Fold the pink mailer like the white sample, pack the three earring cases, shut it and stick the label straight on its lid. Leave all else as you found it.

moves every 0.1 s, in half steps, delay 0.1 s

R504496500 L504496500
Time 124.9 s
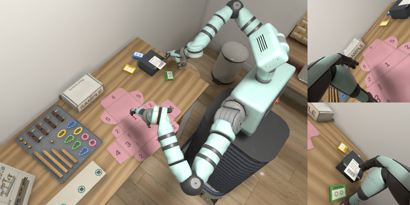C558 R555779490500600500425500566081t513490603i518589604m503590605e624708524 L512773397500600500575500434081t513510603i518411604m503411605e562749318

B499503500
R502498500 B498512501
B497523502
B495534503
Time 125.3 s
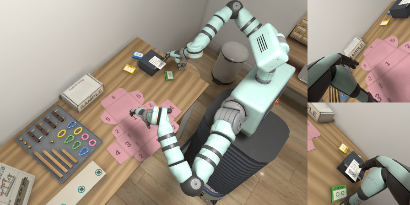C558 R554779488500600499425500566081t513490603i518589604m503590605e622708522 L512773395500600500575500434081t513510603i518411604m503411605e561749316

B493543503
B492551504
L500498496 B491557505
B490562505
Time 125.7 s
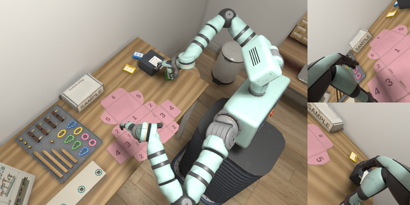C558 R541779469500600500424500565081t513490603i518589604m503590605e611708506 L500773375500600500576500435081t513510603i518411604m503411605e552749299

B490563505
B490563505
B490561505
B491556504
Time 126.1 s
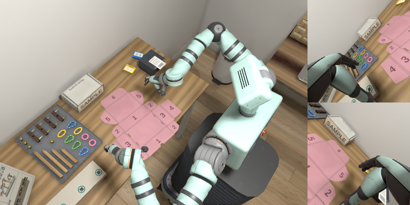C558 R525779443500600500423500564081t513490603i518589604m503590605e595708481 L485773348500600500577500436081t513510603i518411604m503411605e539749274

B492549504
B493541503
B495531503
B497520502
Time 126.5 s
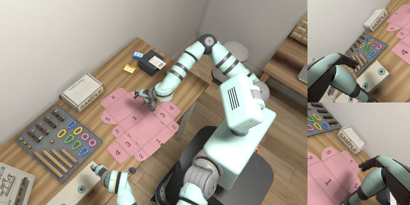C558 R513779422501600500422500563081t513490603i518589604m503590605e581708459 L474773327500600500578500437081t513510603i518411604m503411605e527748250

B499509501
hold
hold
hold
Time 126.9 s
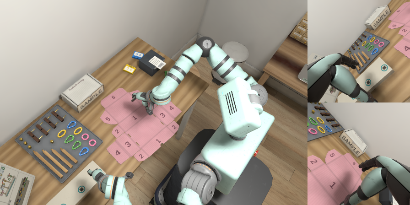C558 R512779421500600500422500563081t513490603i518589604m503590605e580708457 L474773326500600500578500437081t513510603i518411604m503411605e526748248

hold
hold
hold
hold
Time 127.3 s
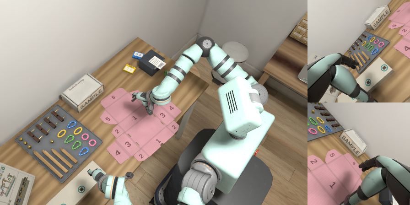C558 R512779420500600500422500563081t513490603i518589604m503590605e579708456 L473773325500600500578500437081t513510603i518411604m503411605e526749248

hold
E495499
E474496
E442492
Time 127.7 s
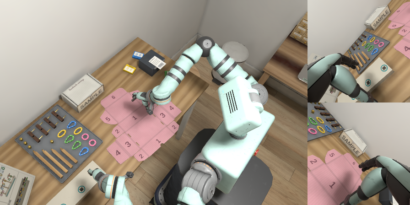C558 R512779420500600500422500563081t513490603i518589604m503590605e579708456 L473773325500600500578500437081t513510603i518411604m503411605e526748248

E410488
E390485
E386485
E402487
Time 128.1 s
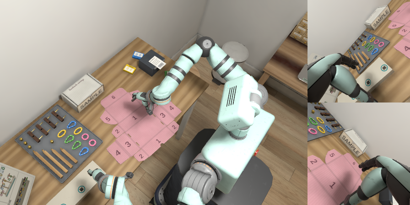C558 R512779420500600500422500563081t513490603i518589604m503590605e579708456 L473773325500600500578500437081t513510603i518411604m503411605e526748248

E434491
hold
hold
hold
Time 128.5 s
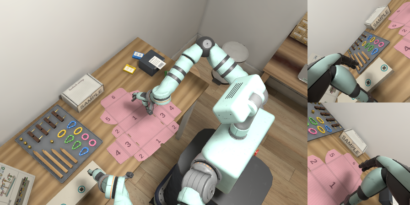C558 R512779420500600500422500563081t513490603i518589604m503590605e579708456 L473773325500600500578500437081t513510603i518411604m503411605e526748248

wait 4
Lm500502500
Li498500500m500517498
Li496500500m500540486
Li496500500m501547466
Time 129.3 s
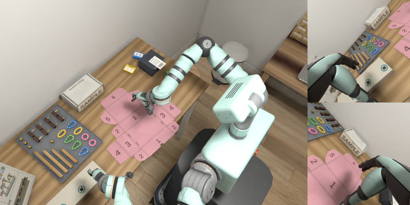C558 R512779420500600500422500563081t513490603i518589604m503590605e579708456 L473773325500600500578500437081t513510603i517411604m503422604e526748248

Li497500500m502532462
Lm501513473
hold
Lm500501496
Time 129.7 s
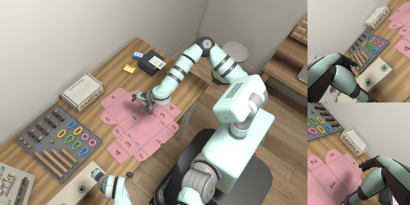C558 R512779420500600500422500563081t513490603i518589604m503590605e579708456 L473773325500600500578500437061t513510603i513411604m505463565e526748248

hold
Rm500498500
Ri498500500m500483498
Ri496500500m500460486
Ri496500500m501453466
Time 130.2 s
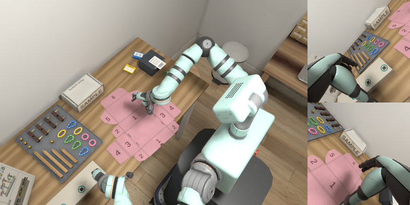C558 R512779420500600500422500563081t513490603i517589604m503584605e579708456 L473773325500600500578500437060t513511603i513411604m505464563e526748248

Ri497500500m502468462
Rm501487473
Rm501497488
hold
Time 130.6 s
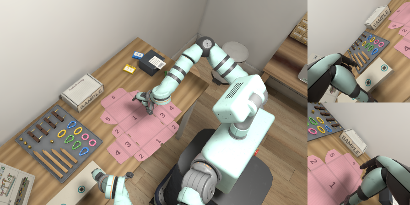C558 R512779420500600500422500563061t513490603i513589604m505537565e579708456 L473773325500600500578500437060t513511603i513411604m505464563e526748248

hold
R503498497
R507504492495500497500
R512514483485500494500
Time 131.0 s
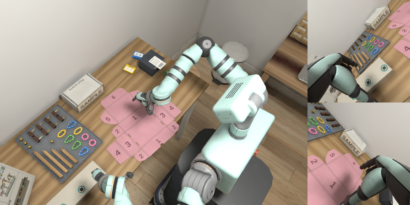C558 R512780419502600498422502563060t513489603i513589604m505536563e579709456 L473773325500600500578500437060t513511603i513411604m505464563e526748248

R517524471476500489500e498522507
R522532457467502485500e497524505
R526534443458502483500e498536510
R530532432447504479500e500550516
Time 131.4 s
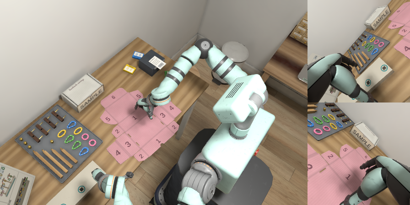C558 R516786411510597479424521561061t513489603i513589604m505536563e579713458 L473773325500600500578500437060t513511603i513411604m505464563e526748248

R531526421437506476500e501558517
R531516411430510477500e503564516
R526498405421516476500e509572518 L503496500
R517478404412522474500e510576515
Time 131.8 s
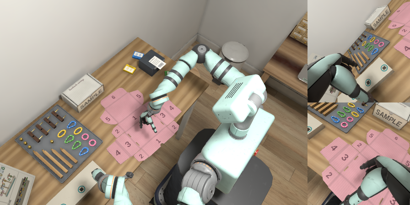C558 R523791391523572435435561545061t513489603i513589604m505536563e579724461 L473773325500600500578500437060t513511603i513411604m505464563e526749248

R504458412405530474500e517584515
R486440432402540474500e523592512
R467426460399548471500e529592510
R454424491397556465500e535594508
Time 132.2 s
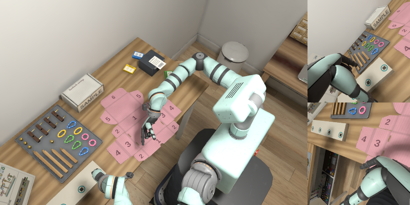C558 R519776372504497400460591496061t513489603i513589604m505536563e584746464 L473773325500600500578500437060t513511603i513411604m505464563e526748248

R449430523399560455500e542590507
R452444552402562446500e548582508
R452462577404562436500e552570507
R449480606405566427500e552558507
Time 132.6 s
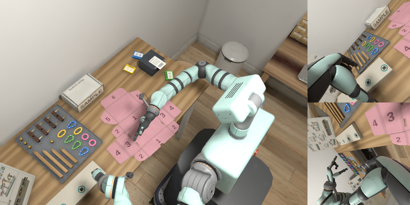C558 R505762383448443436482580443061t513489603i513589604m505536563e593763466 L473773325500600500578500437060t513511603i513411604m505464563e526749248

R448496627405568417500
R456516643403568412500
R473536645401566410500
R499556632401562413500e542520510
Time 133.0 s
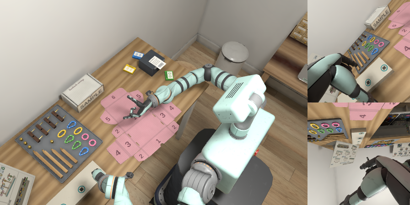C558 R494767415403477511482533407061t513489603i513589604m505536563e603768469 L473773325500600500578500437060t513511603i513411604m505464563e526749248

R526568608406558416500e542522507
R548574585413552418500e538516508
R566572562420548423500e536510509
R575564542428544427500e533508506
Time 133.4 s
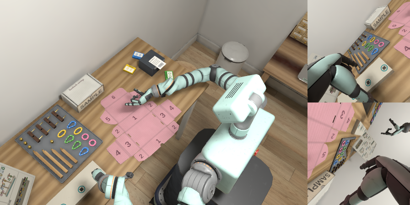C558 R504786436424553538451491413061t513489603i513589604m505536563e612772472 L473773325500600500578500437060t513511603i513411604m505464563e526749248

R580552525437538432500e531504506
R583540513445532439500e526502507
R579528506453528445500e523502507
R574520499461524452500e521500504
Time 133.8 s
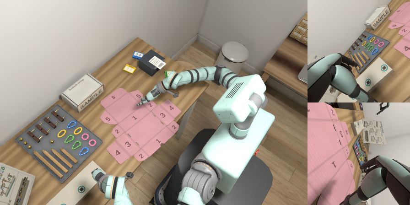C558 R520796439462590523428487432061t513489603i513589604m505536563e618773473 L473773325500600500578500437060t513511603i513411604m505464563e526749248

R567512497469518458500e518500503
R557504498477514465500e514500504
R544500498482510471500e508498504
R532498498486506480500e507498502
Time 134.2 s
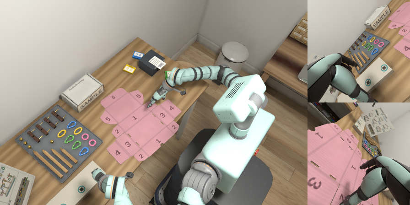C558 R535799437495600503416497445061t513489603i513589604m505536563e623773474 L473773325500600500578500437060t513511603i513411604m505464563e526749248

R522498498493504488500e504500499
hold
hold
R503498500
hold
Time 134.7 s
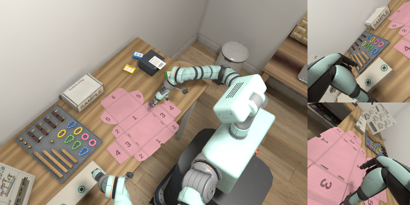C558 R538800437500600500415500447061t513489603i513589604m505536563e623773474 L473773325500600500578500437060t513511603i513411604m505464563e526748248

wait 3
R504494499
hold
hold
R503504500t500501500i500499500 L515516537500524500500t500499500i500501500
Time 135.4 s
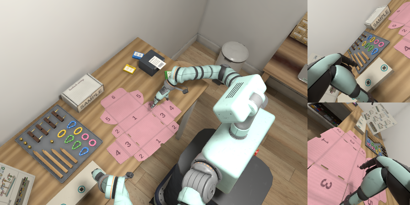C558 R538799437500600500415500447061t513489603i513589604m505536563e624773474 L473773325500600500578500437060t513511603i513411604m505464563e526748248

R503510500t500505501i500496501 L525538575500546500500t500495501i500504501
R501512502t500505501i500494501 L526544587500554500500t500495501i500506501e451508535
R501512502t500506501i500495501 L529544587500556500500t500494501i500505501e449518542
R503512500t500513502i500487502m500500499 L529544587501556502500t500487502i500513502m500500499e446526551
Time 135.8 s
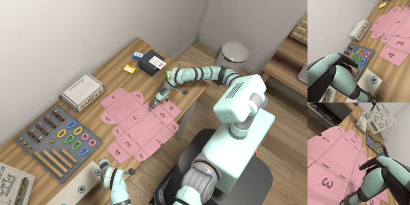C558 R538802437500600500415500447052t513495604i513583605m505536563e624775473 L479783343500600499549499413052t513505604i513417605m505464563e516750256

R503512500t500502500i500498500m500501500 L529542587503556500500t500498500i500502500m500499500e447538558
R503512497t500506501i500494501m500500499 L529544587502554499500t500494501i500506501m500500499e450554569
R502510499t500514501i500486500m500500498 L529544587502554499500t500486501i500514500m500500498e455564581
R503512500t500497499i500503499m499500500 L529544587503556500500t500503499i500497499m501500500e461566588
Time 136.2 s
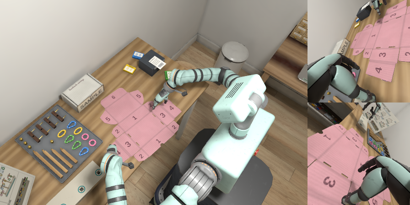C558 R538805437500600500415500447042t513502605i513576606m505537562e625776472 L484792360500600499514499401042t513498605i513424606m505463562e508757266

R503512500t500493498m500500501 L529544590503556500500t500507498m500500501e466562595
R503512500 L529542590501556502500e472556602
R503512500 L529544587501556502500
R503512500 L530544584500554500500
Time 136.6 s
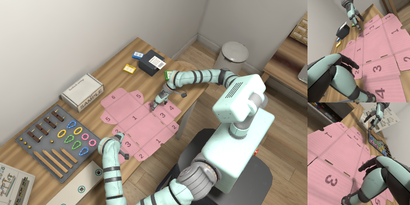C558 R538808437500600500415500447047t513499604i513580605m505537562e625778471 L489803380500600500471500404047t513501604i513420605m505464562e500770286

R502510499 L527540578500550500500
R503504497 L516522549501530502500
R503500497 L507504515
hold
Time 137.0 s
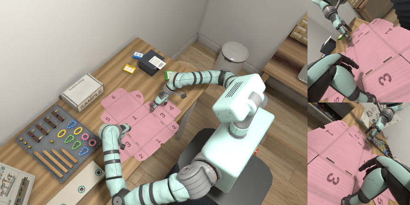C558 R538811437500600500415500447048t513498604i513580605m505537562e626779470 L494811394500600500444499417048t513502604i513420605m505464562e498776306

hold
L500496497500500500500
hold
hold
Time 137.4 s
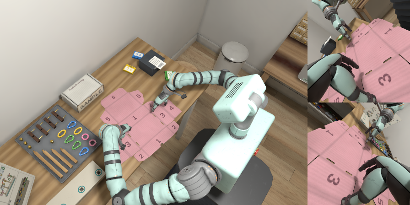C558 R538811437500600500415500447048t513498604i513580605m505537562e626780470 L494810393500600500444500417048t513502604i513420605m505464562e498776306

R500498500
hold
hold
R502516499 L500516500
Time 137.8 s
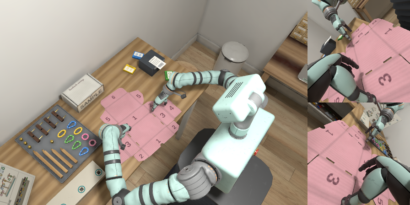C558 R538811437500600500415500447048t513498604i513580605m505537562e626780470 L494810393500600500444500417048t513502604i513420605m505464562e497776306

R500534500 L500536500
R500536500 L501536502
R500528500 L501528502
R503514500 L502514499
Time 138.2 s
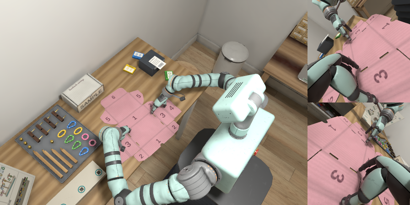C558 R538819437500600500415500447048t513498604i513580605m505537562e627783468 L493818394500600500444500417048t513502604i513420605m505464562e500780307

hold
R502496499
hold
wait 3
L502494499
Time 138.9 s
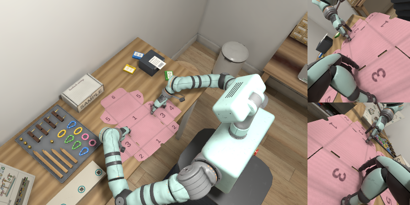C558 R538819437500600500415500447048t513498604i513580605m505537562e627783467 L493819394500600500444500417048t513502604i513420605m505464562e500780307

hold
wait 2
R502498499
R502500499 L502500499
R502502499
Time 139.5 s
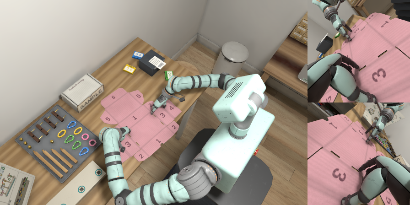C558 R538819437500600500415500447048t513498604i513580605m505537562e627784467 L493819394500600500444500417048t513502604i513420605m505464562e500780307

R502502499 L504502499
R503502503 L504500502
R502502509500498500500 L504500505500498500500
R501502517500496500500 L508500509500496500500
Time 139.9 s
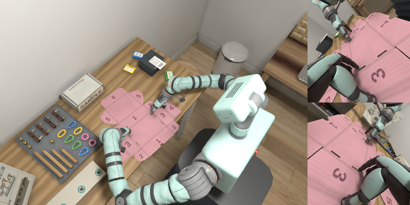C558 R538819437500600500416500446048t514498604i513581605m505537562e627783467 L494819394500600500445500417048t513502604i513420605m505464562e500781307

R502502524500494500500 L510500515500494500500
R503502529500494500500 L512500518500494500500i500499499
R504502533500492500500t498499500i499500500 L514500520500494500500
R503502536500492500500 L515500521498492501500i499498499
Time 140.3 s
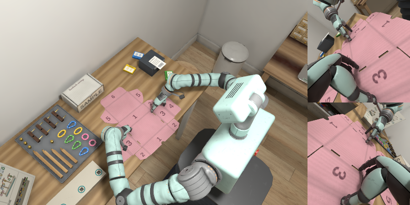C558 R538819442500600500418500443048t514498604i513581605m505537562e627781469 L496819397500600500448500414049t513503604i513420605m505464562e501782309

R503502536500492500500 L516500523498492501500
R504502533500492500500t498499499i500499499 L514500520500492500500
R503502529500494500500 L511500517500494500500t500499500
R501502520501496502500t497499500 L510500512500496500500i500500501
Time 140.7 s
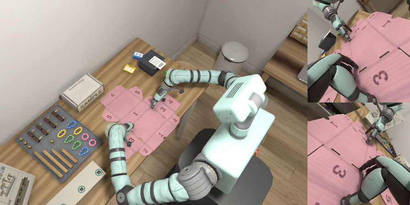C558 R538819449501600500421500438048t514498604i512581604m505537562e627779470 L498819402500600500453500412050t513503604i512419604m505464562e501783312

R503502513i500499500 L506500508
R503502507500498500500 Lt500498500
Ri500500501 L503502500
Li501500500
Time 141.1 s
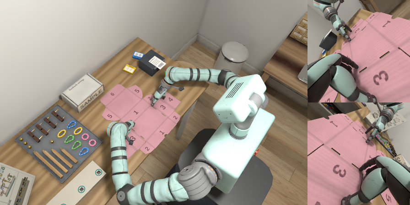C558 R538819452500600500422500437048t513498604i512581604m505537562e627779471 L499819403500600500455500411049t513503604i512418605m505464562e501783313

hold
Rt499500499 Li501500500
R501494502 L500494500
R501480504 L498480501500498500500i502500500
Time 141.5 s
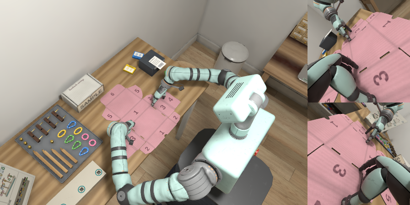C558 R538819452500600500423500437049t512498604i513581605m505537562e627779471 L499819403500600500455500411048t513502604i512419605m505464562e501783313

R493470513497502505500t501503497i500494494 L487470506506498498500t500497497i501506494
R483470527492502512500t501509491i500489487 L469470510513500494500t500492491i500511487
R471476541487500519500t502515491i501488493 L451476516519500492500t501486491i500512493
R463484553482500522500t502521497i502484499m500500498 L439484523524500488500t501480497i501516499m500500498
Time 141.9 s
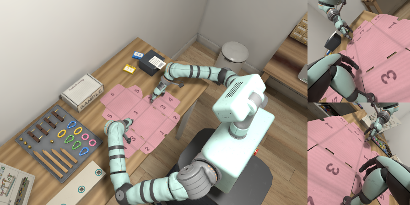C558 R535814456494600495422492437036t512505598i513571596m505537562e626778471 L494814405503600507455508411037t513495599i513429596m505464562e500781314

R471490547487500519500t500500496i500500496m499500500 L450490520522500490500t500501497i500500496m501500500
R486494521495500509500t500497497i500503497 L476494509t499503496i499497496m500500501
Rt500504499i500496498m500500499 Lt500497499i500503499m500500499
Rt499496499i499503498m500500501 L503496497t499504498i499497498m500500501
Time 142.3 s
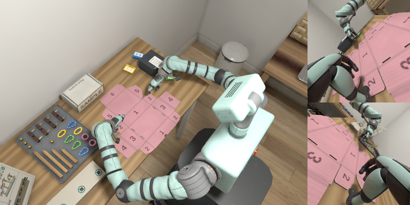C558 R529813464484598487424479438028t513511593i513567593m505537562e623779470 L486813410509598518456521413029t513489594i513433593m505464562e500782317

Rt500499498i500502499 Lt500501498i500497499
Rt500495497i500506498m500500501 Lt499504497i500495498m500500501
Ri500503499 Lt500501498i500498499
hold
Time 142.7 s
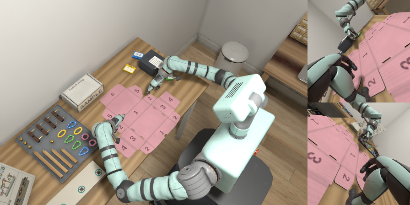C558 R529813464484598487424479438030t513510592i513569592m505536563e623779470 L486812409509598518456520413030t513490592i513431592m505464563e500782317

L502498499
hold
hold
R500514490 L502514496
R498528481 L502528493500502500500
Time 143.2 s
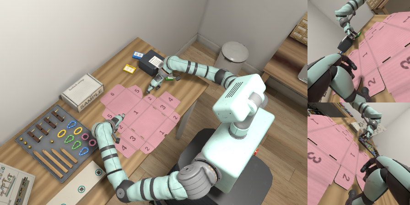C558 R529814463484598487424479438031t513509591i513570592m505537563e623779470 L486814409509598518456520413031t513490591i513431591m505464563e501782317

R498530478 L502530493
R499528483500502500500 L503528495502502499500
R500524490 L503524497
R501518494 L504518499
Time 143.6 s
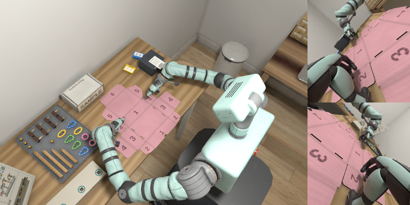C558 R529821460484598487424479439031t513509591i513570592m505537563e623783467 L486821408510598519455521413031t513490591i513431591m505464563e503785317

R502510499
R502504499 L502506499t499500500
hold
Lt500501500
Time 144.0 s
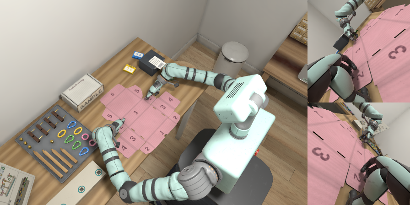C558 R529822459484598487423479439031t512510591i513570592m505537563e623783467 L486822408509598519455521413030t512490591i513431591m505464563e503785317

L501504502
R496502495 L507504505t501501500
R492502491 L509502508t501501500
R491500489 L510502510
R491498489 L510500510
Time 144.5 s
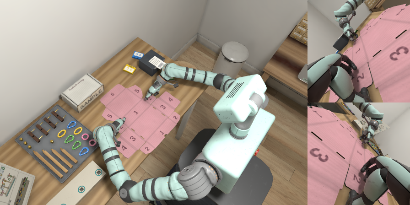C558 R528822458484598488423480439031t512509591i513570592m505537563e622783466 L487822409509598518455521413031t512491591i513431591m505464563e503785318

R497492493t501500500 L508494507t502501500
R498484494 L505486503
R497476493t501502499 L507476505
R497468490 L509470505t501498499
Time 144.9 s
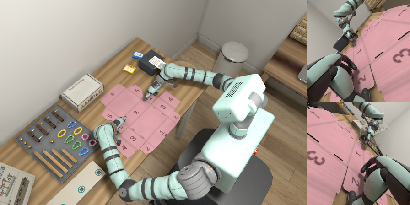C558 R527820458484598487423480439033t513507592i513570592m505537563e622783467 L488820410510598518455521413034t513493591i513431591m505464563e503785318

R493464485 L515466509t501497499
R488462482t502503499 L517462515t501496499
R483464475t502504498 L520464522t501495499
R480470472 L523470525
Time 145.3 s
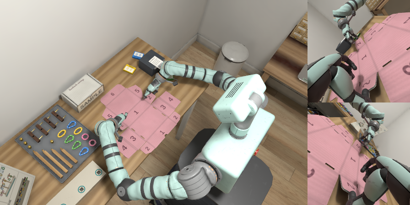C558 R525812455484598488423480439032t512508591i513570592m505537563e620779469 L490812413509598518455521413033t513493591i513431591m505464563e501782319

R478476469t502504499 L528476531t501495499
R476482470 L528484531
R484480480 L519482521
R499474496498498501500t501498501i500502502 L505476503500500500500t501501501i500498502
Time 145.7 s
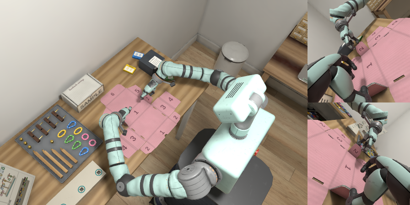C558 R520808450484598487423480439029t514512590i513570592m505537563e616778469 L495807418509598518455521413028t513488590i513431591m505464563e500781323

R524478520502496499500t500491508i500507509 L486480473497504503500t500508508i500492509
R546488538506492495500t499487512i500508512 L471490449495508504500t500512512i500489512e490488478
R555498548507490492500t500490511i500505509 L462496438493510503500t499512511i500492509e491488473
R556504553507490492500t499494506i500504504 L458502436491510505500t500506506
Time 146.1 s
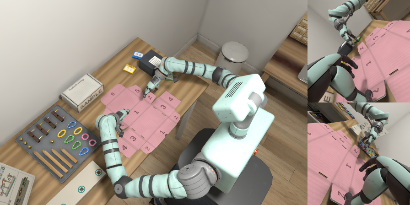C558 R528805457488599490426484434045t514500602i513579603m505537563e621774473 L489805409508599514450516415046t514499602i513419603m505464563e498778318

R554508554505492493500t499498502 L457506437491508505500t499502502
R551510554503494495500 L458510439493508503500t499501501
R545514549502496496500 L462516446
R538522541t500499500 L466524455t500501500
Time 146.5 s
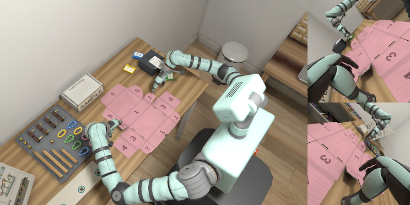C558 R538807468492599492429488431048t513498604i513581604m505537563e627772475 L480807397506599509445511417048t513502604i513419604m505464563e496775312

R523534525 L480534472
R508542507502500499500 L495542491
R491530486 L510530512
R480510472 L523510525
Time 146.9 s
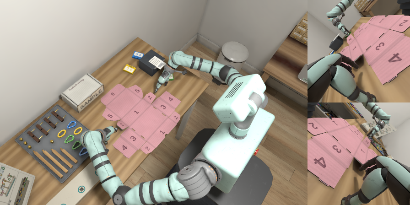C558 R541816471493599492429489430049t513498604i513581604m505537563e629775473 L477816394507599509445511417048t513502604i513419604m505464563e498778311

R475492466 L528492531
R473480463 L530478535
R471476461 L533476535
R470482463 L533484538
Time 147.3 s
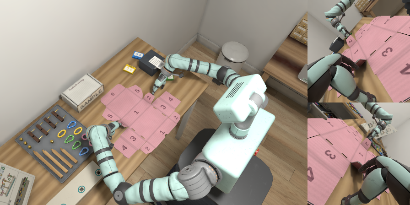C558 R535813464492599492429489430048t513498604i512580605m505537563e624775473 L484813401506599509445511417047t513502604i512421605m505464563e498778315

R468486464i500502500 L531486539498500501500i500497500
R470494460502500499500 L535492536497500503500
R473502460503500497500 L532502533497500503500
R477512465505500496500i500503499 L528512529497500503500
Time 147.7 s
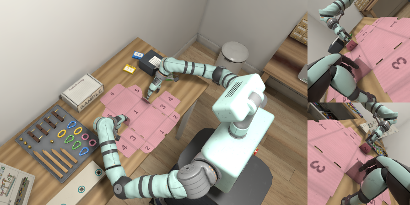C558 R528812456494600493429491430048t513498604i513580605m505537563e618775471 L490812410505600507445509417048t513502604i512420605m505464563e498778321

R481518474 L522520524
R486522480e481520479 L518522519i501498499
R490522485 L513520513
R494518489 L509518508
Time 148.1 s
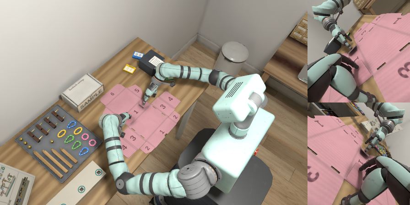C558 R525817451495600494429493430049t513498604i512582604m505537563e614778468 L494817414504600506445508417048t513502604i513419605m505464563e500780324

R498508494
hold
R502498499i500499500 L502498499498500501500
hold
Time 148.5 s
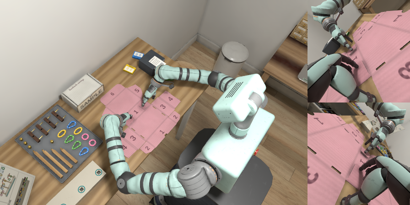C558 R524819450495600495429493430049t513498604i513582604m505537563e613779467 L494819415504600506445507417049t513502604i513418604m505464563e501781325

Li499500501
R503494500 L502496499
R508482507 L497484493
R513468513i501499501 L490468485i500501500
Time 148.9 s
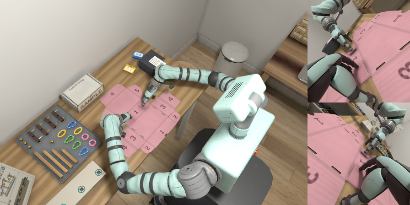C558 R524817451495600495429493430049t513498604i513582604m505537563e614779468 L494817414504600506445507417049t513502604i512417605m505464563e500780325

R520462522498500501500 L483462475502500499500i500502500
R527462530i500498501 L476462468503500497500
R532470536498500504500i500499500 L471470461503500497500
R536474538 L469474458503500497500
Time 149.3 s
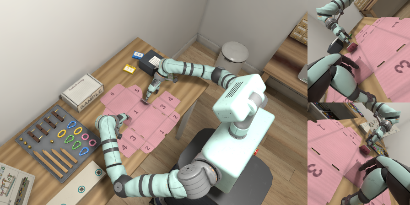C558 R529811456494600494429491430048t513498604i513580605m505537563e617776471 L489811409505600507445509417048t513502604i512419605m505464563e498778321

R535466534497500503500 L476466460503500497500
R532460518497502503500t500502499i500498497 L489458465503498497500t500499498i500502497
R535470477494508505500t500506494i500492490 L529470469507492497500t500495494i500508490e507510458
R541488439489512509500t500511487i500490487 L567488472511488494500t500489487i500510487e527532445
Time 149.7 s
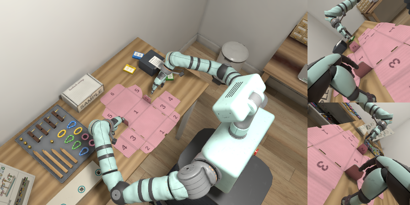C558 R536804462491599492428488432045t513499603i513578603m505537563e625772474 L486804401506599510447512416046t513501603i512422603m505464563e496774313

R549506424492512509500t501514495i500493500m500500499 L585506465511488494500t501486495i501507500m500500499e535538438
R559518424493510508500t499499499i499501499m501500500 L587518458508490494500t499501499i500499499m500500499e541538433
R567528430t499499497i500499496 L581530447t499501497i500501496m500499500
R572536439i500500494 L573536441i500500494m500500501
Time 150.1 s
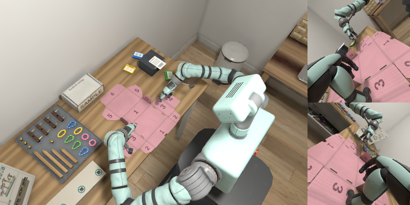C558 R548806445484598487424479439032t513508597i513570597m505537562e640778472 L504806393509598518455520413033t513492597i513429597m505463562e503782298

R574540442t500501495i500499496 L571540438502500499500t500498495i500501496
R570536446t500505501i500494499m499500499e568522463 L567536440t501493500i501507498m500500499e555522438
R545520466t501515498i502485495m499500497e541514474 L541520462t501484498i502516495m500500497
Rt500500499i500502500m499500500 Lt500501499i500498500m500500499
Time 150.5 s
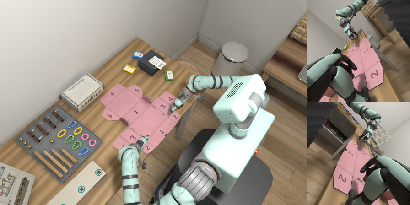C558 R563814433483598487424479439023t513514593i514562591m505537561e658783464 L519814379509598519455521413022t513485592i514438590m505463561e516787282

Ri499507501m500500501 Lm500500501
hold
Rt500496499
hold
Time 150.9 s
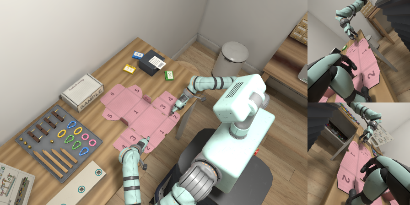C558 R563815433484598487424479439030t513510591i513569592m505537562e658783464 L519815380510598519455521413031t513490591i513431591m505463562e516787282

R505498496 L505496496
hold
L503498497
L502498499
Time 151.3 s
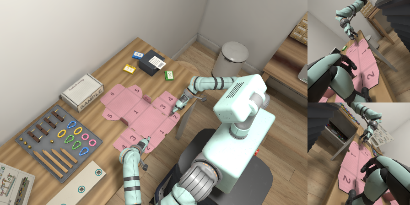C558 R563815433484598487424479439031t513509591i513569592m505537562e658783464 L519815379510598519455521413031t513491591i513430591m505463562e516787281

R502496499
hold
R500508500 L504508502
R496528498 L509528508
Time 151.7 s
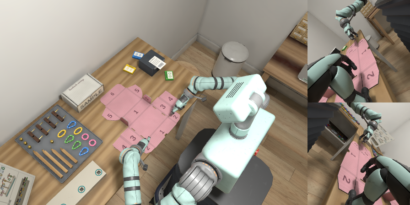C558 R563816433484598487424479439031t513509591i513569592m505537562e658784463 L519816379510598519455521413031t513491591i513430591m505463562e517787282

R495534497 L510534510500498500500
R497526497 L508524507
R498514494 L507514505
R495504491 L507504505
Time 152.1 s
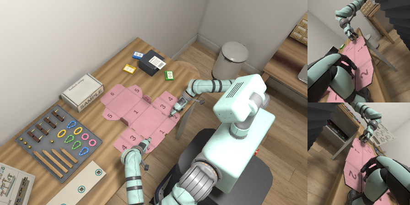C558 R562822432484598487424479439031t513509591i513569592m505537562e658787461 L521822381509598519456521413032t513491591i513430591m505463562e519791283

R494500489500498500500 L509502508
R492500491 L509502511
R494496492 L506496508t501500500
R498488494t500501500 L505490503
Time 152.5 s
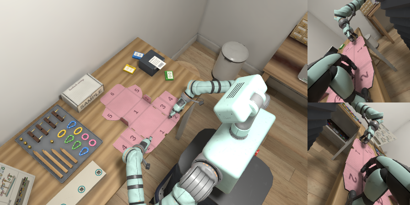C558 R561822431484598487424480438033t513508591i513569592m505537562e656787461 L522821383509598518456520413033t512492591i513430591m505463562e519791285

R498480494 L505480503t501498499
R497472493 L507472505t501497499
R496466488t501503499 L512468508
R490464485t501504499 L514464514t501496498e488500517
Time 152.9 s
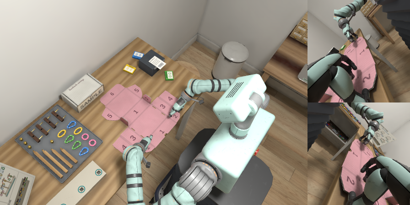C558 R560817430484598487424480438034t512507592i513569592m505537562e655785463 L523817384509598518456520413034t512493592i513430591m505463562e516790285

R485464479 L518464519t501495498
R481466474t502505498 L522466524
R478472469t502505498 L524472527
R475480466e464516493 L526480533t501497499
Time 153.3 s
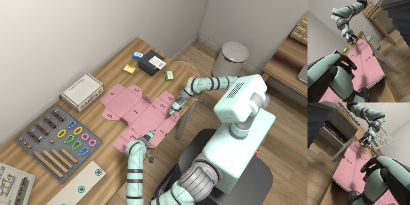C558 R557810427484598487424480438031t512510591i513569592m505537562e650784466 L526810387509598518456520413030t512490591i513430591m505463562e513789289

R480482472 L521482526
R491476486 L512478511
R511474507500498500500t501494505i500505505 L496476488498502501500t502506505i500495506
R534484529503494497500t500489511i500510512 L479484461495506504500t500511510i500490512
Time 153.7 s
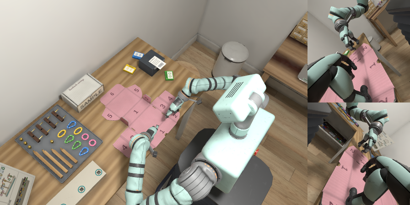C558 R555805424485598487425480437030t514511591i513571593m505537562e645784467 L528805390509598517455520413030t514489591i513429593m505463562e510788294

R549496545506492495500t500488512i500508511 L466494442493510503500t500513512i500493511e489468455
R554500551507490492500t501492508 L461500436493510503500t500509508i500497506
R554504554507490492500t499497503i500502502 L458506436493510503500t499504504i500498502
R552508555505492493500t498498501e549468504 L457508437493508503500t499502502
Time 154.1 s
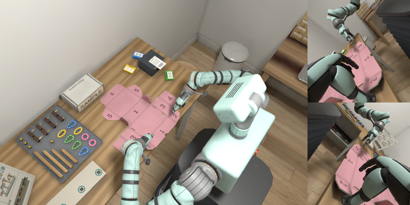C558 R565805433489599490428486432046t515499603i512579604m505537562e653777470 L521805379507599513449515415047t514501603i513421604m505463562e509782285

R550514552503494495500 L458512442493506503500
R543520547 L463520448
R530530535t500499500 L473530463
R515542516 L488540482e523522494
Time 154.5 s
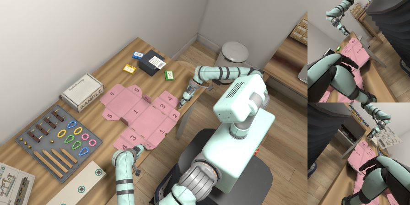C558 R575810445492599492430489429048t512498604i512581604m505537562e666771469 L511810366506599509446511417049t513503604i513419604m505463562e511776274

R497538497 L504536502
R484518480 L518520519
R476500468 L525502531
R474486465 L528486534
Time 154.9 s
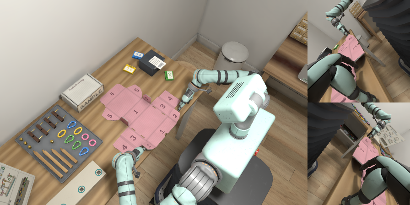C558 R573816442493599492430489429048t513498604i512581604m505537562e663776468 L514816369506599508446510417049t513503604i513419604m505463562e513781277

R473476463 L529476533
R473474463 L530474535i500499500
R473480463e461516503 L532480536
R470488460502500499500i501501500e456522500 L533490538i500499500
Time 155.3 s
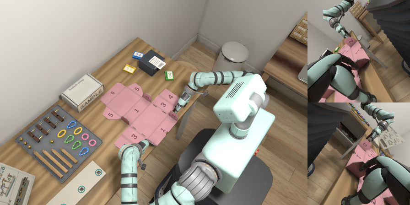C558 R566811434493599492430489429048t513498604i512580605m505537562e655778469 L520811377506599508446510416049t513503604i513420605m505463562e509782284

R471500461503500497500 L532500536498500501500
R474510465503500497500 L529510533495500504500i500499500
R478516469503500497500 L524518527
R484520477 L519520521
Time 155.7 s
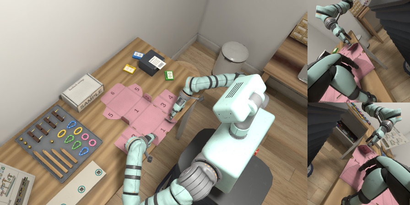C558 R560814426495600495430493429048t513498604i513580605m505537562e645782468 L526814385504600506446507416049t513503604i513420605m505463562e509786293

R489522483i500502500 L514522514e517524517
R493520488 L513520510i500498500e517522512
R495514491 L509514505
hold
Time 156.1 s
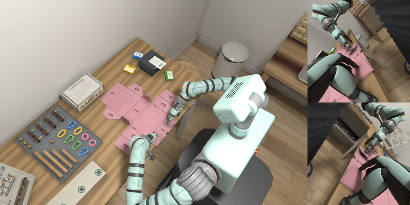C558 R558818424495600495430493429049t513498604i513582605m505537562e643786466 L529818387504600506446507416049t513503604i512418605m505463562e512790295

Ri499500499 Li500500499
R502498499
hold
R502498499
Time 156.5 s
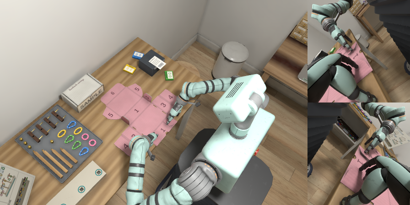C558 R558818424495600495430493429049t513498604i512581604m505537562e643786465 L529818387504600506446507416049t513503604i513418604m505463562e512790295

Li500501500
R500498500i500499501 L498498501i500501501
Li500502501
R500498500
hold
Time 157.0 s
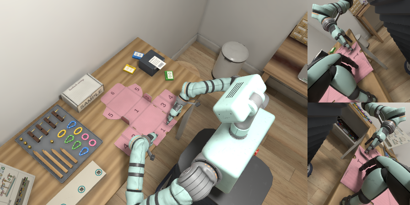C558 R558818424495600495430493429048t513498604i512581605m505537562e643786465 L528818388504600506446507416049t513503604i513419605m505463562e512790295

hold
R507482505 L495482491
R513468513 L489466483
R520462522498500501500 L483462475
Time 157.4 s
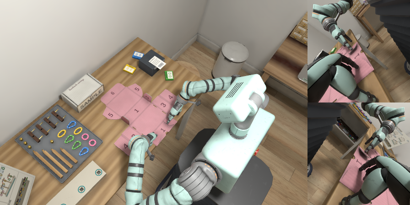C558 R558816425495600495430493429049t513498604i512581605m505537562e643785466 L527816386504600506446507416049t513503604i513419605m505463562e511789295

R527464530497500503500 L478466469502500499500
R532472536497500503500e540474511 L473472463503500497500
R534476539e542474507 L467474460503500497500
R531468539498502501500 L467466462503500497500i500499500
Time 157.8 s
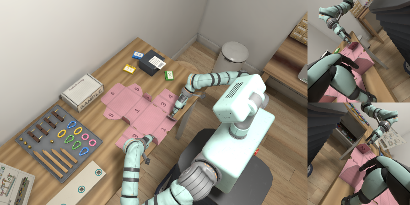C558 R564809432493600493430490430048t513498604i512581605m505537562e650779470 L522809379505600508446509416049t513503604i513420605m505463562e508783288

R520460540497504503500t500501499i500498497 L465460472504498499500t500498498i500502497e496472473
R495472551493508508500t500506494i500492490 L451474493509490495500t500494494i500508490e501494489
R471492562490514513500t500511487i500490487 L433494516512484493500t500489487i500510487e505512506
R464520570492514509500t501514496i501493501m500500499 L424520520511488494500t501486495i501507500m500500499
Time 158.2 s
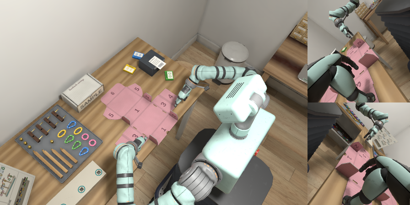C558 R565803442488599489427484433040t513502600i512574599m505537562e657773472 L512803376508599514451516414040t513498601i513427599m505463562e508778281

R469542574495508504500t500499499i500501499m500500501 L422540514507492497500t499501499i500499499m500501500
R478556574498504504500t499499496i500499495m500500501 L423554506t499501496i500501496m500500501
R486556568501502502500t499498495i500500494 L429556501t499503495m500500501
R494534541t500502495i500499496 L459536500t500499495
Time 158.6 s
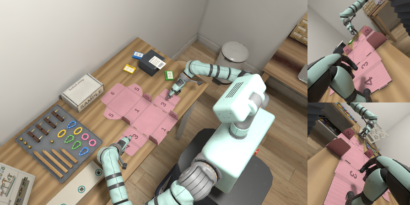C558 R559813459484598486424478439033t513508594i513570593m505537563e654778470 L494813379510598519455522413033t513492594i513430594m505464563e508782286

R499510511t500508499i501492497m500500499 Lt501494500i501507498m500500499
Rt501516498i502484494m500500497 Lt500500499i500500499m500500499
Rt500499499i500502500m500500499 Lt500500499i500498500
R502498499m500500501 L502498499
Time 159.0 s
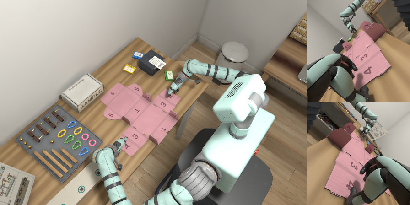C558 R558816462484598487424479438018t513517591i514560589m505537561e652779469 L491816379510598519455521413030t513490592i513432591m505463562e508783288

Lm500500501
R500498500
R499504506500498500500 L508504504500498500500
R499510511500496500500 L516510510500496500500
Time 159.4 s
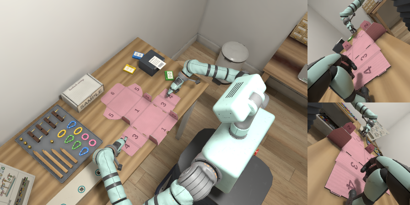C558 R558817463484598487424479438031t513509591i513569591m505537562e651779469 L491817379510598519456521413031t513491591i513431591m505463563e509784288

R500514516500496500500 L519512511500494500500
R500514516500496500500 L519514511500494500500
R499514508 L513516507
R499514498 L508514504
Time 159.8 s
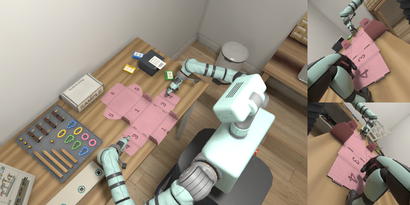C558 R558820466485598486426479436031t513509591i513569591m505537562e650780469 L494820382509598519459521411031t513491591i513431591m505463563e510786289

R497508493 L507508505
R495502491 L508502507
R494500489 L508502509
R494500489 L508500509
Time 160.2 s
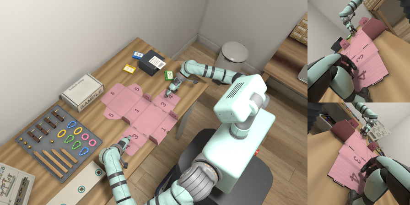C558 R556822465485598486426480436031t512509591i513569591m505537562e648781468 L496822383509598519459520411031t513491591i513431591m505463563e511787290

R495492491 L506492508
R497482493 L505482506
R497472493 L507472505
R496466488t501503499 L511466507t501497499e494496505
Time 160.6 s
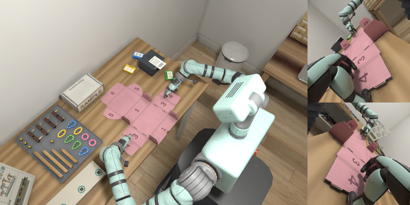C558 R556820464485598486426480436034t512507591i513569591m505537562e648781469 L496819384509598518459520411034t512493592i513431591m505463563e510787291

R492462483t501504499 L512464511t501496498
R489464480t502505499 L514464517t501495498
R487468477498500501500 L516468520
R485474479t503505498 L515474519t502494498
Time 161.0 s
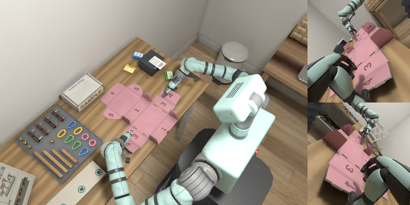C558 R554812462485598487426480436033t511507591i513569591m505537562e648778471 L498812386508598518459520411033t512493591i513431591m505463563e508785291

R498490494t503505498 L504490502
R514508514498500501500 L489506483
R520522525 L481522474
R521532526t499498500 L482532471t500502500
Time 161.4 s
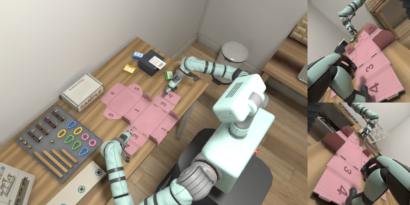C558 R555813464484598486427479435027t514513590i513569591m505537562e648777471 L496813385509598519459521411028t514487590i513431591m505463563e508784290

R514540514t499497501 L488540482t499503501
R504542505t499497501 L496544495
R500528500 L500528500
R500510500 Lt500501500
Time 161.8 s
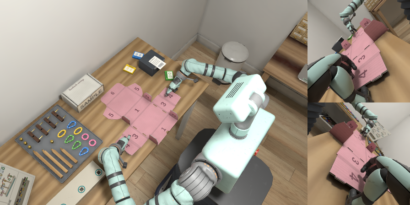C558 R557821466484598486427479436030t513510591i513569591m505537562e649780469 L495821383509598519459521411030t513490591i513431591m505463563e510786290

L502498499
hold
hold
hold
R496498495 L504500505
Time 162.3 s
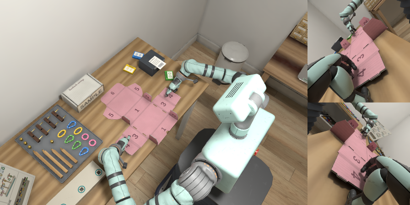C558 R557821466484598486426479436031t513510591i513569591m505537562e649781469 L495821383509598519459521411031t513491591i513431591m505463563e511787290

R491500489 L509500514
R489498483 L514498520
R486492480 L516492520
R486474480 L515474516e496502514
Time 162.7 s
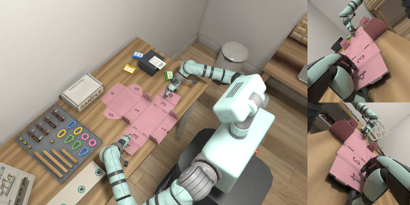C558 R555822463484598486426479436031t513510591i513569591m505537562e647781469 L497821386509598519459521411031t513491591i513431591m505463563e511788293

R490456485 L513456513
R492446483e490486510 L513448513
R488442479 L517442517
R481442474 L519442523
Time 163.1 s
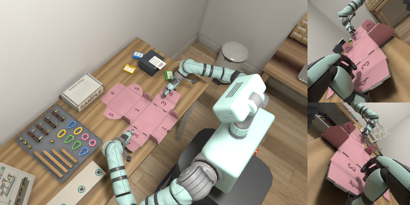C558 R552812460484598486426479436031t513509591i513569591m505537562e645778471 L499812390509598519459521411031t513491591i513431591m505463563e507785294

R479444468 L524444530
R474448462 L529448536
R470454457 L533454540
R467460452 L536462545
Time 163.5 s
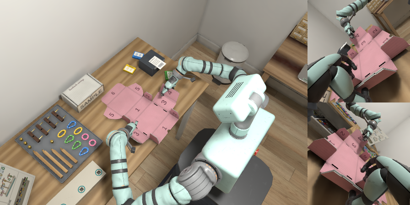C558 R546801452484598486426479436031t513509591i513569591m505537562e639774474 L505801397509598519459521411031t513491591i513431591m505463563e502781301

R467468452 L536468545t499499500
R478478466t500500499 L525478531
L510488510
R514500514t499500499 L489498480e504506486
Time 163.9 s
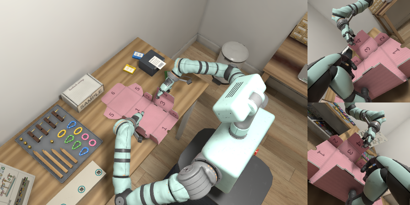C558 R540795445485598486426479436031t513509591i513569591m505537562e633773475 L511795405509598519459521411031t512491591i513431591m505463563e500780308

R531506539 L472506456
R540510550 L464510446t501500500
R539504548 L464504449
R528472534 L475474466
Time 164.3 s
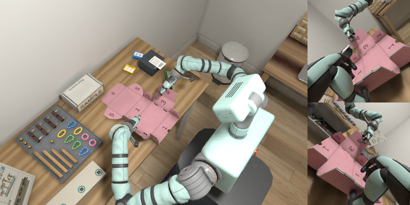C558 R546797452484598486427479436031t512510591i513569591m505537562e640773475 L505797397509598519459521411031t512490591i513431591m505463563e501780301

R514444517t501500500 L488446482
R505458506 L497456493
R503484500
hold
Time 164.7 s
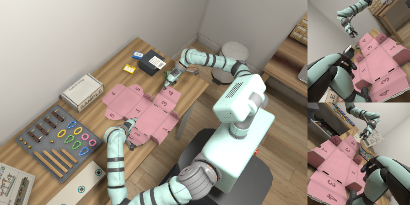C558 R550790457484598486426479436031t513510591i513569591m505537562e643767478 L502790393509598519459521411031t513490591i513431591m505463563e498774297

hold
hold
Lt501502503i500498504m500500503
Lt501507509i501491510m499496518
Lt502513512i503485512m498476536
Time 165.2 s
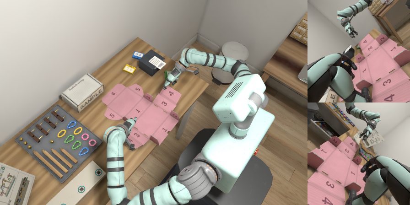C558 R550790457484598486426479436031t513510591i513569591m505537562e643767478 L502790393509598519459521411033t513492593i513429594m505464565e498774297

Lt499515509i504487508m499456536
Lt500512504i504491503m499456522
Lt499507500m500469506
Lm500485500
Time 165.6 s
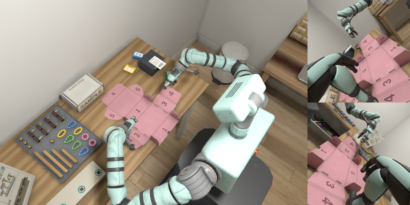C558 R550790457484598486426479436031t513510591i513569591m505537562e643767478 L502790393509598519459521411081t514509604i517411604m503417606e498774297

hold
hold
Rt500498503i500502504m500500503
Rt503493509i501509511m499504518
Rt500487512i503515512m498523536
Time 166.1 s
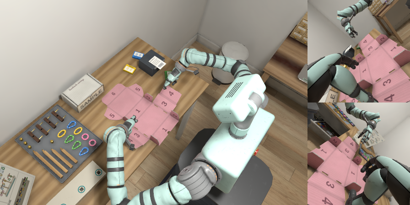C558 R550790457484598486426479436033t513508593i513571594m505536565e643767478 L502790393509598519459521411081t513510603i518411604m503411605e498774297

Rt499484509i504513508m499544537
Rt499488504i504509502m499546522
Rt499493500m500531506
Rm500515500
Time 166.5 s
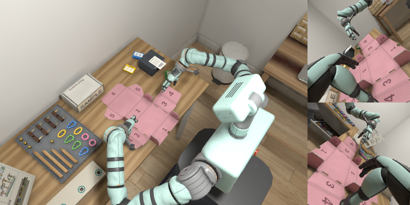C558 R550790457484598486426479436080t513491604i517588604m503580606e643767478 L502790393509598519459521411081t513510603i518411604m503411605e498774297

hold
R499498493t500503501i500494501m500496500 L500498500t500498501i500505501m500504500
R493500469503498503500t500509501i500487501m500489500 L498502510497502500500t499492501i500511501m500509500
R489504445507494505500t500511501i500485501m500488500e484524490 L495504519495506497500t499488501i500514500m500513500
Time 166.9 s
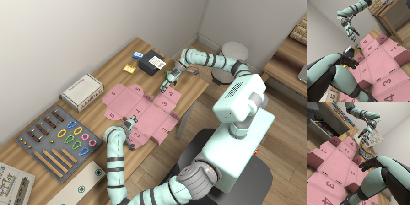C558 R549790456484598486426479436081t513490603i518587604m504588605e643767478 L502790393509598519459521411081t513510603i518413605m503412605e498774297

R487508433508494507500t500512500i500487500m500488500 L495506525493506495500t500489501i500512500m500513501
R487508430505494506500t500511500i500488500m500488500 L495506525495506497500t500491500i500511500m500512500
R487506430505494506500t500511500i500489500m500488500 L493506523495506497500t500495499i500512500m500512500
R487506430508494507500t500512500i500495500m500490500 L495506522495506497500t500497498i500505500m500511500
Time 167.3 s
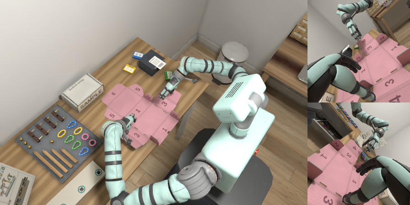C558 R546792443481598490430479432053t513504605i518569605m504572605e639772475 L500792398513598514456518412056t513496606i518429605m503427605e496773304

R486506432508494507500t500509500i500496500m500495500 L496506524495506497500t500493499i500505500m500505500
R486506432505494506500t500503500m500497500 L495506525492506496500t500490500i500503500m500504500
R489506432505494506500i501500500m500499500 L493506523492506496500t500497500i500503500
R489506432508494507500t500507499i500494499m500496499e461530477 L496506524495506497500t501484498i500512498m500507499
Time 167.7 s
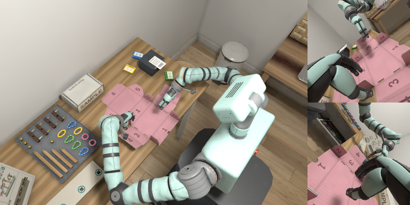C558 R542794426476597495435480427035t513515605i518562605m504562605e630778472 L498794404517598507451514414038t513488605i518438605m504437605e494772315

R487506430508494507500t500502500i500499500m500499500e457530473 L495506525495506497500t500497500i500501500m500501500
R486506432505494506500t500507499i500496500m500498500e457526473 L495506525495506497500t500493499i500502499m500501499
R487506433505494506500t500499500i500502500m500501500e459524471 L493504523495506497500t500502501i500495501m500497501
R487508433508494507500i500502500e458526467 L495506522495506497500m500498500
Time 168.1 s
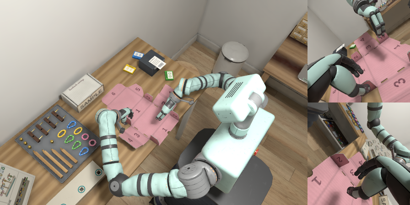C558 R539796411472596499439481423027t513520604i518559605m504560605e621784466 L497796410521598501447512416027t513481604i518442605m504440605e494770323

R489508432508494507500 L496506524493506498500
R487506430505494506500 L495506525493506498500t500501500
R487506433505494506500 L495506525495506497500
R488506438507494505500 L496506524495504497500
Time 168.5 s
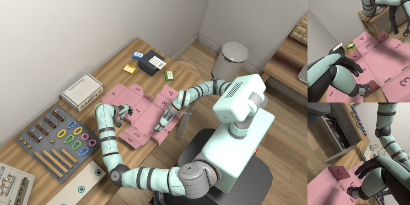C558 R536798396467594502443482419031t513518604i518561605m504561605e611789457 L495798415523597495443510418031t513483605i518439606m503438605e494768333

R494502461504496505500 L499502514496502498500
hold
hold
hold
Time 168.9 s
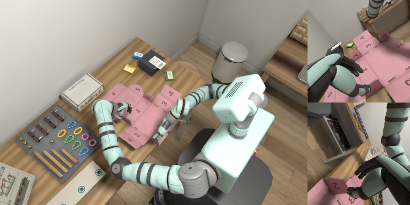C558 R534799390465594504446483418031t513518604i518561605m504561605e608790454 L495799418525596492442509419031t513483605i518439606m503438605e494767336

hold
hold
R502516499t500501500i500499500m500499500 L503514497t500499500i500501500m500501501
R502534499t500506499i500497500m500498500 L503532497t500493499i500505499m500502500
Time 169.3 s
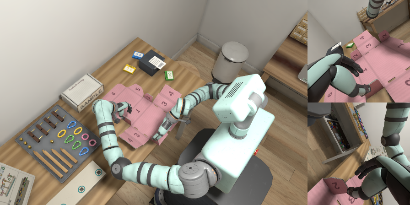C558 R534800390465594504446483418031t513518604i518561605m504561605e609790455 L495800417525597493442509419031t513483605i518439606m503438605e494767336

R504538499t500502500i500499500 L503538500t500497500i500503500
R503538500t500503500i500498500e521520485 L503538500t500495499i500504499m500502499
R502538499t501511497i500492498m500496499 L503538497t501487497i500508498m500505499
R503534497t500501500i500499500m500499500 L503534497t500498500i500501500m500501500
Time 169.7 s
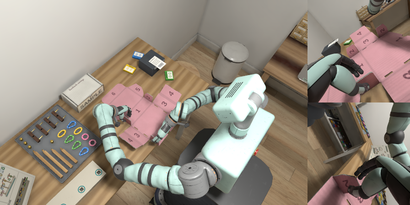C558 R534810390465594503446483418022t513524604i518557605m504559605e614795451 L495810417525597492442509419019t513475603i518445604m504442605e497772336

R504520499t500508498i500495499m500497499 L502518499t499504501i500497501m500500501
Rt499494502i500503501m500500501 L502504499
hold
Rt500497501i500500501m500499501 Lt500498500i500502500m500503500
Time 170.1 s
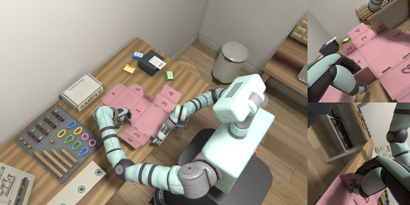C558 R534813389465594504446483418021t513523604i518557605m504557605e616796451 L495813417525597493442509419023t512478604i518443605m503442605e498773337

Rt500504500i500496500m500495500 Lt500495500i500505500m500506500
Rm500495500
Rt500504500i500495500m500495500 Lt500496500i500505500m500506500
Rt500504500i500496500m500495500 Lt500496500i500505500m500506500
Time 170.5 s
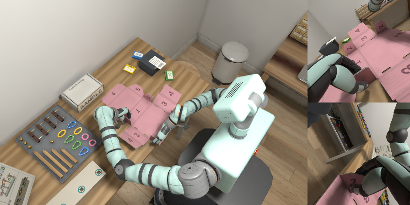C558 R534813390465594504446483418014t513526604i518553605m504553605e616796451 L495813417525597493442509419014t513474604i518447605m504447606e498773337

Ri500496500m500495500 Lt500496500i500505500m500506500
Rt500504500i500495500m500495500 Lt500496500i500505500m500506500
Rt500504500m500494500 Lt500496500i500505500m500506500
Rt500504500i500495500m500494500 Lt500496500i500506500
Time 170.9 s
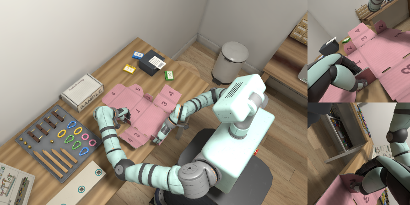C558 R534813389465594504446483418005t513530604i518548605m504547606e616796451 L495813417525597493442509419003t513470604i518453606m503454606e498773337

Rt500504500i500495500 Lt500499500i500503500m500502499
Rt500503499i500497499m500498499 Lt501491496i499506497m500504497
Rt501513495i499493497m500496497 Lt502482492i499511494m500506496
Rt502521490i499489494m500493495 Lt503475488i499512492m501508495
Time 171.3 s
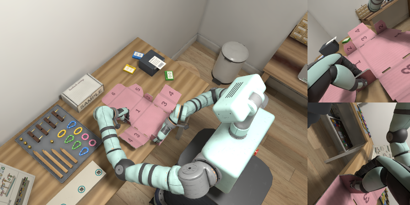C558 R534813390465594504446483418000t513532604i518544605m504544606e616796451 L495813417525597493442509419000t513468604i517458606m503457605e498773337

Rt503523489i499487493m500492495 Lt503477489i499512493m501507496
R502498499i499486493m501491495 Lt503477489i499513493m501508496
Lt503478490i499514493m500509496
R500496500 L503496497501500502500
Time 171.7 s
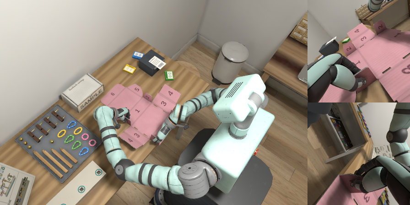C558 R534813390465594504446483418000t513534604i517544605m503544605e616796451 L495813417525597493442509419000t513466603i516457605m504456605e498773337

R494492502 L512494493506500508500
R488486507 L521490488510500512500
R483484511 L525488483510500515500
R480486514 L528492480513500516500
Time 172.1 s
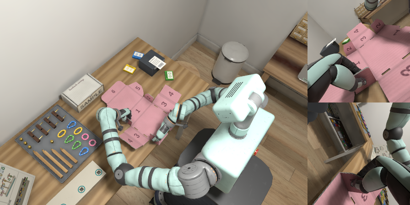C558 R532811391465594503446483418000t514534604i514544604m504544605e613794452 L498812416516599499442508419000t512466603i517457605m504456605e498776330

R480488516 L529496482513502516500
R478492518t499521490 L528500480511502517500
R478496518 L529504479511500514500
R477498519 L528510480511500514500
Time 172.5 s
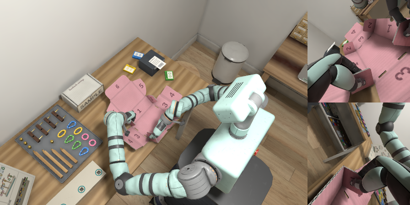C558 R528810393465594503446483418000t515535604i514544604m504544605e610792453 L502811412503600509441509420000t510466603i517457605m504456605e499780321

R477502519 L527516483511500514500e522532470
R478504518t497520491i502485493 L525520483510500515500e526534471
R478508518 L523524484510502515500e526530471
R481510518 L518528488511502514500t508478490
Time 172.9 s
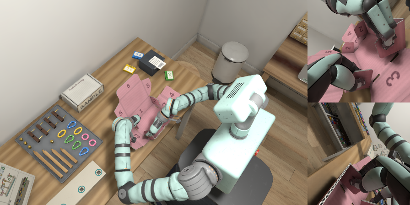C558 R524810396465594503446483418000t516535604i517545605m504544605e609791454 L506812409492598517440509421000t510466603i517457605m504456605e502784316

R484512515t496520490i499486493m500491495 L517532489511500517500
R489510512 L514534491511500517500
R493506508 L506524495508502509500
Rt496519491i502483492m500490495 L503514497t504478490
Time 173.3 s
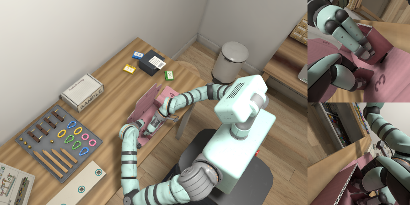C558 R522812398465594503446483418000t515536603i514545605m504544605e608790454 L509816408481595526438509422000t511466603i517457605m504457605e508790310

R497500503 L502514499498500501500
hold
Rt495519491i499485493
R500498500500500500500
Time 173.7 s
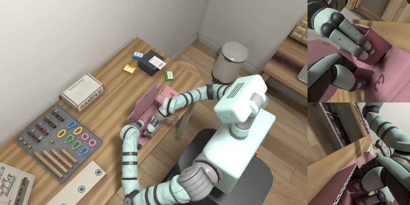C558 R521812398465594503446483418000t515536603i517545605m506544606e608790454 L509816408479594527438509422000t511466603i517457605m504457605e509790309

hold
Ri502483492
hold
Rt496517492i501484492
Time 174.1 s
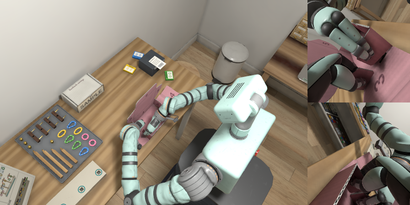C558 R522812398465594503446483418000t515535604i516545605m506544606e608790454 L509816408479594527438509422000t511466603i517457605m504457605e509790309

Rt498507497i500494497m499496498
Rt499500500i498500500m499500500
R500500503t499499500i498501500m500501500
Rt499498500i498501500m501502500
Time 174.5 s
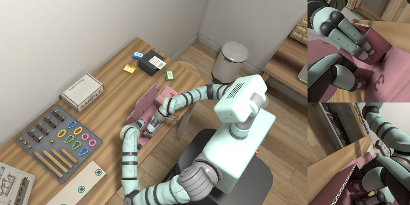C558 R521812398465594503446483418000t515533604i516547605m505545606e608790454 L509816408479594527438509422000t511466603i517457605m504457605e509790309

Rt499498500i499502500m501502500
Rt499496500i499504500m501505500
Rt499489500i500510500m500511500
Rt499489500i501510500m500511499
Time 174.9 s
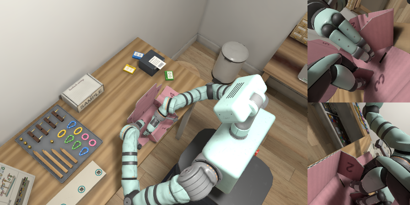C558 R521812399465594503446483418010t514528604i515551605m506551606e608790454 L509816408479594527438509422000t511466603i517457605m504457605e509790309

Rt499492500i501508500m499508499
Ri501504500m499504499
Ri501502500m498502500
Ri501501500
hold
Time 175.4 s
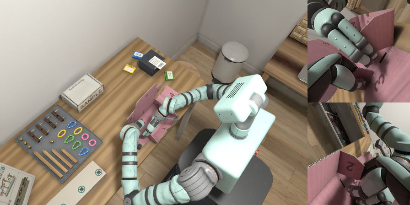C558 R521812399465594503446483418026t513520604i517559605m504559605e608790454 L509816408479594527438509422000t511466603i517457605m504457605e509790309

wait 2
Rt499498500i500502500m500502500
R508478501
R518452501m500501500
R524442501502500499500
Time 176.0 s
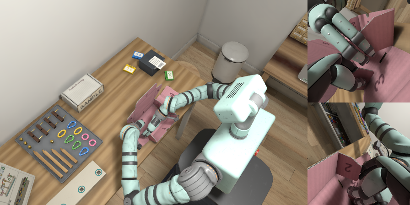C558 R523807399465594503446483418029t513519604i517560605m503561605e608788456 L509816408480594527438509422000t511466603i517457605m504457605e509790309

R528444506
R537454524499502496500
R549470545499502493500
R559482563498500491500e559474545
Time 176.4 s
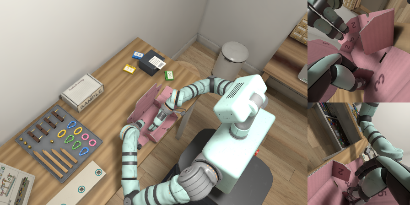C558 R532797404467594504444485418029t513519604i517561605m503561605e612782464 L508816408480594527438509422000t511466603i517457605m504457605e509790309

R563490575498500488500e575472545
R566494578498502488500e579466544
R566496578498502488500e584462540
R565496581500500487500e583456533
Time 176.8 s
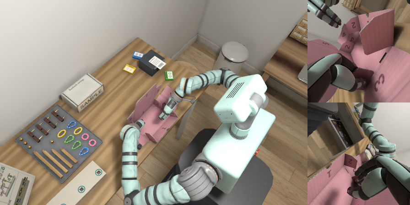C558 R544796418474596503443487419029t513519604i517561605m503561605e625777471 L509816408479594527438509422000t511466603i517457605m504457605e509790309

R564494579500500487500e583454526
R543496553
R515498519499502496500
hold
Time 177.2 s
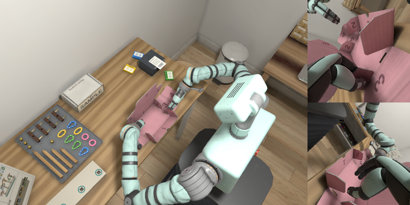C558 R556795432480598503442491419030t513519604i517561605m503561605e641768477 L509816408479594527438508422000t511466603i517457605m504457605e509790309

R498500501
hold
Rt500501500i500499500m500498500
R500512497t500502500m500499500 Lt505480491i499514494
R502528496500502500500t501508499i500495499m500497499
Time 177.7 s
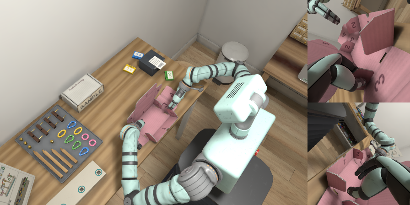C558 R555796432481598503441491419028t513519604i517560605m503560605e641769477 L509816408479594527438509422000t511466603i517457605m504457605e509790309

R502534496t500501500i500498500m500498500 Lt504481492i499513494m500508496
R501534494500502500500t500505499i500496499m500497499
R502534493t500498501i500501501m500500501
R502534496500502500500 L500512500499500498500
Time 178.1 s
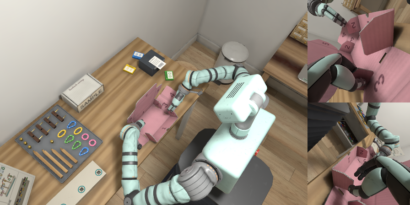C558 R556803431481598503440491420022t513523604i517557605m504557605e643773475 L509816408480594526438509422000t510466603i514457605m502457605e509790309

R500522497t500497501
R500508497
hold
R500498500t500502500i500497500m500497500
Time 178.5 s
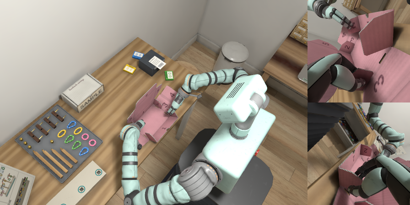C558 R556808430481598503440491421025t513521605i517558606m503558606e644776473 L509816407480594527438509422000t509466603i514457605m502457605e509790309

Rt500506500i500494500m500494500
Ri500494500m500494500
Rt500505500i500493500m500494500
Rt500505500i500493500m500494500
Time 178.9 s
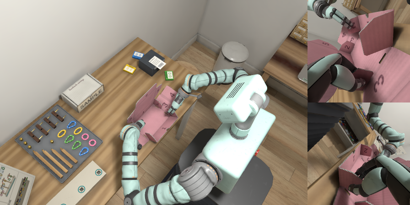C558 R556808430481598503440491421014t513526605i517553606m503552606e644776473 L509816407480594527438509422000t509466603i514457605m502457605e509790309

Rt500505500i500493500m500494500
Rt500505500i500493500m500494500
Rt500505500i500494499m500494499
Rt500505500
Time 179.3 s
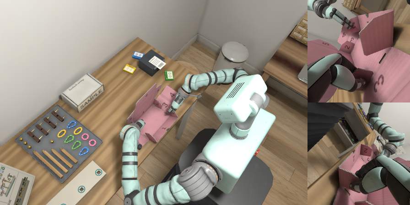C558 R556808430481598503440491421001t513531605i517545606m503545606e644776473 L509816407480594527438509422000t509466603i514457605m502457605e509790309

Rt500506498i500495498
Rt501514494i499490496m500496497
R495500507t502520490i499486493m500494496 L500512500498500507500
R489502514t502520491i499486494 L500512500499500514500
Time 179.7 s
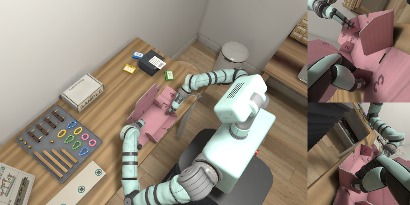C558 R556808431481598503440491421000t513533604i516543605m503543605e644776473 L509816408478594526438507422000t509466603i514457605m502457605e509790309

R483504517t502520491i500486494m501493497 L502512499499500518500
R483506517 L502512499504500520500
R481508515 L502512499508500519500
R480512511 L503512497512500521500
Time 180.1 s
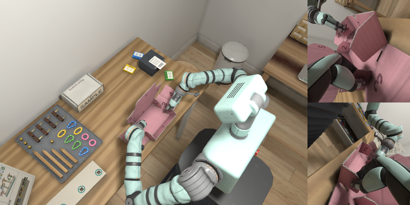C558 R552809434481598503440491421000t513533604i517543606m503543606e641776473 L509816408464589530438501422000t509467603i514457605m502457605e511792307

R480516511 L503514497514500520500
R483520511 L503512497515500519500
R486518509 L502512499515500519500
R491514508 L500512497512500518500
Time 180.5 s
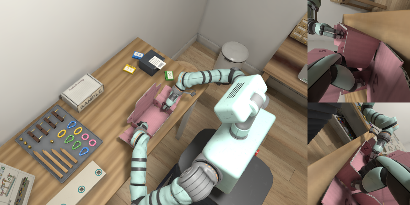C558 R548812437481598503440491421000t513534604i517543606m503544606e638777472 L509817407452578539438501422000t509467603i514457605m502457605e517797303

R495510504 L500510497511500517500
L502510499513500516500
L502510499511500514500
R500504500 L500508497509500514500i502512495m502507496
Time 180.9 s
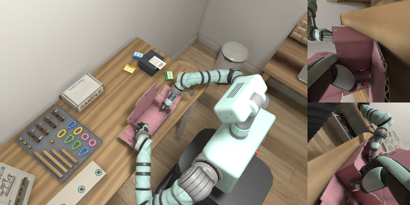C558 R548813437481598503440491421000t513534604i517543606m503544606e638778472 L509817407443568546438501422000t509467603i514457605m502457605e523800299

L502506499507500512500
L502504499508500509500
L500504497506500508500
hold
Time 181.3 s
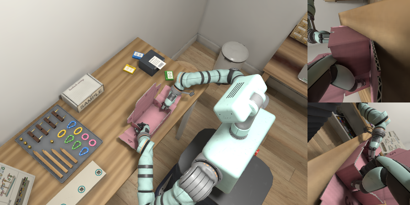C558 R548813437481598503440491421000t513534604i517543606m503544606e638778472 L509817407439563549438500422000t510467604i514457605m503457606e525801298

hold
R500498500500500500500t502518492m501492495
hold
hold
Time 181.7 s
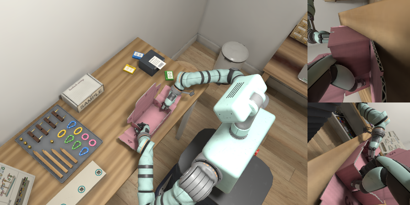C558 R548813437481598502440491421000t513534604i517543606m504544606e638777472 L509817407439563548438500422000t510467604i514457605m503457606e525801298

hold
hold
R502498499500500500500
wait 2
R499498498
Rt501511496i499491496m499495497
Rt500502500i500498500m500499500
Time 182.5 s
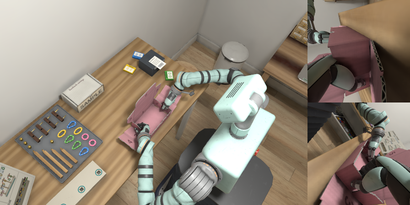C558 R548812437482598502439490421000t513533604i517543606m505544606e638777472 L509817407439563548438500422000t510467604i514457605m503457606e525801298

Rt500499500i500501500m500501500
Rt500499500i500502500m501502500
Rt500499499m501502499
Rt500498500i500503500m501503500
Rt500492500i500510500m500508500
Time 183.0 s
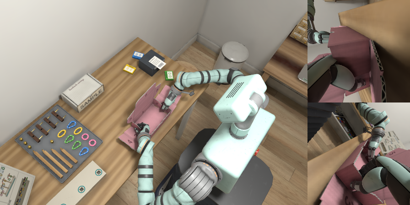C558 R548812437482598502440491421002t513531604i517546606m506546606e638777472 L509817407439563548438500422000t510467604i514457605m503457606e525801298

Rt500487500i500514499m499513500
Ri500512499
Rt500494500m498507500
hold
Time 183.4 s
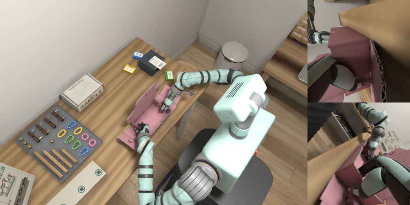C558 R548812437481598502440490421027t513519604i517559605m505558606e638777472 L509817407439563548438500422000t510467604i514457605m503457606e525801298

hold
hold
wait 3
R503488497501500502500t500496500i501504500m500505499
R507466497503500500500t500494500i501506500m500507499
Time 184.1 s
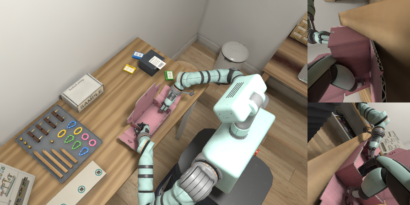C558 R548812437481598502440490421030t513518604i517561605m504560606e638777472 L509817407439563548438500422000t510467604i514457605m503457606e525801298

R512448498
R515442503498500501500m500503500
R517442517495502504500
R523444538491502505500
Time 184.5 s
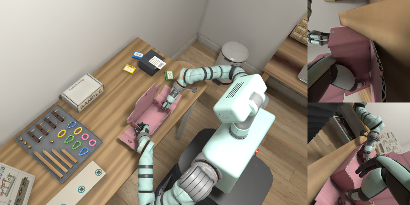C558 R550801438480598503439490421041t513513604i518566605m504567605e641770476 L509817407439563548438500422000t510467604i514457605m503457606e525801298

R528454557488502504500
R534466570487502503500
R539482577487500503500e549486497
R544502577488500502500
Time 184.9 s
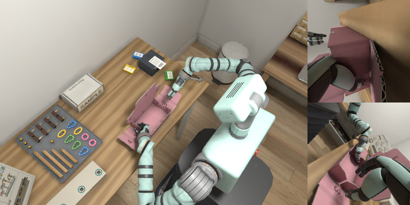C558 R557793452477597494439481423042t513512604i518566605m504567605e652763477 L509817407439563548438500422000t510467604i514457605m503457606e525801298

R549518576492500499500
R553526575495500497500
R545526562495500497500
R524514530
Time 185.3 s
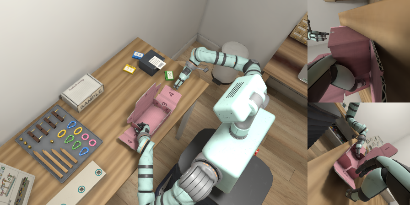C558 R568797468477597488439476425042t513512604i518566605m504567605e660762475 L509817407439563548438500422000t510467604i514457605m503457606e525801298

R505502506
hold
hold
R500498497
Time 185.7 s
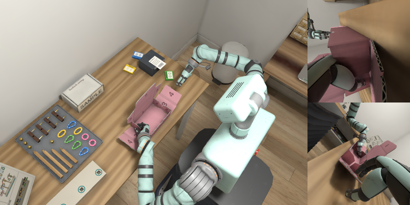C558 R569798471478597487439476425042t513512604i518566605m504567605e660762475 L509817407439563548438500422000t510467604i514457605m503457606e525801298

Lt506478490i502514493m501508495
R497518500 L499504498505498506500t508468482i501521488m501512493
R493540503500498500500 L500504497506498508500t509463476i500524485m501515491
R491550505500496500500 L502504499506498508500i498522487
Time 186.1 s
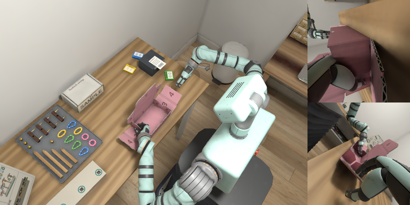C558 R569803471478597486439475425042t513512604i518566605m504567605e659765475 L509817407438562549439501421000t511467604i518457605m504457605e526801297

R490546500500496500500t500498500i500501500m500501500 L502504499505496509500
R486522489494496505500 L500504497
R480494475489498512500t500499500
R476474468489498512500
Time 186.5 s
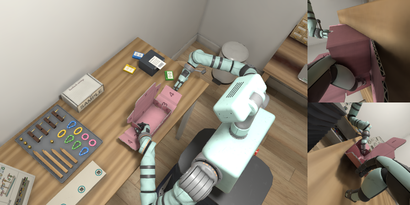C558 R565808469474595481442469424044t513511604i518567605m504567605e656771473 L509816408436560548440500420000t512466604i517457605m504457605e528802298

R475462466491498508500
R474460465491500508500
R474464462491500508500
R472472459492498506500
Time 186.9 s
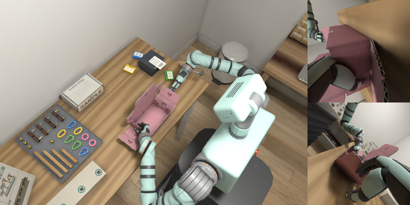C558 R560801462469591474445460427044t513511604i518567605m504567605e653772473 L509816407436560548440500420000t512466604i517457605m504457605e528802298

R469478456
R466482455498500501500
R467486452m500501501
R467490452
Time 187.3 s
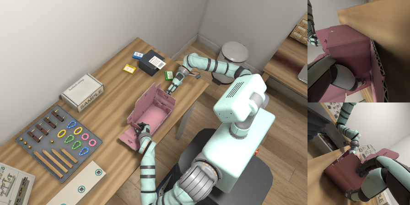C558 R552797452468590472446458427044t513511604i518567605m504567605e648774473 L509816407436560548440500420000t512466604i517457605m504457605e528802298

R468496454502500499500
R469502456
R471512461503500500500
R476520470506500501500
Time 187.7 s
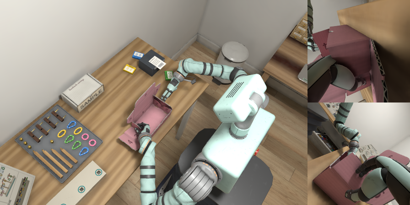C558 R545798443468591473446459426044t513511604i518567605m504568606e641777472 L509816407436560548440500420000t512466604i517457605m504457605e528802298

R482524478t500501500i499500500m500499499
R486526486505502503500i499500501
R487530493508502504500t499500500i499501501
R486530496516502497500
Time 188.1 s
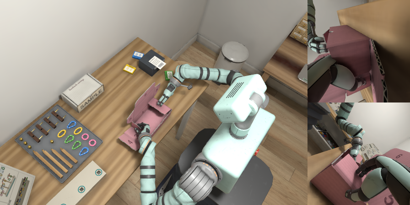C558 R542804440467591477446462425043t513512604i518567605m504567605e639781470 L509816407436560548440500420000t512466604i517457605m504457605e528802298

R485528497525504493500t500501500i500499500
R486526499529506492500
R487526500529506492500i501500500m500499500
R490524503529506495500t500503500i500498500
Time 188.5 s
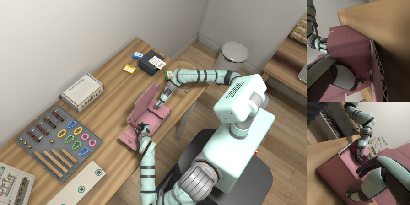C558 R539811440472596497442480421043t513512604i518568605m504567605e634779471 L509816407436560548440500420000t512466604i517457605m504457605e528802298

R492522506526504497500t500507500i500495500m500498500
R495518507520504499500m500498500
R498516504516504500500t500506499i500494499m500497500
R499514506516504500500t500505499i500494499m500497500
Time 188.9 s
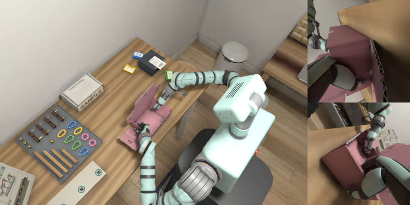C558 R537815442473595512439493421035t513518604i518565605m504565605e632779471 L509816407436560548440500420000t512466604i517457605m504457605e528802298

R499510506515504503500m500497500
R501506504512502506500t500503500i500496500m500497500
R503502503511502507500t500504500i500495500m500497500
R503500503512502508500t501505499i499495499
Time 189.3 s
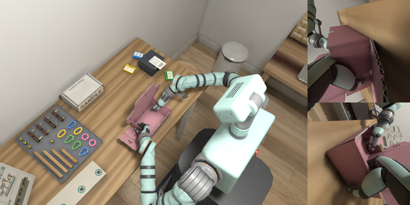C558 R537817443470592523437499422026t513523604i518562605m504562605e634781470 L509816407436560548440500420000t512466604i517457605m504457606e528802298

R503500503509500508500t501506499i499493499m500496499
R504498505508500509500t500506499i499492499m500495499
R504498505508500509500i500491499
R504498505508500509500t500506498i500490498
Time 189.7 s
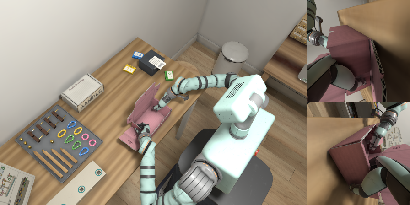C558 R537817443464589528437499422022t513527603i518562605m504561605e636783469 L509816407436560548440500420000t512466604i517457605m504457606e528802298

R503498507508500509500t501506498i500489498m500494499
R503498507509500508500t501507498i499488498
R505498506509502508500t500508497i499487497m500493498 Lt508463475m501515490
R505498506508502509500i499486497
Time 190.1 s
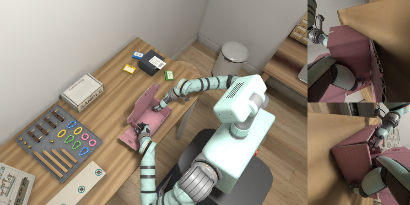C558 R538817444458584533438500422021t514528603i518562605m504561606e639785467 L509816407436560548440500420000t512466604i517457605m504457606e528803298

R503498507508500509500t500509497i499485497
R503500507508500507500t501510497m500492498
R502500506505502503500i499484496m500492497
Rt501511496
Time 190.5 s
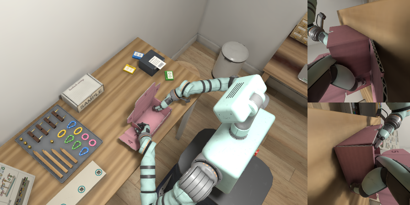C558 R538817444453580537438500422018t514529603i518560605m504559605e641786465 L509816407436560548440500420000t512466604i517457605m504457606e528803298

Rt501512496i499485496
Rt501515495i499484496m500492498
Rt501515494m500492498
Rt501516493i499485495m500492498
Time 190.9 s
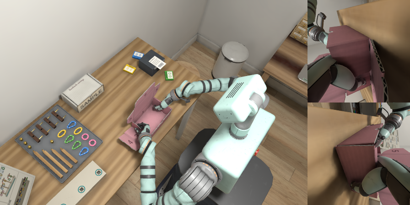C558 R538817445453580537437500422008t513533602i518553604m503554604e641786465 L509816407436560548440500420000t512466604i517457605m503457605e528803298

Rt502517492i499486495m500492498
Rt502517492
R502498499501500502500t503518492i499487495m501493498
R502500499505500506500t503520491i500486495m501492498
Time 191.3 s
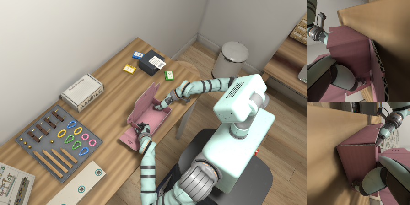C558 R538817445453580538437500422004t513534602i517550604m503552604e642787465 L509816407436560548440500420000t512466604i517457605m503457605e528803298

R502500499509500511500t503521490i500484494m500492497
R503502497510500512500t503522488i499483493m500491496
R503502497510500512500t502522489i498484493m500490496
R502504499509500511500t502521490i499485494
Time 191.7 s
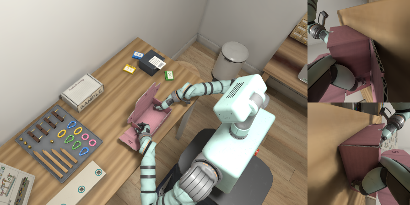C558 R538817445448574542437500422004t513534602i516550604m504551605e644789462 L509816407436560548440500420000t511466603i517457605m503457605e528803298

R502506499509498511500m500492496
R502508499510498512500m500492497
R503510500510498512500
R503510500509498511500
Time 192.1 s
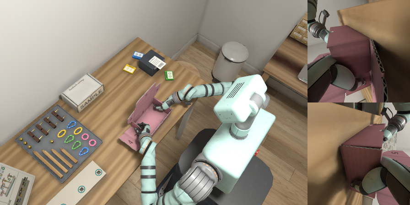C558 R538817445446571545437500422004t513533603i517549604m503550605e645790461 L509816407436560548440500420000t511466603i517457605m503457605e528803298

Rt503521490
R501510502506498511500
hold
Rt502521490 L500498500500500500500
hold
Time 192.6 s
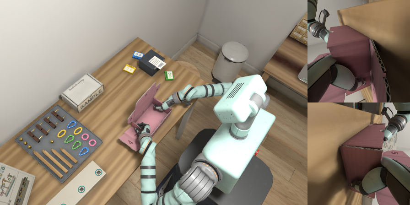C558 R538817445446571545436500423004t514533603i517549604m503550605e645791461 L509816407436560547440500420000t511466603i517457605m503457605e528803298

hold
hold
L501498502500500500500
hold
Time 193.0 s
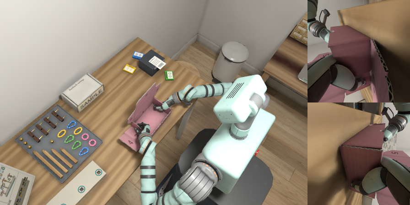C558 R538817445446571545437500423004t513533603i517549604m503550605e646791461 L509816407436561547441500420000t511466603i517457605m503457605e528803298

hold
hold
L501498502500500500500
hold
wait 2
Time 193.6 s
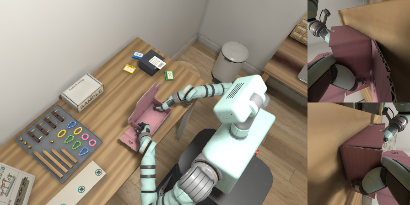C558 R538817444445571545437500423004t513532603i517549604m503550605e646791461 L510816407437561547441500420000t512466604i517457605m504457605e528803298

hold
Lt504479490i499512494m501508495
L500498500t500501500i500501500m500501500
Li500499500m500499500
Lt500501500i500498500m499499500
Lt500501500i500498500m500498500
L504496499501500502500t500499500i500500499m500500499
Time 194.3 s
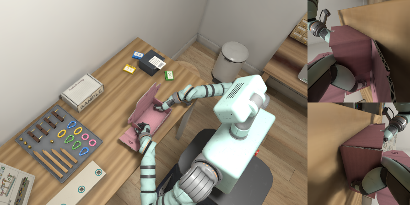C558 R538817444445571545437500423004t513532603i517549604m503550605e646791461 L510816407436561547441500420002t511469604i517455605m504455606e528803298

L520488486505502506500t501505500i500495500m500493500
R501510502506498508500 L534476472t501512500i500488501m500487500
L536466468499500498500t501517500i500483501m500483500
L527458470495500491500t501515500i500484500m500484499
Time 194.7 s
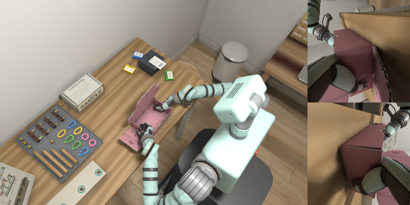C558 R538817444445571545437500422004t513533603i517549604m503550605e646791461 L514812403435559549440500420018t512477604i517447605m504446606e531803294

L509456472490502478500t501509500m500490500
L490456475485504463500
L476454476482506455500t500501500i500498500
L468452477478506451500
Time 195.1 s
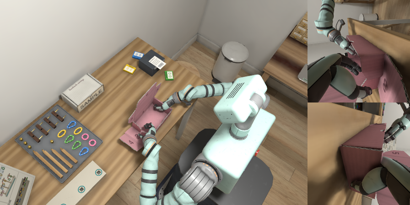C558 R538817444445571545437500422004t513533603i517549604m503550605e646791461 L516805397447572545439505421041t513488604i517434605m504434605e523798293

L466452476477506449500e418424500
R501510504 L463454476477506449500e435428499
L460462470481504454500
L457474463484502461500
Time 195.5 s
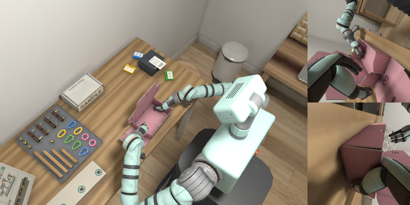C558 R538817444445571545437500422004t513533603i517549604m503550605e646790461 L509795390484594532440516422042t513488604i517434605m504433606e504779291

L449492453489502470500
L443508443494502479500
L442522434497502487500e514492457
L444526434498500491500e518498462
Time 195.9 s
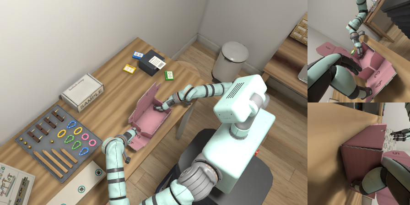C558 R538817444445571545437500422004t513533603i517549604m503550605e646790461 L499794380503597525442522422042t513488604i517434605m504433606e502773285

L466516458
L490504488
hold
hold
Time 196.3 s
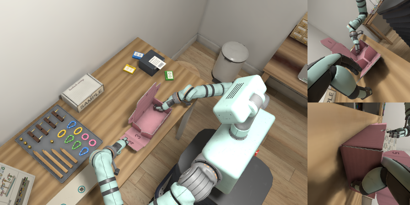C558 R538817444445571545437500422004t513533603i517549604m503550605e646791461 L491798371507597525443524422042t513488604i517434605m504433606e505773280

hold
hold
hold
L503500503
hold
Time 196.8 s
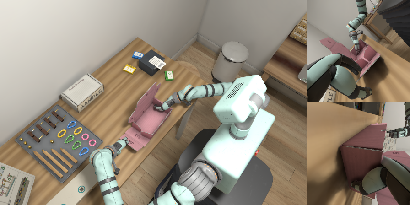C558 R538817444445571545437500422004t513533603i517549604m503550605e646790461 L492798371507597525443524421042t513488604i517434605m504433606e505773280

L503498503
hold
hold
L507520499500498500500
L513544497500496500500t500501500i500499500m500499500
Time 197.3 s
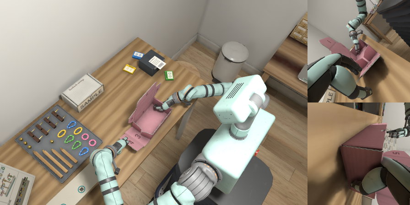C558 R538817444445571545437500422004t513533603i517549604m503550605e646790461 L492798371507597525443524421042t513488604i517434605m504433606e505773280

L516548497502496499500
L518540501503496497500i500499500
L521516514509498495500
L527490530514500491500
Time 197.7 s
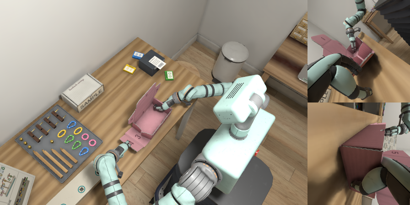C558 R538817444445571545437501422004t513532603i517549604m503550605e646791461 L495808371507596526446526420042t513489604i517434605m504435605e510779279

L527472537514502491500m500496500
L527464537511502494500i501498500
L529464539508502494500i501498500
L530468540509502492500m500496501
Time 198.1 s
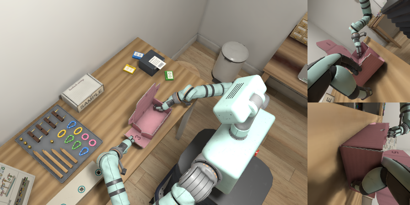C558 R538817444445571545437501422004t513533603i517549604m503550605e646791461 L500804377513593535447537423043t513489604i517433605m503434605e511782282

L532474543
L533480548504500499500i500501500
L535484549502500499500e493514539
L535486546498500501500i499500500e491512540
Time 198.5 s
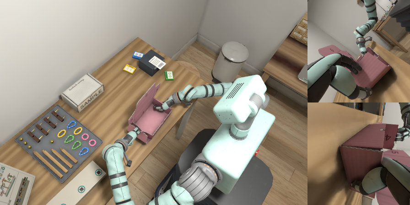C558 R538817444446571545437501423004t513532603i517549604m503550605e646791461 L507798388516590540448542426045t513489604i518432605m503430605e509785290

L533490548
L533498548498500501500m500501500
R503508503505498509500 L531508542498500501500i500499500
L526516535500500503500t500499500i501500500m500501500
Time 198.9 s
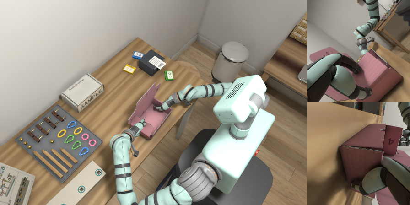C558 R538817444446571545437501423004t513532603i517549604m503550605e646791461 L514797398515591539448541425045t513489604i517433605m503431605e508787298

L518522529498500504500t500500501m500501500
L512524524499500506500t500499500i500501500m500502500
R500510503 L507528518501500507500t500495499i500502500
L501530514498498510500t500492499i500503500m500502499
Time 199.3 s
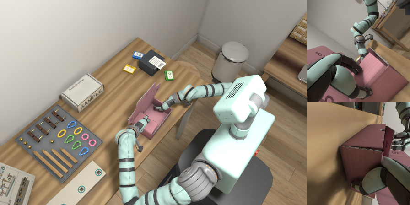C558 R538817444445571545437500423004t513532603i517549604m503550605e646791461 L517802404513591539446539425043t513488605i518434605m503432605e510790303

L500528516491498515500t500496499i500502500
L500526516485496523500t500500501i499500500m500501500
R501508502 L497528515483494527500t500501500i500499500
L496528514483494527500m500502500e499502524
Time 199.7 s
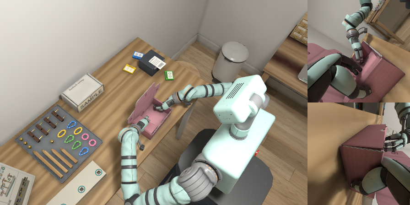C558 R538817445446571545437500423004t514532603i517548604m503549605e646791461 L517809407499595531444526421041t513488604i518435605m503434605e508790307

L495526509486494524500t500493499i500504500
L494522505491496520500t501492500i500505500
L493518503494496518500t501491500i500506500m500501500
L494514502497496515500t501491499i500505500m500502500
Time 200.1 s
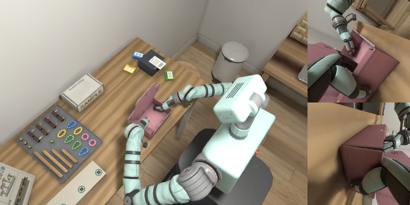C558 R538817445446571545437500423004t514532603i517548604m503549605e646791461 L514815408482596522444509418036t513485604i518437605m503436605e509791310

L496512501497496515500t500490498i499506499m500503499
L496510501499498514500t500489498i499506499m500504499
L497506500501498514500t500490498i500506499m500504500
L499502498504498512500t500490498i500506499m500503500
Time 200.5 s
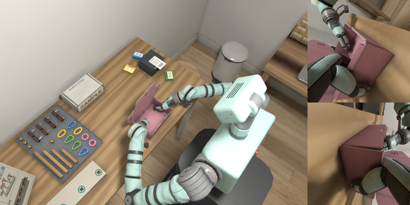C558 R538817445446571545437500423004t514532603i517548604m503549605e646791461 L513817408472594520445502416027t513480603i517442604m503439604e510792310

L499500498506500511500t501489498i500506499m500503500
L500500500506500511500t501489498i500507499m500503500
L500500500506500511500t501488497i500509498m500504499
L499498498508500509500t501487496i499510497m500504499
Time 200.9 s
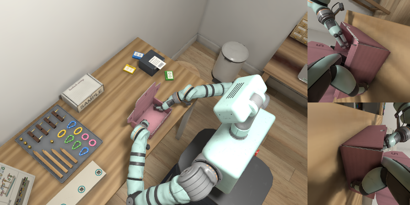C558 R538817445446571545436501423004t514531603i517548604m503549605e646791461 L512817408464590523446500416021t513476603i518444605m503443604e512793309

L500498497508500509500t501486496i499511497m500504499
L500498497505500509500t501485496i499512496
L499498498505500509500t501485496i500513496m500504499
L499498498508500509500t502484495i500514496m500505499
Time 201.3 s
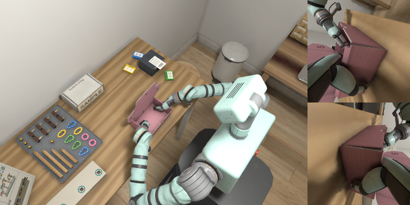C558 R538817445446571545436500423004t514531603i517548604m503549605e646791461 L512817407457586528446500416016t513474603i518445605m503445604e514795306

L499498498508500509500t502483494i499515495m500506498
L499498498505500509500t502482494i499516495m500507498
L499498498503500507500t502482493i499516494
L499500498504500505500t502481493i499517494m501507498
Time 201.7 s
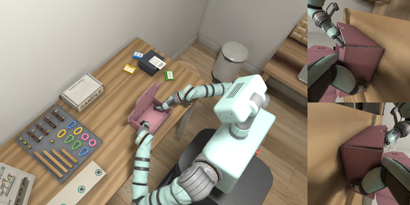C558 R538817445445571545437500423004t514531603i517548604m503549605e646791461 L511817407451581531446500416012t513471603i519447605m503447604e516796304

Lt503480492i498518493m501508497
hold
Lt503478491i498519492m500509496
Lt503477490i498519492
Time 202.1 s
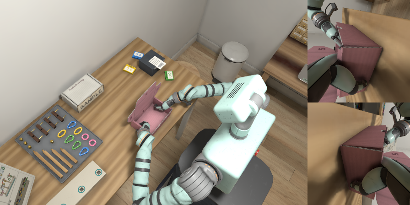C558 R538817445445571545437500423004t514531603i517548604m503549605e646791461 L511817407450580532446500416010t513471603i519448605m504448604e517797303

Lt503476489m500509496
L501498502501500502500t502475488i493518491
L503500500503502507500t502474488i493519491
L503504500506502511500t502473487
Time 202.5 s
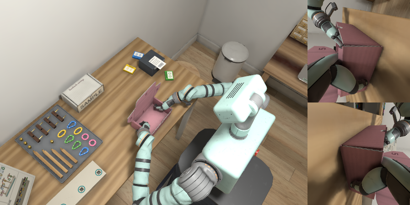C558 R538817445446571545437500423004t514531603i517548604m503549605e646791461 L511817407448579533446500416007t514470603i524451604m504450604e518797303

L503504500507500512500t503475488i494518491
L503502500507500512500t503477490i498517492m500507497
L503504500507502512500t503478490
L503506500509502511500m500506497
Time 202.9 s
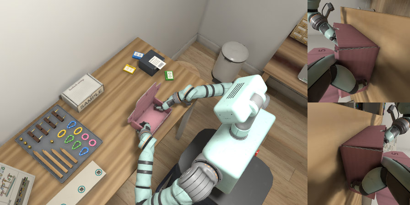C558 R538817445445570546436501423004t513531603i517547604m503549605e646791460 L511817407443573536446500416006t514470603i521452604m504451603e520799301

L503508500509502511500i496514493m500505498
L503510500510502512500i496511495m500503499
L502510499509502511500i496509496
hold
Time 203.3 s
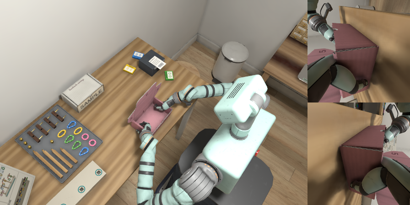C558 R538817445445570546436501423004t513531603i517547604m503549605e646791460 L511817407440570538447500415004t514471603i520455603m504453603e522799301

hold
L502512499510504512500
L502514499514504517500t502478490i499510495
hold
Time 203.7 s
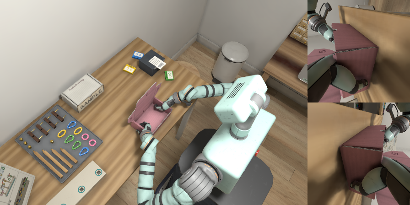C558 R538817445445570546436500423004t513531603i517547604m503549605e646791460 L511817406439570537447499415005t514471603i518454603m504453603e522800301

hold
hold
hold
R498508501501496504500t501512496i500494498m500497499 L498510501508504507500t501488496i499505498m500501499
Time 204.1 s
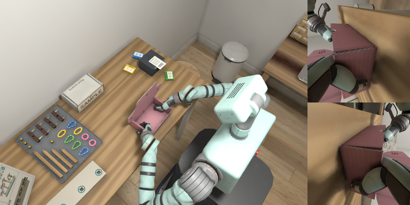C558 R538817445445570546436500423004t513531603i517547604m503549605e646791460 L512817406437568538447498415005t514471603i518455603m504453603e523800300

R498506501500496503500t501500500i500499500m500499500 L498508501506506501500t500501500i500501500m500501500
R498504501498496501500t500499500i500501500m500501500 L496504501504506499500i500499500m500499500
R500502500499496498500t500499500i500502500m500502500 L496500501502506499500i500499500m500498500e495494494
R503498500499498498500 L497498500500504497500t500499500i500499500e493494498
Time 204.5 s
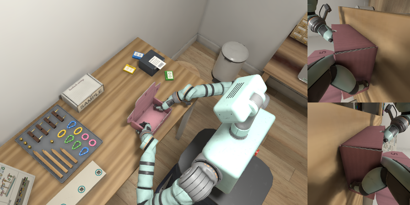C558 R538817445447573543437500422008t514529604i517549604m503550605e645789462 L511817407441572537446499416008t514474604i518454603m504453603e521799301

R503492497495498497500i500500499m500500499 L496494498499504493500e484490500
R509480492491498492500t499494500i500506500m500506500 L505482493496504488500t500506500i500493501m500494501
R517464486490498488500t499488500i500515500m500512500 L514466489493502485500t499513500i500483501m500487502
R521446485490498488500t499484500i500518501m500516500 L519448485491500486500t499516500i500481501m500484502
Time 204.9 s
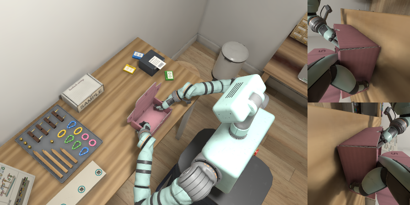C558 R539816444450577540438500422011t513527604i517551604m503552605e644787465 L511816406446576536444500417012t514475604i518451604m504450603e518798302

R521434485487500487500t500497500i501502501m501502500 L521438485491500486500t499501500i500497500m500497501
R519438492481508487500t500497500i501501500m501502500 L522440492492494483500t500501500i500498500m500497500
R518452503476514486500t500493500i500505500m500506500 L521450504492484481500t500505500i500494500m500493500
R517466515467522485500i500507500 L521466519493472475500t500512500i500487500m500486500
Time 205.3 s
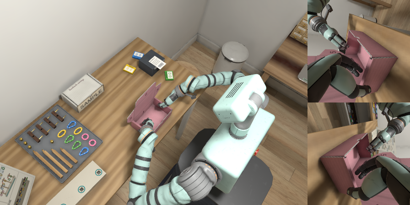C558 R544803441459585532436498423032t513517604i518562605m504562605e642778471 L516804404455584530446501416032t513484604i518438605m504439605e511793305

R517480525461530483500 L522480531493462469500
R518486529458532483500 L523488535495458468500
R518488529458534483500e521486504 L523490535495456468500e523514566
R519488526458534483500 L523490535494456467500e527512565
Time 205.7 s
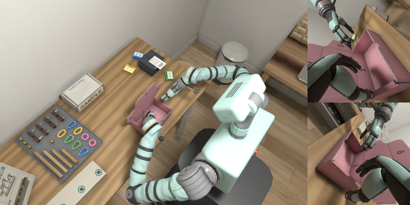C558 R548798446475596513421488440047t512510604i518569605m503569605e645772475 L521799409468594515471506405056t513495604i518426605m504426605e511793319

R519488526458534483500 L522492536495456468500e528508563
R517488527458534483500 L520494535496456470500
R517490527458534483500 L520500531496460473500
R519492526458534483500 L515522521496472480500
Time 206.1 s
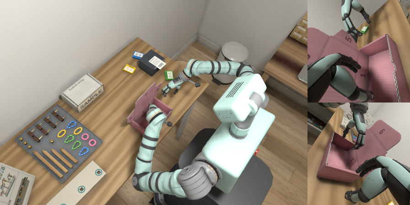C558 R553796452489598482405484472047t512509604i518569605m503569605e651767476 L527798418492600503510504401058t513496604i518426605m504425605e519796335

R518490529459534484500 L510542512498484488500
R515490529459534484500 L508556507
R509490527457532486500 L505564503502498499500
R490492529460530491500 L503560500
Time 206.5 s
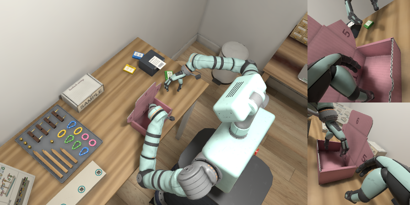C558 R557794458493588453400493502047t512509604i518569605m503569605e656763476 L530809422500600501521501402058t513496604i518426605m504425605e523800333

R465494533463530496500 L503550500
R439496536464530501500 L500538500
R421496539467530506500 L500526497
R411496539469528510500 L500512497
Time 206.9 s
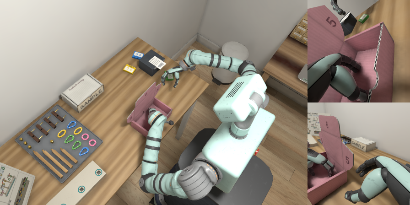C558 R547793466481571432403499526047t512509604i518569605m503569605e647769476 L530819422500600501521501402058t513496604i518426605m504426605e525801330

R411498536472526507500
R444500522484518505500 Lt500500501m500500501
R479500506
hold
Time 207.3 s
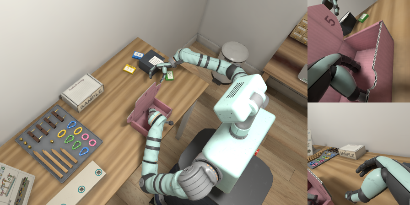C558 R531792472467557425409501541047t512509604i518569605m503569605e638773475 L530819423500600501521501402058t513496604i518426605m504426605e525801331

R500496497 Lm500499501
hold
Lt501500500
R497496497 Lm500499501
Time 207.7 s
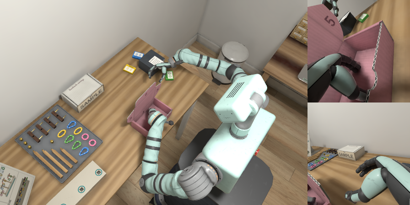C558 R531792472466557425409500541047t512509604i518569605m503569605e638773475 L530819423500600501521501402058t512496605i518426605m503426605e525801331

R497496497
Lm500498501
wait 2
R492498471
R488498448500502500500
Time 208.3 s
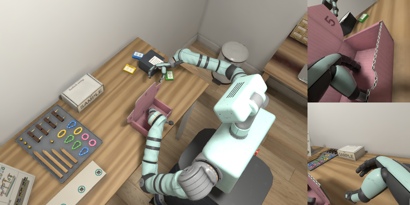C558 R531792471466557425409500541047t512509604i518569605m503569605e637773475 L530819423500600501521501402058t512496604i518426605m503426605e525801331

R503498449500506500500 Lm500498502
R519498459500508500500 Lt501499501
R529502466500510500500 Lm500497502
R532504469500512500500
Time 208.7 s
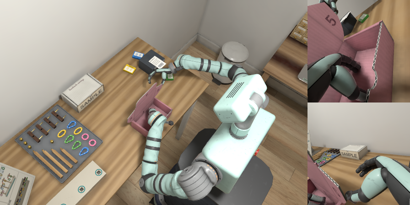C558 R532792462463557427410500545047t512510604i518569605m503569605e642773475 L530819423500600501521501402058t512496605i518426605m503426605e525801331

R528506465500512500500e538506493 Lm500497501
R521506460500514500500t501497501e530512489
R506502457499514498500t501495501 L499514496
R492498458500514500500t500498500i500498500m500498500
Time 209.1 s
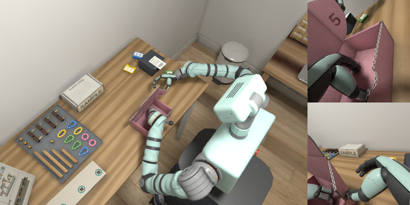C558 R538794455456557431416500554044t513513604i518569605m503569605e650774473 L530819423500600501521501402057t512496605i518426605m503426606e525801331

R484496467500510500500t501498500 Lt501498500i500503501m501500500
R481496474500506500500t501502500i500497500m500498500 Lt501493500i500506501m500503500
R481496479i500499500m501500500 Lt501487499i499510500m500505499
R482496481t501507500i500496500m500498500 Lt501488500i500507500
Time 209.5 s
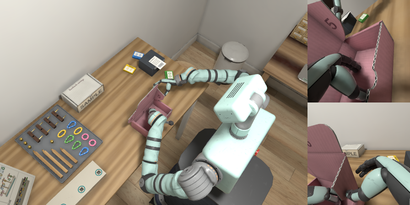C558 R535793447451557435420500560042t512512604i518567605m503568605e647780470 L530819423500600501521501402056t512496605i518428606m503426605e525801331

R485498484t501513498i500492499m500496499 Lt501490500i500504500m500503500
R484498487t501513498i500491499m500495499 Lt501492500i500502500m500499500
R484500490t501515496i500490498m500493499 Lt501495500i500501500m500498500
R485500491t501508498i500494499m500497500 Lt501496500i500499500m500497500
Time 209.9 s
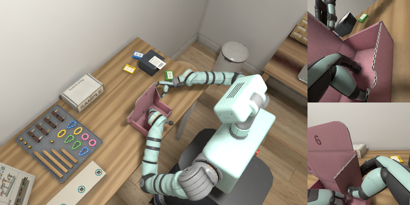C558 R532793444451557435420500560027t513522603i518560605m503563604e643782469 L530819422500600501521501402053t512495605i518429606m503429605e525801331

R488500492t501505499m500497500 Lt501497500
R488498492t501504500i500495500 Lt501498500i500498500
R489498493t501505499i500495499m500498500
R491498495t501506499i500494499m500498500
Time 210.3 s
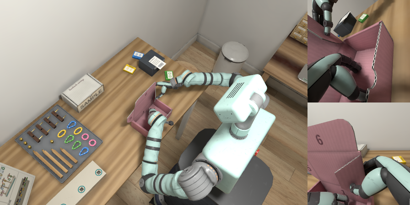C558 R529793443451557435420500560018t513528602i518556604m503560604e641783468 L530819422500600501521501402055t512495604i518429605m503427605e525801331

R491498495t501507498i500494498m500498499 Lt501499500i500497500
R491498495
R493498495t501508498i500492499m500495500 Lm500498500
R493498495m500495500
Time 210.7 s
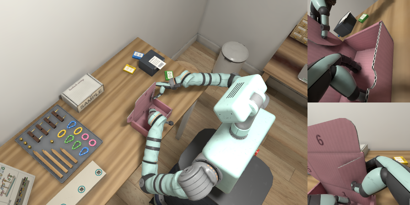C558 R528793442451557435420500560010t513532601i518552603m503557603e639784468 L530819422500600501521501402055t512496604i518429605m503427605e525801331

Rt501506499i499493499m500495500
Rt502507499i499493498m500496500
Rt502508498i500492498m500496500
Rt502509497i500492497
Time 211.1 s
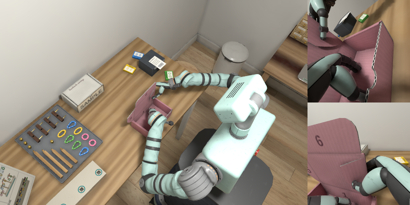C558 R527793442451557435420500560004t512534602i517549604m504552603e639784468 L530819422500600501521501402056t512496604i517429605m503426605e525801330

Rt502511496i500489496m500496499
R500498497t502510496i499490496
R504498499t502508497i499493497m500497499
R506498501t501503499i500498499m500499500
R506498501t500500499i501500500m500501500
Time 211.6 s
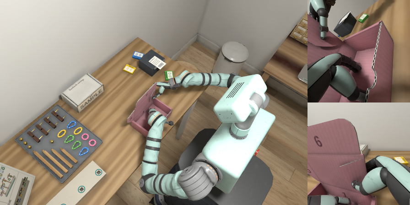C558 R528793442451557435420500560003t512534602i517549604m503550604e640783468 L530819422500600501521501402056t512496604i518429605m503426605e525801330

R507498502t500499500i500501500
R508496507t500501500i500499500
R509496508t500501500i500499500
R512496508t500500499i500501499m500501499
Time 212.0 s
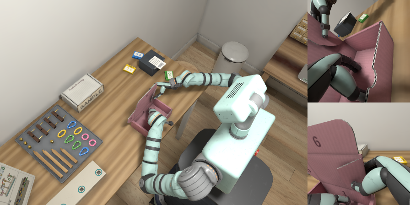C558 R529793443451557435420500560008t512531603i518552605m503553605e642783469 L530819422500600501521501402056t512495604i518429605m504425605e525801331

R512496508t500490500i500508499m500508499
R512494511t500494501i499503500m500503500
R513496513t501488501i499508500m500507500
R513496513t502489501i500504501m500503501 L499508498t500496501i500504500m500506501
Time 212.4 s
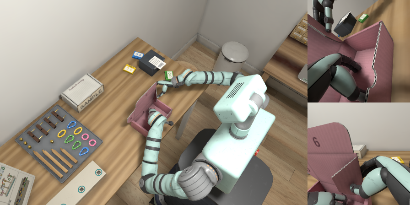C558 R532792445451557435420500560021t511524603i518558605m503558604e645780470 L530819422500600501521501402056t512495604i518429605m503425605e525801331

R517494525t502485501i500509501m500508501 L499484498t501482500i500513499m500510500
R526492535500498500500t500496501i500502501m500502501 L499454496t502467494i499522496m500515498
R544492532506492498500t500499500i500502500m500502500 L501424494501502502500t504458486i499528492m500518496
R564496518514486491500 L501412492500502500500t503471487i500517494m500512497
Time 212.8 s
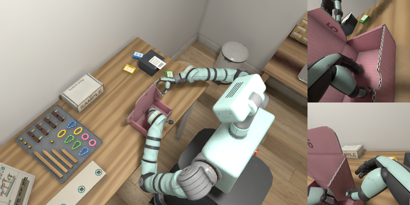C558 R535792451451557434420500560040t513512605i517565606m503565606e649776472 L530815422500600501521501402028t513479604i517442604m503435604e524801332

R583500497523478487500 L493422475501500494500t501493497i500502500m500503500
R590502481529470485500 L481440454503496487500t499517506i500488503m500491502
R582504467533466484500 L465464428505492478500t498530508i500480504m500485503
R562506455536466484500 L453482407505490471500t498529506i501481503
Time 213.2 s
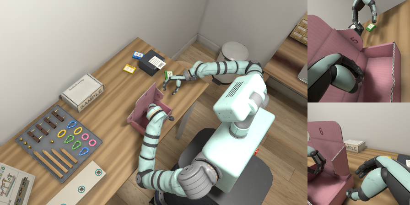C558 R555793452469573439410498543039t513514604i517565605m503565605e664758476 L527797415507600503522502402011t514467600i517446603m503440604e519798329

R532506441539464484500 L445488400508488465500e494508400
R506504431541464487500t500497500i500503500m500503500 L438490404511486463500e506506400
R479504430544466490500t500495500i500505500m500506500 L428490414513482459500i500499500e510502410
R453502432545466492500t500498500i500502500m500503500 L419490429515480455500e510498430
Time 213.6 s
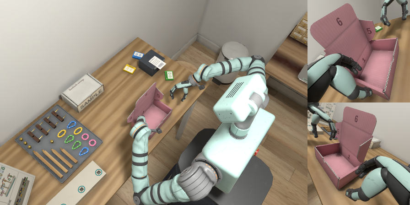C558 R561795439491591460402498518041t513512604i518567605m503566605e655758479 L515795395532594512532502405047t512490604i518431605m503431605e519799308

R428502440545470495500t500494500i500506500m500506500 L416492460517478458500e508500465
R410502446542474497500t500494500i500506500m500506500 L418494494518476462500e504502502
R405504456531482500500 L424496530518474465500e500506538
R410508465523488502500t500497500 L431496561519472469500e499508565
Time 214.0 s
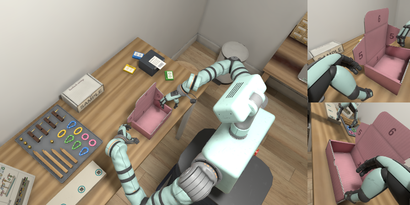C558 R547797429500599487400500498053t513507604i518572605m503572605e630764479 L499793389554579529546501411048t512491604i518431605m503431605e520799304

R431524476513494503500 L434496577519470472500e499504578
R459542484507498502500 L439498577517472476500e500500577
R481558489 L466498550511482486500
R492568493500500503500
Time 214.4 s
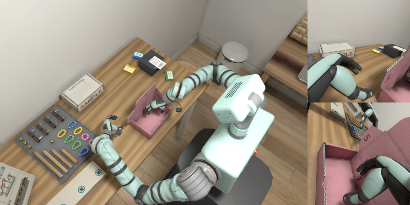C558 R531804423500600500400500491058t513504604i518574605m503575605e611771471 L483792405563558552564500423048t512491604i518431605m503431605e520800320

R498564494
R502554496
R503540497
R502528499
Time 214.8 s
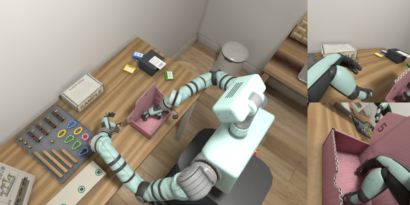C558 R530818422499600500400499491058t513504604i518574605m503575605e614779468 L483792406562557554566500424048t512491604i518431605m503431605e520800321

R500512500
R503510500 L500498500
hold
hold
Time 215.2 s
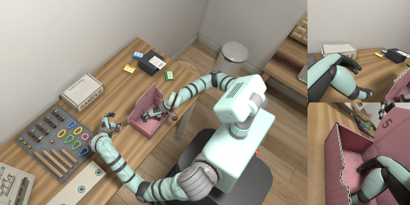C558 R530819422499600500400499491058t512503604i518574605m503574605e614779467 L483792406562557554566500424048t512491604i518431605m503431605e520800321

Rm501501501
hold
Rt500502501
L499496498
Rt500502501
Rm501502501
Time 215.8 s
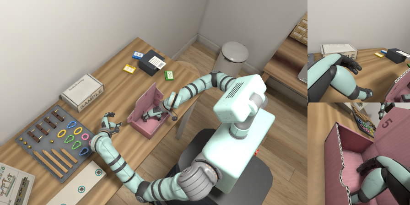C558 R530819422499600500400499491058t513503604i518574605m503574605e613779467 L483792406562557554566500424048t512491604i518431605m503431605e520800321

hold
hold
Rt500502500 L523498515
L541496529
L544496516500498500500
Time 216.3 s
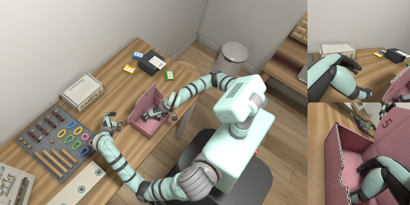C558 R530819422499600500400499491058t513503605i518574605m504574605e613779467 L487792409562557554566500425048t512491604i518431605m503431605e522801322

L540498499500496500500
Rm500503501 L536500484500494500500e534518485
Rt500503500 L535502477500490500500t501500500e540520483
L539504479499488498500e543522480
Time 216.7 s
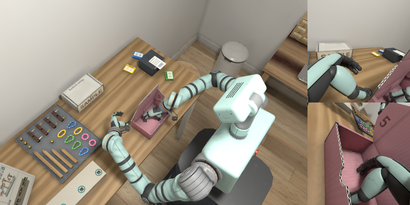C558 R530819422499600500400499491058t513503604i518574605m504574605e614779467 L495792407558558557570501428045t512488604i518431605m503431605e529805319

L541506484499488498500t501503500e543520483
L540504496500486500500t501505500e536516481
L538502505500486500500t501505501i500501500m500501500e526510481
L533498515502488499500t501505501e520506496
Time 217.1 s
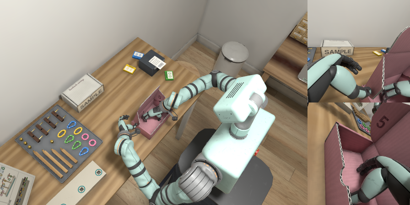C558 R530819422499600500400499491058t513504604i518574605m503574605e614779467 L502794405553558562576500435044t512487604i518431605m503431605e536808315

L524494524502492499500t501501500i500503500m500502500e509502505
L517496525500496500500t501496500i500502500m500501500e497498505
L512496521t501491499i500505500m500502500e491498505
L509498518t501484498i500508499m500504500e495500509
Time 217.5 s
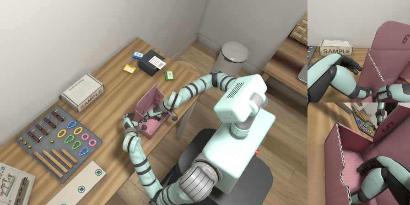C558 R530819422499600500400499491058t513504604i518574605m503575605e614779467 L507793411550557565580500439041t513486604i518434605m503433605e538809315

L508498517t501485497i500509498m500505499e499500511
L508498517t501487497i500509498m500505499e497498505
L509498514t502489497i500508499m500504499e493496503
L507498512e494498505
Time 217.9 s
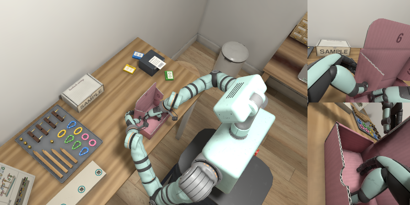C558 R530819422499600500400499491058t513504604i518574605m503574605e614779467 L509793414550557565580500440021t512474602i518441604m503438604e537808317

Rm501504500 L506500513t502490497i500510498m500506499
Rt500504501 L506500513t501491498i499510498
L504498512i499510498m500505500
L503498510t501492498i500508498m500504500
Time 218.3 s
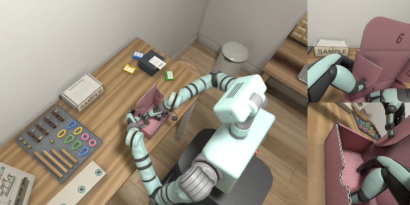C558 R530819422499600500400499491059t513504605i518574605m504576605e613779467 L509793416550557565580500440010t513468601i517446604m503444603e537808318

L503498510t501493498i500508498m500504500
Rt500502500i500499500m500501500 L503498507t501493498m500504499
Rt500507500i500495500m500498500 L503498507i500507499e489496496
Rt501513500i500491500m500495500 L503498507t501494499m500503500
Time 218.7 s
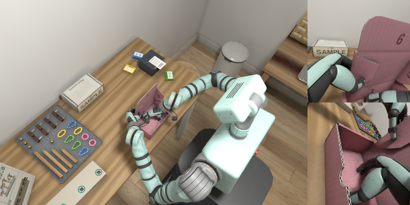C558 R530819422500600500400500491059t512503605i518574605m504576605e613779467 L509793418550557565580500440003t512465601i517450603m503448603e535808319

Rt501516499i500490500m500494500 L503498507t501493498i500507498
Rt501514500i500494500m500496500 Lt502492498i500508498m500503500
Rt501508500i500499500m500499500 Lt502492497i500509497m500504499
Rt501502500i500503500m500501500 Lt502492497m500505498
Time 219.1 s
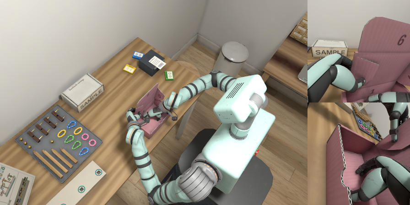C558 R530819422500600500400500491046t513510604i517567605m504571605e613779467 L510793419550557565580500440003t512464602i518450604m503448604e535807319

Rt500499500i500504500m500502500 L501500502t502491497
Rt500498500i500505500m500502500
Rt500497500i500505500m500502500 L502498499t502492497
Ri500505500 L502498496t501494498i499506498m500504499
Rt500497500 L501498494t500498499i500502499m500501499
L499498493t500501500i500499500m500500499
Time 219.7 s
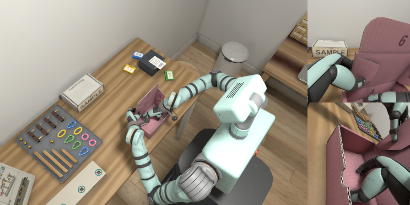C558 R530819422499600499400499491050t513509604i517571605m504573605e613779467 L510793418550557565580500439003t512465602i518450604m503448604e535807319

Rt500496500 L500498490t500501500m500499500
Rt500496501m500501501 L498496488m500501500
Ri500502500 L496496488t500500499i500501499m500501499
L493496485t500501499i500500499m500500499
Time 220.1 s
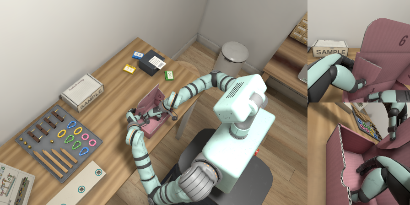C558 R530819422499600499400499491050t513509604i517572605m504573605e613779467 L510793417550557565580500439009t512468603i518447605m503445605e535807318

L492496483t500510501i500493500m500493499
Ri500501500 L493496482t501509501i500496500m500497499
L495496484t501516501i499490500m501491499
R504506502t500504500i500492500m500495500 L493494485t501512501i499493500m501495500
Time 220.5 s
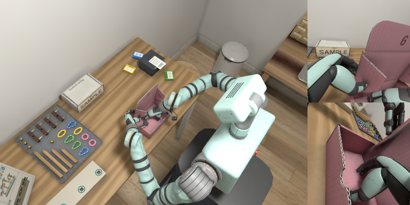C558 R530819422499600500400499491051t513509604i517573605m504572605e613779467 L508793414550557565580500439022t512475603i518441605m503440604e534807315

R504482502t501518498i500483499m500491499 L486492480t501512501i499491501m501491501
R504454502t502532492i500475496m500485498 L477492472t500496501i500502501m500501501
R503426500t503537486i500475493m500484496 L474492465502504506500t500488500i500510500m499509500
R506416498t499487502i500510501m500503501 L476490460504512512500t500487500i500512500m499512500
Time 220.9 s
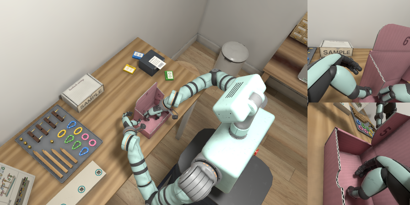C558 R530813422499600499400499491012t514532601i518553603m504561604e612774470 L504792408550557565579500439038t513485605i518435606m504434605e531806309

R523424500t498469506i500524504m500514502 L487490462506522521500t500495500i500506500m500511500e484488467
R542442504502500499500t498463506i500527503m500520502 L499492464510532531500t500497500i500506500m500504500e488490469
R568464514503502500500i500516500 L509492467511536535500t500501500i500502500m500499500e488488469
R591484524504500499500t500489500m500507500 L512490467512538537500t500493498i500506498m500501499e487488472
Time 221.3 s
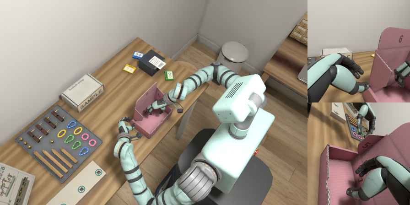C558 R534799422499600500400499491047t513511605i518571606m504571605e613768474 L501790401550562560568515428019t513476605i518444606m503445605e528804303

R594494543507500499500 L514490466511540540500t500498500i500502500m500502500e487488477
R583500559507500499500 L512492467511540540500t500496499i500503499m500501500e486488480
R571500571510500500500 L512490467512540537500t501491497i500506498m500503499e485486484
R559502583512500498500 L511490466512540537500t500501500i500499500m500499500e486486486
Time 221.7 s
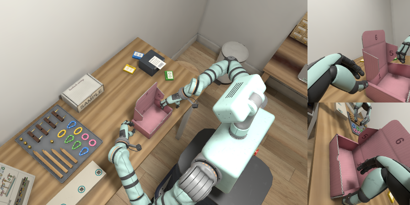C558 R555797434498600505400498491065t513500605i518578605m504578605e639760481 L504789392546573551531540414011t513472604i517449605m503446605e525800296

R545504590512500498500 L511492466512538537500t500496499i500502500m500502500e486486489
R529506593512500498500 L512492467510538538500t501492497i500505498m500503499e484486490
R512508598511500501500 L514492466510540538500t501486495i500509497m500505498e482486491
R499510601511500501500 L512492464512540537500t499507503i500495502m500500501
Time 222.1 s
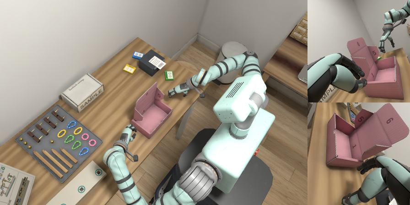C558 R563798454498599514400499491065t513500605i518578605m504578605e656749481 L506788385538581545492551414000t514464601i518454603m503449604e522797293

R493510603513500500500 L511492466512540537500t499511504
R493510603513500500500 L510492468510536535500
R495510602511500501500 L508494481506522521500
R495510602511502501500 L504498492501508507500
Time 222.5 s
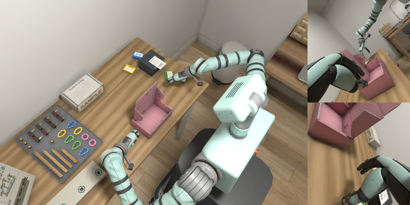C558 R562801475498598521400500491065t513500605i518578605m504578605e658746480 L508787378528586543458551425011t513472604i518448605m503448605e520795290

R492510602513502500500
R493510596513500500500
R495506558508500501500
hold
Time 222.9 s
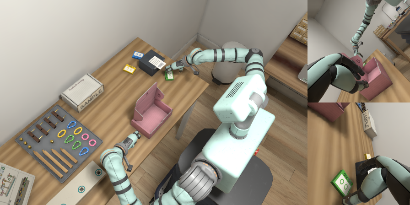C558 R560804500498596530400500491065t513500605i518578605m504578605e655747481 L508787377527587542454550427013t513474605i518448606m503448605e519794290

hold
hold
hold
hold
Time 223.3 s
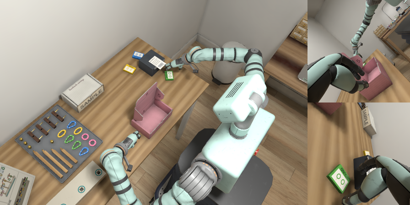C558 R560804500497595530400500491065t513500605i518578605m504578605e655747481 L508787377527587542454550427013t513474605i518448606m503448605e519794290

R502498499
L502496499
hold
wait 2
R497520500
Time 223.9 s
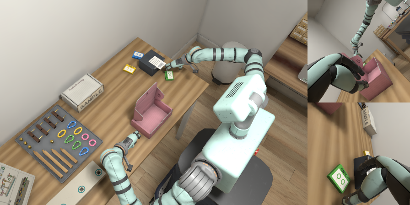C558 R560804500497595531400500491065t513500605i518578605m504578605e655747481 L508786377527587542454550427013t513474605i518448606m503448605e519794290

R493542501
R487546500
R484540500t500502500i500496500m500497500
R486534499t500508500i500491500m500492500
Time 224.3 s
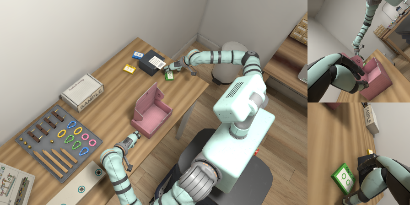C558 R558812501497595530400500491065t513500605i518578605m504578605e653753481 L508787377527587542454550427013t513474605i518448606m503448605e519794290

R489528496t500512500i500487500m500488500
R495518497t500511500i500494500m500490500
R499508498t500503500i500495500m500495500
R502502499i500498500m500501500
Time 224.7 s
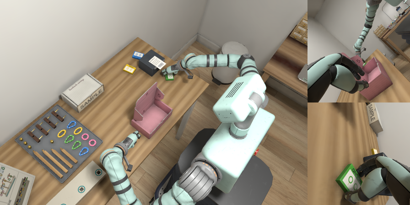C558 R556819501497595530400500491047t512508605i518568605m504567605e650758480 L508786377527587542454550427013t513474605i518448606m503448605e519794290

Rt501507500i500495500m500499500
R502500499t501512499i500493499m500497499
Rt501512499
Rt501513499i500492499m500495499
R502494499
R507478499
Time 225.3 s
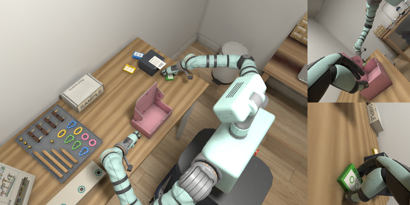C558 R556819501497595531400500491045t512509605i518567605m504567605e650758480 L508787377527587542454550427013t513474605i518448606m503448605e519794290

R513458500
R518446501
R520446499
R514466499
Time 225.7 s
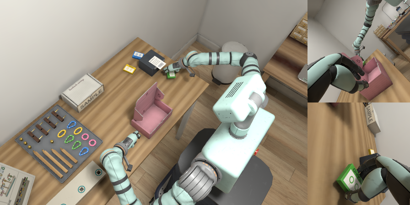C558 R558812501497595531400500491045t512509605i518566605m504567605e653753481 L508787378527587542454550427013t513474605i518448606m503448605e519794290

hold
hold
hold
R506488454500488500500
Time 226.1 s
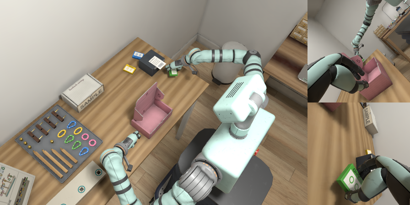C558 R560808501497595530400500491045t512509605i518566605m504567605e655750481 L508787377527587542454550427013t513474605i518448606m503448605e519794290

R511480406500478500500
R513476392500476500500
R513476392500476500500
R512478390498476501500
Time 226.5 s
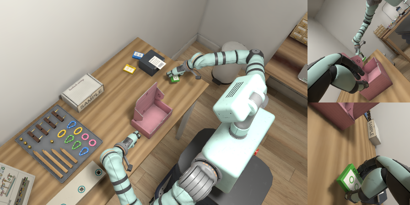C558 R562804483493595530403500477045t512509605i518566605m504567605e659747480 L508786377527587542454550427013t513474605i518448606m503448605e519794290

R510478392498474501500t502513498i499492499
R511480393499474498500
R510480392499476498500
R500480395498476501500
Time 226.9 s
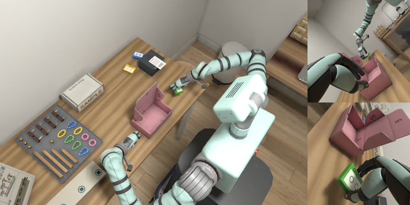C558 R564801462488595529408500461045t513509604i517566605m504567605e659747480 L508787377527587542454550427013t513474605i518448606m503448605e519794290

R488482399498474501500
R469488404499474498500
R453492410499474498500
R439494418500476500500
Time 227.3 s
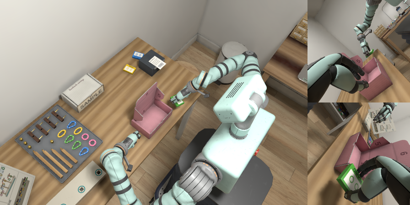C558 R559798437482595525418500442045t513509604i517566605m504567605e643757481 L508786377527587542454550427013t513474605i518448606m503448605e519794290

R429498429500478500500
R418500443498484501500e393538479
R413504460498488501500
R424516476498492501500t500513499
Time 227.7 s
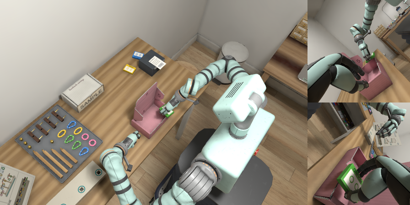C558 R544798424479595523427500432045t513509604i517566605m504567605e624763479 L508787377527587542454550427013t513474605i518448606m503448605e519794290

R440530487500496503500
R468546495500498503500
R492558499
R501558502
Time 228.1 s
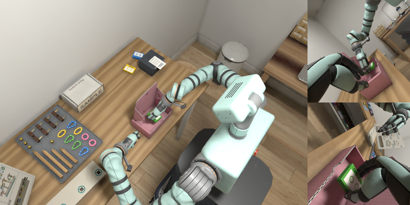C558 R531805420478595521430500428045t513509604i517566605m504567605e613769473 L508787377527587542454550427013t513474605i518448606m503448605e519794290

R503548503
R501536502
R502524499
hold
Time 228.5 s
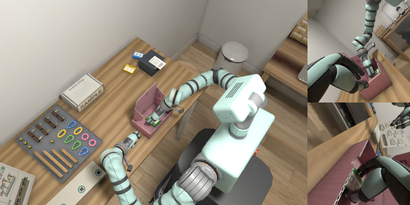C558 R530816420478595521430499429045t513509604i517566605m504567605e615775470 L508787377527587542454550427013t513474605i518448606m503448605e519794290

R503500500
hold
hold
Rt499513499
hold
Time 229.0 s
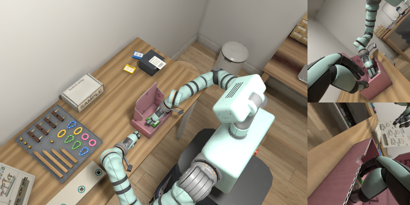C558 R530818420478595521430499429045t513509604i517566605m504567605e615776470 L508787377527587542454550427013t513474605i518448606m503448605e519794290

R504496502
hold
hold
hold
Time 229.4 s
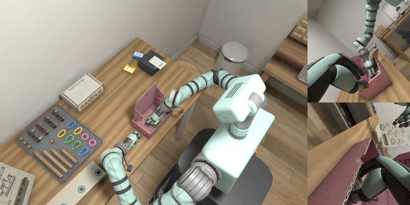C558 R531818421478595521430499429045t511509604i517566605m504567605e616776470 L508787377527587542454550427013t513474605i518448606m503448605e519794290

Rt501506500i500496500m500498500
Rt501500500i500499500m500499500
Rt500499500i500501500m500501500
Rt500499500i500502500m500502500
Rt499499500i500502500m500503500
Rt500498500i500503500m500503500
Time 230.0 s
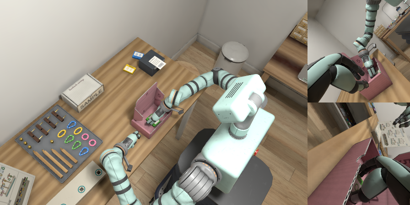C558 R531818421478595521430499429049t512507604i517568605m504568605e616776470 L508787377527587542454550427013t513474605i518448606m503448605e519794290

Rt500495500i500507500m500506500
Rt501496500i500506500
Rt501498500
hold
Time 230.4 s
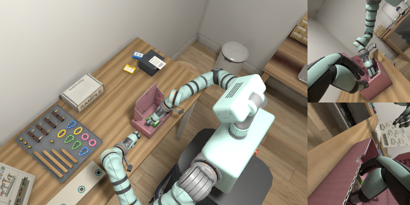C558 R531818421478595521430499429059t512503605i517575605m504575605e616776470 L508787377527587542454550427013t513474605i518448606m503448605e519794290

Rm500501500
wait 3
R504480499
R504448499
R506430498
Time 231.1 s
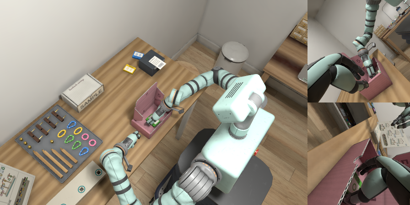C558 R531813421478595521430499429060t513503604i517575605m504575605e615773472 L508787377527587542454550427013t513474605i518448606m503448605e519794290

R512426498
R529436505500502500500t500495500i500506500m500506500
R556454512500506500500t500489500i500511500m500511500
R576470521500512500500t500488499m500513500
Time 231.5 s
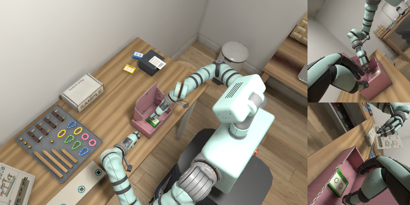C558 R537800422478595522428499430071t512498605i517582605m504581605e618765477 L508787377527587542454550427013t513474605i518448606m503448605e519794290

R585482532500518500500i500507499e580484520
R582490547500524497500i500504499e592482515
R576494562500532497500
R561496572500536500500
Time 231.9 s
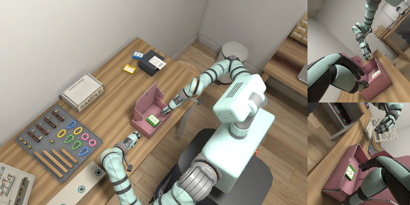C558 R555797432483595525417500445081t512490603i518589604m504590605e638760480 L508786377527587542454550427013t513474605i518448606m503448605e519794290

R543498576500538500500
R520496579502540499500
R493494580502540499500
R470494581500540500500
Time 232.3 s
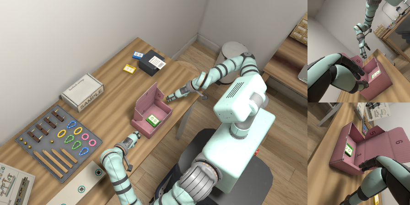C558 R560797450491595529404500472081t512490603i518589604m504590605e649754481 L508786377527587542454550427013t513474605i518448606m503448605e519794290

R452492580500540500500
R440492579500540500500
R438492579503540500500
R438490579503538500500
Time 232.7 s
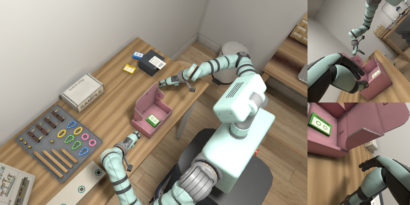C558 R548796468501595530400500502081t512490603i518589604m504590605e640756482 L508787377527587542454550427013t513474605i518448606m503448605e519794290

R439490580501538502500
R439490580501540502500
R438490579503540500500
R436492580503538500500
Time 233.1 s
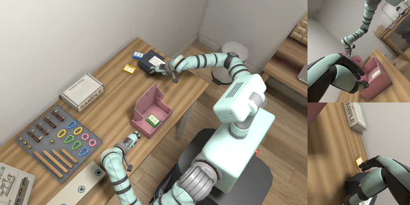C558 R536794484509595528404500529081t512490603i518589604m504590605e629757481 L508787377527587542454550427013t513474605i518448606m503448605e519794290

R436492580503538500500
R438490579503540500500
R438490579501540502500
R453492559501528502500
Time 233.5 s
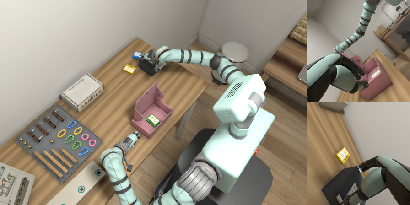C558 R522793503518595524417501556081t512490603i518589604m504590605e611756478 L508787377527587542454550427013t513474605i518448606m503448605e519794290

R479494525503512500500
hold
hold
R502496499
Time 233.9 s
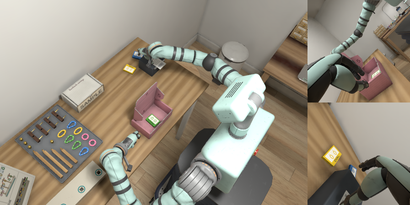C558 R518793508520595523423501564081t512490603i518589604m504590605e601754474 L508787377527587542454550427013t513474605i518448606m503448605e519794290

R500498500501500502500
hold
hold
R503496497
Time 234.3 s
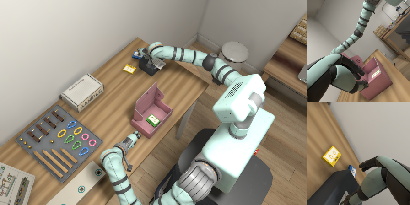C558 R517793508520595524423500564081t512490603i518589604m504590605e601754474 L508787377527587542454550427013t513474605i518448606m503448605e519794290

B500499501
B501491510
B503477526
B506463542
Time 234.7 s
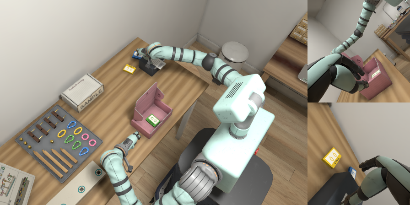C558 R513792507519595525421500561081t512490603i518589604m504590605e599754478 L509787376525586544457551425013t513474605i518448606m503448605e524794291

B508453553
B509450557
B508453553
B506462543
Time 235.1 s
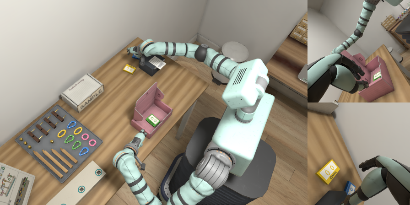C558 R500793511514595527412500547081t512490603i518589604m504590605e588754493 L517786380517587546469550419013t513474605i518448606m503448605e545794296

B504476527
hold
hold
hold
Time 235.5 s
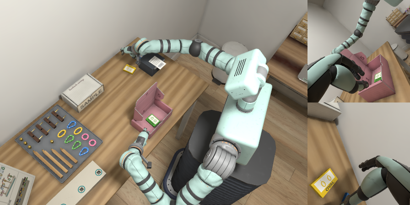C558 R495793509513595528410500543081t512490603i518589604m504590605e584754497 L518787380515587548474550417013t513474605i518448606m503448605e551794298

hold
hold
hold
hold
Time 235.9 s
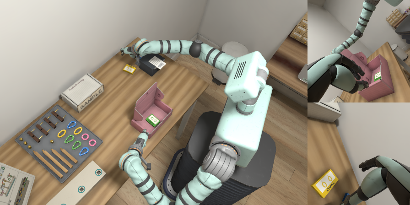C558 R495793510513595528410500543081t512490603i518589604m504590605e585754497 L518787380515587547473550418013t513474605i518448606m503448605e550794298

hold
hold
hold
R502524499
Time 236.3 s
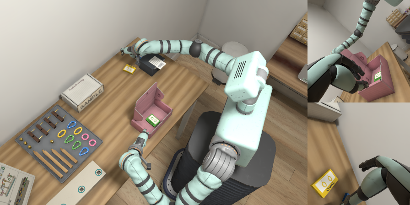C558 R495793509513595528410500543081t512490603i518589604m504590605e585754497 L518787380515587548473550418013t513474605i518448606m503448605e550794298

R502550499
R502560499
R500558500500502500500
R502556499
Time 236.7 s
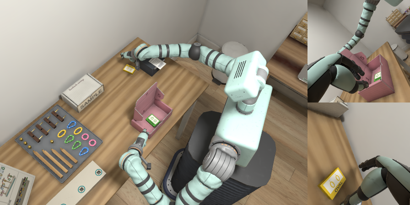C558 R495804509513595528410500543081t512490603i518589604m504590605e585758496 L518787380515587547473550418013t513474605i518448606m503448605e550794298

R501552497t500502501i500497501m500497500
R502548499t500507501i500492501m500492500
R503540501t500511501i500489501m500488500
R502524499t500511501i500488500m500488500
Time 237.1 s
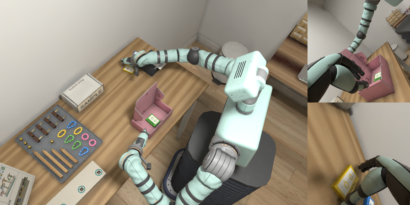C558 R495816509514595528410500544078t512493604i517583606m504584605e584763492 L518787380515587548473550418013t513474605i518448606m503448605e550794298

R504512498t500509500i500496500m500494500
Rt500504499i500496500m500495500
Rt501495499i500498500m500499500
Rt500500501i500494500m500497500
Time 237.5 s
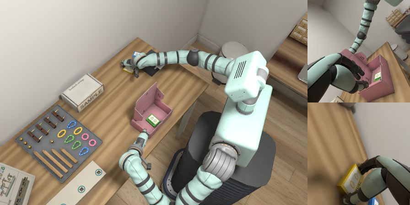C558 R495819509513595528410500544063t512501605i517576605m504576605e584765491 L518787380515587548473550418013t513474605i518448606m503448605e550794298

Rt500508502i500493500
Ri500493501m500497500
R502494499t501511501i500492500m500495500
R503476501
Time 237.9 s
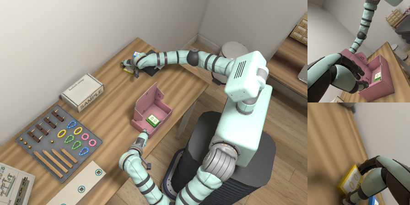C558 R495819509514595528410500544062t512500606i518574606m504574605e584765491 L518787380515587548473550418013t513474605i518448606m503448605e550794298

R503454501
R502442499
R502438499t500510501e497472512
R502438499
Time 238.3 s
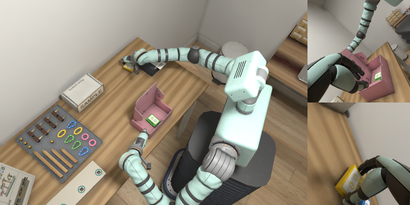C558 R494809509513595528410500544061t513499605i518573605m504573606e584763493 L518787380515587548473550418013t513474605i518448606m503448605e550794298

R504442500
R504464498
R503486501
hold
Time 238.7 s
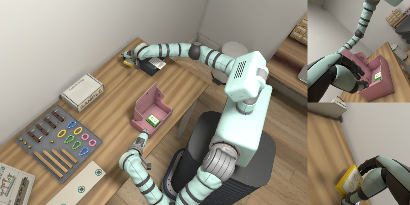C558 R495800509514595528410500544061t513499605i518573605m504573606e584758496 L518787380515587548473550418013t513474605i518448606m503448605e550794298

hold
R539492471498476501500
R576488441496452502500
R593486433494444501500
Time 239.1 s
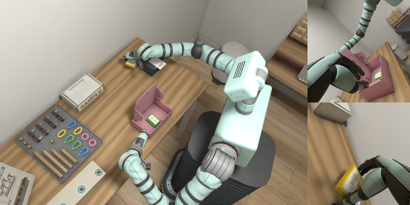C558 R502799503508595529404500527061t513499605i518573605m504573606e594760502 L518787380516587548473550418013t513474605i518448606m503448605e550794298

R594486432493444499500
R592490432495444498500
R587490431495444498500e577480533
R587492430492446497500
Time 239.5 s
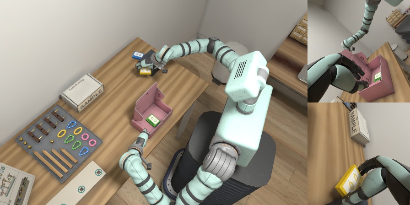C558 R519797490497596527401500490061t513499605i518573605m504573606e609759510 L518786380515587548473550418013t513474605i518448606m503448605e550794298

R586494428492446497500
R585498426494448496500
R582500425496448495500
R582500425496448495500
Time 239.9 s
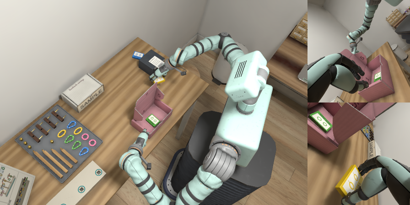C558 R540797472488597520415501447061t513499605i518573605m504573606e626754515 L518787380515587548473550418013t513474605i518448606m503448605e550794298

R581500423496450495500
R574500422494452496500
R563502421496454495500
R539500418497464497500
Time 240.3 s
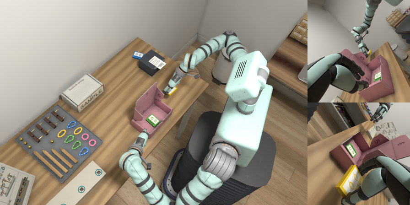C558 R555797454485598512440501420061t513499605i518573605m504573606e630752516 L518786380515587548473550418013t513474605i518448606m503448605e550794298

R512500415498474501500
R481498414501486502500
R456498413502496504500
R438498418502508505500e392552446
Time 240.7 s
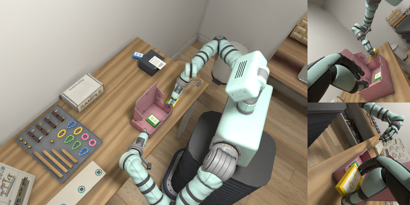C558 R553797438483598511450500414061t513499605i518573605m504573606e619759513 L518787380515587547473550417013t513474605i518448606m503448605e550794298

R429500427505518506500e398546437
R423506443507530510500
R425514457508536512500
R447534476505528511500
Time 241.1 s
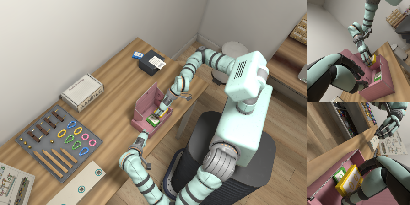C558 R535800423480596520433501425061t513499605i518573605m504573606e593770496 L518787380515587547473550418013t513474605i518448606m503448605e550794298

R473550490503516507500
R491554500
R499548503
R503536503
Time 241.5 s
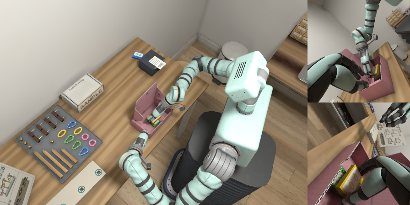C558 R531810421479595523428501430061t513499605i518573605m504573606e593776491 L518787380515587548473550418013t513474605i518448606m503448605e550794298

R503524501
R502510499
R503502501
hold
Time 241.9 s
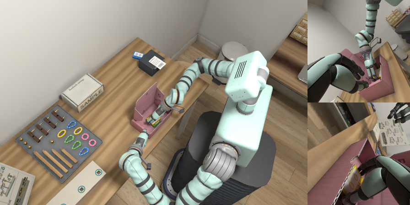C558 R531815421478595523428500430061t513499605i518573605m504573606e595779490 L518787380515587548473550418013t513474605i518448606m503448605e550794298

hold
Rt499508501i500495500m500498500
Rt500503500i500498500m500499500
Rt500499500i500501500m500501500
Rt500499500i500501500m500501500
Rt500499500i500502500m500502500
Rt500498500i500502500m500503500
Rt500495499i500507500m500507500
Rt500495499i500511500m500510500
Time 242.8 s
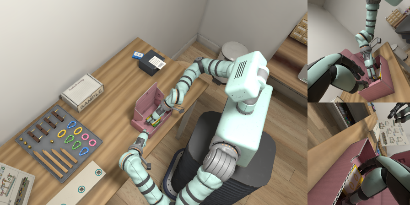C558 R531815421478595523428500430068t512496605i518576605m504577606e595779490 L518787380515587548473550418013t513474605i518448606m503448605e550794298

Rt500496499
hold
Rt501500500
Rt500501500
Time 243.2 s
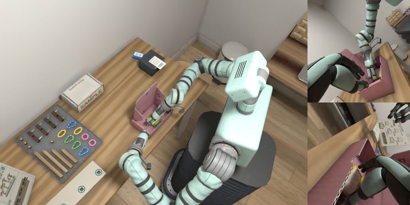C558 R531815421478595523428500430081t513492604i518586605m503586606e595779490 L518787380515587548473550418013t513474605i518448606m503448605e550794298

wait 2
R502492499
R504462498
R508434498
R522428505497492497500
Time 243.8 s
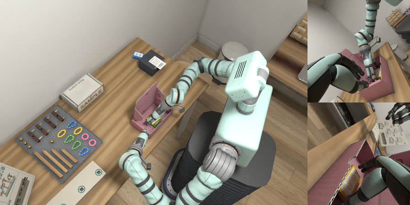C558 R531810421478595522428500430081t513492604i518586605m503586606e593776491 L518787380515587548473550418013t513474605i518448606m503448605e550794298

R540438515496482495500
R562458531494472492500
R580474549493464490500
R581484566493472490500
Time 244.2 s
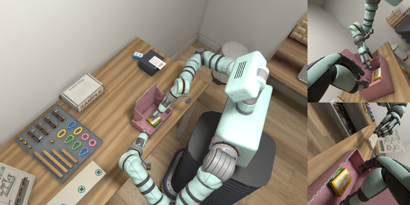C558 R542799426479597516441500420081t513492604i518586605m504586606e602766503 L518787380515587548473550418013t513474605i518448606m503448605e551794298

R573492579494484492500
R560496583495494494500
R544496586498504495500t500502500i500498500m500498499e600454536
R515494586498516496500t500505501i500499500m500500499
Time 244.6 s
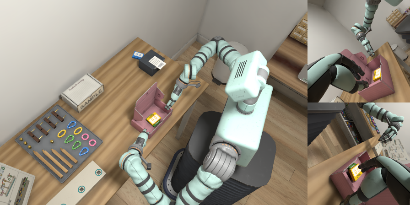C558 R556797443483598510449499414081t513492604i518586605m504586606e625756515 L518786380515587548473550418013t513474605i518448606m503448605e550794298

R490492584498528496500t500509502i500496501m500498500
R463490583501540497500t500500501i500499500m500499500
R443488581502546499500
R434484581503550501500
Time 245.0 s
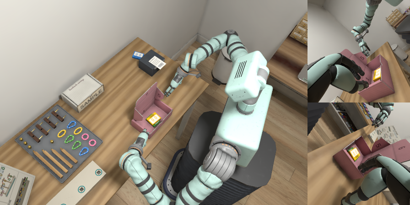C558 R552796462488598512430500429074t513497605i518583606m504584605e631750517 L518786380515587548473550418013t513474605i518448606m503448605e550794298

R431484580503552501500
R432486582503550501500
R436490582502548504500
R441494587502544504500
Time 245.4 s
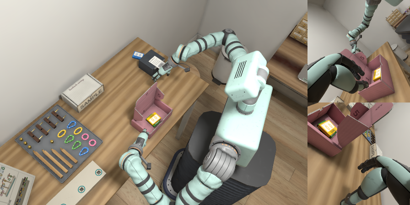C558 R538793478493598516410501456076t513495605i518583605m504583605e627749516 L518787380515587547473550418013t513474605i518448606m503448605e550794298

R445496591501538502500
R450498593500534500500
R453500594501530502500
R455502598501528502500
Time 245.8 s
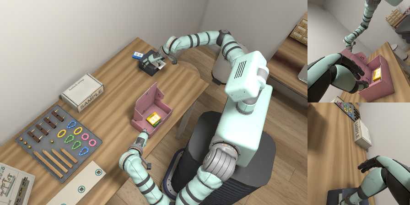C558 R525793501498599517401500487076t513494605i518584605m504583605e619750515 L518787380515587547473550418013t513474605i518448606m503448605e550794298

R456504597500528500500
R456504597500528500500
R456504597501530502500
R454502596501530502500
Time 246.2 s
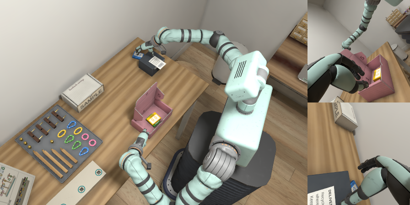C558 R515794523502599515400500509076t513494605i518584605m504583605e609752512 L518787380515587547473550417013t513474605i518448606m503448605e550794298

R458502590501526502500
R476500553503516501500
R493498514
hold
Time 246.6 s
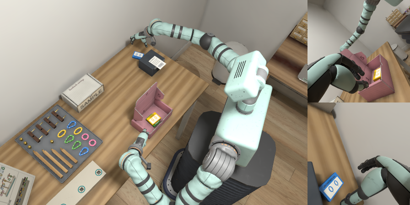C558 R508795538504599514403500524076t513494605i518584605m504583605e600751508 L518787380515587547473550417013t513474605i518448606m503448605e550794298

hold
hold
hold
R501498497
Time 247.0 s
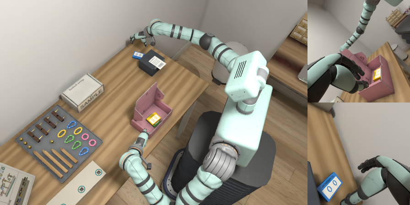C558 R507795538503599515403500524076t513494605i518584605m504583605e600751508 L518787380515587547473550418013t513474605i518448606m503448605e550794298

R500498496
hold
hold
hold
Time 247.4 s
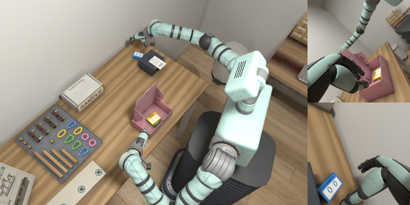C558 R507795538503599515403500524076t513494605i518584605m504583605e600751508 L518787380515587548473550418013t513474605i518448606m503448605e550794298

R502520499500502500500
R504546498500504500500
R503556497500504500500
R501554497500504500500
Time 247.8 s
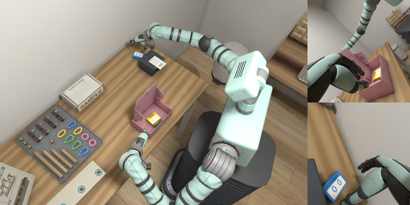C558 R507804538504599515403500526076t513494605i518584605m504583605e599755507 L518787380515587547473550418013t513474605i518448606m503448605e550794298

R503552497500504500500
R504546498t500502500i500498500m500497500
R502540499t500508500i500492500m500491500
R502534499t500511500i500490500m500494501
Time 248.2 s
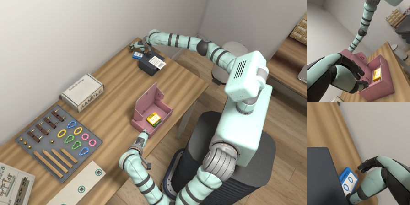C558 R507815538504599515404500528070t513498605i518580606m504580605e597760504 L518787380515587547473550418013t513474605i518448606m503448605e550794298

R503522497i500496500m500495501
R504510498t500499500i500501500m500496500
Rt501502500i500497500m500498499
Rt501508500i500493500m500497499
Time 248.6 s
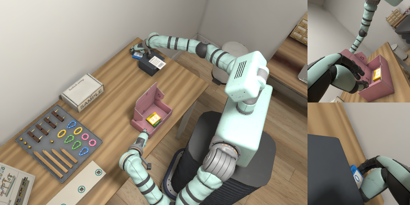C558 R507819538504599515404500528063t512500605i518577605m504576605e597762503 L518787380515587548473550418013t513474605i518448606m503448605e550794298

Rt501511501m500498500
Rt501513500i500493500m500496500
Rt501514500i500492500m500495500
R502494499
R502476499
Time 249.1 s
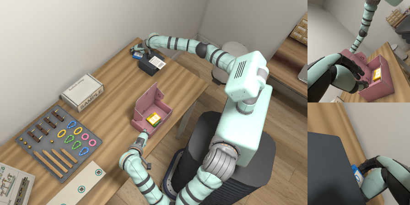C558 R507819538504599515404500528061t513502605i518575605m504575605e597762503 L518787380515587548473550418013t513474605i518448606m503448605e550794298

R502456499
R502446499
R503442497
R503442497
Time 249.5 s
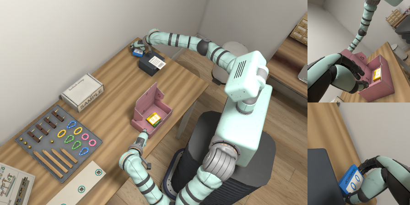C558 R507810538504599515404500528061t513502605i518575605m504575605e598759505 L518787380515587548473550418013t513474605i518448606m503448605e550794298

R502442499
R502440499
R504446498
R504466498
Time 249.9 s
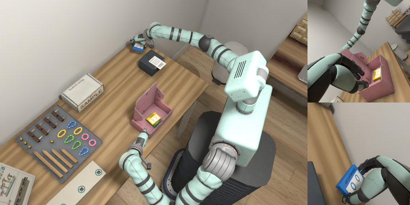C558 R507797538504599515404500528061t513502605i518575605m504575605e600753508 L518787380515587547473550418013t513474605i518448606m503448605e550794298

hold
hold
hold
R502496499 B499503495
B497513482
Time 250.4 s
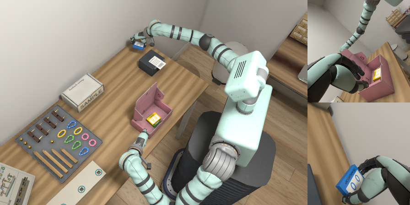C558 R508795538504599515404500528061t513502605i518575605m504575605e600752508 L518787380515587547473550418013t513474605i518448606m503448605e550794298

B494526465
B492537450
B491542443
B491543443
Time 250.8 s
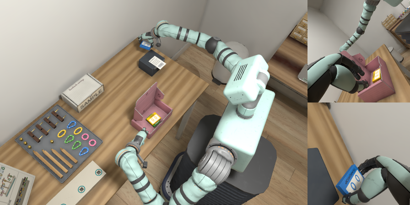C558 R525795538506599514408500539061t513502605i518575605m504575605e615752495 L516786381521587545463550421013t513474605i518448606m503448605e536794294

Rt499513500 B492537450
B495527463
B498513482
hold
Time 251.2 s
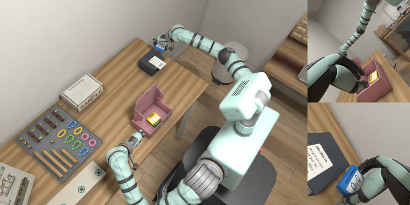C558 R542795535508599514414500551061t512502605i518575605m504576605e624752483 L513787380527586542453550427013t513474605i518448606m503448605e523794294

hold
hold
hold
hold
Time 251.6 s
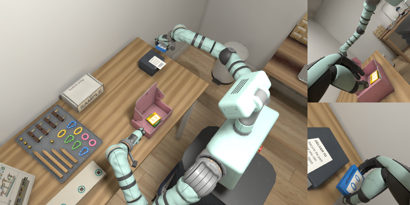C558 R543796537508599513414500551061t512502605i518575605m504576605e625752484 L513786382527587542453550427013t513474605i518448606m503448605e523794294

hold
Rt501513500
hold
hold
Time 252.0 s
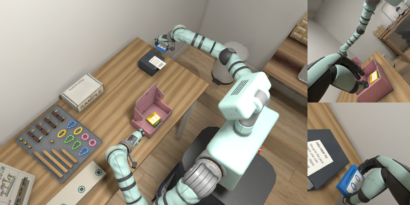C558 R543795536508599513414500551061t512502605i518575605m504576605e624752484 L513787381527587542453550427013t513474605i518448606m503448605e523794293

R510490453500482500500
R518486408502464499500
R523484393502458499500
R522484391500458500500
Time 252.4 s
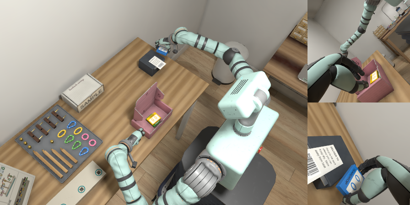C558 R545794524506599516407500536061t512502605i518575605m504576605e636753485 L513787381527587542453550427013t513474605i518448606m503448605e523794293

R521486393500460500500
R522488394500458500500
R523492393500458500500
R525496394500460500500
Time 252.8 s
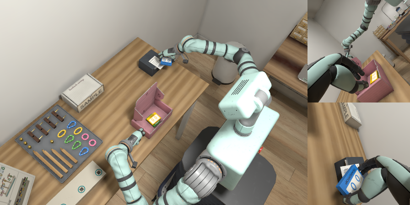C558 R549792503501598518400499509061t512502605i518575605m504576605e644752485 L513787381527587542453550427013t513474605i518448606m503448605e523794294

R527500395502460499500
R527504395502460499500
R527508395503462500500
R530512395503462500500
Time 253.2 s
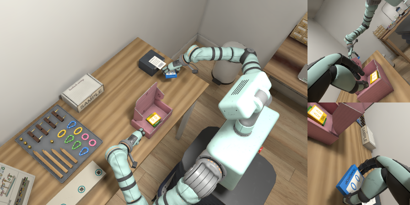C558 R555793478494598520403500476061t512502605i518575605m504576605e652752485 L513787381527587542453550427013t513474605i518448606m503448605e523794294

R530512395501462502500
R526512396501462502500t502513500i499492500
R513512399502466499500
R495508403502472499500
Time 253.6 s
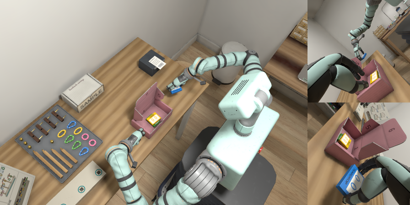C558 R560795458488597520412499452061t513502605i518575605m504576605e654754484 L513787381527587542453550427013t513474605i518448606m503448605e523794294

R475504407500478500500
R456502409497484500500
R441500416496488498500
R433500425496492498500
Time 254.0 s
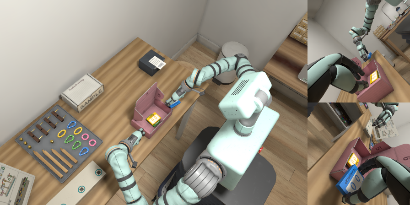C558 R553797435486597518422500437061t514502605i517575605m503575605e634763482 L513787381527587542453550427013t513474605i518448606m503448605e523794294

R422502440495498497500t499513500
R418506456493502495500e406520464
R436520472493502495500e436526467
R457536486496502498500
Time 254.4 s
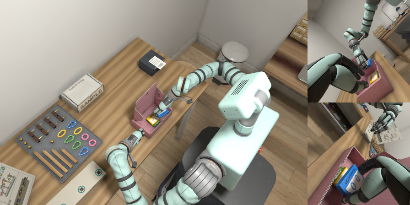C558 R536799422489598514423501436060t513502605i517575605m503575605e614768475 L513787381527587542453550427013t513474605i518448606m503448605e523794294

R479544497497502500500
R497544503498502501500
R503534503
R503522500
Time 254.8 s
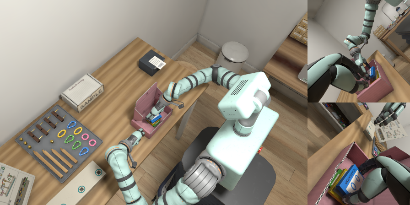C558 R531809421491599512423500437060t513502605i517575605m503575605e614774471 L513787381527587542453550427013t513474605i518448606m503448605e523794293

R501510502
hold
hold
hold
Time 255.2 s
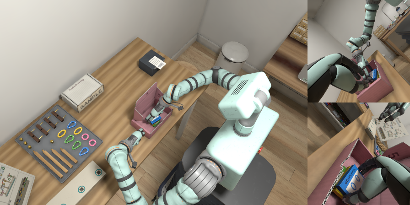C558 R531812422490599512422500437060t513502605i517575605m503575605e614775471 L513787381527587542453550427013t513474605i518448606m503448605e523794294

hold
hold
R503496500
R504496502
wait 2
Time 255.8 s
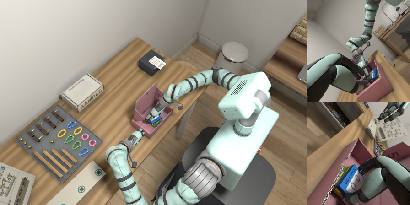C558 R532812422490599512422500437061t513502604i517576605m503576605e614775471 L513787381527587542453550427013t513474605i518448606m503448605e523794294

hold
Rt500507500i500496500m500498500
Rt500501500i500499500m500499500
Rt500499500i500501500m500501500
Rt500499500i500502500m500502500
Rt500499500i500502500m500503500
Rt500498500i500503500m500503500
Rt500494500i500507500m500507500
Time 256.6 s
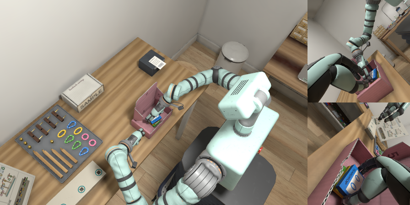C558 R532812422490599512422500437066t513499604i517578605m503578605e614775471 L513787381527587542453550427013t513474605i518448606m503448605e523794294

hold
Rt500497500
hold
hold
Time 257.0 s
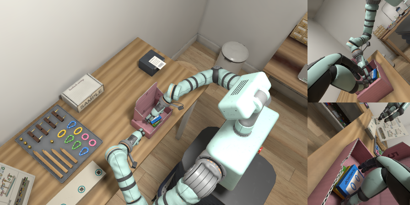C558 R532812422490599512422500437078t513494604i517585605m503585605e614775471 L513787381527587542453550427013t513474605i518448606m503448605e523794294

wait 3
R503480497
R506446495
R514422491501504502500t500506500i500494500m500494500
R522414482504510502500t500512500i500488500m500489500
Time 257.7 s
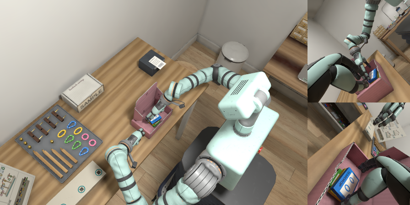C558 R533802421490599513422500438075t513496604i517583605m503583605e613769474 L513787381527587542453550427013t513474605i518448606m503448605e523794294

R526414478503520503500t500512500i500488500m500488500 L503498500502500499500
R526418481498530507500t500511500i500488500m500488500 L501500502505502496500
R518428488489538512500t500512500i500488500m500488500e495476507 L498502504508504494500
R509438498479542512500t500503500i500499500m500499500e504494505 L496506508514506491500
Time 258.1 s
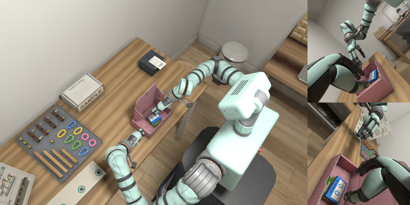C558 R537784417487598513410494456044t513510605i517567605m503568605e610761476 L513787381530584545454554430013t513474605i518448606m503448605e524795294

R504446505473544514500t500507500i500497500m500499500 L496508511517508489500
R501448504471546516500t500502500i500496500m500495500 L495508512515510487500
R499448506471548516500t500504500m500495500 L495508512517508489500
R499448506471548516500t500501500i500499500m500499500 L496510511517508489500
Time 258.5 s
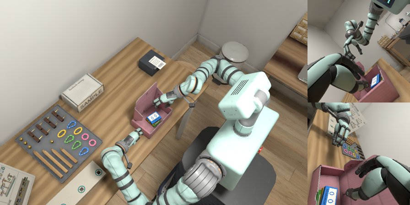C558 R537774418479598500403480488036t513515605i517563605m503564605e611760477 L512789384540576551455565439013t513474605i518448606m503448605e526797298

R496450508473546517500t500506499i500497499m500499499 L499512511515508490500
R489452512475544520500t500501500i500499500m500498500 L503514516512506490500
R477458522479542522500t500503500i500497500m500498500 L509518521509504492500
R465464534486540524500t500499500i500501500 L519524526506502495500
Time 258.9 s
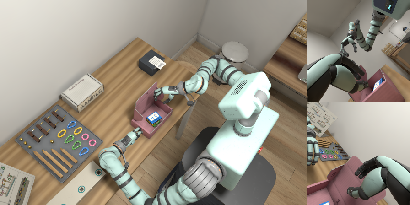C558 R534763420464593490409468527031t513518604i517561605m503562605e609759477 L512792387548566557457575449013t513474605i518448606m503448605e527800303

R453466541490538526500 L525530531503502497500
R447468546493536529500 L529532536
R458478537497528521500 L524524527
R483490517499514511500 L512508511
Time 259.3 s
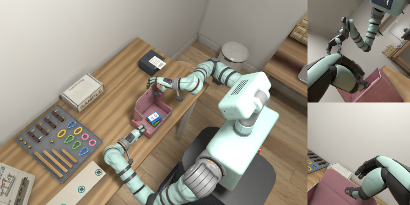C558 R522756430444583497429454554032t513517604i517562605m503562605e604763473 L517800395551564558458577451013t513474605i518448606m503448605e533804309

R497496503
L504496499
hold
hold
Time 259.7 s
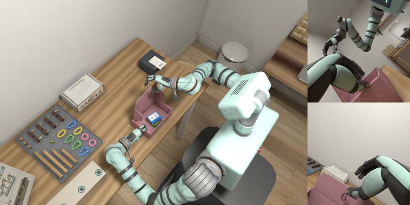C558 R521756431442582498431453555032t513517604i517562605m503562605e604763472 L518800395550564558458577451013t513474605i518448606m503448605e533804310

R498512504501500502500t500502500i500498500m500497500 L507512505
R494524508503500503500i501500500m500499500 L513526510e520510515
R498524507503500503500t500506499i500497500m500499500 L511522507
R503522503t500502500m500498500 L506512501
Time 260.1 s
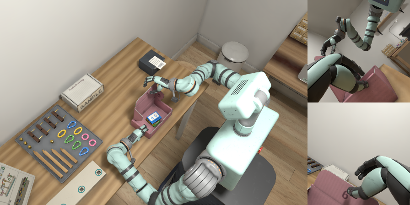C558 R520760432441581499432451555028t513520604i518561605m503560605e606765472 L519805397550564558458577451013t513474605i518448606m503448605e536806311

R502518499501500502500t500503500i500498500 L502508499
R500516497t500500501 L502508499
R502510499501500502500t500502500i500499500
Rt500507498i500495499m500498499 L503500500
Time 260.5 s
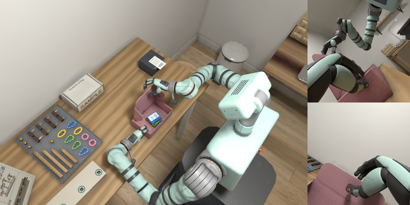C558 R520764432440580500433450554024t513522604i518559605m503558605e608768472 L519806397550564558458577451014t513474605i518447606m503447605e536806311

Rt500499500i500499500m500500501
Rm500500501
Ri500502501m500501500 L503500500i500501499
L503502500
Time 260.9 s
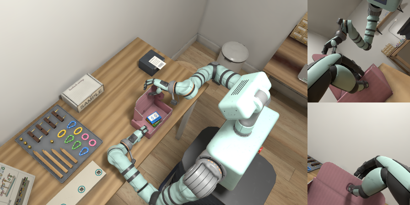C558 R520764432440580500433450554023t513522604i518557605m503558606e608768472 L519806397550564558458577451014t513474605i518447606m503447605e536806311

L503506500
L503506500
Li500503500m501503500
L504504502m501504499
Li500504499
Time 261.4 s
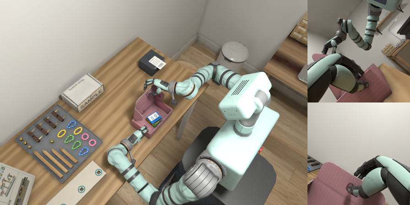C558 R520764432440580500433450554024t513521604i518558605m503558605e608768472 L519807397550564558458577452015t513474605i518446606m504446605e536806312

hold
Li500504499m500505500
Rt500503500i500497500m500498500 L504506502i500505499m500505500
Rt500505500i500494500m500496500 Lm500505499
Rt500505500m500496500 L504508502
Rt500504500i500494500m500496500 Lm500506499
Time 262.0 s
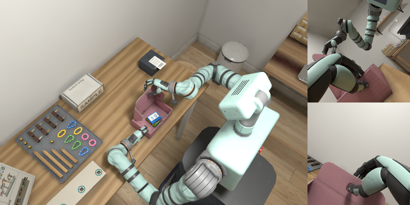C558 R520764432440580500433450554017t513525604i518553606m503555605e608768472 L519807397550563559459577452015t513474605i518447606m504446605e536806312

Rt500504500i500494500m500496500 Li500505499
Rt500504500i500494500m500496500 Li500506499
Rt500504500i500494499m500496500 Lm500507499
Rt500504500i500494499m500496500 Li499506498m500507498
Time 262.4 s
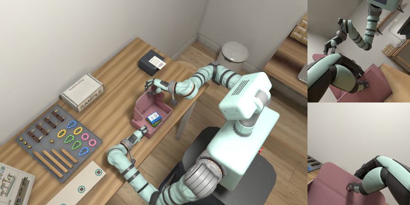C558 R520764432440580500433450554006t513529605i518547606m503550605e608768472 L519807397551563559459577452015t513474605i518447606m504446606e536806312

Rt500504500i500496500m500495500
Rt500499500i500499500m500495500 Lm500507498
Ri500500499m500495500
Rt500503499i500496499m500501500
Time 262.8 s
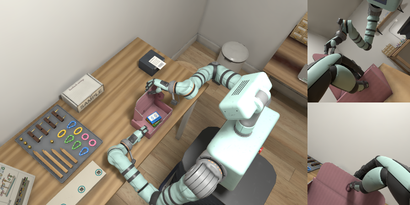C558 R520764432440580500433450554003t513529605i518546606m503544605e608768472 L519807397551563559459577452014t513474605i518447605m503447605e536806312

Rt501519493i499487495m500497497 Lm500507498
Rt504532484i498478489m501492495
Rt506539475i496472483m501488493 Li500506498
Rm500490494 Li500506499
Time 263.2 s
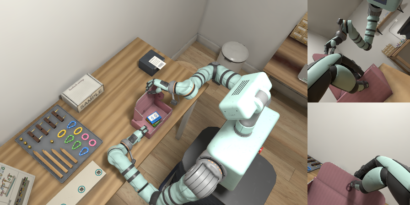C558 R520764432440580500433450554000t514534604i518544606m504543604e608768472 L519807397551563559458577452014t513474605i518448605m503447605e536806312

R502496499501500502500t505536476i497472483
R505498496510500512500
R507500496519500523500 Lm500508498
R507502496523500528500 Li500506498
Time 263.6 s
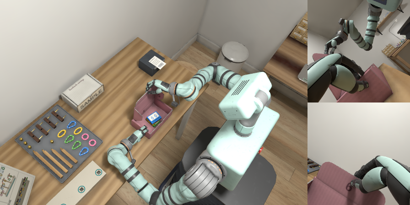C558 R521765432434575506437441550000t514534604i518544606m507543604e610770472 L519807397551563559458577452014t513474605i518447606m503447605e536806312

R508502494524500529500e519508505 Lm501508498
R508502494524500529500
R506502495524500529500
R506506495524500529500
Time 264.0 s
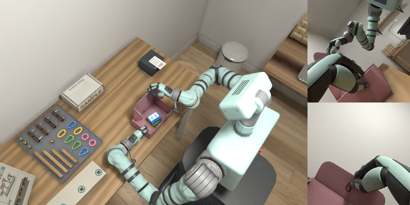C558 R522765431419557517452421538000t515534604i518544606m507543604e614772472 L519807397551563559459577452014t513474605i518448605m504447605e536806312

R511508494523500531500
R514512491523500531500m497489493e512510498
R512516490524500529500
R512520490522500526500
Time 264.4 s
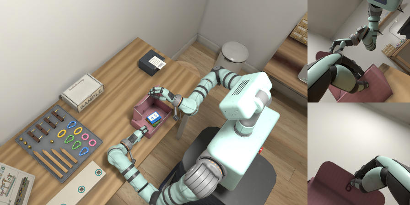C558 R524767429409534525471407523000t515534603i518544606m506543604e617775471 L519807397550563559458577452014t513474605i518448605m504447605e536806312

R511526491516500523500 Lm500508498
R511530491514500517500t503534478 Li499505498
R509532492511500514500
R505534496509500511500 Li499505499
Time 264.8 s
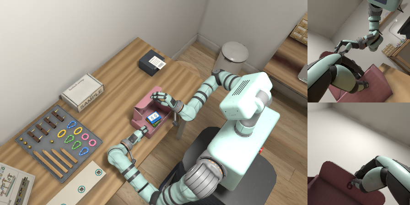C558 R527772426406518528485402512000t514535603i518544606m506544604e619779469 L519807397550563559458577452014t513474605i517448605m503447605e536806312

R500534500505500506500t503526486i498478488m498489494e499510493
R498532501t501510496i499492497m499496498
R499528498t501501499i500502500m500501500
R499526498495500494500t501501499i500503500
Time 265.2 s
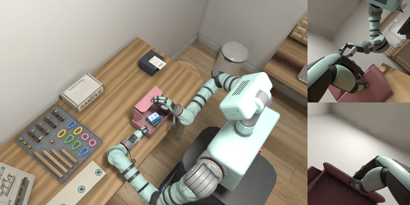C558 R527778426405513528489401509000t513532604i518544606m506545604e619782467 L519807397550563559458577452014t513474605i517448605m503447605e536806312

R497524500492500491500t501500499i500503500m500502500
R496522501493500488500t501500499i500502500m500501500
R494522502494500489500t501496500i500506500m499503500
R495514504495500494500t500494500i500508499m499503499 Li501505499
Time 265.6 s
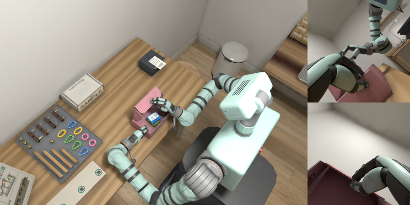C558 R527783426406520527483402513008t513530604i518549606m507552605e620783467 L519807397550563559458577452014t513474605i517448605m503448605e536806312

R497506503t500494501i500507499m497502499
Rt499497501i500502500m497500499
Rm497498499 Li500505498
Rm497497499
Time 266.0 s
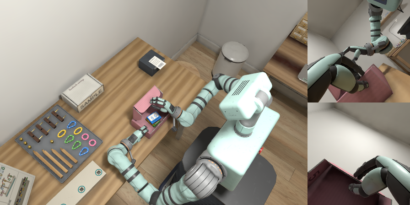C558 R527784426406521527482403514020t513525605i518555606m504559606e620784466 L519807397551563559458577452014t513474605i518448606m503447606e536806312

R500498503496502495500t500496500i500503500m497500499 Li499505498
R503484500489502486500m498501499 Lm500508497
R506468498480502475500t500497500m499500499e499490508
R503458500472502466500t500493500i500506500m499505499e495486509
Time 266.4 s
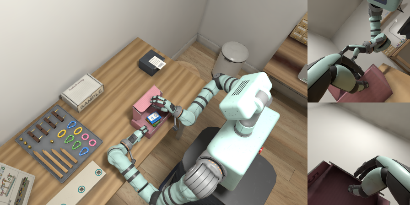C558 R528782425408530526475405520025t513522605i518557606m502561605e621784467 L519807397550563559458577452014t513474605i518448605m503447605e536806312

R498452501468502461500t500497500i500504500m499502499e489488506
R497450503465500461500t500493500i500507500m500507500e483490501 Lm501508498
R498452501464498460500t500489500i500510500m502510501e477492498
R503456500463494461500t500489500i500510500e474494493
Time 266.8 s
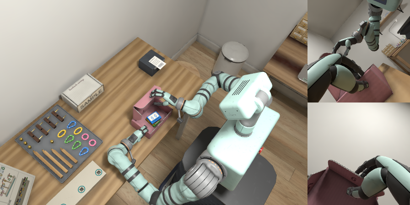C558 R528771426424564513447428544041t513514605i518566606m501568605e617780468 L519807397551563559458577452014t513474605i518448605m504447605e536806312

R506458498460492463500e471494493 Li500505499
R506462498460492463500e464490491
R506464498460492463500t500498500i500502500m501501500e462482492
R503470500460494463500t500498500m501501500e462472498
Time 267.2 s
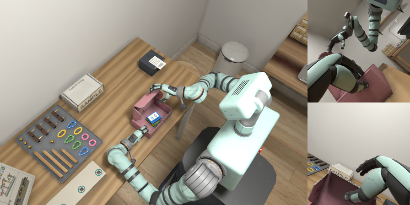C558 R529765425442581489430457556054t513507605i518572606m503573605e612779467 L519807397550563559458577452014t513474605i518448605m504447605e536806312

R495476504461496462500t500498500
R488484510463496458500m500501500
R481492515464498457500
R475500520466500458500
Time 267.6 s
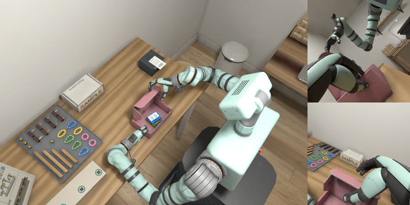C558 R528760426472587460421503561057t513505605i518574606m504574605e602768468 L519807397550563559458577452014t513474605i518448605m504447605e536806312

R471504524467502457500
R469506525466502455500 Lm500509498
R471506524467502457500e469458497
R471506524467502457500e466462489 Lm500509497
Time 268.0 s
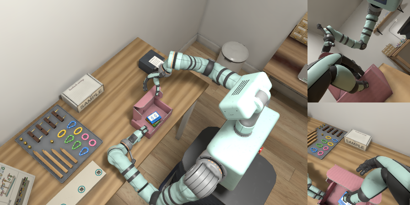C558 R522762430497580441428539557057t513505605i518574606m504574605e598759470 L519807397550563559458577452014t513474605i518448605m504447606e536806312

R473508524470502460500e466462487
R484504515483502476500 L503508500
Lm500509497
Li499505499
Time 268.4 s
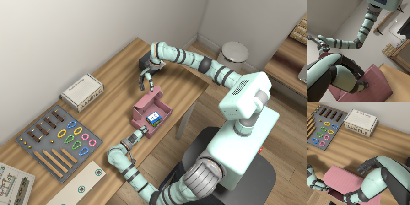C558 R518763434515567427441565548057t513505605i518574606m504574605e592752468 L519807397551563559458577452014t513474605i518448605m503448605e536806312

hold
hold
hold
R499500498
R497500500
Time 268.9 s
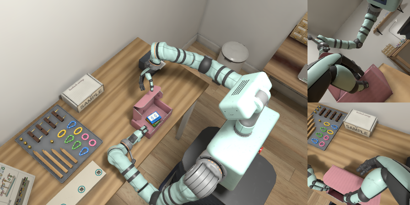C558 R518763434514568428441564549057t513505605i518574606m504574605e591752468 L519807397551563558458577452014t513474605i517448606m503448605e536806312

Li500505498m501509497
hold
hold
R498520501497498497500
R494542502495496494500i500501500 Li500505499
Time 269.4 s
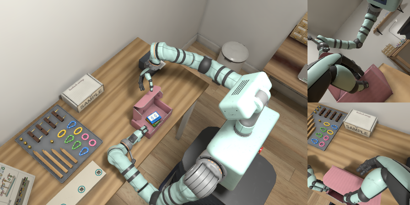C558 R518763434514568428441564548057t513505605i518574606m504574605e591753467 L519807397550563559458577452013t513474605i517448605m504448605e536806312

R496546498496498495500
R505542491t500501500i500499500m500499500
R518528480501500502500t500507500i500497500m500497500e513534497 Li500505499
R527514470503500503500t500501500i500500499m500498500e516530500
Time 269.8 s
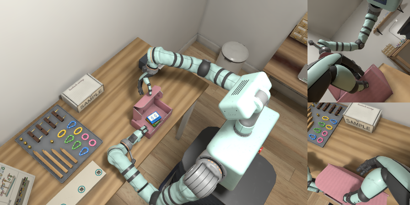C558 R518772433517565426442567546057t513505605i518574606m504574605e592757466 L519807397551563559458577452014t513474605i518448605m504448605e536806312

R530508465505500506500t500504500i500498500m500498500
R529510463506500508500t500509500i500495500m500496500
R526514463510500512500t500506500i500496500m500498500
R525520461515500519500t500498500i500501500m500501500
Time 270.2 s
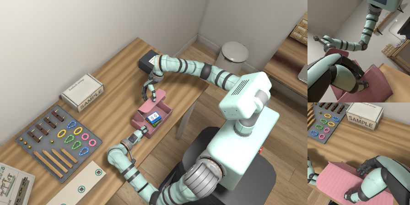C558 R524776425513570430438561550046t513512605i518569606m504572605e597765467 L519807397551563558458577452014t513474605i518448606m504448605e536806312

R525524464519498523500t500489500i500507500m500505500e523548487
R523524465519498526500t500495500i500502500m500499500e523552481
R520526468519500526500t500493500i500505500m500503501e526552481
R521528472522500526500i500503500e528552480
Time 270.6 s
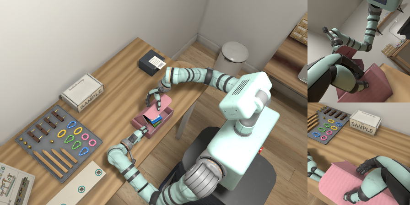C558 R528781419501580439429543556056t513506605i518573606m504576605e601773465 L519807397551563558458577452014t513474605i518448606m504448605e536806312

R516524479523500528500m499502500 Li500504498
R511518485523500528500t500500499i500499500
R511516491522500526500t500506500i500496500m500498500
R509516492522500526500
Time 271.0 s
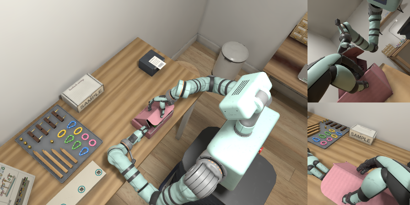C558 R531786415482587454423517562062t513503605i518576606m503578605e607783460 L519807397551563558458577452014t513474605i518448605m504448605e536806312

R508516494523500528500 Lm500509497
R506516495524500529500t500505500i500496500m500495500 Li500504499
R505516496523500528500m500495500
R503516497523500528500t500504500i500496500m500495500
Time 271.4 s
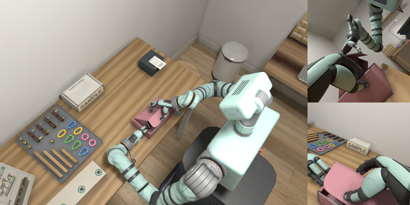C558 R533790413461587471423486562052t513509605i518571606m504575606e617790458 L519807397550563559458577452013t513474605i518448605m503448605e536806312

R503514497524500529500t499505500i500496500m500496500
R503514497526500528500t500506499m500496499e528502508 Li499504500
R502514499524500527500t500506499i500496499m500496499e523498512
R501514502523500528500t500505499i500495499m500496499e523500509
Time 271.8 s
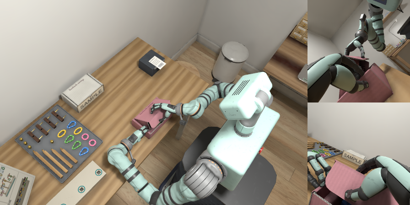C558 R533792413442580486429459557044t513513604i518568606m504571605e623791459 L519807397550563559458577452014t513474605i518448605m503448605e536806312

R501514502524500529500t499505500i500494500m500496500e521502506
R500514500524500529500m500496500e515502503
R502516499523500528500t499505500i499495500e513502503
R504518499522502526500t500505499i500494499m500496500e510502500
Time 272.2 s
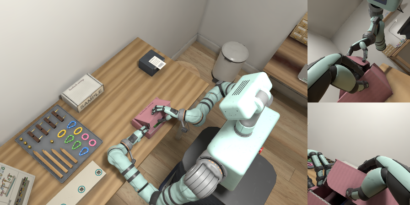C558 R533795413426567498440435548038t513516604i518565606m504567605e627792460 L519807397551563558458577452014t513474605i517448606m503448605e536806312

R506522495515500519500t500505499m500496500e510506497
R508524494508500506500i500494499e511508494
R508518494495500491500t500505499e506506495 Li500504498
R505510496485500479500t500506499i499494499m500496499e502504496
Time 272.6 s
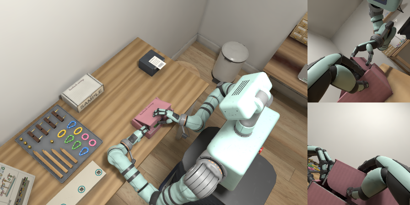C558 R535799412420559504447426542035t513517604i518563605m504565605e629794459 L519807397551563559458577452014t513474605i517448606m503448605e536806312

R504502499487500485500i500494499e500502497
R503500500495500494500t500504500i500496500
hold
Rt499504500
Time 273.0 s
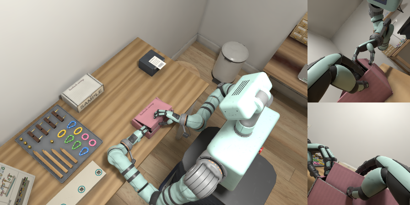C558 R536800411425567499441435547033t514518604i518562605m504565605e629794459 L519807397551563559458577452014t513474605i518448605m503448605e536806312

R500500500499502498500t499503500m500497500
R500498497492504491500t500501500i500499500m500499500
R504498492485504481500t500500499i500500499m500500499
R505496488481504477500t500499500i500501500m500500499 Li501503500
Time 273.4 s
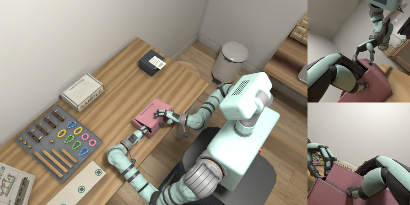C558 R536800411429570497439440551034t513518604i518562606m504567606e628796456 L519807397550563559458577452013t513474605i518448605m503448605e536806312

R505496488481504477500t500499500i500499500m500498500e488514476
R505500491485502481500t500498500i500499500m500497500
R504502492489500486500t500496500i500503500m500499500
R505502493491500489500t500493500i500507499m500501499 Li499504499
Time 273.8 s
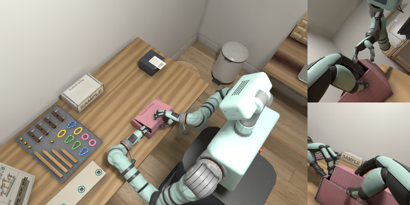C558 R537800408440579489432456559039t513516604i518564606m504572606e627798452 L519807397551563559458577452014t513474605i519448606m503448605e536806312

R506504495491500489500t500495500m500497499
R505510493492500491500t500492500i500510499m500501499 L501502502497502503500
R503514495495502494500t500495500i500504500m499497500 L500494500497504503500
R505518496t500494500i500503500m499497500 L495486497496504501500
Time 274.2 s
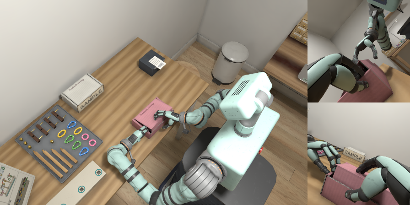C558 R538800407445582485429464561053t513510604i518572605m504579605e627799451 L519806397551564558458577452013t513474605i518448605m503449605e536806312

R505516496i500500501m499497501 L490480490496504501500
R505510496 L485476481i500498500m501503497
R503508497 L484478477m500495501
R504506499m499498500 L484480477i500497501m500493503
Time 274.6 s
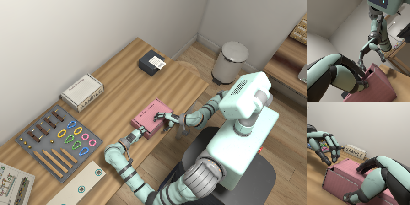C558 R539804406446583485429465562059t513504604i518575606m504578605e629800450 L516802394552565555456576452008t513474605i518450605m504456602e531803309

R504506499500498500500m499497500 L482482478m499494503
R502506499 L482484478
R502506499501500502500 L484484480
R503506497 L489486483m500499500
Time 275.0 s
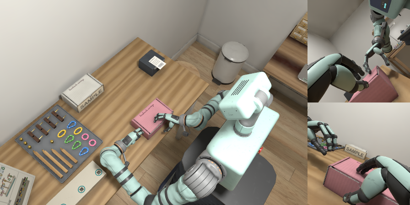C558 R539805406446583484429465561060t513504604i518575606m503578605e629800450 L512799390552565555456576452013t513474605i518448606m503449605e528801307

R504506499 L494490489
R503506500m500496500e498496507
R503504500e497496505 L502496499
R503504500e498498501
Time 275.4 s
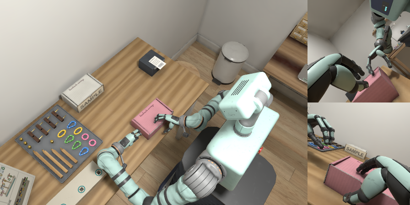C558 R539807406445582485429464561059t513504604i518575606m503578605e630800451 L510798387552565555456576452013t513474605i518448606m503448605e527800305

hold
Rm500496501
hold
R500498500t500504500i500499499m500495500 L500496503498500504500t500502500i500498500m500498500
R499474506504500502500t500509500i500493500m500491500 L497490515483500517500t500503500i500497500m500497500
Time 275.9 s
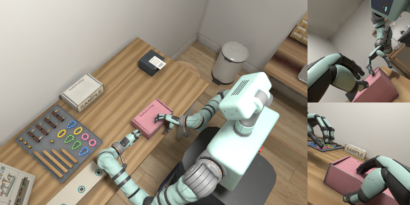C558 R540807406445582485430463561059t513504604i518575606m504578605e630800451 L510798387551566555456576452013t513474605i518448606m503448605e526800305

R500446518507500505500t500513500i500488500m500488500 L494482528467498529500
R504434543508502504500t500512500i500488500m500488500e494480528 L494476534461496535500e448462522
R507436569508504501500t500509500i500490500m500488500e501468546 L492476535461496537500e444456530
R503450586509504498500t500508499i499494499m500497499e510458554 L492478535461498537500e440448534
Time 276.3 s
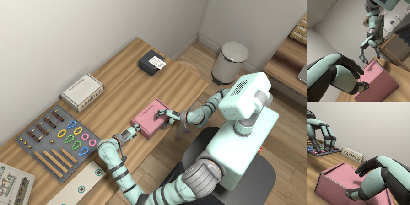C558 R539796413443582490431459559033t513517604i518562605m504564605e629796456 L508795393534586537443550435019t513477605i518445606m503445605e515792309

R493466596510506497500t499499500i500498500m500499500e515452560 L495478535460498536500e439442539
R488478603512506495500t499500500i500498500m500499500e518446560 L495480535460496536500e441436548
R488486603512506495500t501514496i500489497m500493498e524442558 L493482532464498535500e451438551
R498488602513506497500t500501500i500499500m500498500e533442550 L497486518478498523500
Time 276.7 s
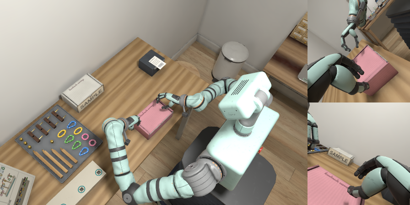C558 R538790432445584498432457559027t513520604i518558605m504561605e632787466 L506792399511599511436516425019t513477605i518445606m503445605e505782316

R513486601515506496500t501505499i500497500m500498500e544444544 L501492504
R527484597516508494500t499493502i500506501m500501501e550444539
R536484595518510493500e558442533
R540486596516508492500e560440526
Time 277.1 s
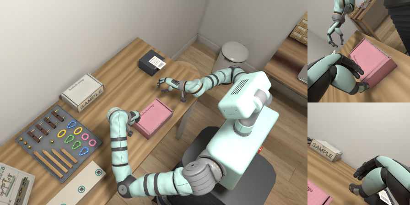C558 R540788456448585509433453557018t513525603i518554605m504558605e642774477 L504791401500600501436501424019t513477605i518445606m503445605e501776320

R540488596515508493500t500498500e558440520
R534488599516508494500e548446515
R527486599516508494500e539450512
R521486602516508494500e528454508
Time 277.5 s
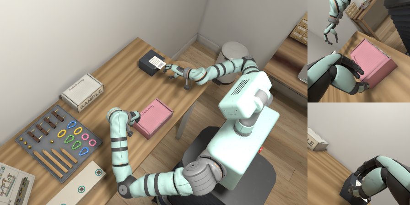C558 R548785478454586522433450555025t512521604i518558605m504558605e655761481 L505791401501600502436502424019t513477605i518445606m503445605e502776320

R518488594515508493500
R510492556
R504496517504502499500
R502496499
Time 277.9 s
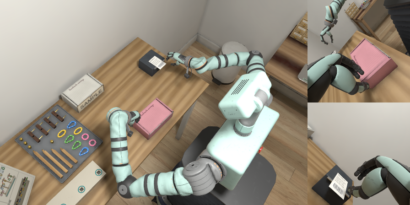C558 R552783498459585533434447553025t512521604i518558605m504558605e660753483 L505791401501600502436502424019t513477605i518445606m503445605e502776320

hold
hold
hold
hold
R502496496 L503498497
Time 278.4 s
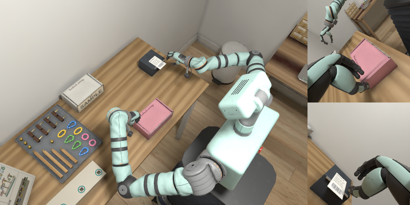C558 R552783498459585534434447553025t512521604i518558605m504558605e659753483 L505791401501600502435502424019t513477605i518445606m503445605e502776320

hold
hold
hold
R497530503509500514500t501502500
R492564506519500526500t501509498i500495499m500497499
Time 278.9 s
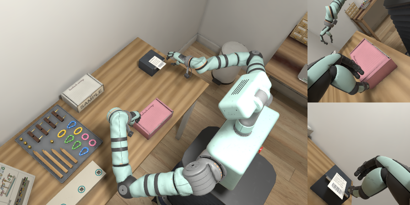C558 R552784498457584534435445553025t512521604i518558605m504558605e660757482 L505791401501600502435502424019t513477605i518445606m503445605e502777320

R492574509523500528500t500502500i500499500m499500500e501600460
R489568509523500525500t501509498i500495499m500497499e494590458
R485550510518500519500t500496501i500501501m500500501e485566469
R480528514509500511500
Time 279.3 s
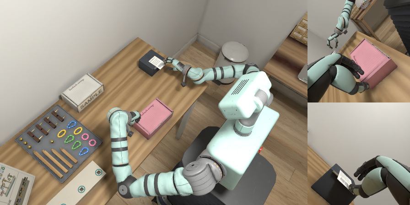C558 R549798500444569545446428544017t513526603i518555604m503557605e660773475 L505791401501600502436502424019t513477605i518445606m503445605e502777320

R477512516504500505500m500501501
R477502519
R486496511
hold
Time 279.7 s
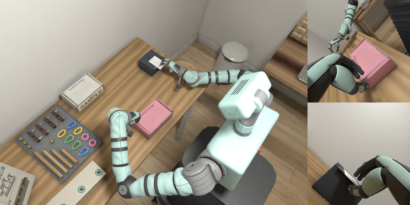C558 R544802505441564548450424540022t513522604i518556605m504557605e655778473 L505791401501600502435502424019t513477605i518445606m503445605e502777320

R502496499
Rt500503500i500497500m500497500
Rt500505500i500495500m500495500
Ri500495500m500494500
Rt500504500i500495500m500494500
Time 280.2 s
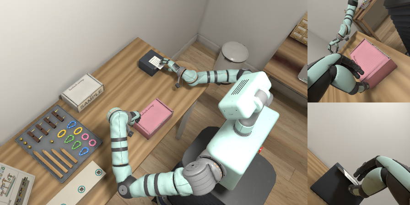C558 R544802505441565548450424541017t513524604i518554605m504554606e655778473 L505791401501600502435502424019t513477605i518445606m503445605e502777320

Rt500504500i500495500m500494500
Rt500504500i500494500m500494500
Rt500504500i500494500m500494500
Rt500504500i500494500m500495500
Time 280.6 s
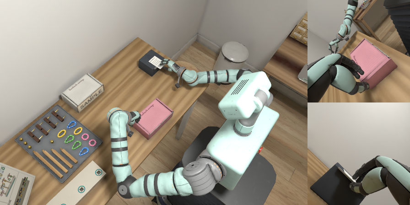C558 R544802505441565548450424541006t513529604i518548606m504547606e655778473 L505791401501600502435502424019t513477605i518445606m503445605e502777320

Rt500502500m500498499
Rt501515494i499490495m500494496
Rt504529485i498481489m501489493
Rt506537476i498475484m501485491
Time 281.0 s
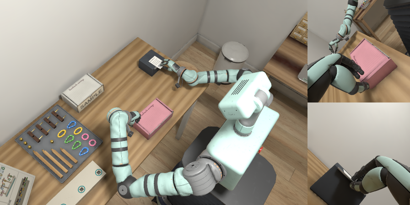C558 R544802505441564548450423540000t513531605i518543606m503545606e655778473 L505791401501600502436502424019t513477605i518445606m503445605e502777320

Rt505533478i498475484m500485491
Rt505532479m499484490
hold
L502496499
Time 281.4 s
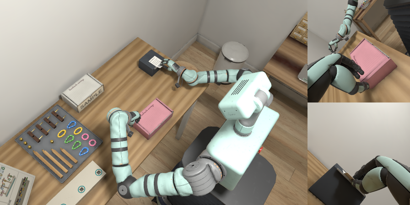C558 R543802505440564549450423540000t513536603i517543605m504545605e655778473 L505791401501600502436502424019t513477605i518445606m503445605e502777320

hold
hold
R509496492
R517488486
R523480481
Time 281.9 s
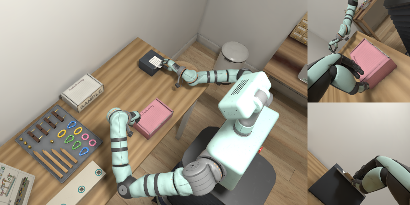C558 R543801505440564548450423540000t513536603i517543605m504544605e655778473 L505791401501600502436502424019t513477605i518445606m503445605e502777320

R523474481
R522468482t504526484i498473483
R522466482e519480508
R522460479e519476508
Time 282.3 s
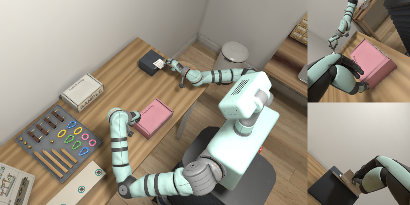C558 R549796501441564548450424541000t514538601i517544605m504543605e660775474 L505790401500600502435502424019t513477605i518445606m503445605e502777320

R522454479e519474508
R521446475e516472507
R516444469e509478508
R499456449e491504502
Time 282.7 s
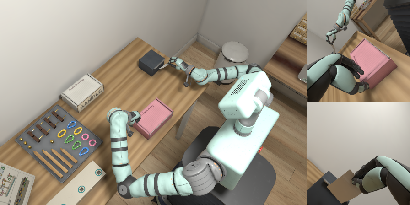C558 R553787496441565548450424541000t514538602i517544605m504543605e665769475 L505791401501600502435502424019t513477605i518445606m503445605e502777320

R482474427501502502500e465534495
R467488413e443556484
R461498405500502500500e430570475
R460500401e424572464
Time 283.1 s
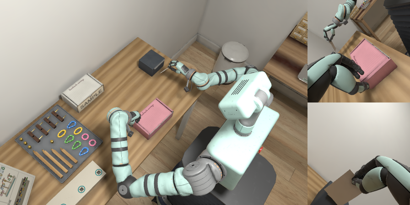C558 R550781482441564549451423541000t514538602i517544605m504543605e659775474 L505791401501600502436502424019t513477605i518445606m503445605e502777320

R463500401500502500500e422568455
R472500399e426562447
R477500397e432558442
R485498396500500500500e437552436
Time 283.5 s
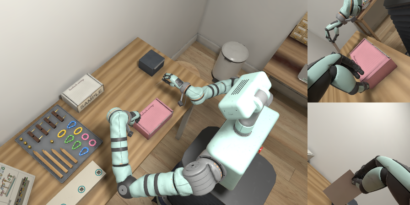C558 R541781457442564550451423542000t514538602i517544605m504543605e638794461 L505791401501600502435502424019t513477605i518445606m503445605e502777320

R489498398500502500500t503526484i498473482e442546429
R487500396e442540423
R483502397e442532423
R477500400498502501500e442524420
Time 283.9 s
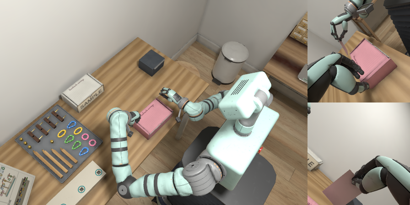C558 R538782434443564551452423542000t514538602i517543605m504543605e625803443 L505791401501600502435502424019t513477605i518445606m503445605e502777320

R475498407e447514422
R486498442500500500500e469506456
hold
R503498500
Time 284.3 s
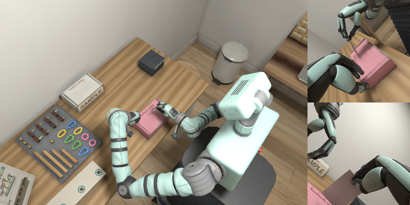C558 R534782418443564552452423543000t514538602i517543605m504543605e618805432 L504791401501600502435502424019t513477605i518445606m503445605e502777320

hold
hold
hold
R503498500t502525485
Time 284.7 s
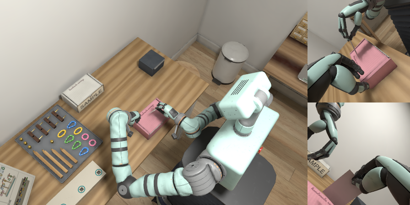C558 R534782418443564551452423543000t514538602i517543605m504543605e618805433 L505791401501600502435502424019t513477605i518445606m503445605e502777320

R504498502
hold
hold
hold
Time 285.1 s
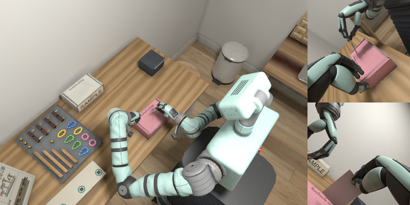C558 R534782418443564551452423543000t514538602i517543605m504543605e618805433 L505791401501600502436502424019t513477605i518445606m503445605e502777320

R490506510503494497500 L508502516
R478512518506490495500 L514508533
R478514521506490495500 L515510537
R484514515506492498500 L515508531
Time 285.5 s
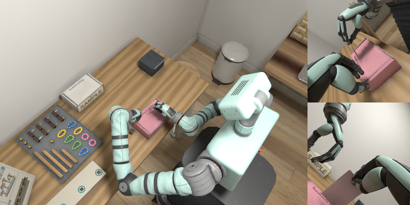C558 R530784421442564550448423538000t514538602i517543605m504543605e618804437 L506792405501600502435502424019t513477605i518445606m503445605e502777323

R497512505 L519504526
R506510495504498502500 L518502522
R511508491503498503500 L518502519
R511510491503500503500 L518502519
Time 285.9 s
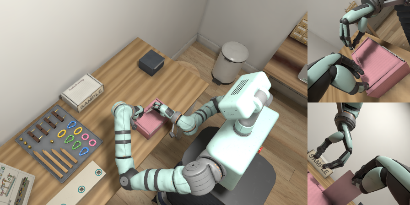C558 R529787421441562551447422534000t514538602i517543605m504543605e619802440 L509794411501600501436502424019t513477605i518445606m503445605e503778328

R511514491503500503500 L518504519
R511518491504500505500i498472481m501485490e508500506 L521504519e512510521
R514518491504500505500 L521504519e512512521
R514518491504500505500 L521504519e511508520
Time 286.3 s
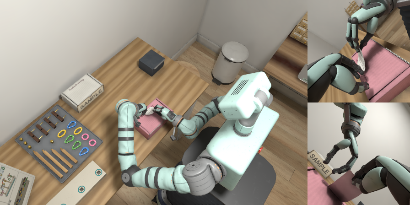C558 R532792419439559552450420532000t513537602i517543605m503543605e622803441 L514796416501600501435502424019t513477605i518445606m503445605e506780334

R512518490504500505500 L522504518
R512518490504500505500 L524506517
R511516491503500503500 L523506515
R509514492503500503500t502525486 L520506515
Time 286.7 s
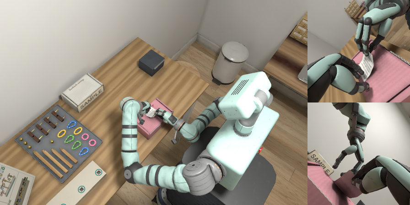C558 R534796418437556554452417530000t513537602i517543605m503542605e624804440 L518797420501600501435502424019t513477605i518445606m503445605e507781336

R509512492 L520506512
R509512492501500502500 L520506512
R509512492501500502500 L520506512
R508510494501500502500 L520508512
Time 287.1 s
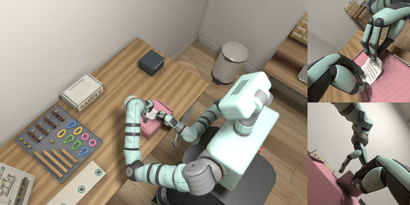C558 R536799416436554555454416529000t513537602i517543605m503542604e626805439 L522800423501600502436502424019t513477605i518445606m503445605e510783339

R506506495 L518512509
R505504496501500502500 L512516505
L507518505
L505518503
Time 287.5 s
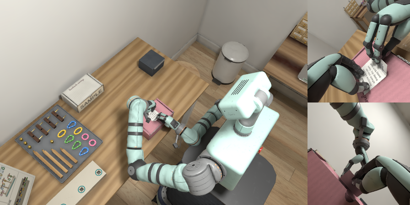C558 R536801415435553555455415528000t513537602i517543605m503542604e627805439 L525803425501600502435502424019t513477605i518445606m503445605e511784340

L504516502
hold
R501498502 Lt501497499
hold
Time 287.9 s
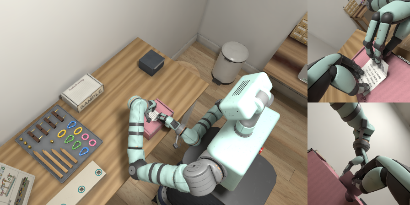C558 R537801415435553555455415528000t513537602i517543605m503542604e627805439 L525803425500600501435501424021t512479605i518445606m503445605e512785341

Rt501520490i498478487m501489493
Rt500507497i499492497m500496498 Lt501496500
R501496502t500499500i500501500m500501500 Lt501495500
Rt500499500i500501500m500501500 Lm500499501
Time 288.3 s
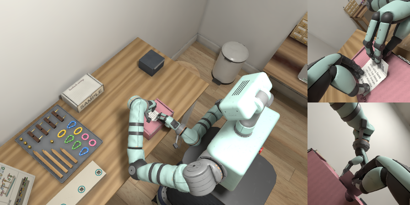C558 R537801415435553555455415528000t513536602i517544605m503543605e627805439 L525803425500600501435501424021t512479604i518445606m503445605e512785341

R501496502t500498500i500501499m500502499 Lt501494500
Rt500498500i500502499m500502499 Li500499499
Rt500493501i500507500m500507500 Lt501494499
Rt499491502m500507501 Lt501494499
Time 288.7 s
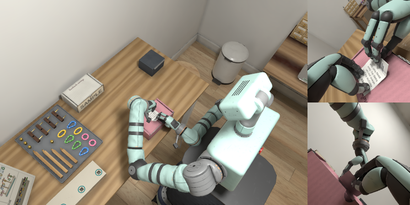C558 R537801415435553555455415528000t513534602i517546605m503545604e627805439 L525803425500600501435501424021t512478605i518445605m503445605e512785341

Rt499490502m500506501 Lt501493499i500500501
Rt499490501
Rt499491501
R500498503 Lt501493499i500501500
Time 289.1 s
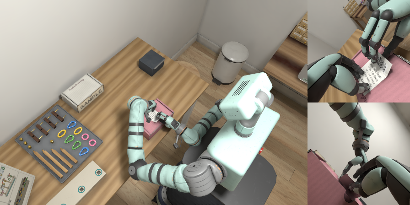C558 R537800415435553555455415528016t514523604i517552605m503552605e627805439 L525803425500600501435501424021t512478605i518444606m503445605e512785341

Rt498495501 Lt501492499
Rt498497501
R501496502t498499501
R509496495t498501500 Lt502492499
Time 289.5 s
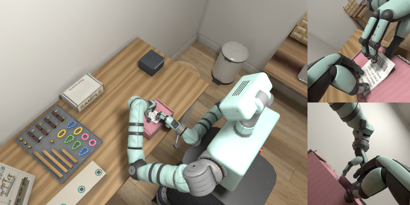C558 R537800415435553555455415528020t513519605i517552605m503553605e627805439 L525803425500600501435501424021t512478605i518445606m503444605e512785341

R520496486t498502500 Lm501499500
R526496481t498503500e509504492 Lt501492499
R529494476t499504499e508504491 Lt498494499m500499500
R530494473t500504499 Lt496496499
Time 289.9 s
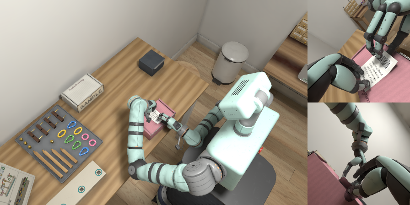C558 R541800412435553555455415528018t511522605i517552605m503553605e629806437 L526803426500600502435501424016t517473604i518444606m504444605e512785341

R523496478t501504499 Lt496498499
R511498488 Lt495499499
Rt501502500 Lt496501500
Lt496502500
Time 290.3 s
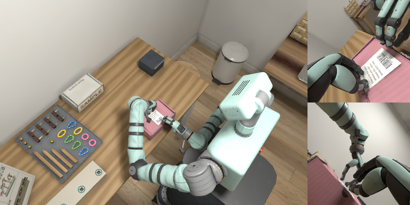C558 R544800409435553555455415528014t512526604i517552605m503553605e630807435 L526803426501600502436502424013t514471603i518445605m504445605e512785341

Lt496504501
Lt496505501
Lt496506501m499499501
Lt497507501i500499500
R498498501 Lt497507501
Lt497508502
Lm500498502
Lt497508502
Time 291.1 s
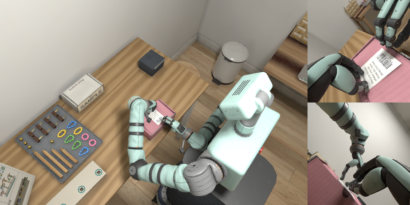C558 R544800409435553555455415528014t512526605i517552605m503553605e630807435 L526803426501600502435502424016t512473604i518445605m503445605e512785341

Lt498509501
R517494512495500497500t500494500i501506500m500506500 L500508497t498509501
R548486530486502493500 L505502493499502498500t498510501e504506499
R565482545482502491500i500505500 L511494491499504498500t499509502e504506499
R565482550484500493500 L520490489500504500500m500497501
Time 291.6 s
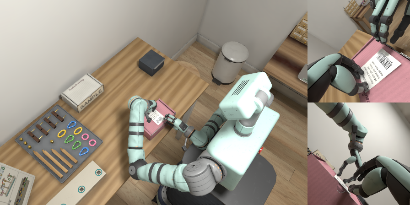C558 R551798413438559551452419534023t512521605i518557605m503558605e639807439 L526803425501600502435502424022t511479604i518444605m503445606e513786341

R554484554489498493500i500501500e560474551 L529490484t501500500
R540490558493496495500e549462563 L533496478t502495499m500501499
R525494565497494497500e546452571 L528502480t502494499
R514496571499492498500e544442575 L517508489
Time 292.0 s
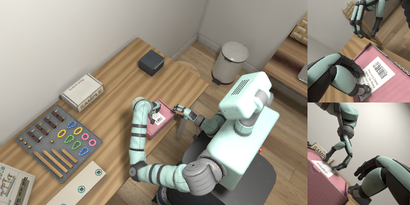C558 R560796424439565545447424539026t512520605i518559605m503558605e649802449 L532802422501600502434502425025t511481605i518444605m503443606e513787339

R510496575499492498500e542430577 L509510495
R509496578500490497500e541420572 L503510497
R508496560e533434553 L505506496
R504496527500498500500 L508496491i500501500m500501500
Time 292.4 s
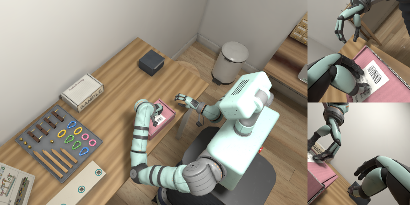C558 R563796442437567540443426535026t512520605i518559605m503559605e660783468 L534803421501600502434502425021t511478604i518444605m503445605e514788338

L516492485t502493499i500504499m500502499
L524492475t501499500i500501500m501500500
L525496474i500499500m500499500
L519502479
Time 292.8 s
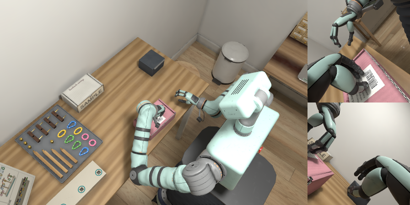C558 R563796444437567539443426535026t512520605i518559605m503559605e661782468 L538803417501600502434502425016t513475604i518446605m504445605e514789334

L511508488
L505512496
L502510499
hold
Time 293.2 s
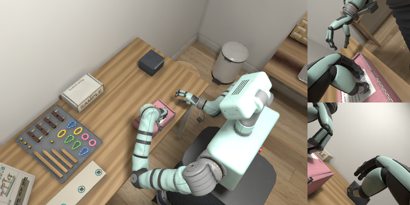C558 R563796444437567539443426535026t512520605i518559605m503559605e661782468 L540804415501600502434502425019t512477604i518445605m503445605e515790333

hold
R499496506499498498500t501497500i500502500m500503500 L491474489502498499500t501504500i500496500m501496500
R496494508497496497500t501492500i500508500m500508500e511494501 L480440475502496499500t501511500i500491500m501489500e471474487
R494488508495492494500t500487500i500513500m500513500e558548435 L468442461503492497500t501515500i500486500m500485500
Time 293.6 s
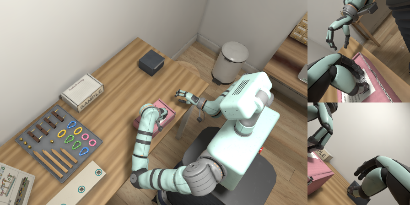C558 R563796445437567538442426535027t512520605i518559605m503559605e661781469 L539802414501600502434502425021t512477604i518444605m503444605e513789333

R500484518496490493500t500485500i500515500m500515500e587592366 L462464451505488496500t500517500i500483500m500484500
R507476533501492494500e568590346 L457472445506488495500m500489500
R507474543501492494500e526566370 L446472438506486495500m500494500
R504474549498490494500e502528446 L434470430506482495500t500503500
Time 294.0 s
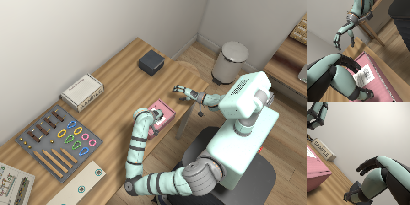C558 R563792451439573532435431533059t513504605i518575605m503576605e675799441 L529792403504600506442507419058t513496604i518425605m504425605e508785318

R500474547498488494500e500484531 L432470426506482495500
R498472545496486493500e502454576 L433468425507482496500
R500472547495486491500 L433468425507482496500
R501474543495488491500 L440470430506482495500
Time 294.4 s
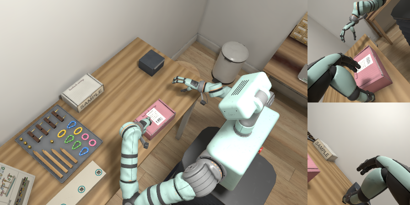C558 R562788460440576525429435528061t513502605i518576605m503577605e675794448 L516786389506599512452513413061t513498604i518424605m504424605e508782303

R502482524 L463480455503488497500
L489492483
L499498498500500500500
hold
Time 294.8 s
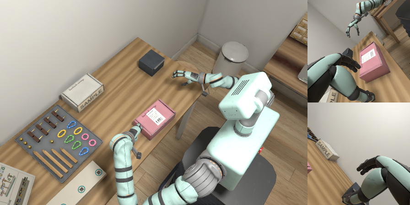C558 R563785466442579520425439526061t513502605i518576605m503577605e676785458 L508782379507598516460517410061t513498604i518424605m504424605e510779292

R502496499
R502496499
hold
hold
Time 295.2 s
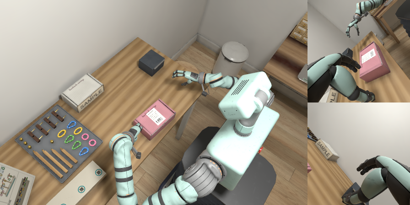C558 R562784466442579520425439526061t513502605i518576605m503577605e676785459 L508782379507598516460517410061t513498604i518424605m504424605e510779292

hold
hold
hold
hold
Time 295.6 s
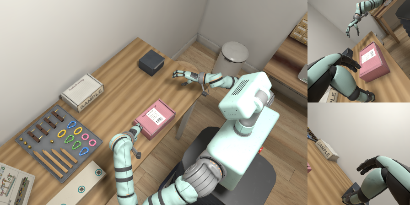C558 R562785466442579520425439526061t513502605i518576605m503577605e676785459 L507782379507598516460517410061t513498604i518424605m504424605e509779292

hold
hold
hold
hold
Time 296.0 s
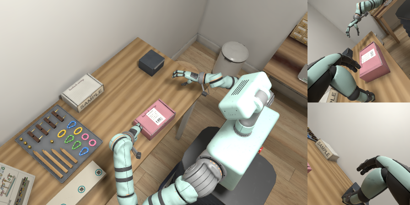C558 R562785466442579520425439526061t513502605i518576605m503577605e676785459 L508782379507598516460517410061t513498604i518424605m504424605e509779292

done
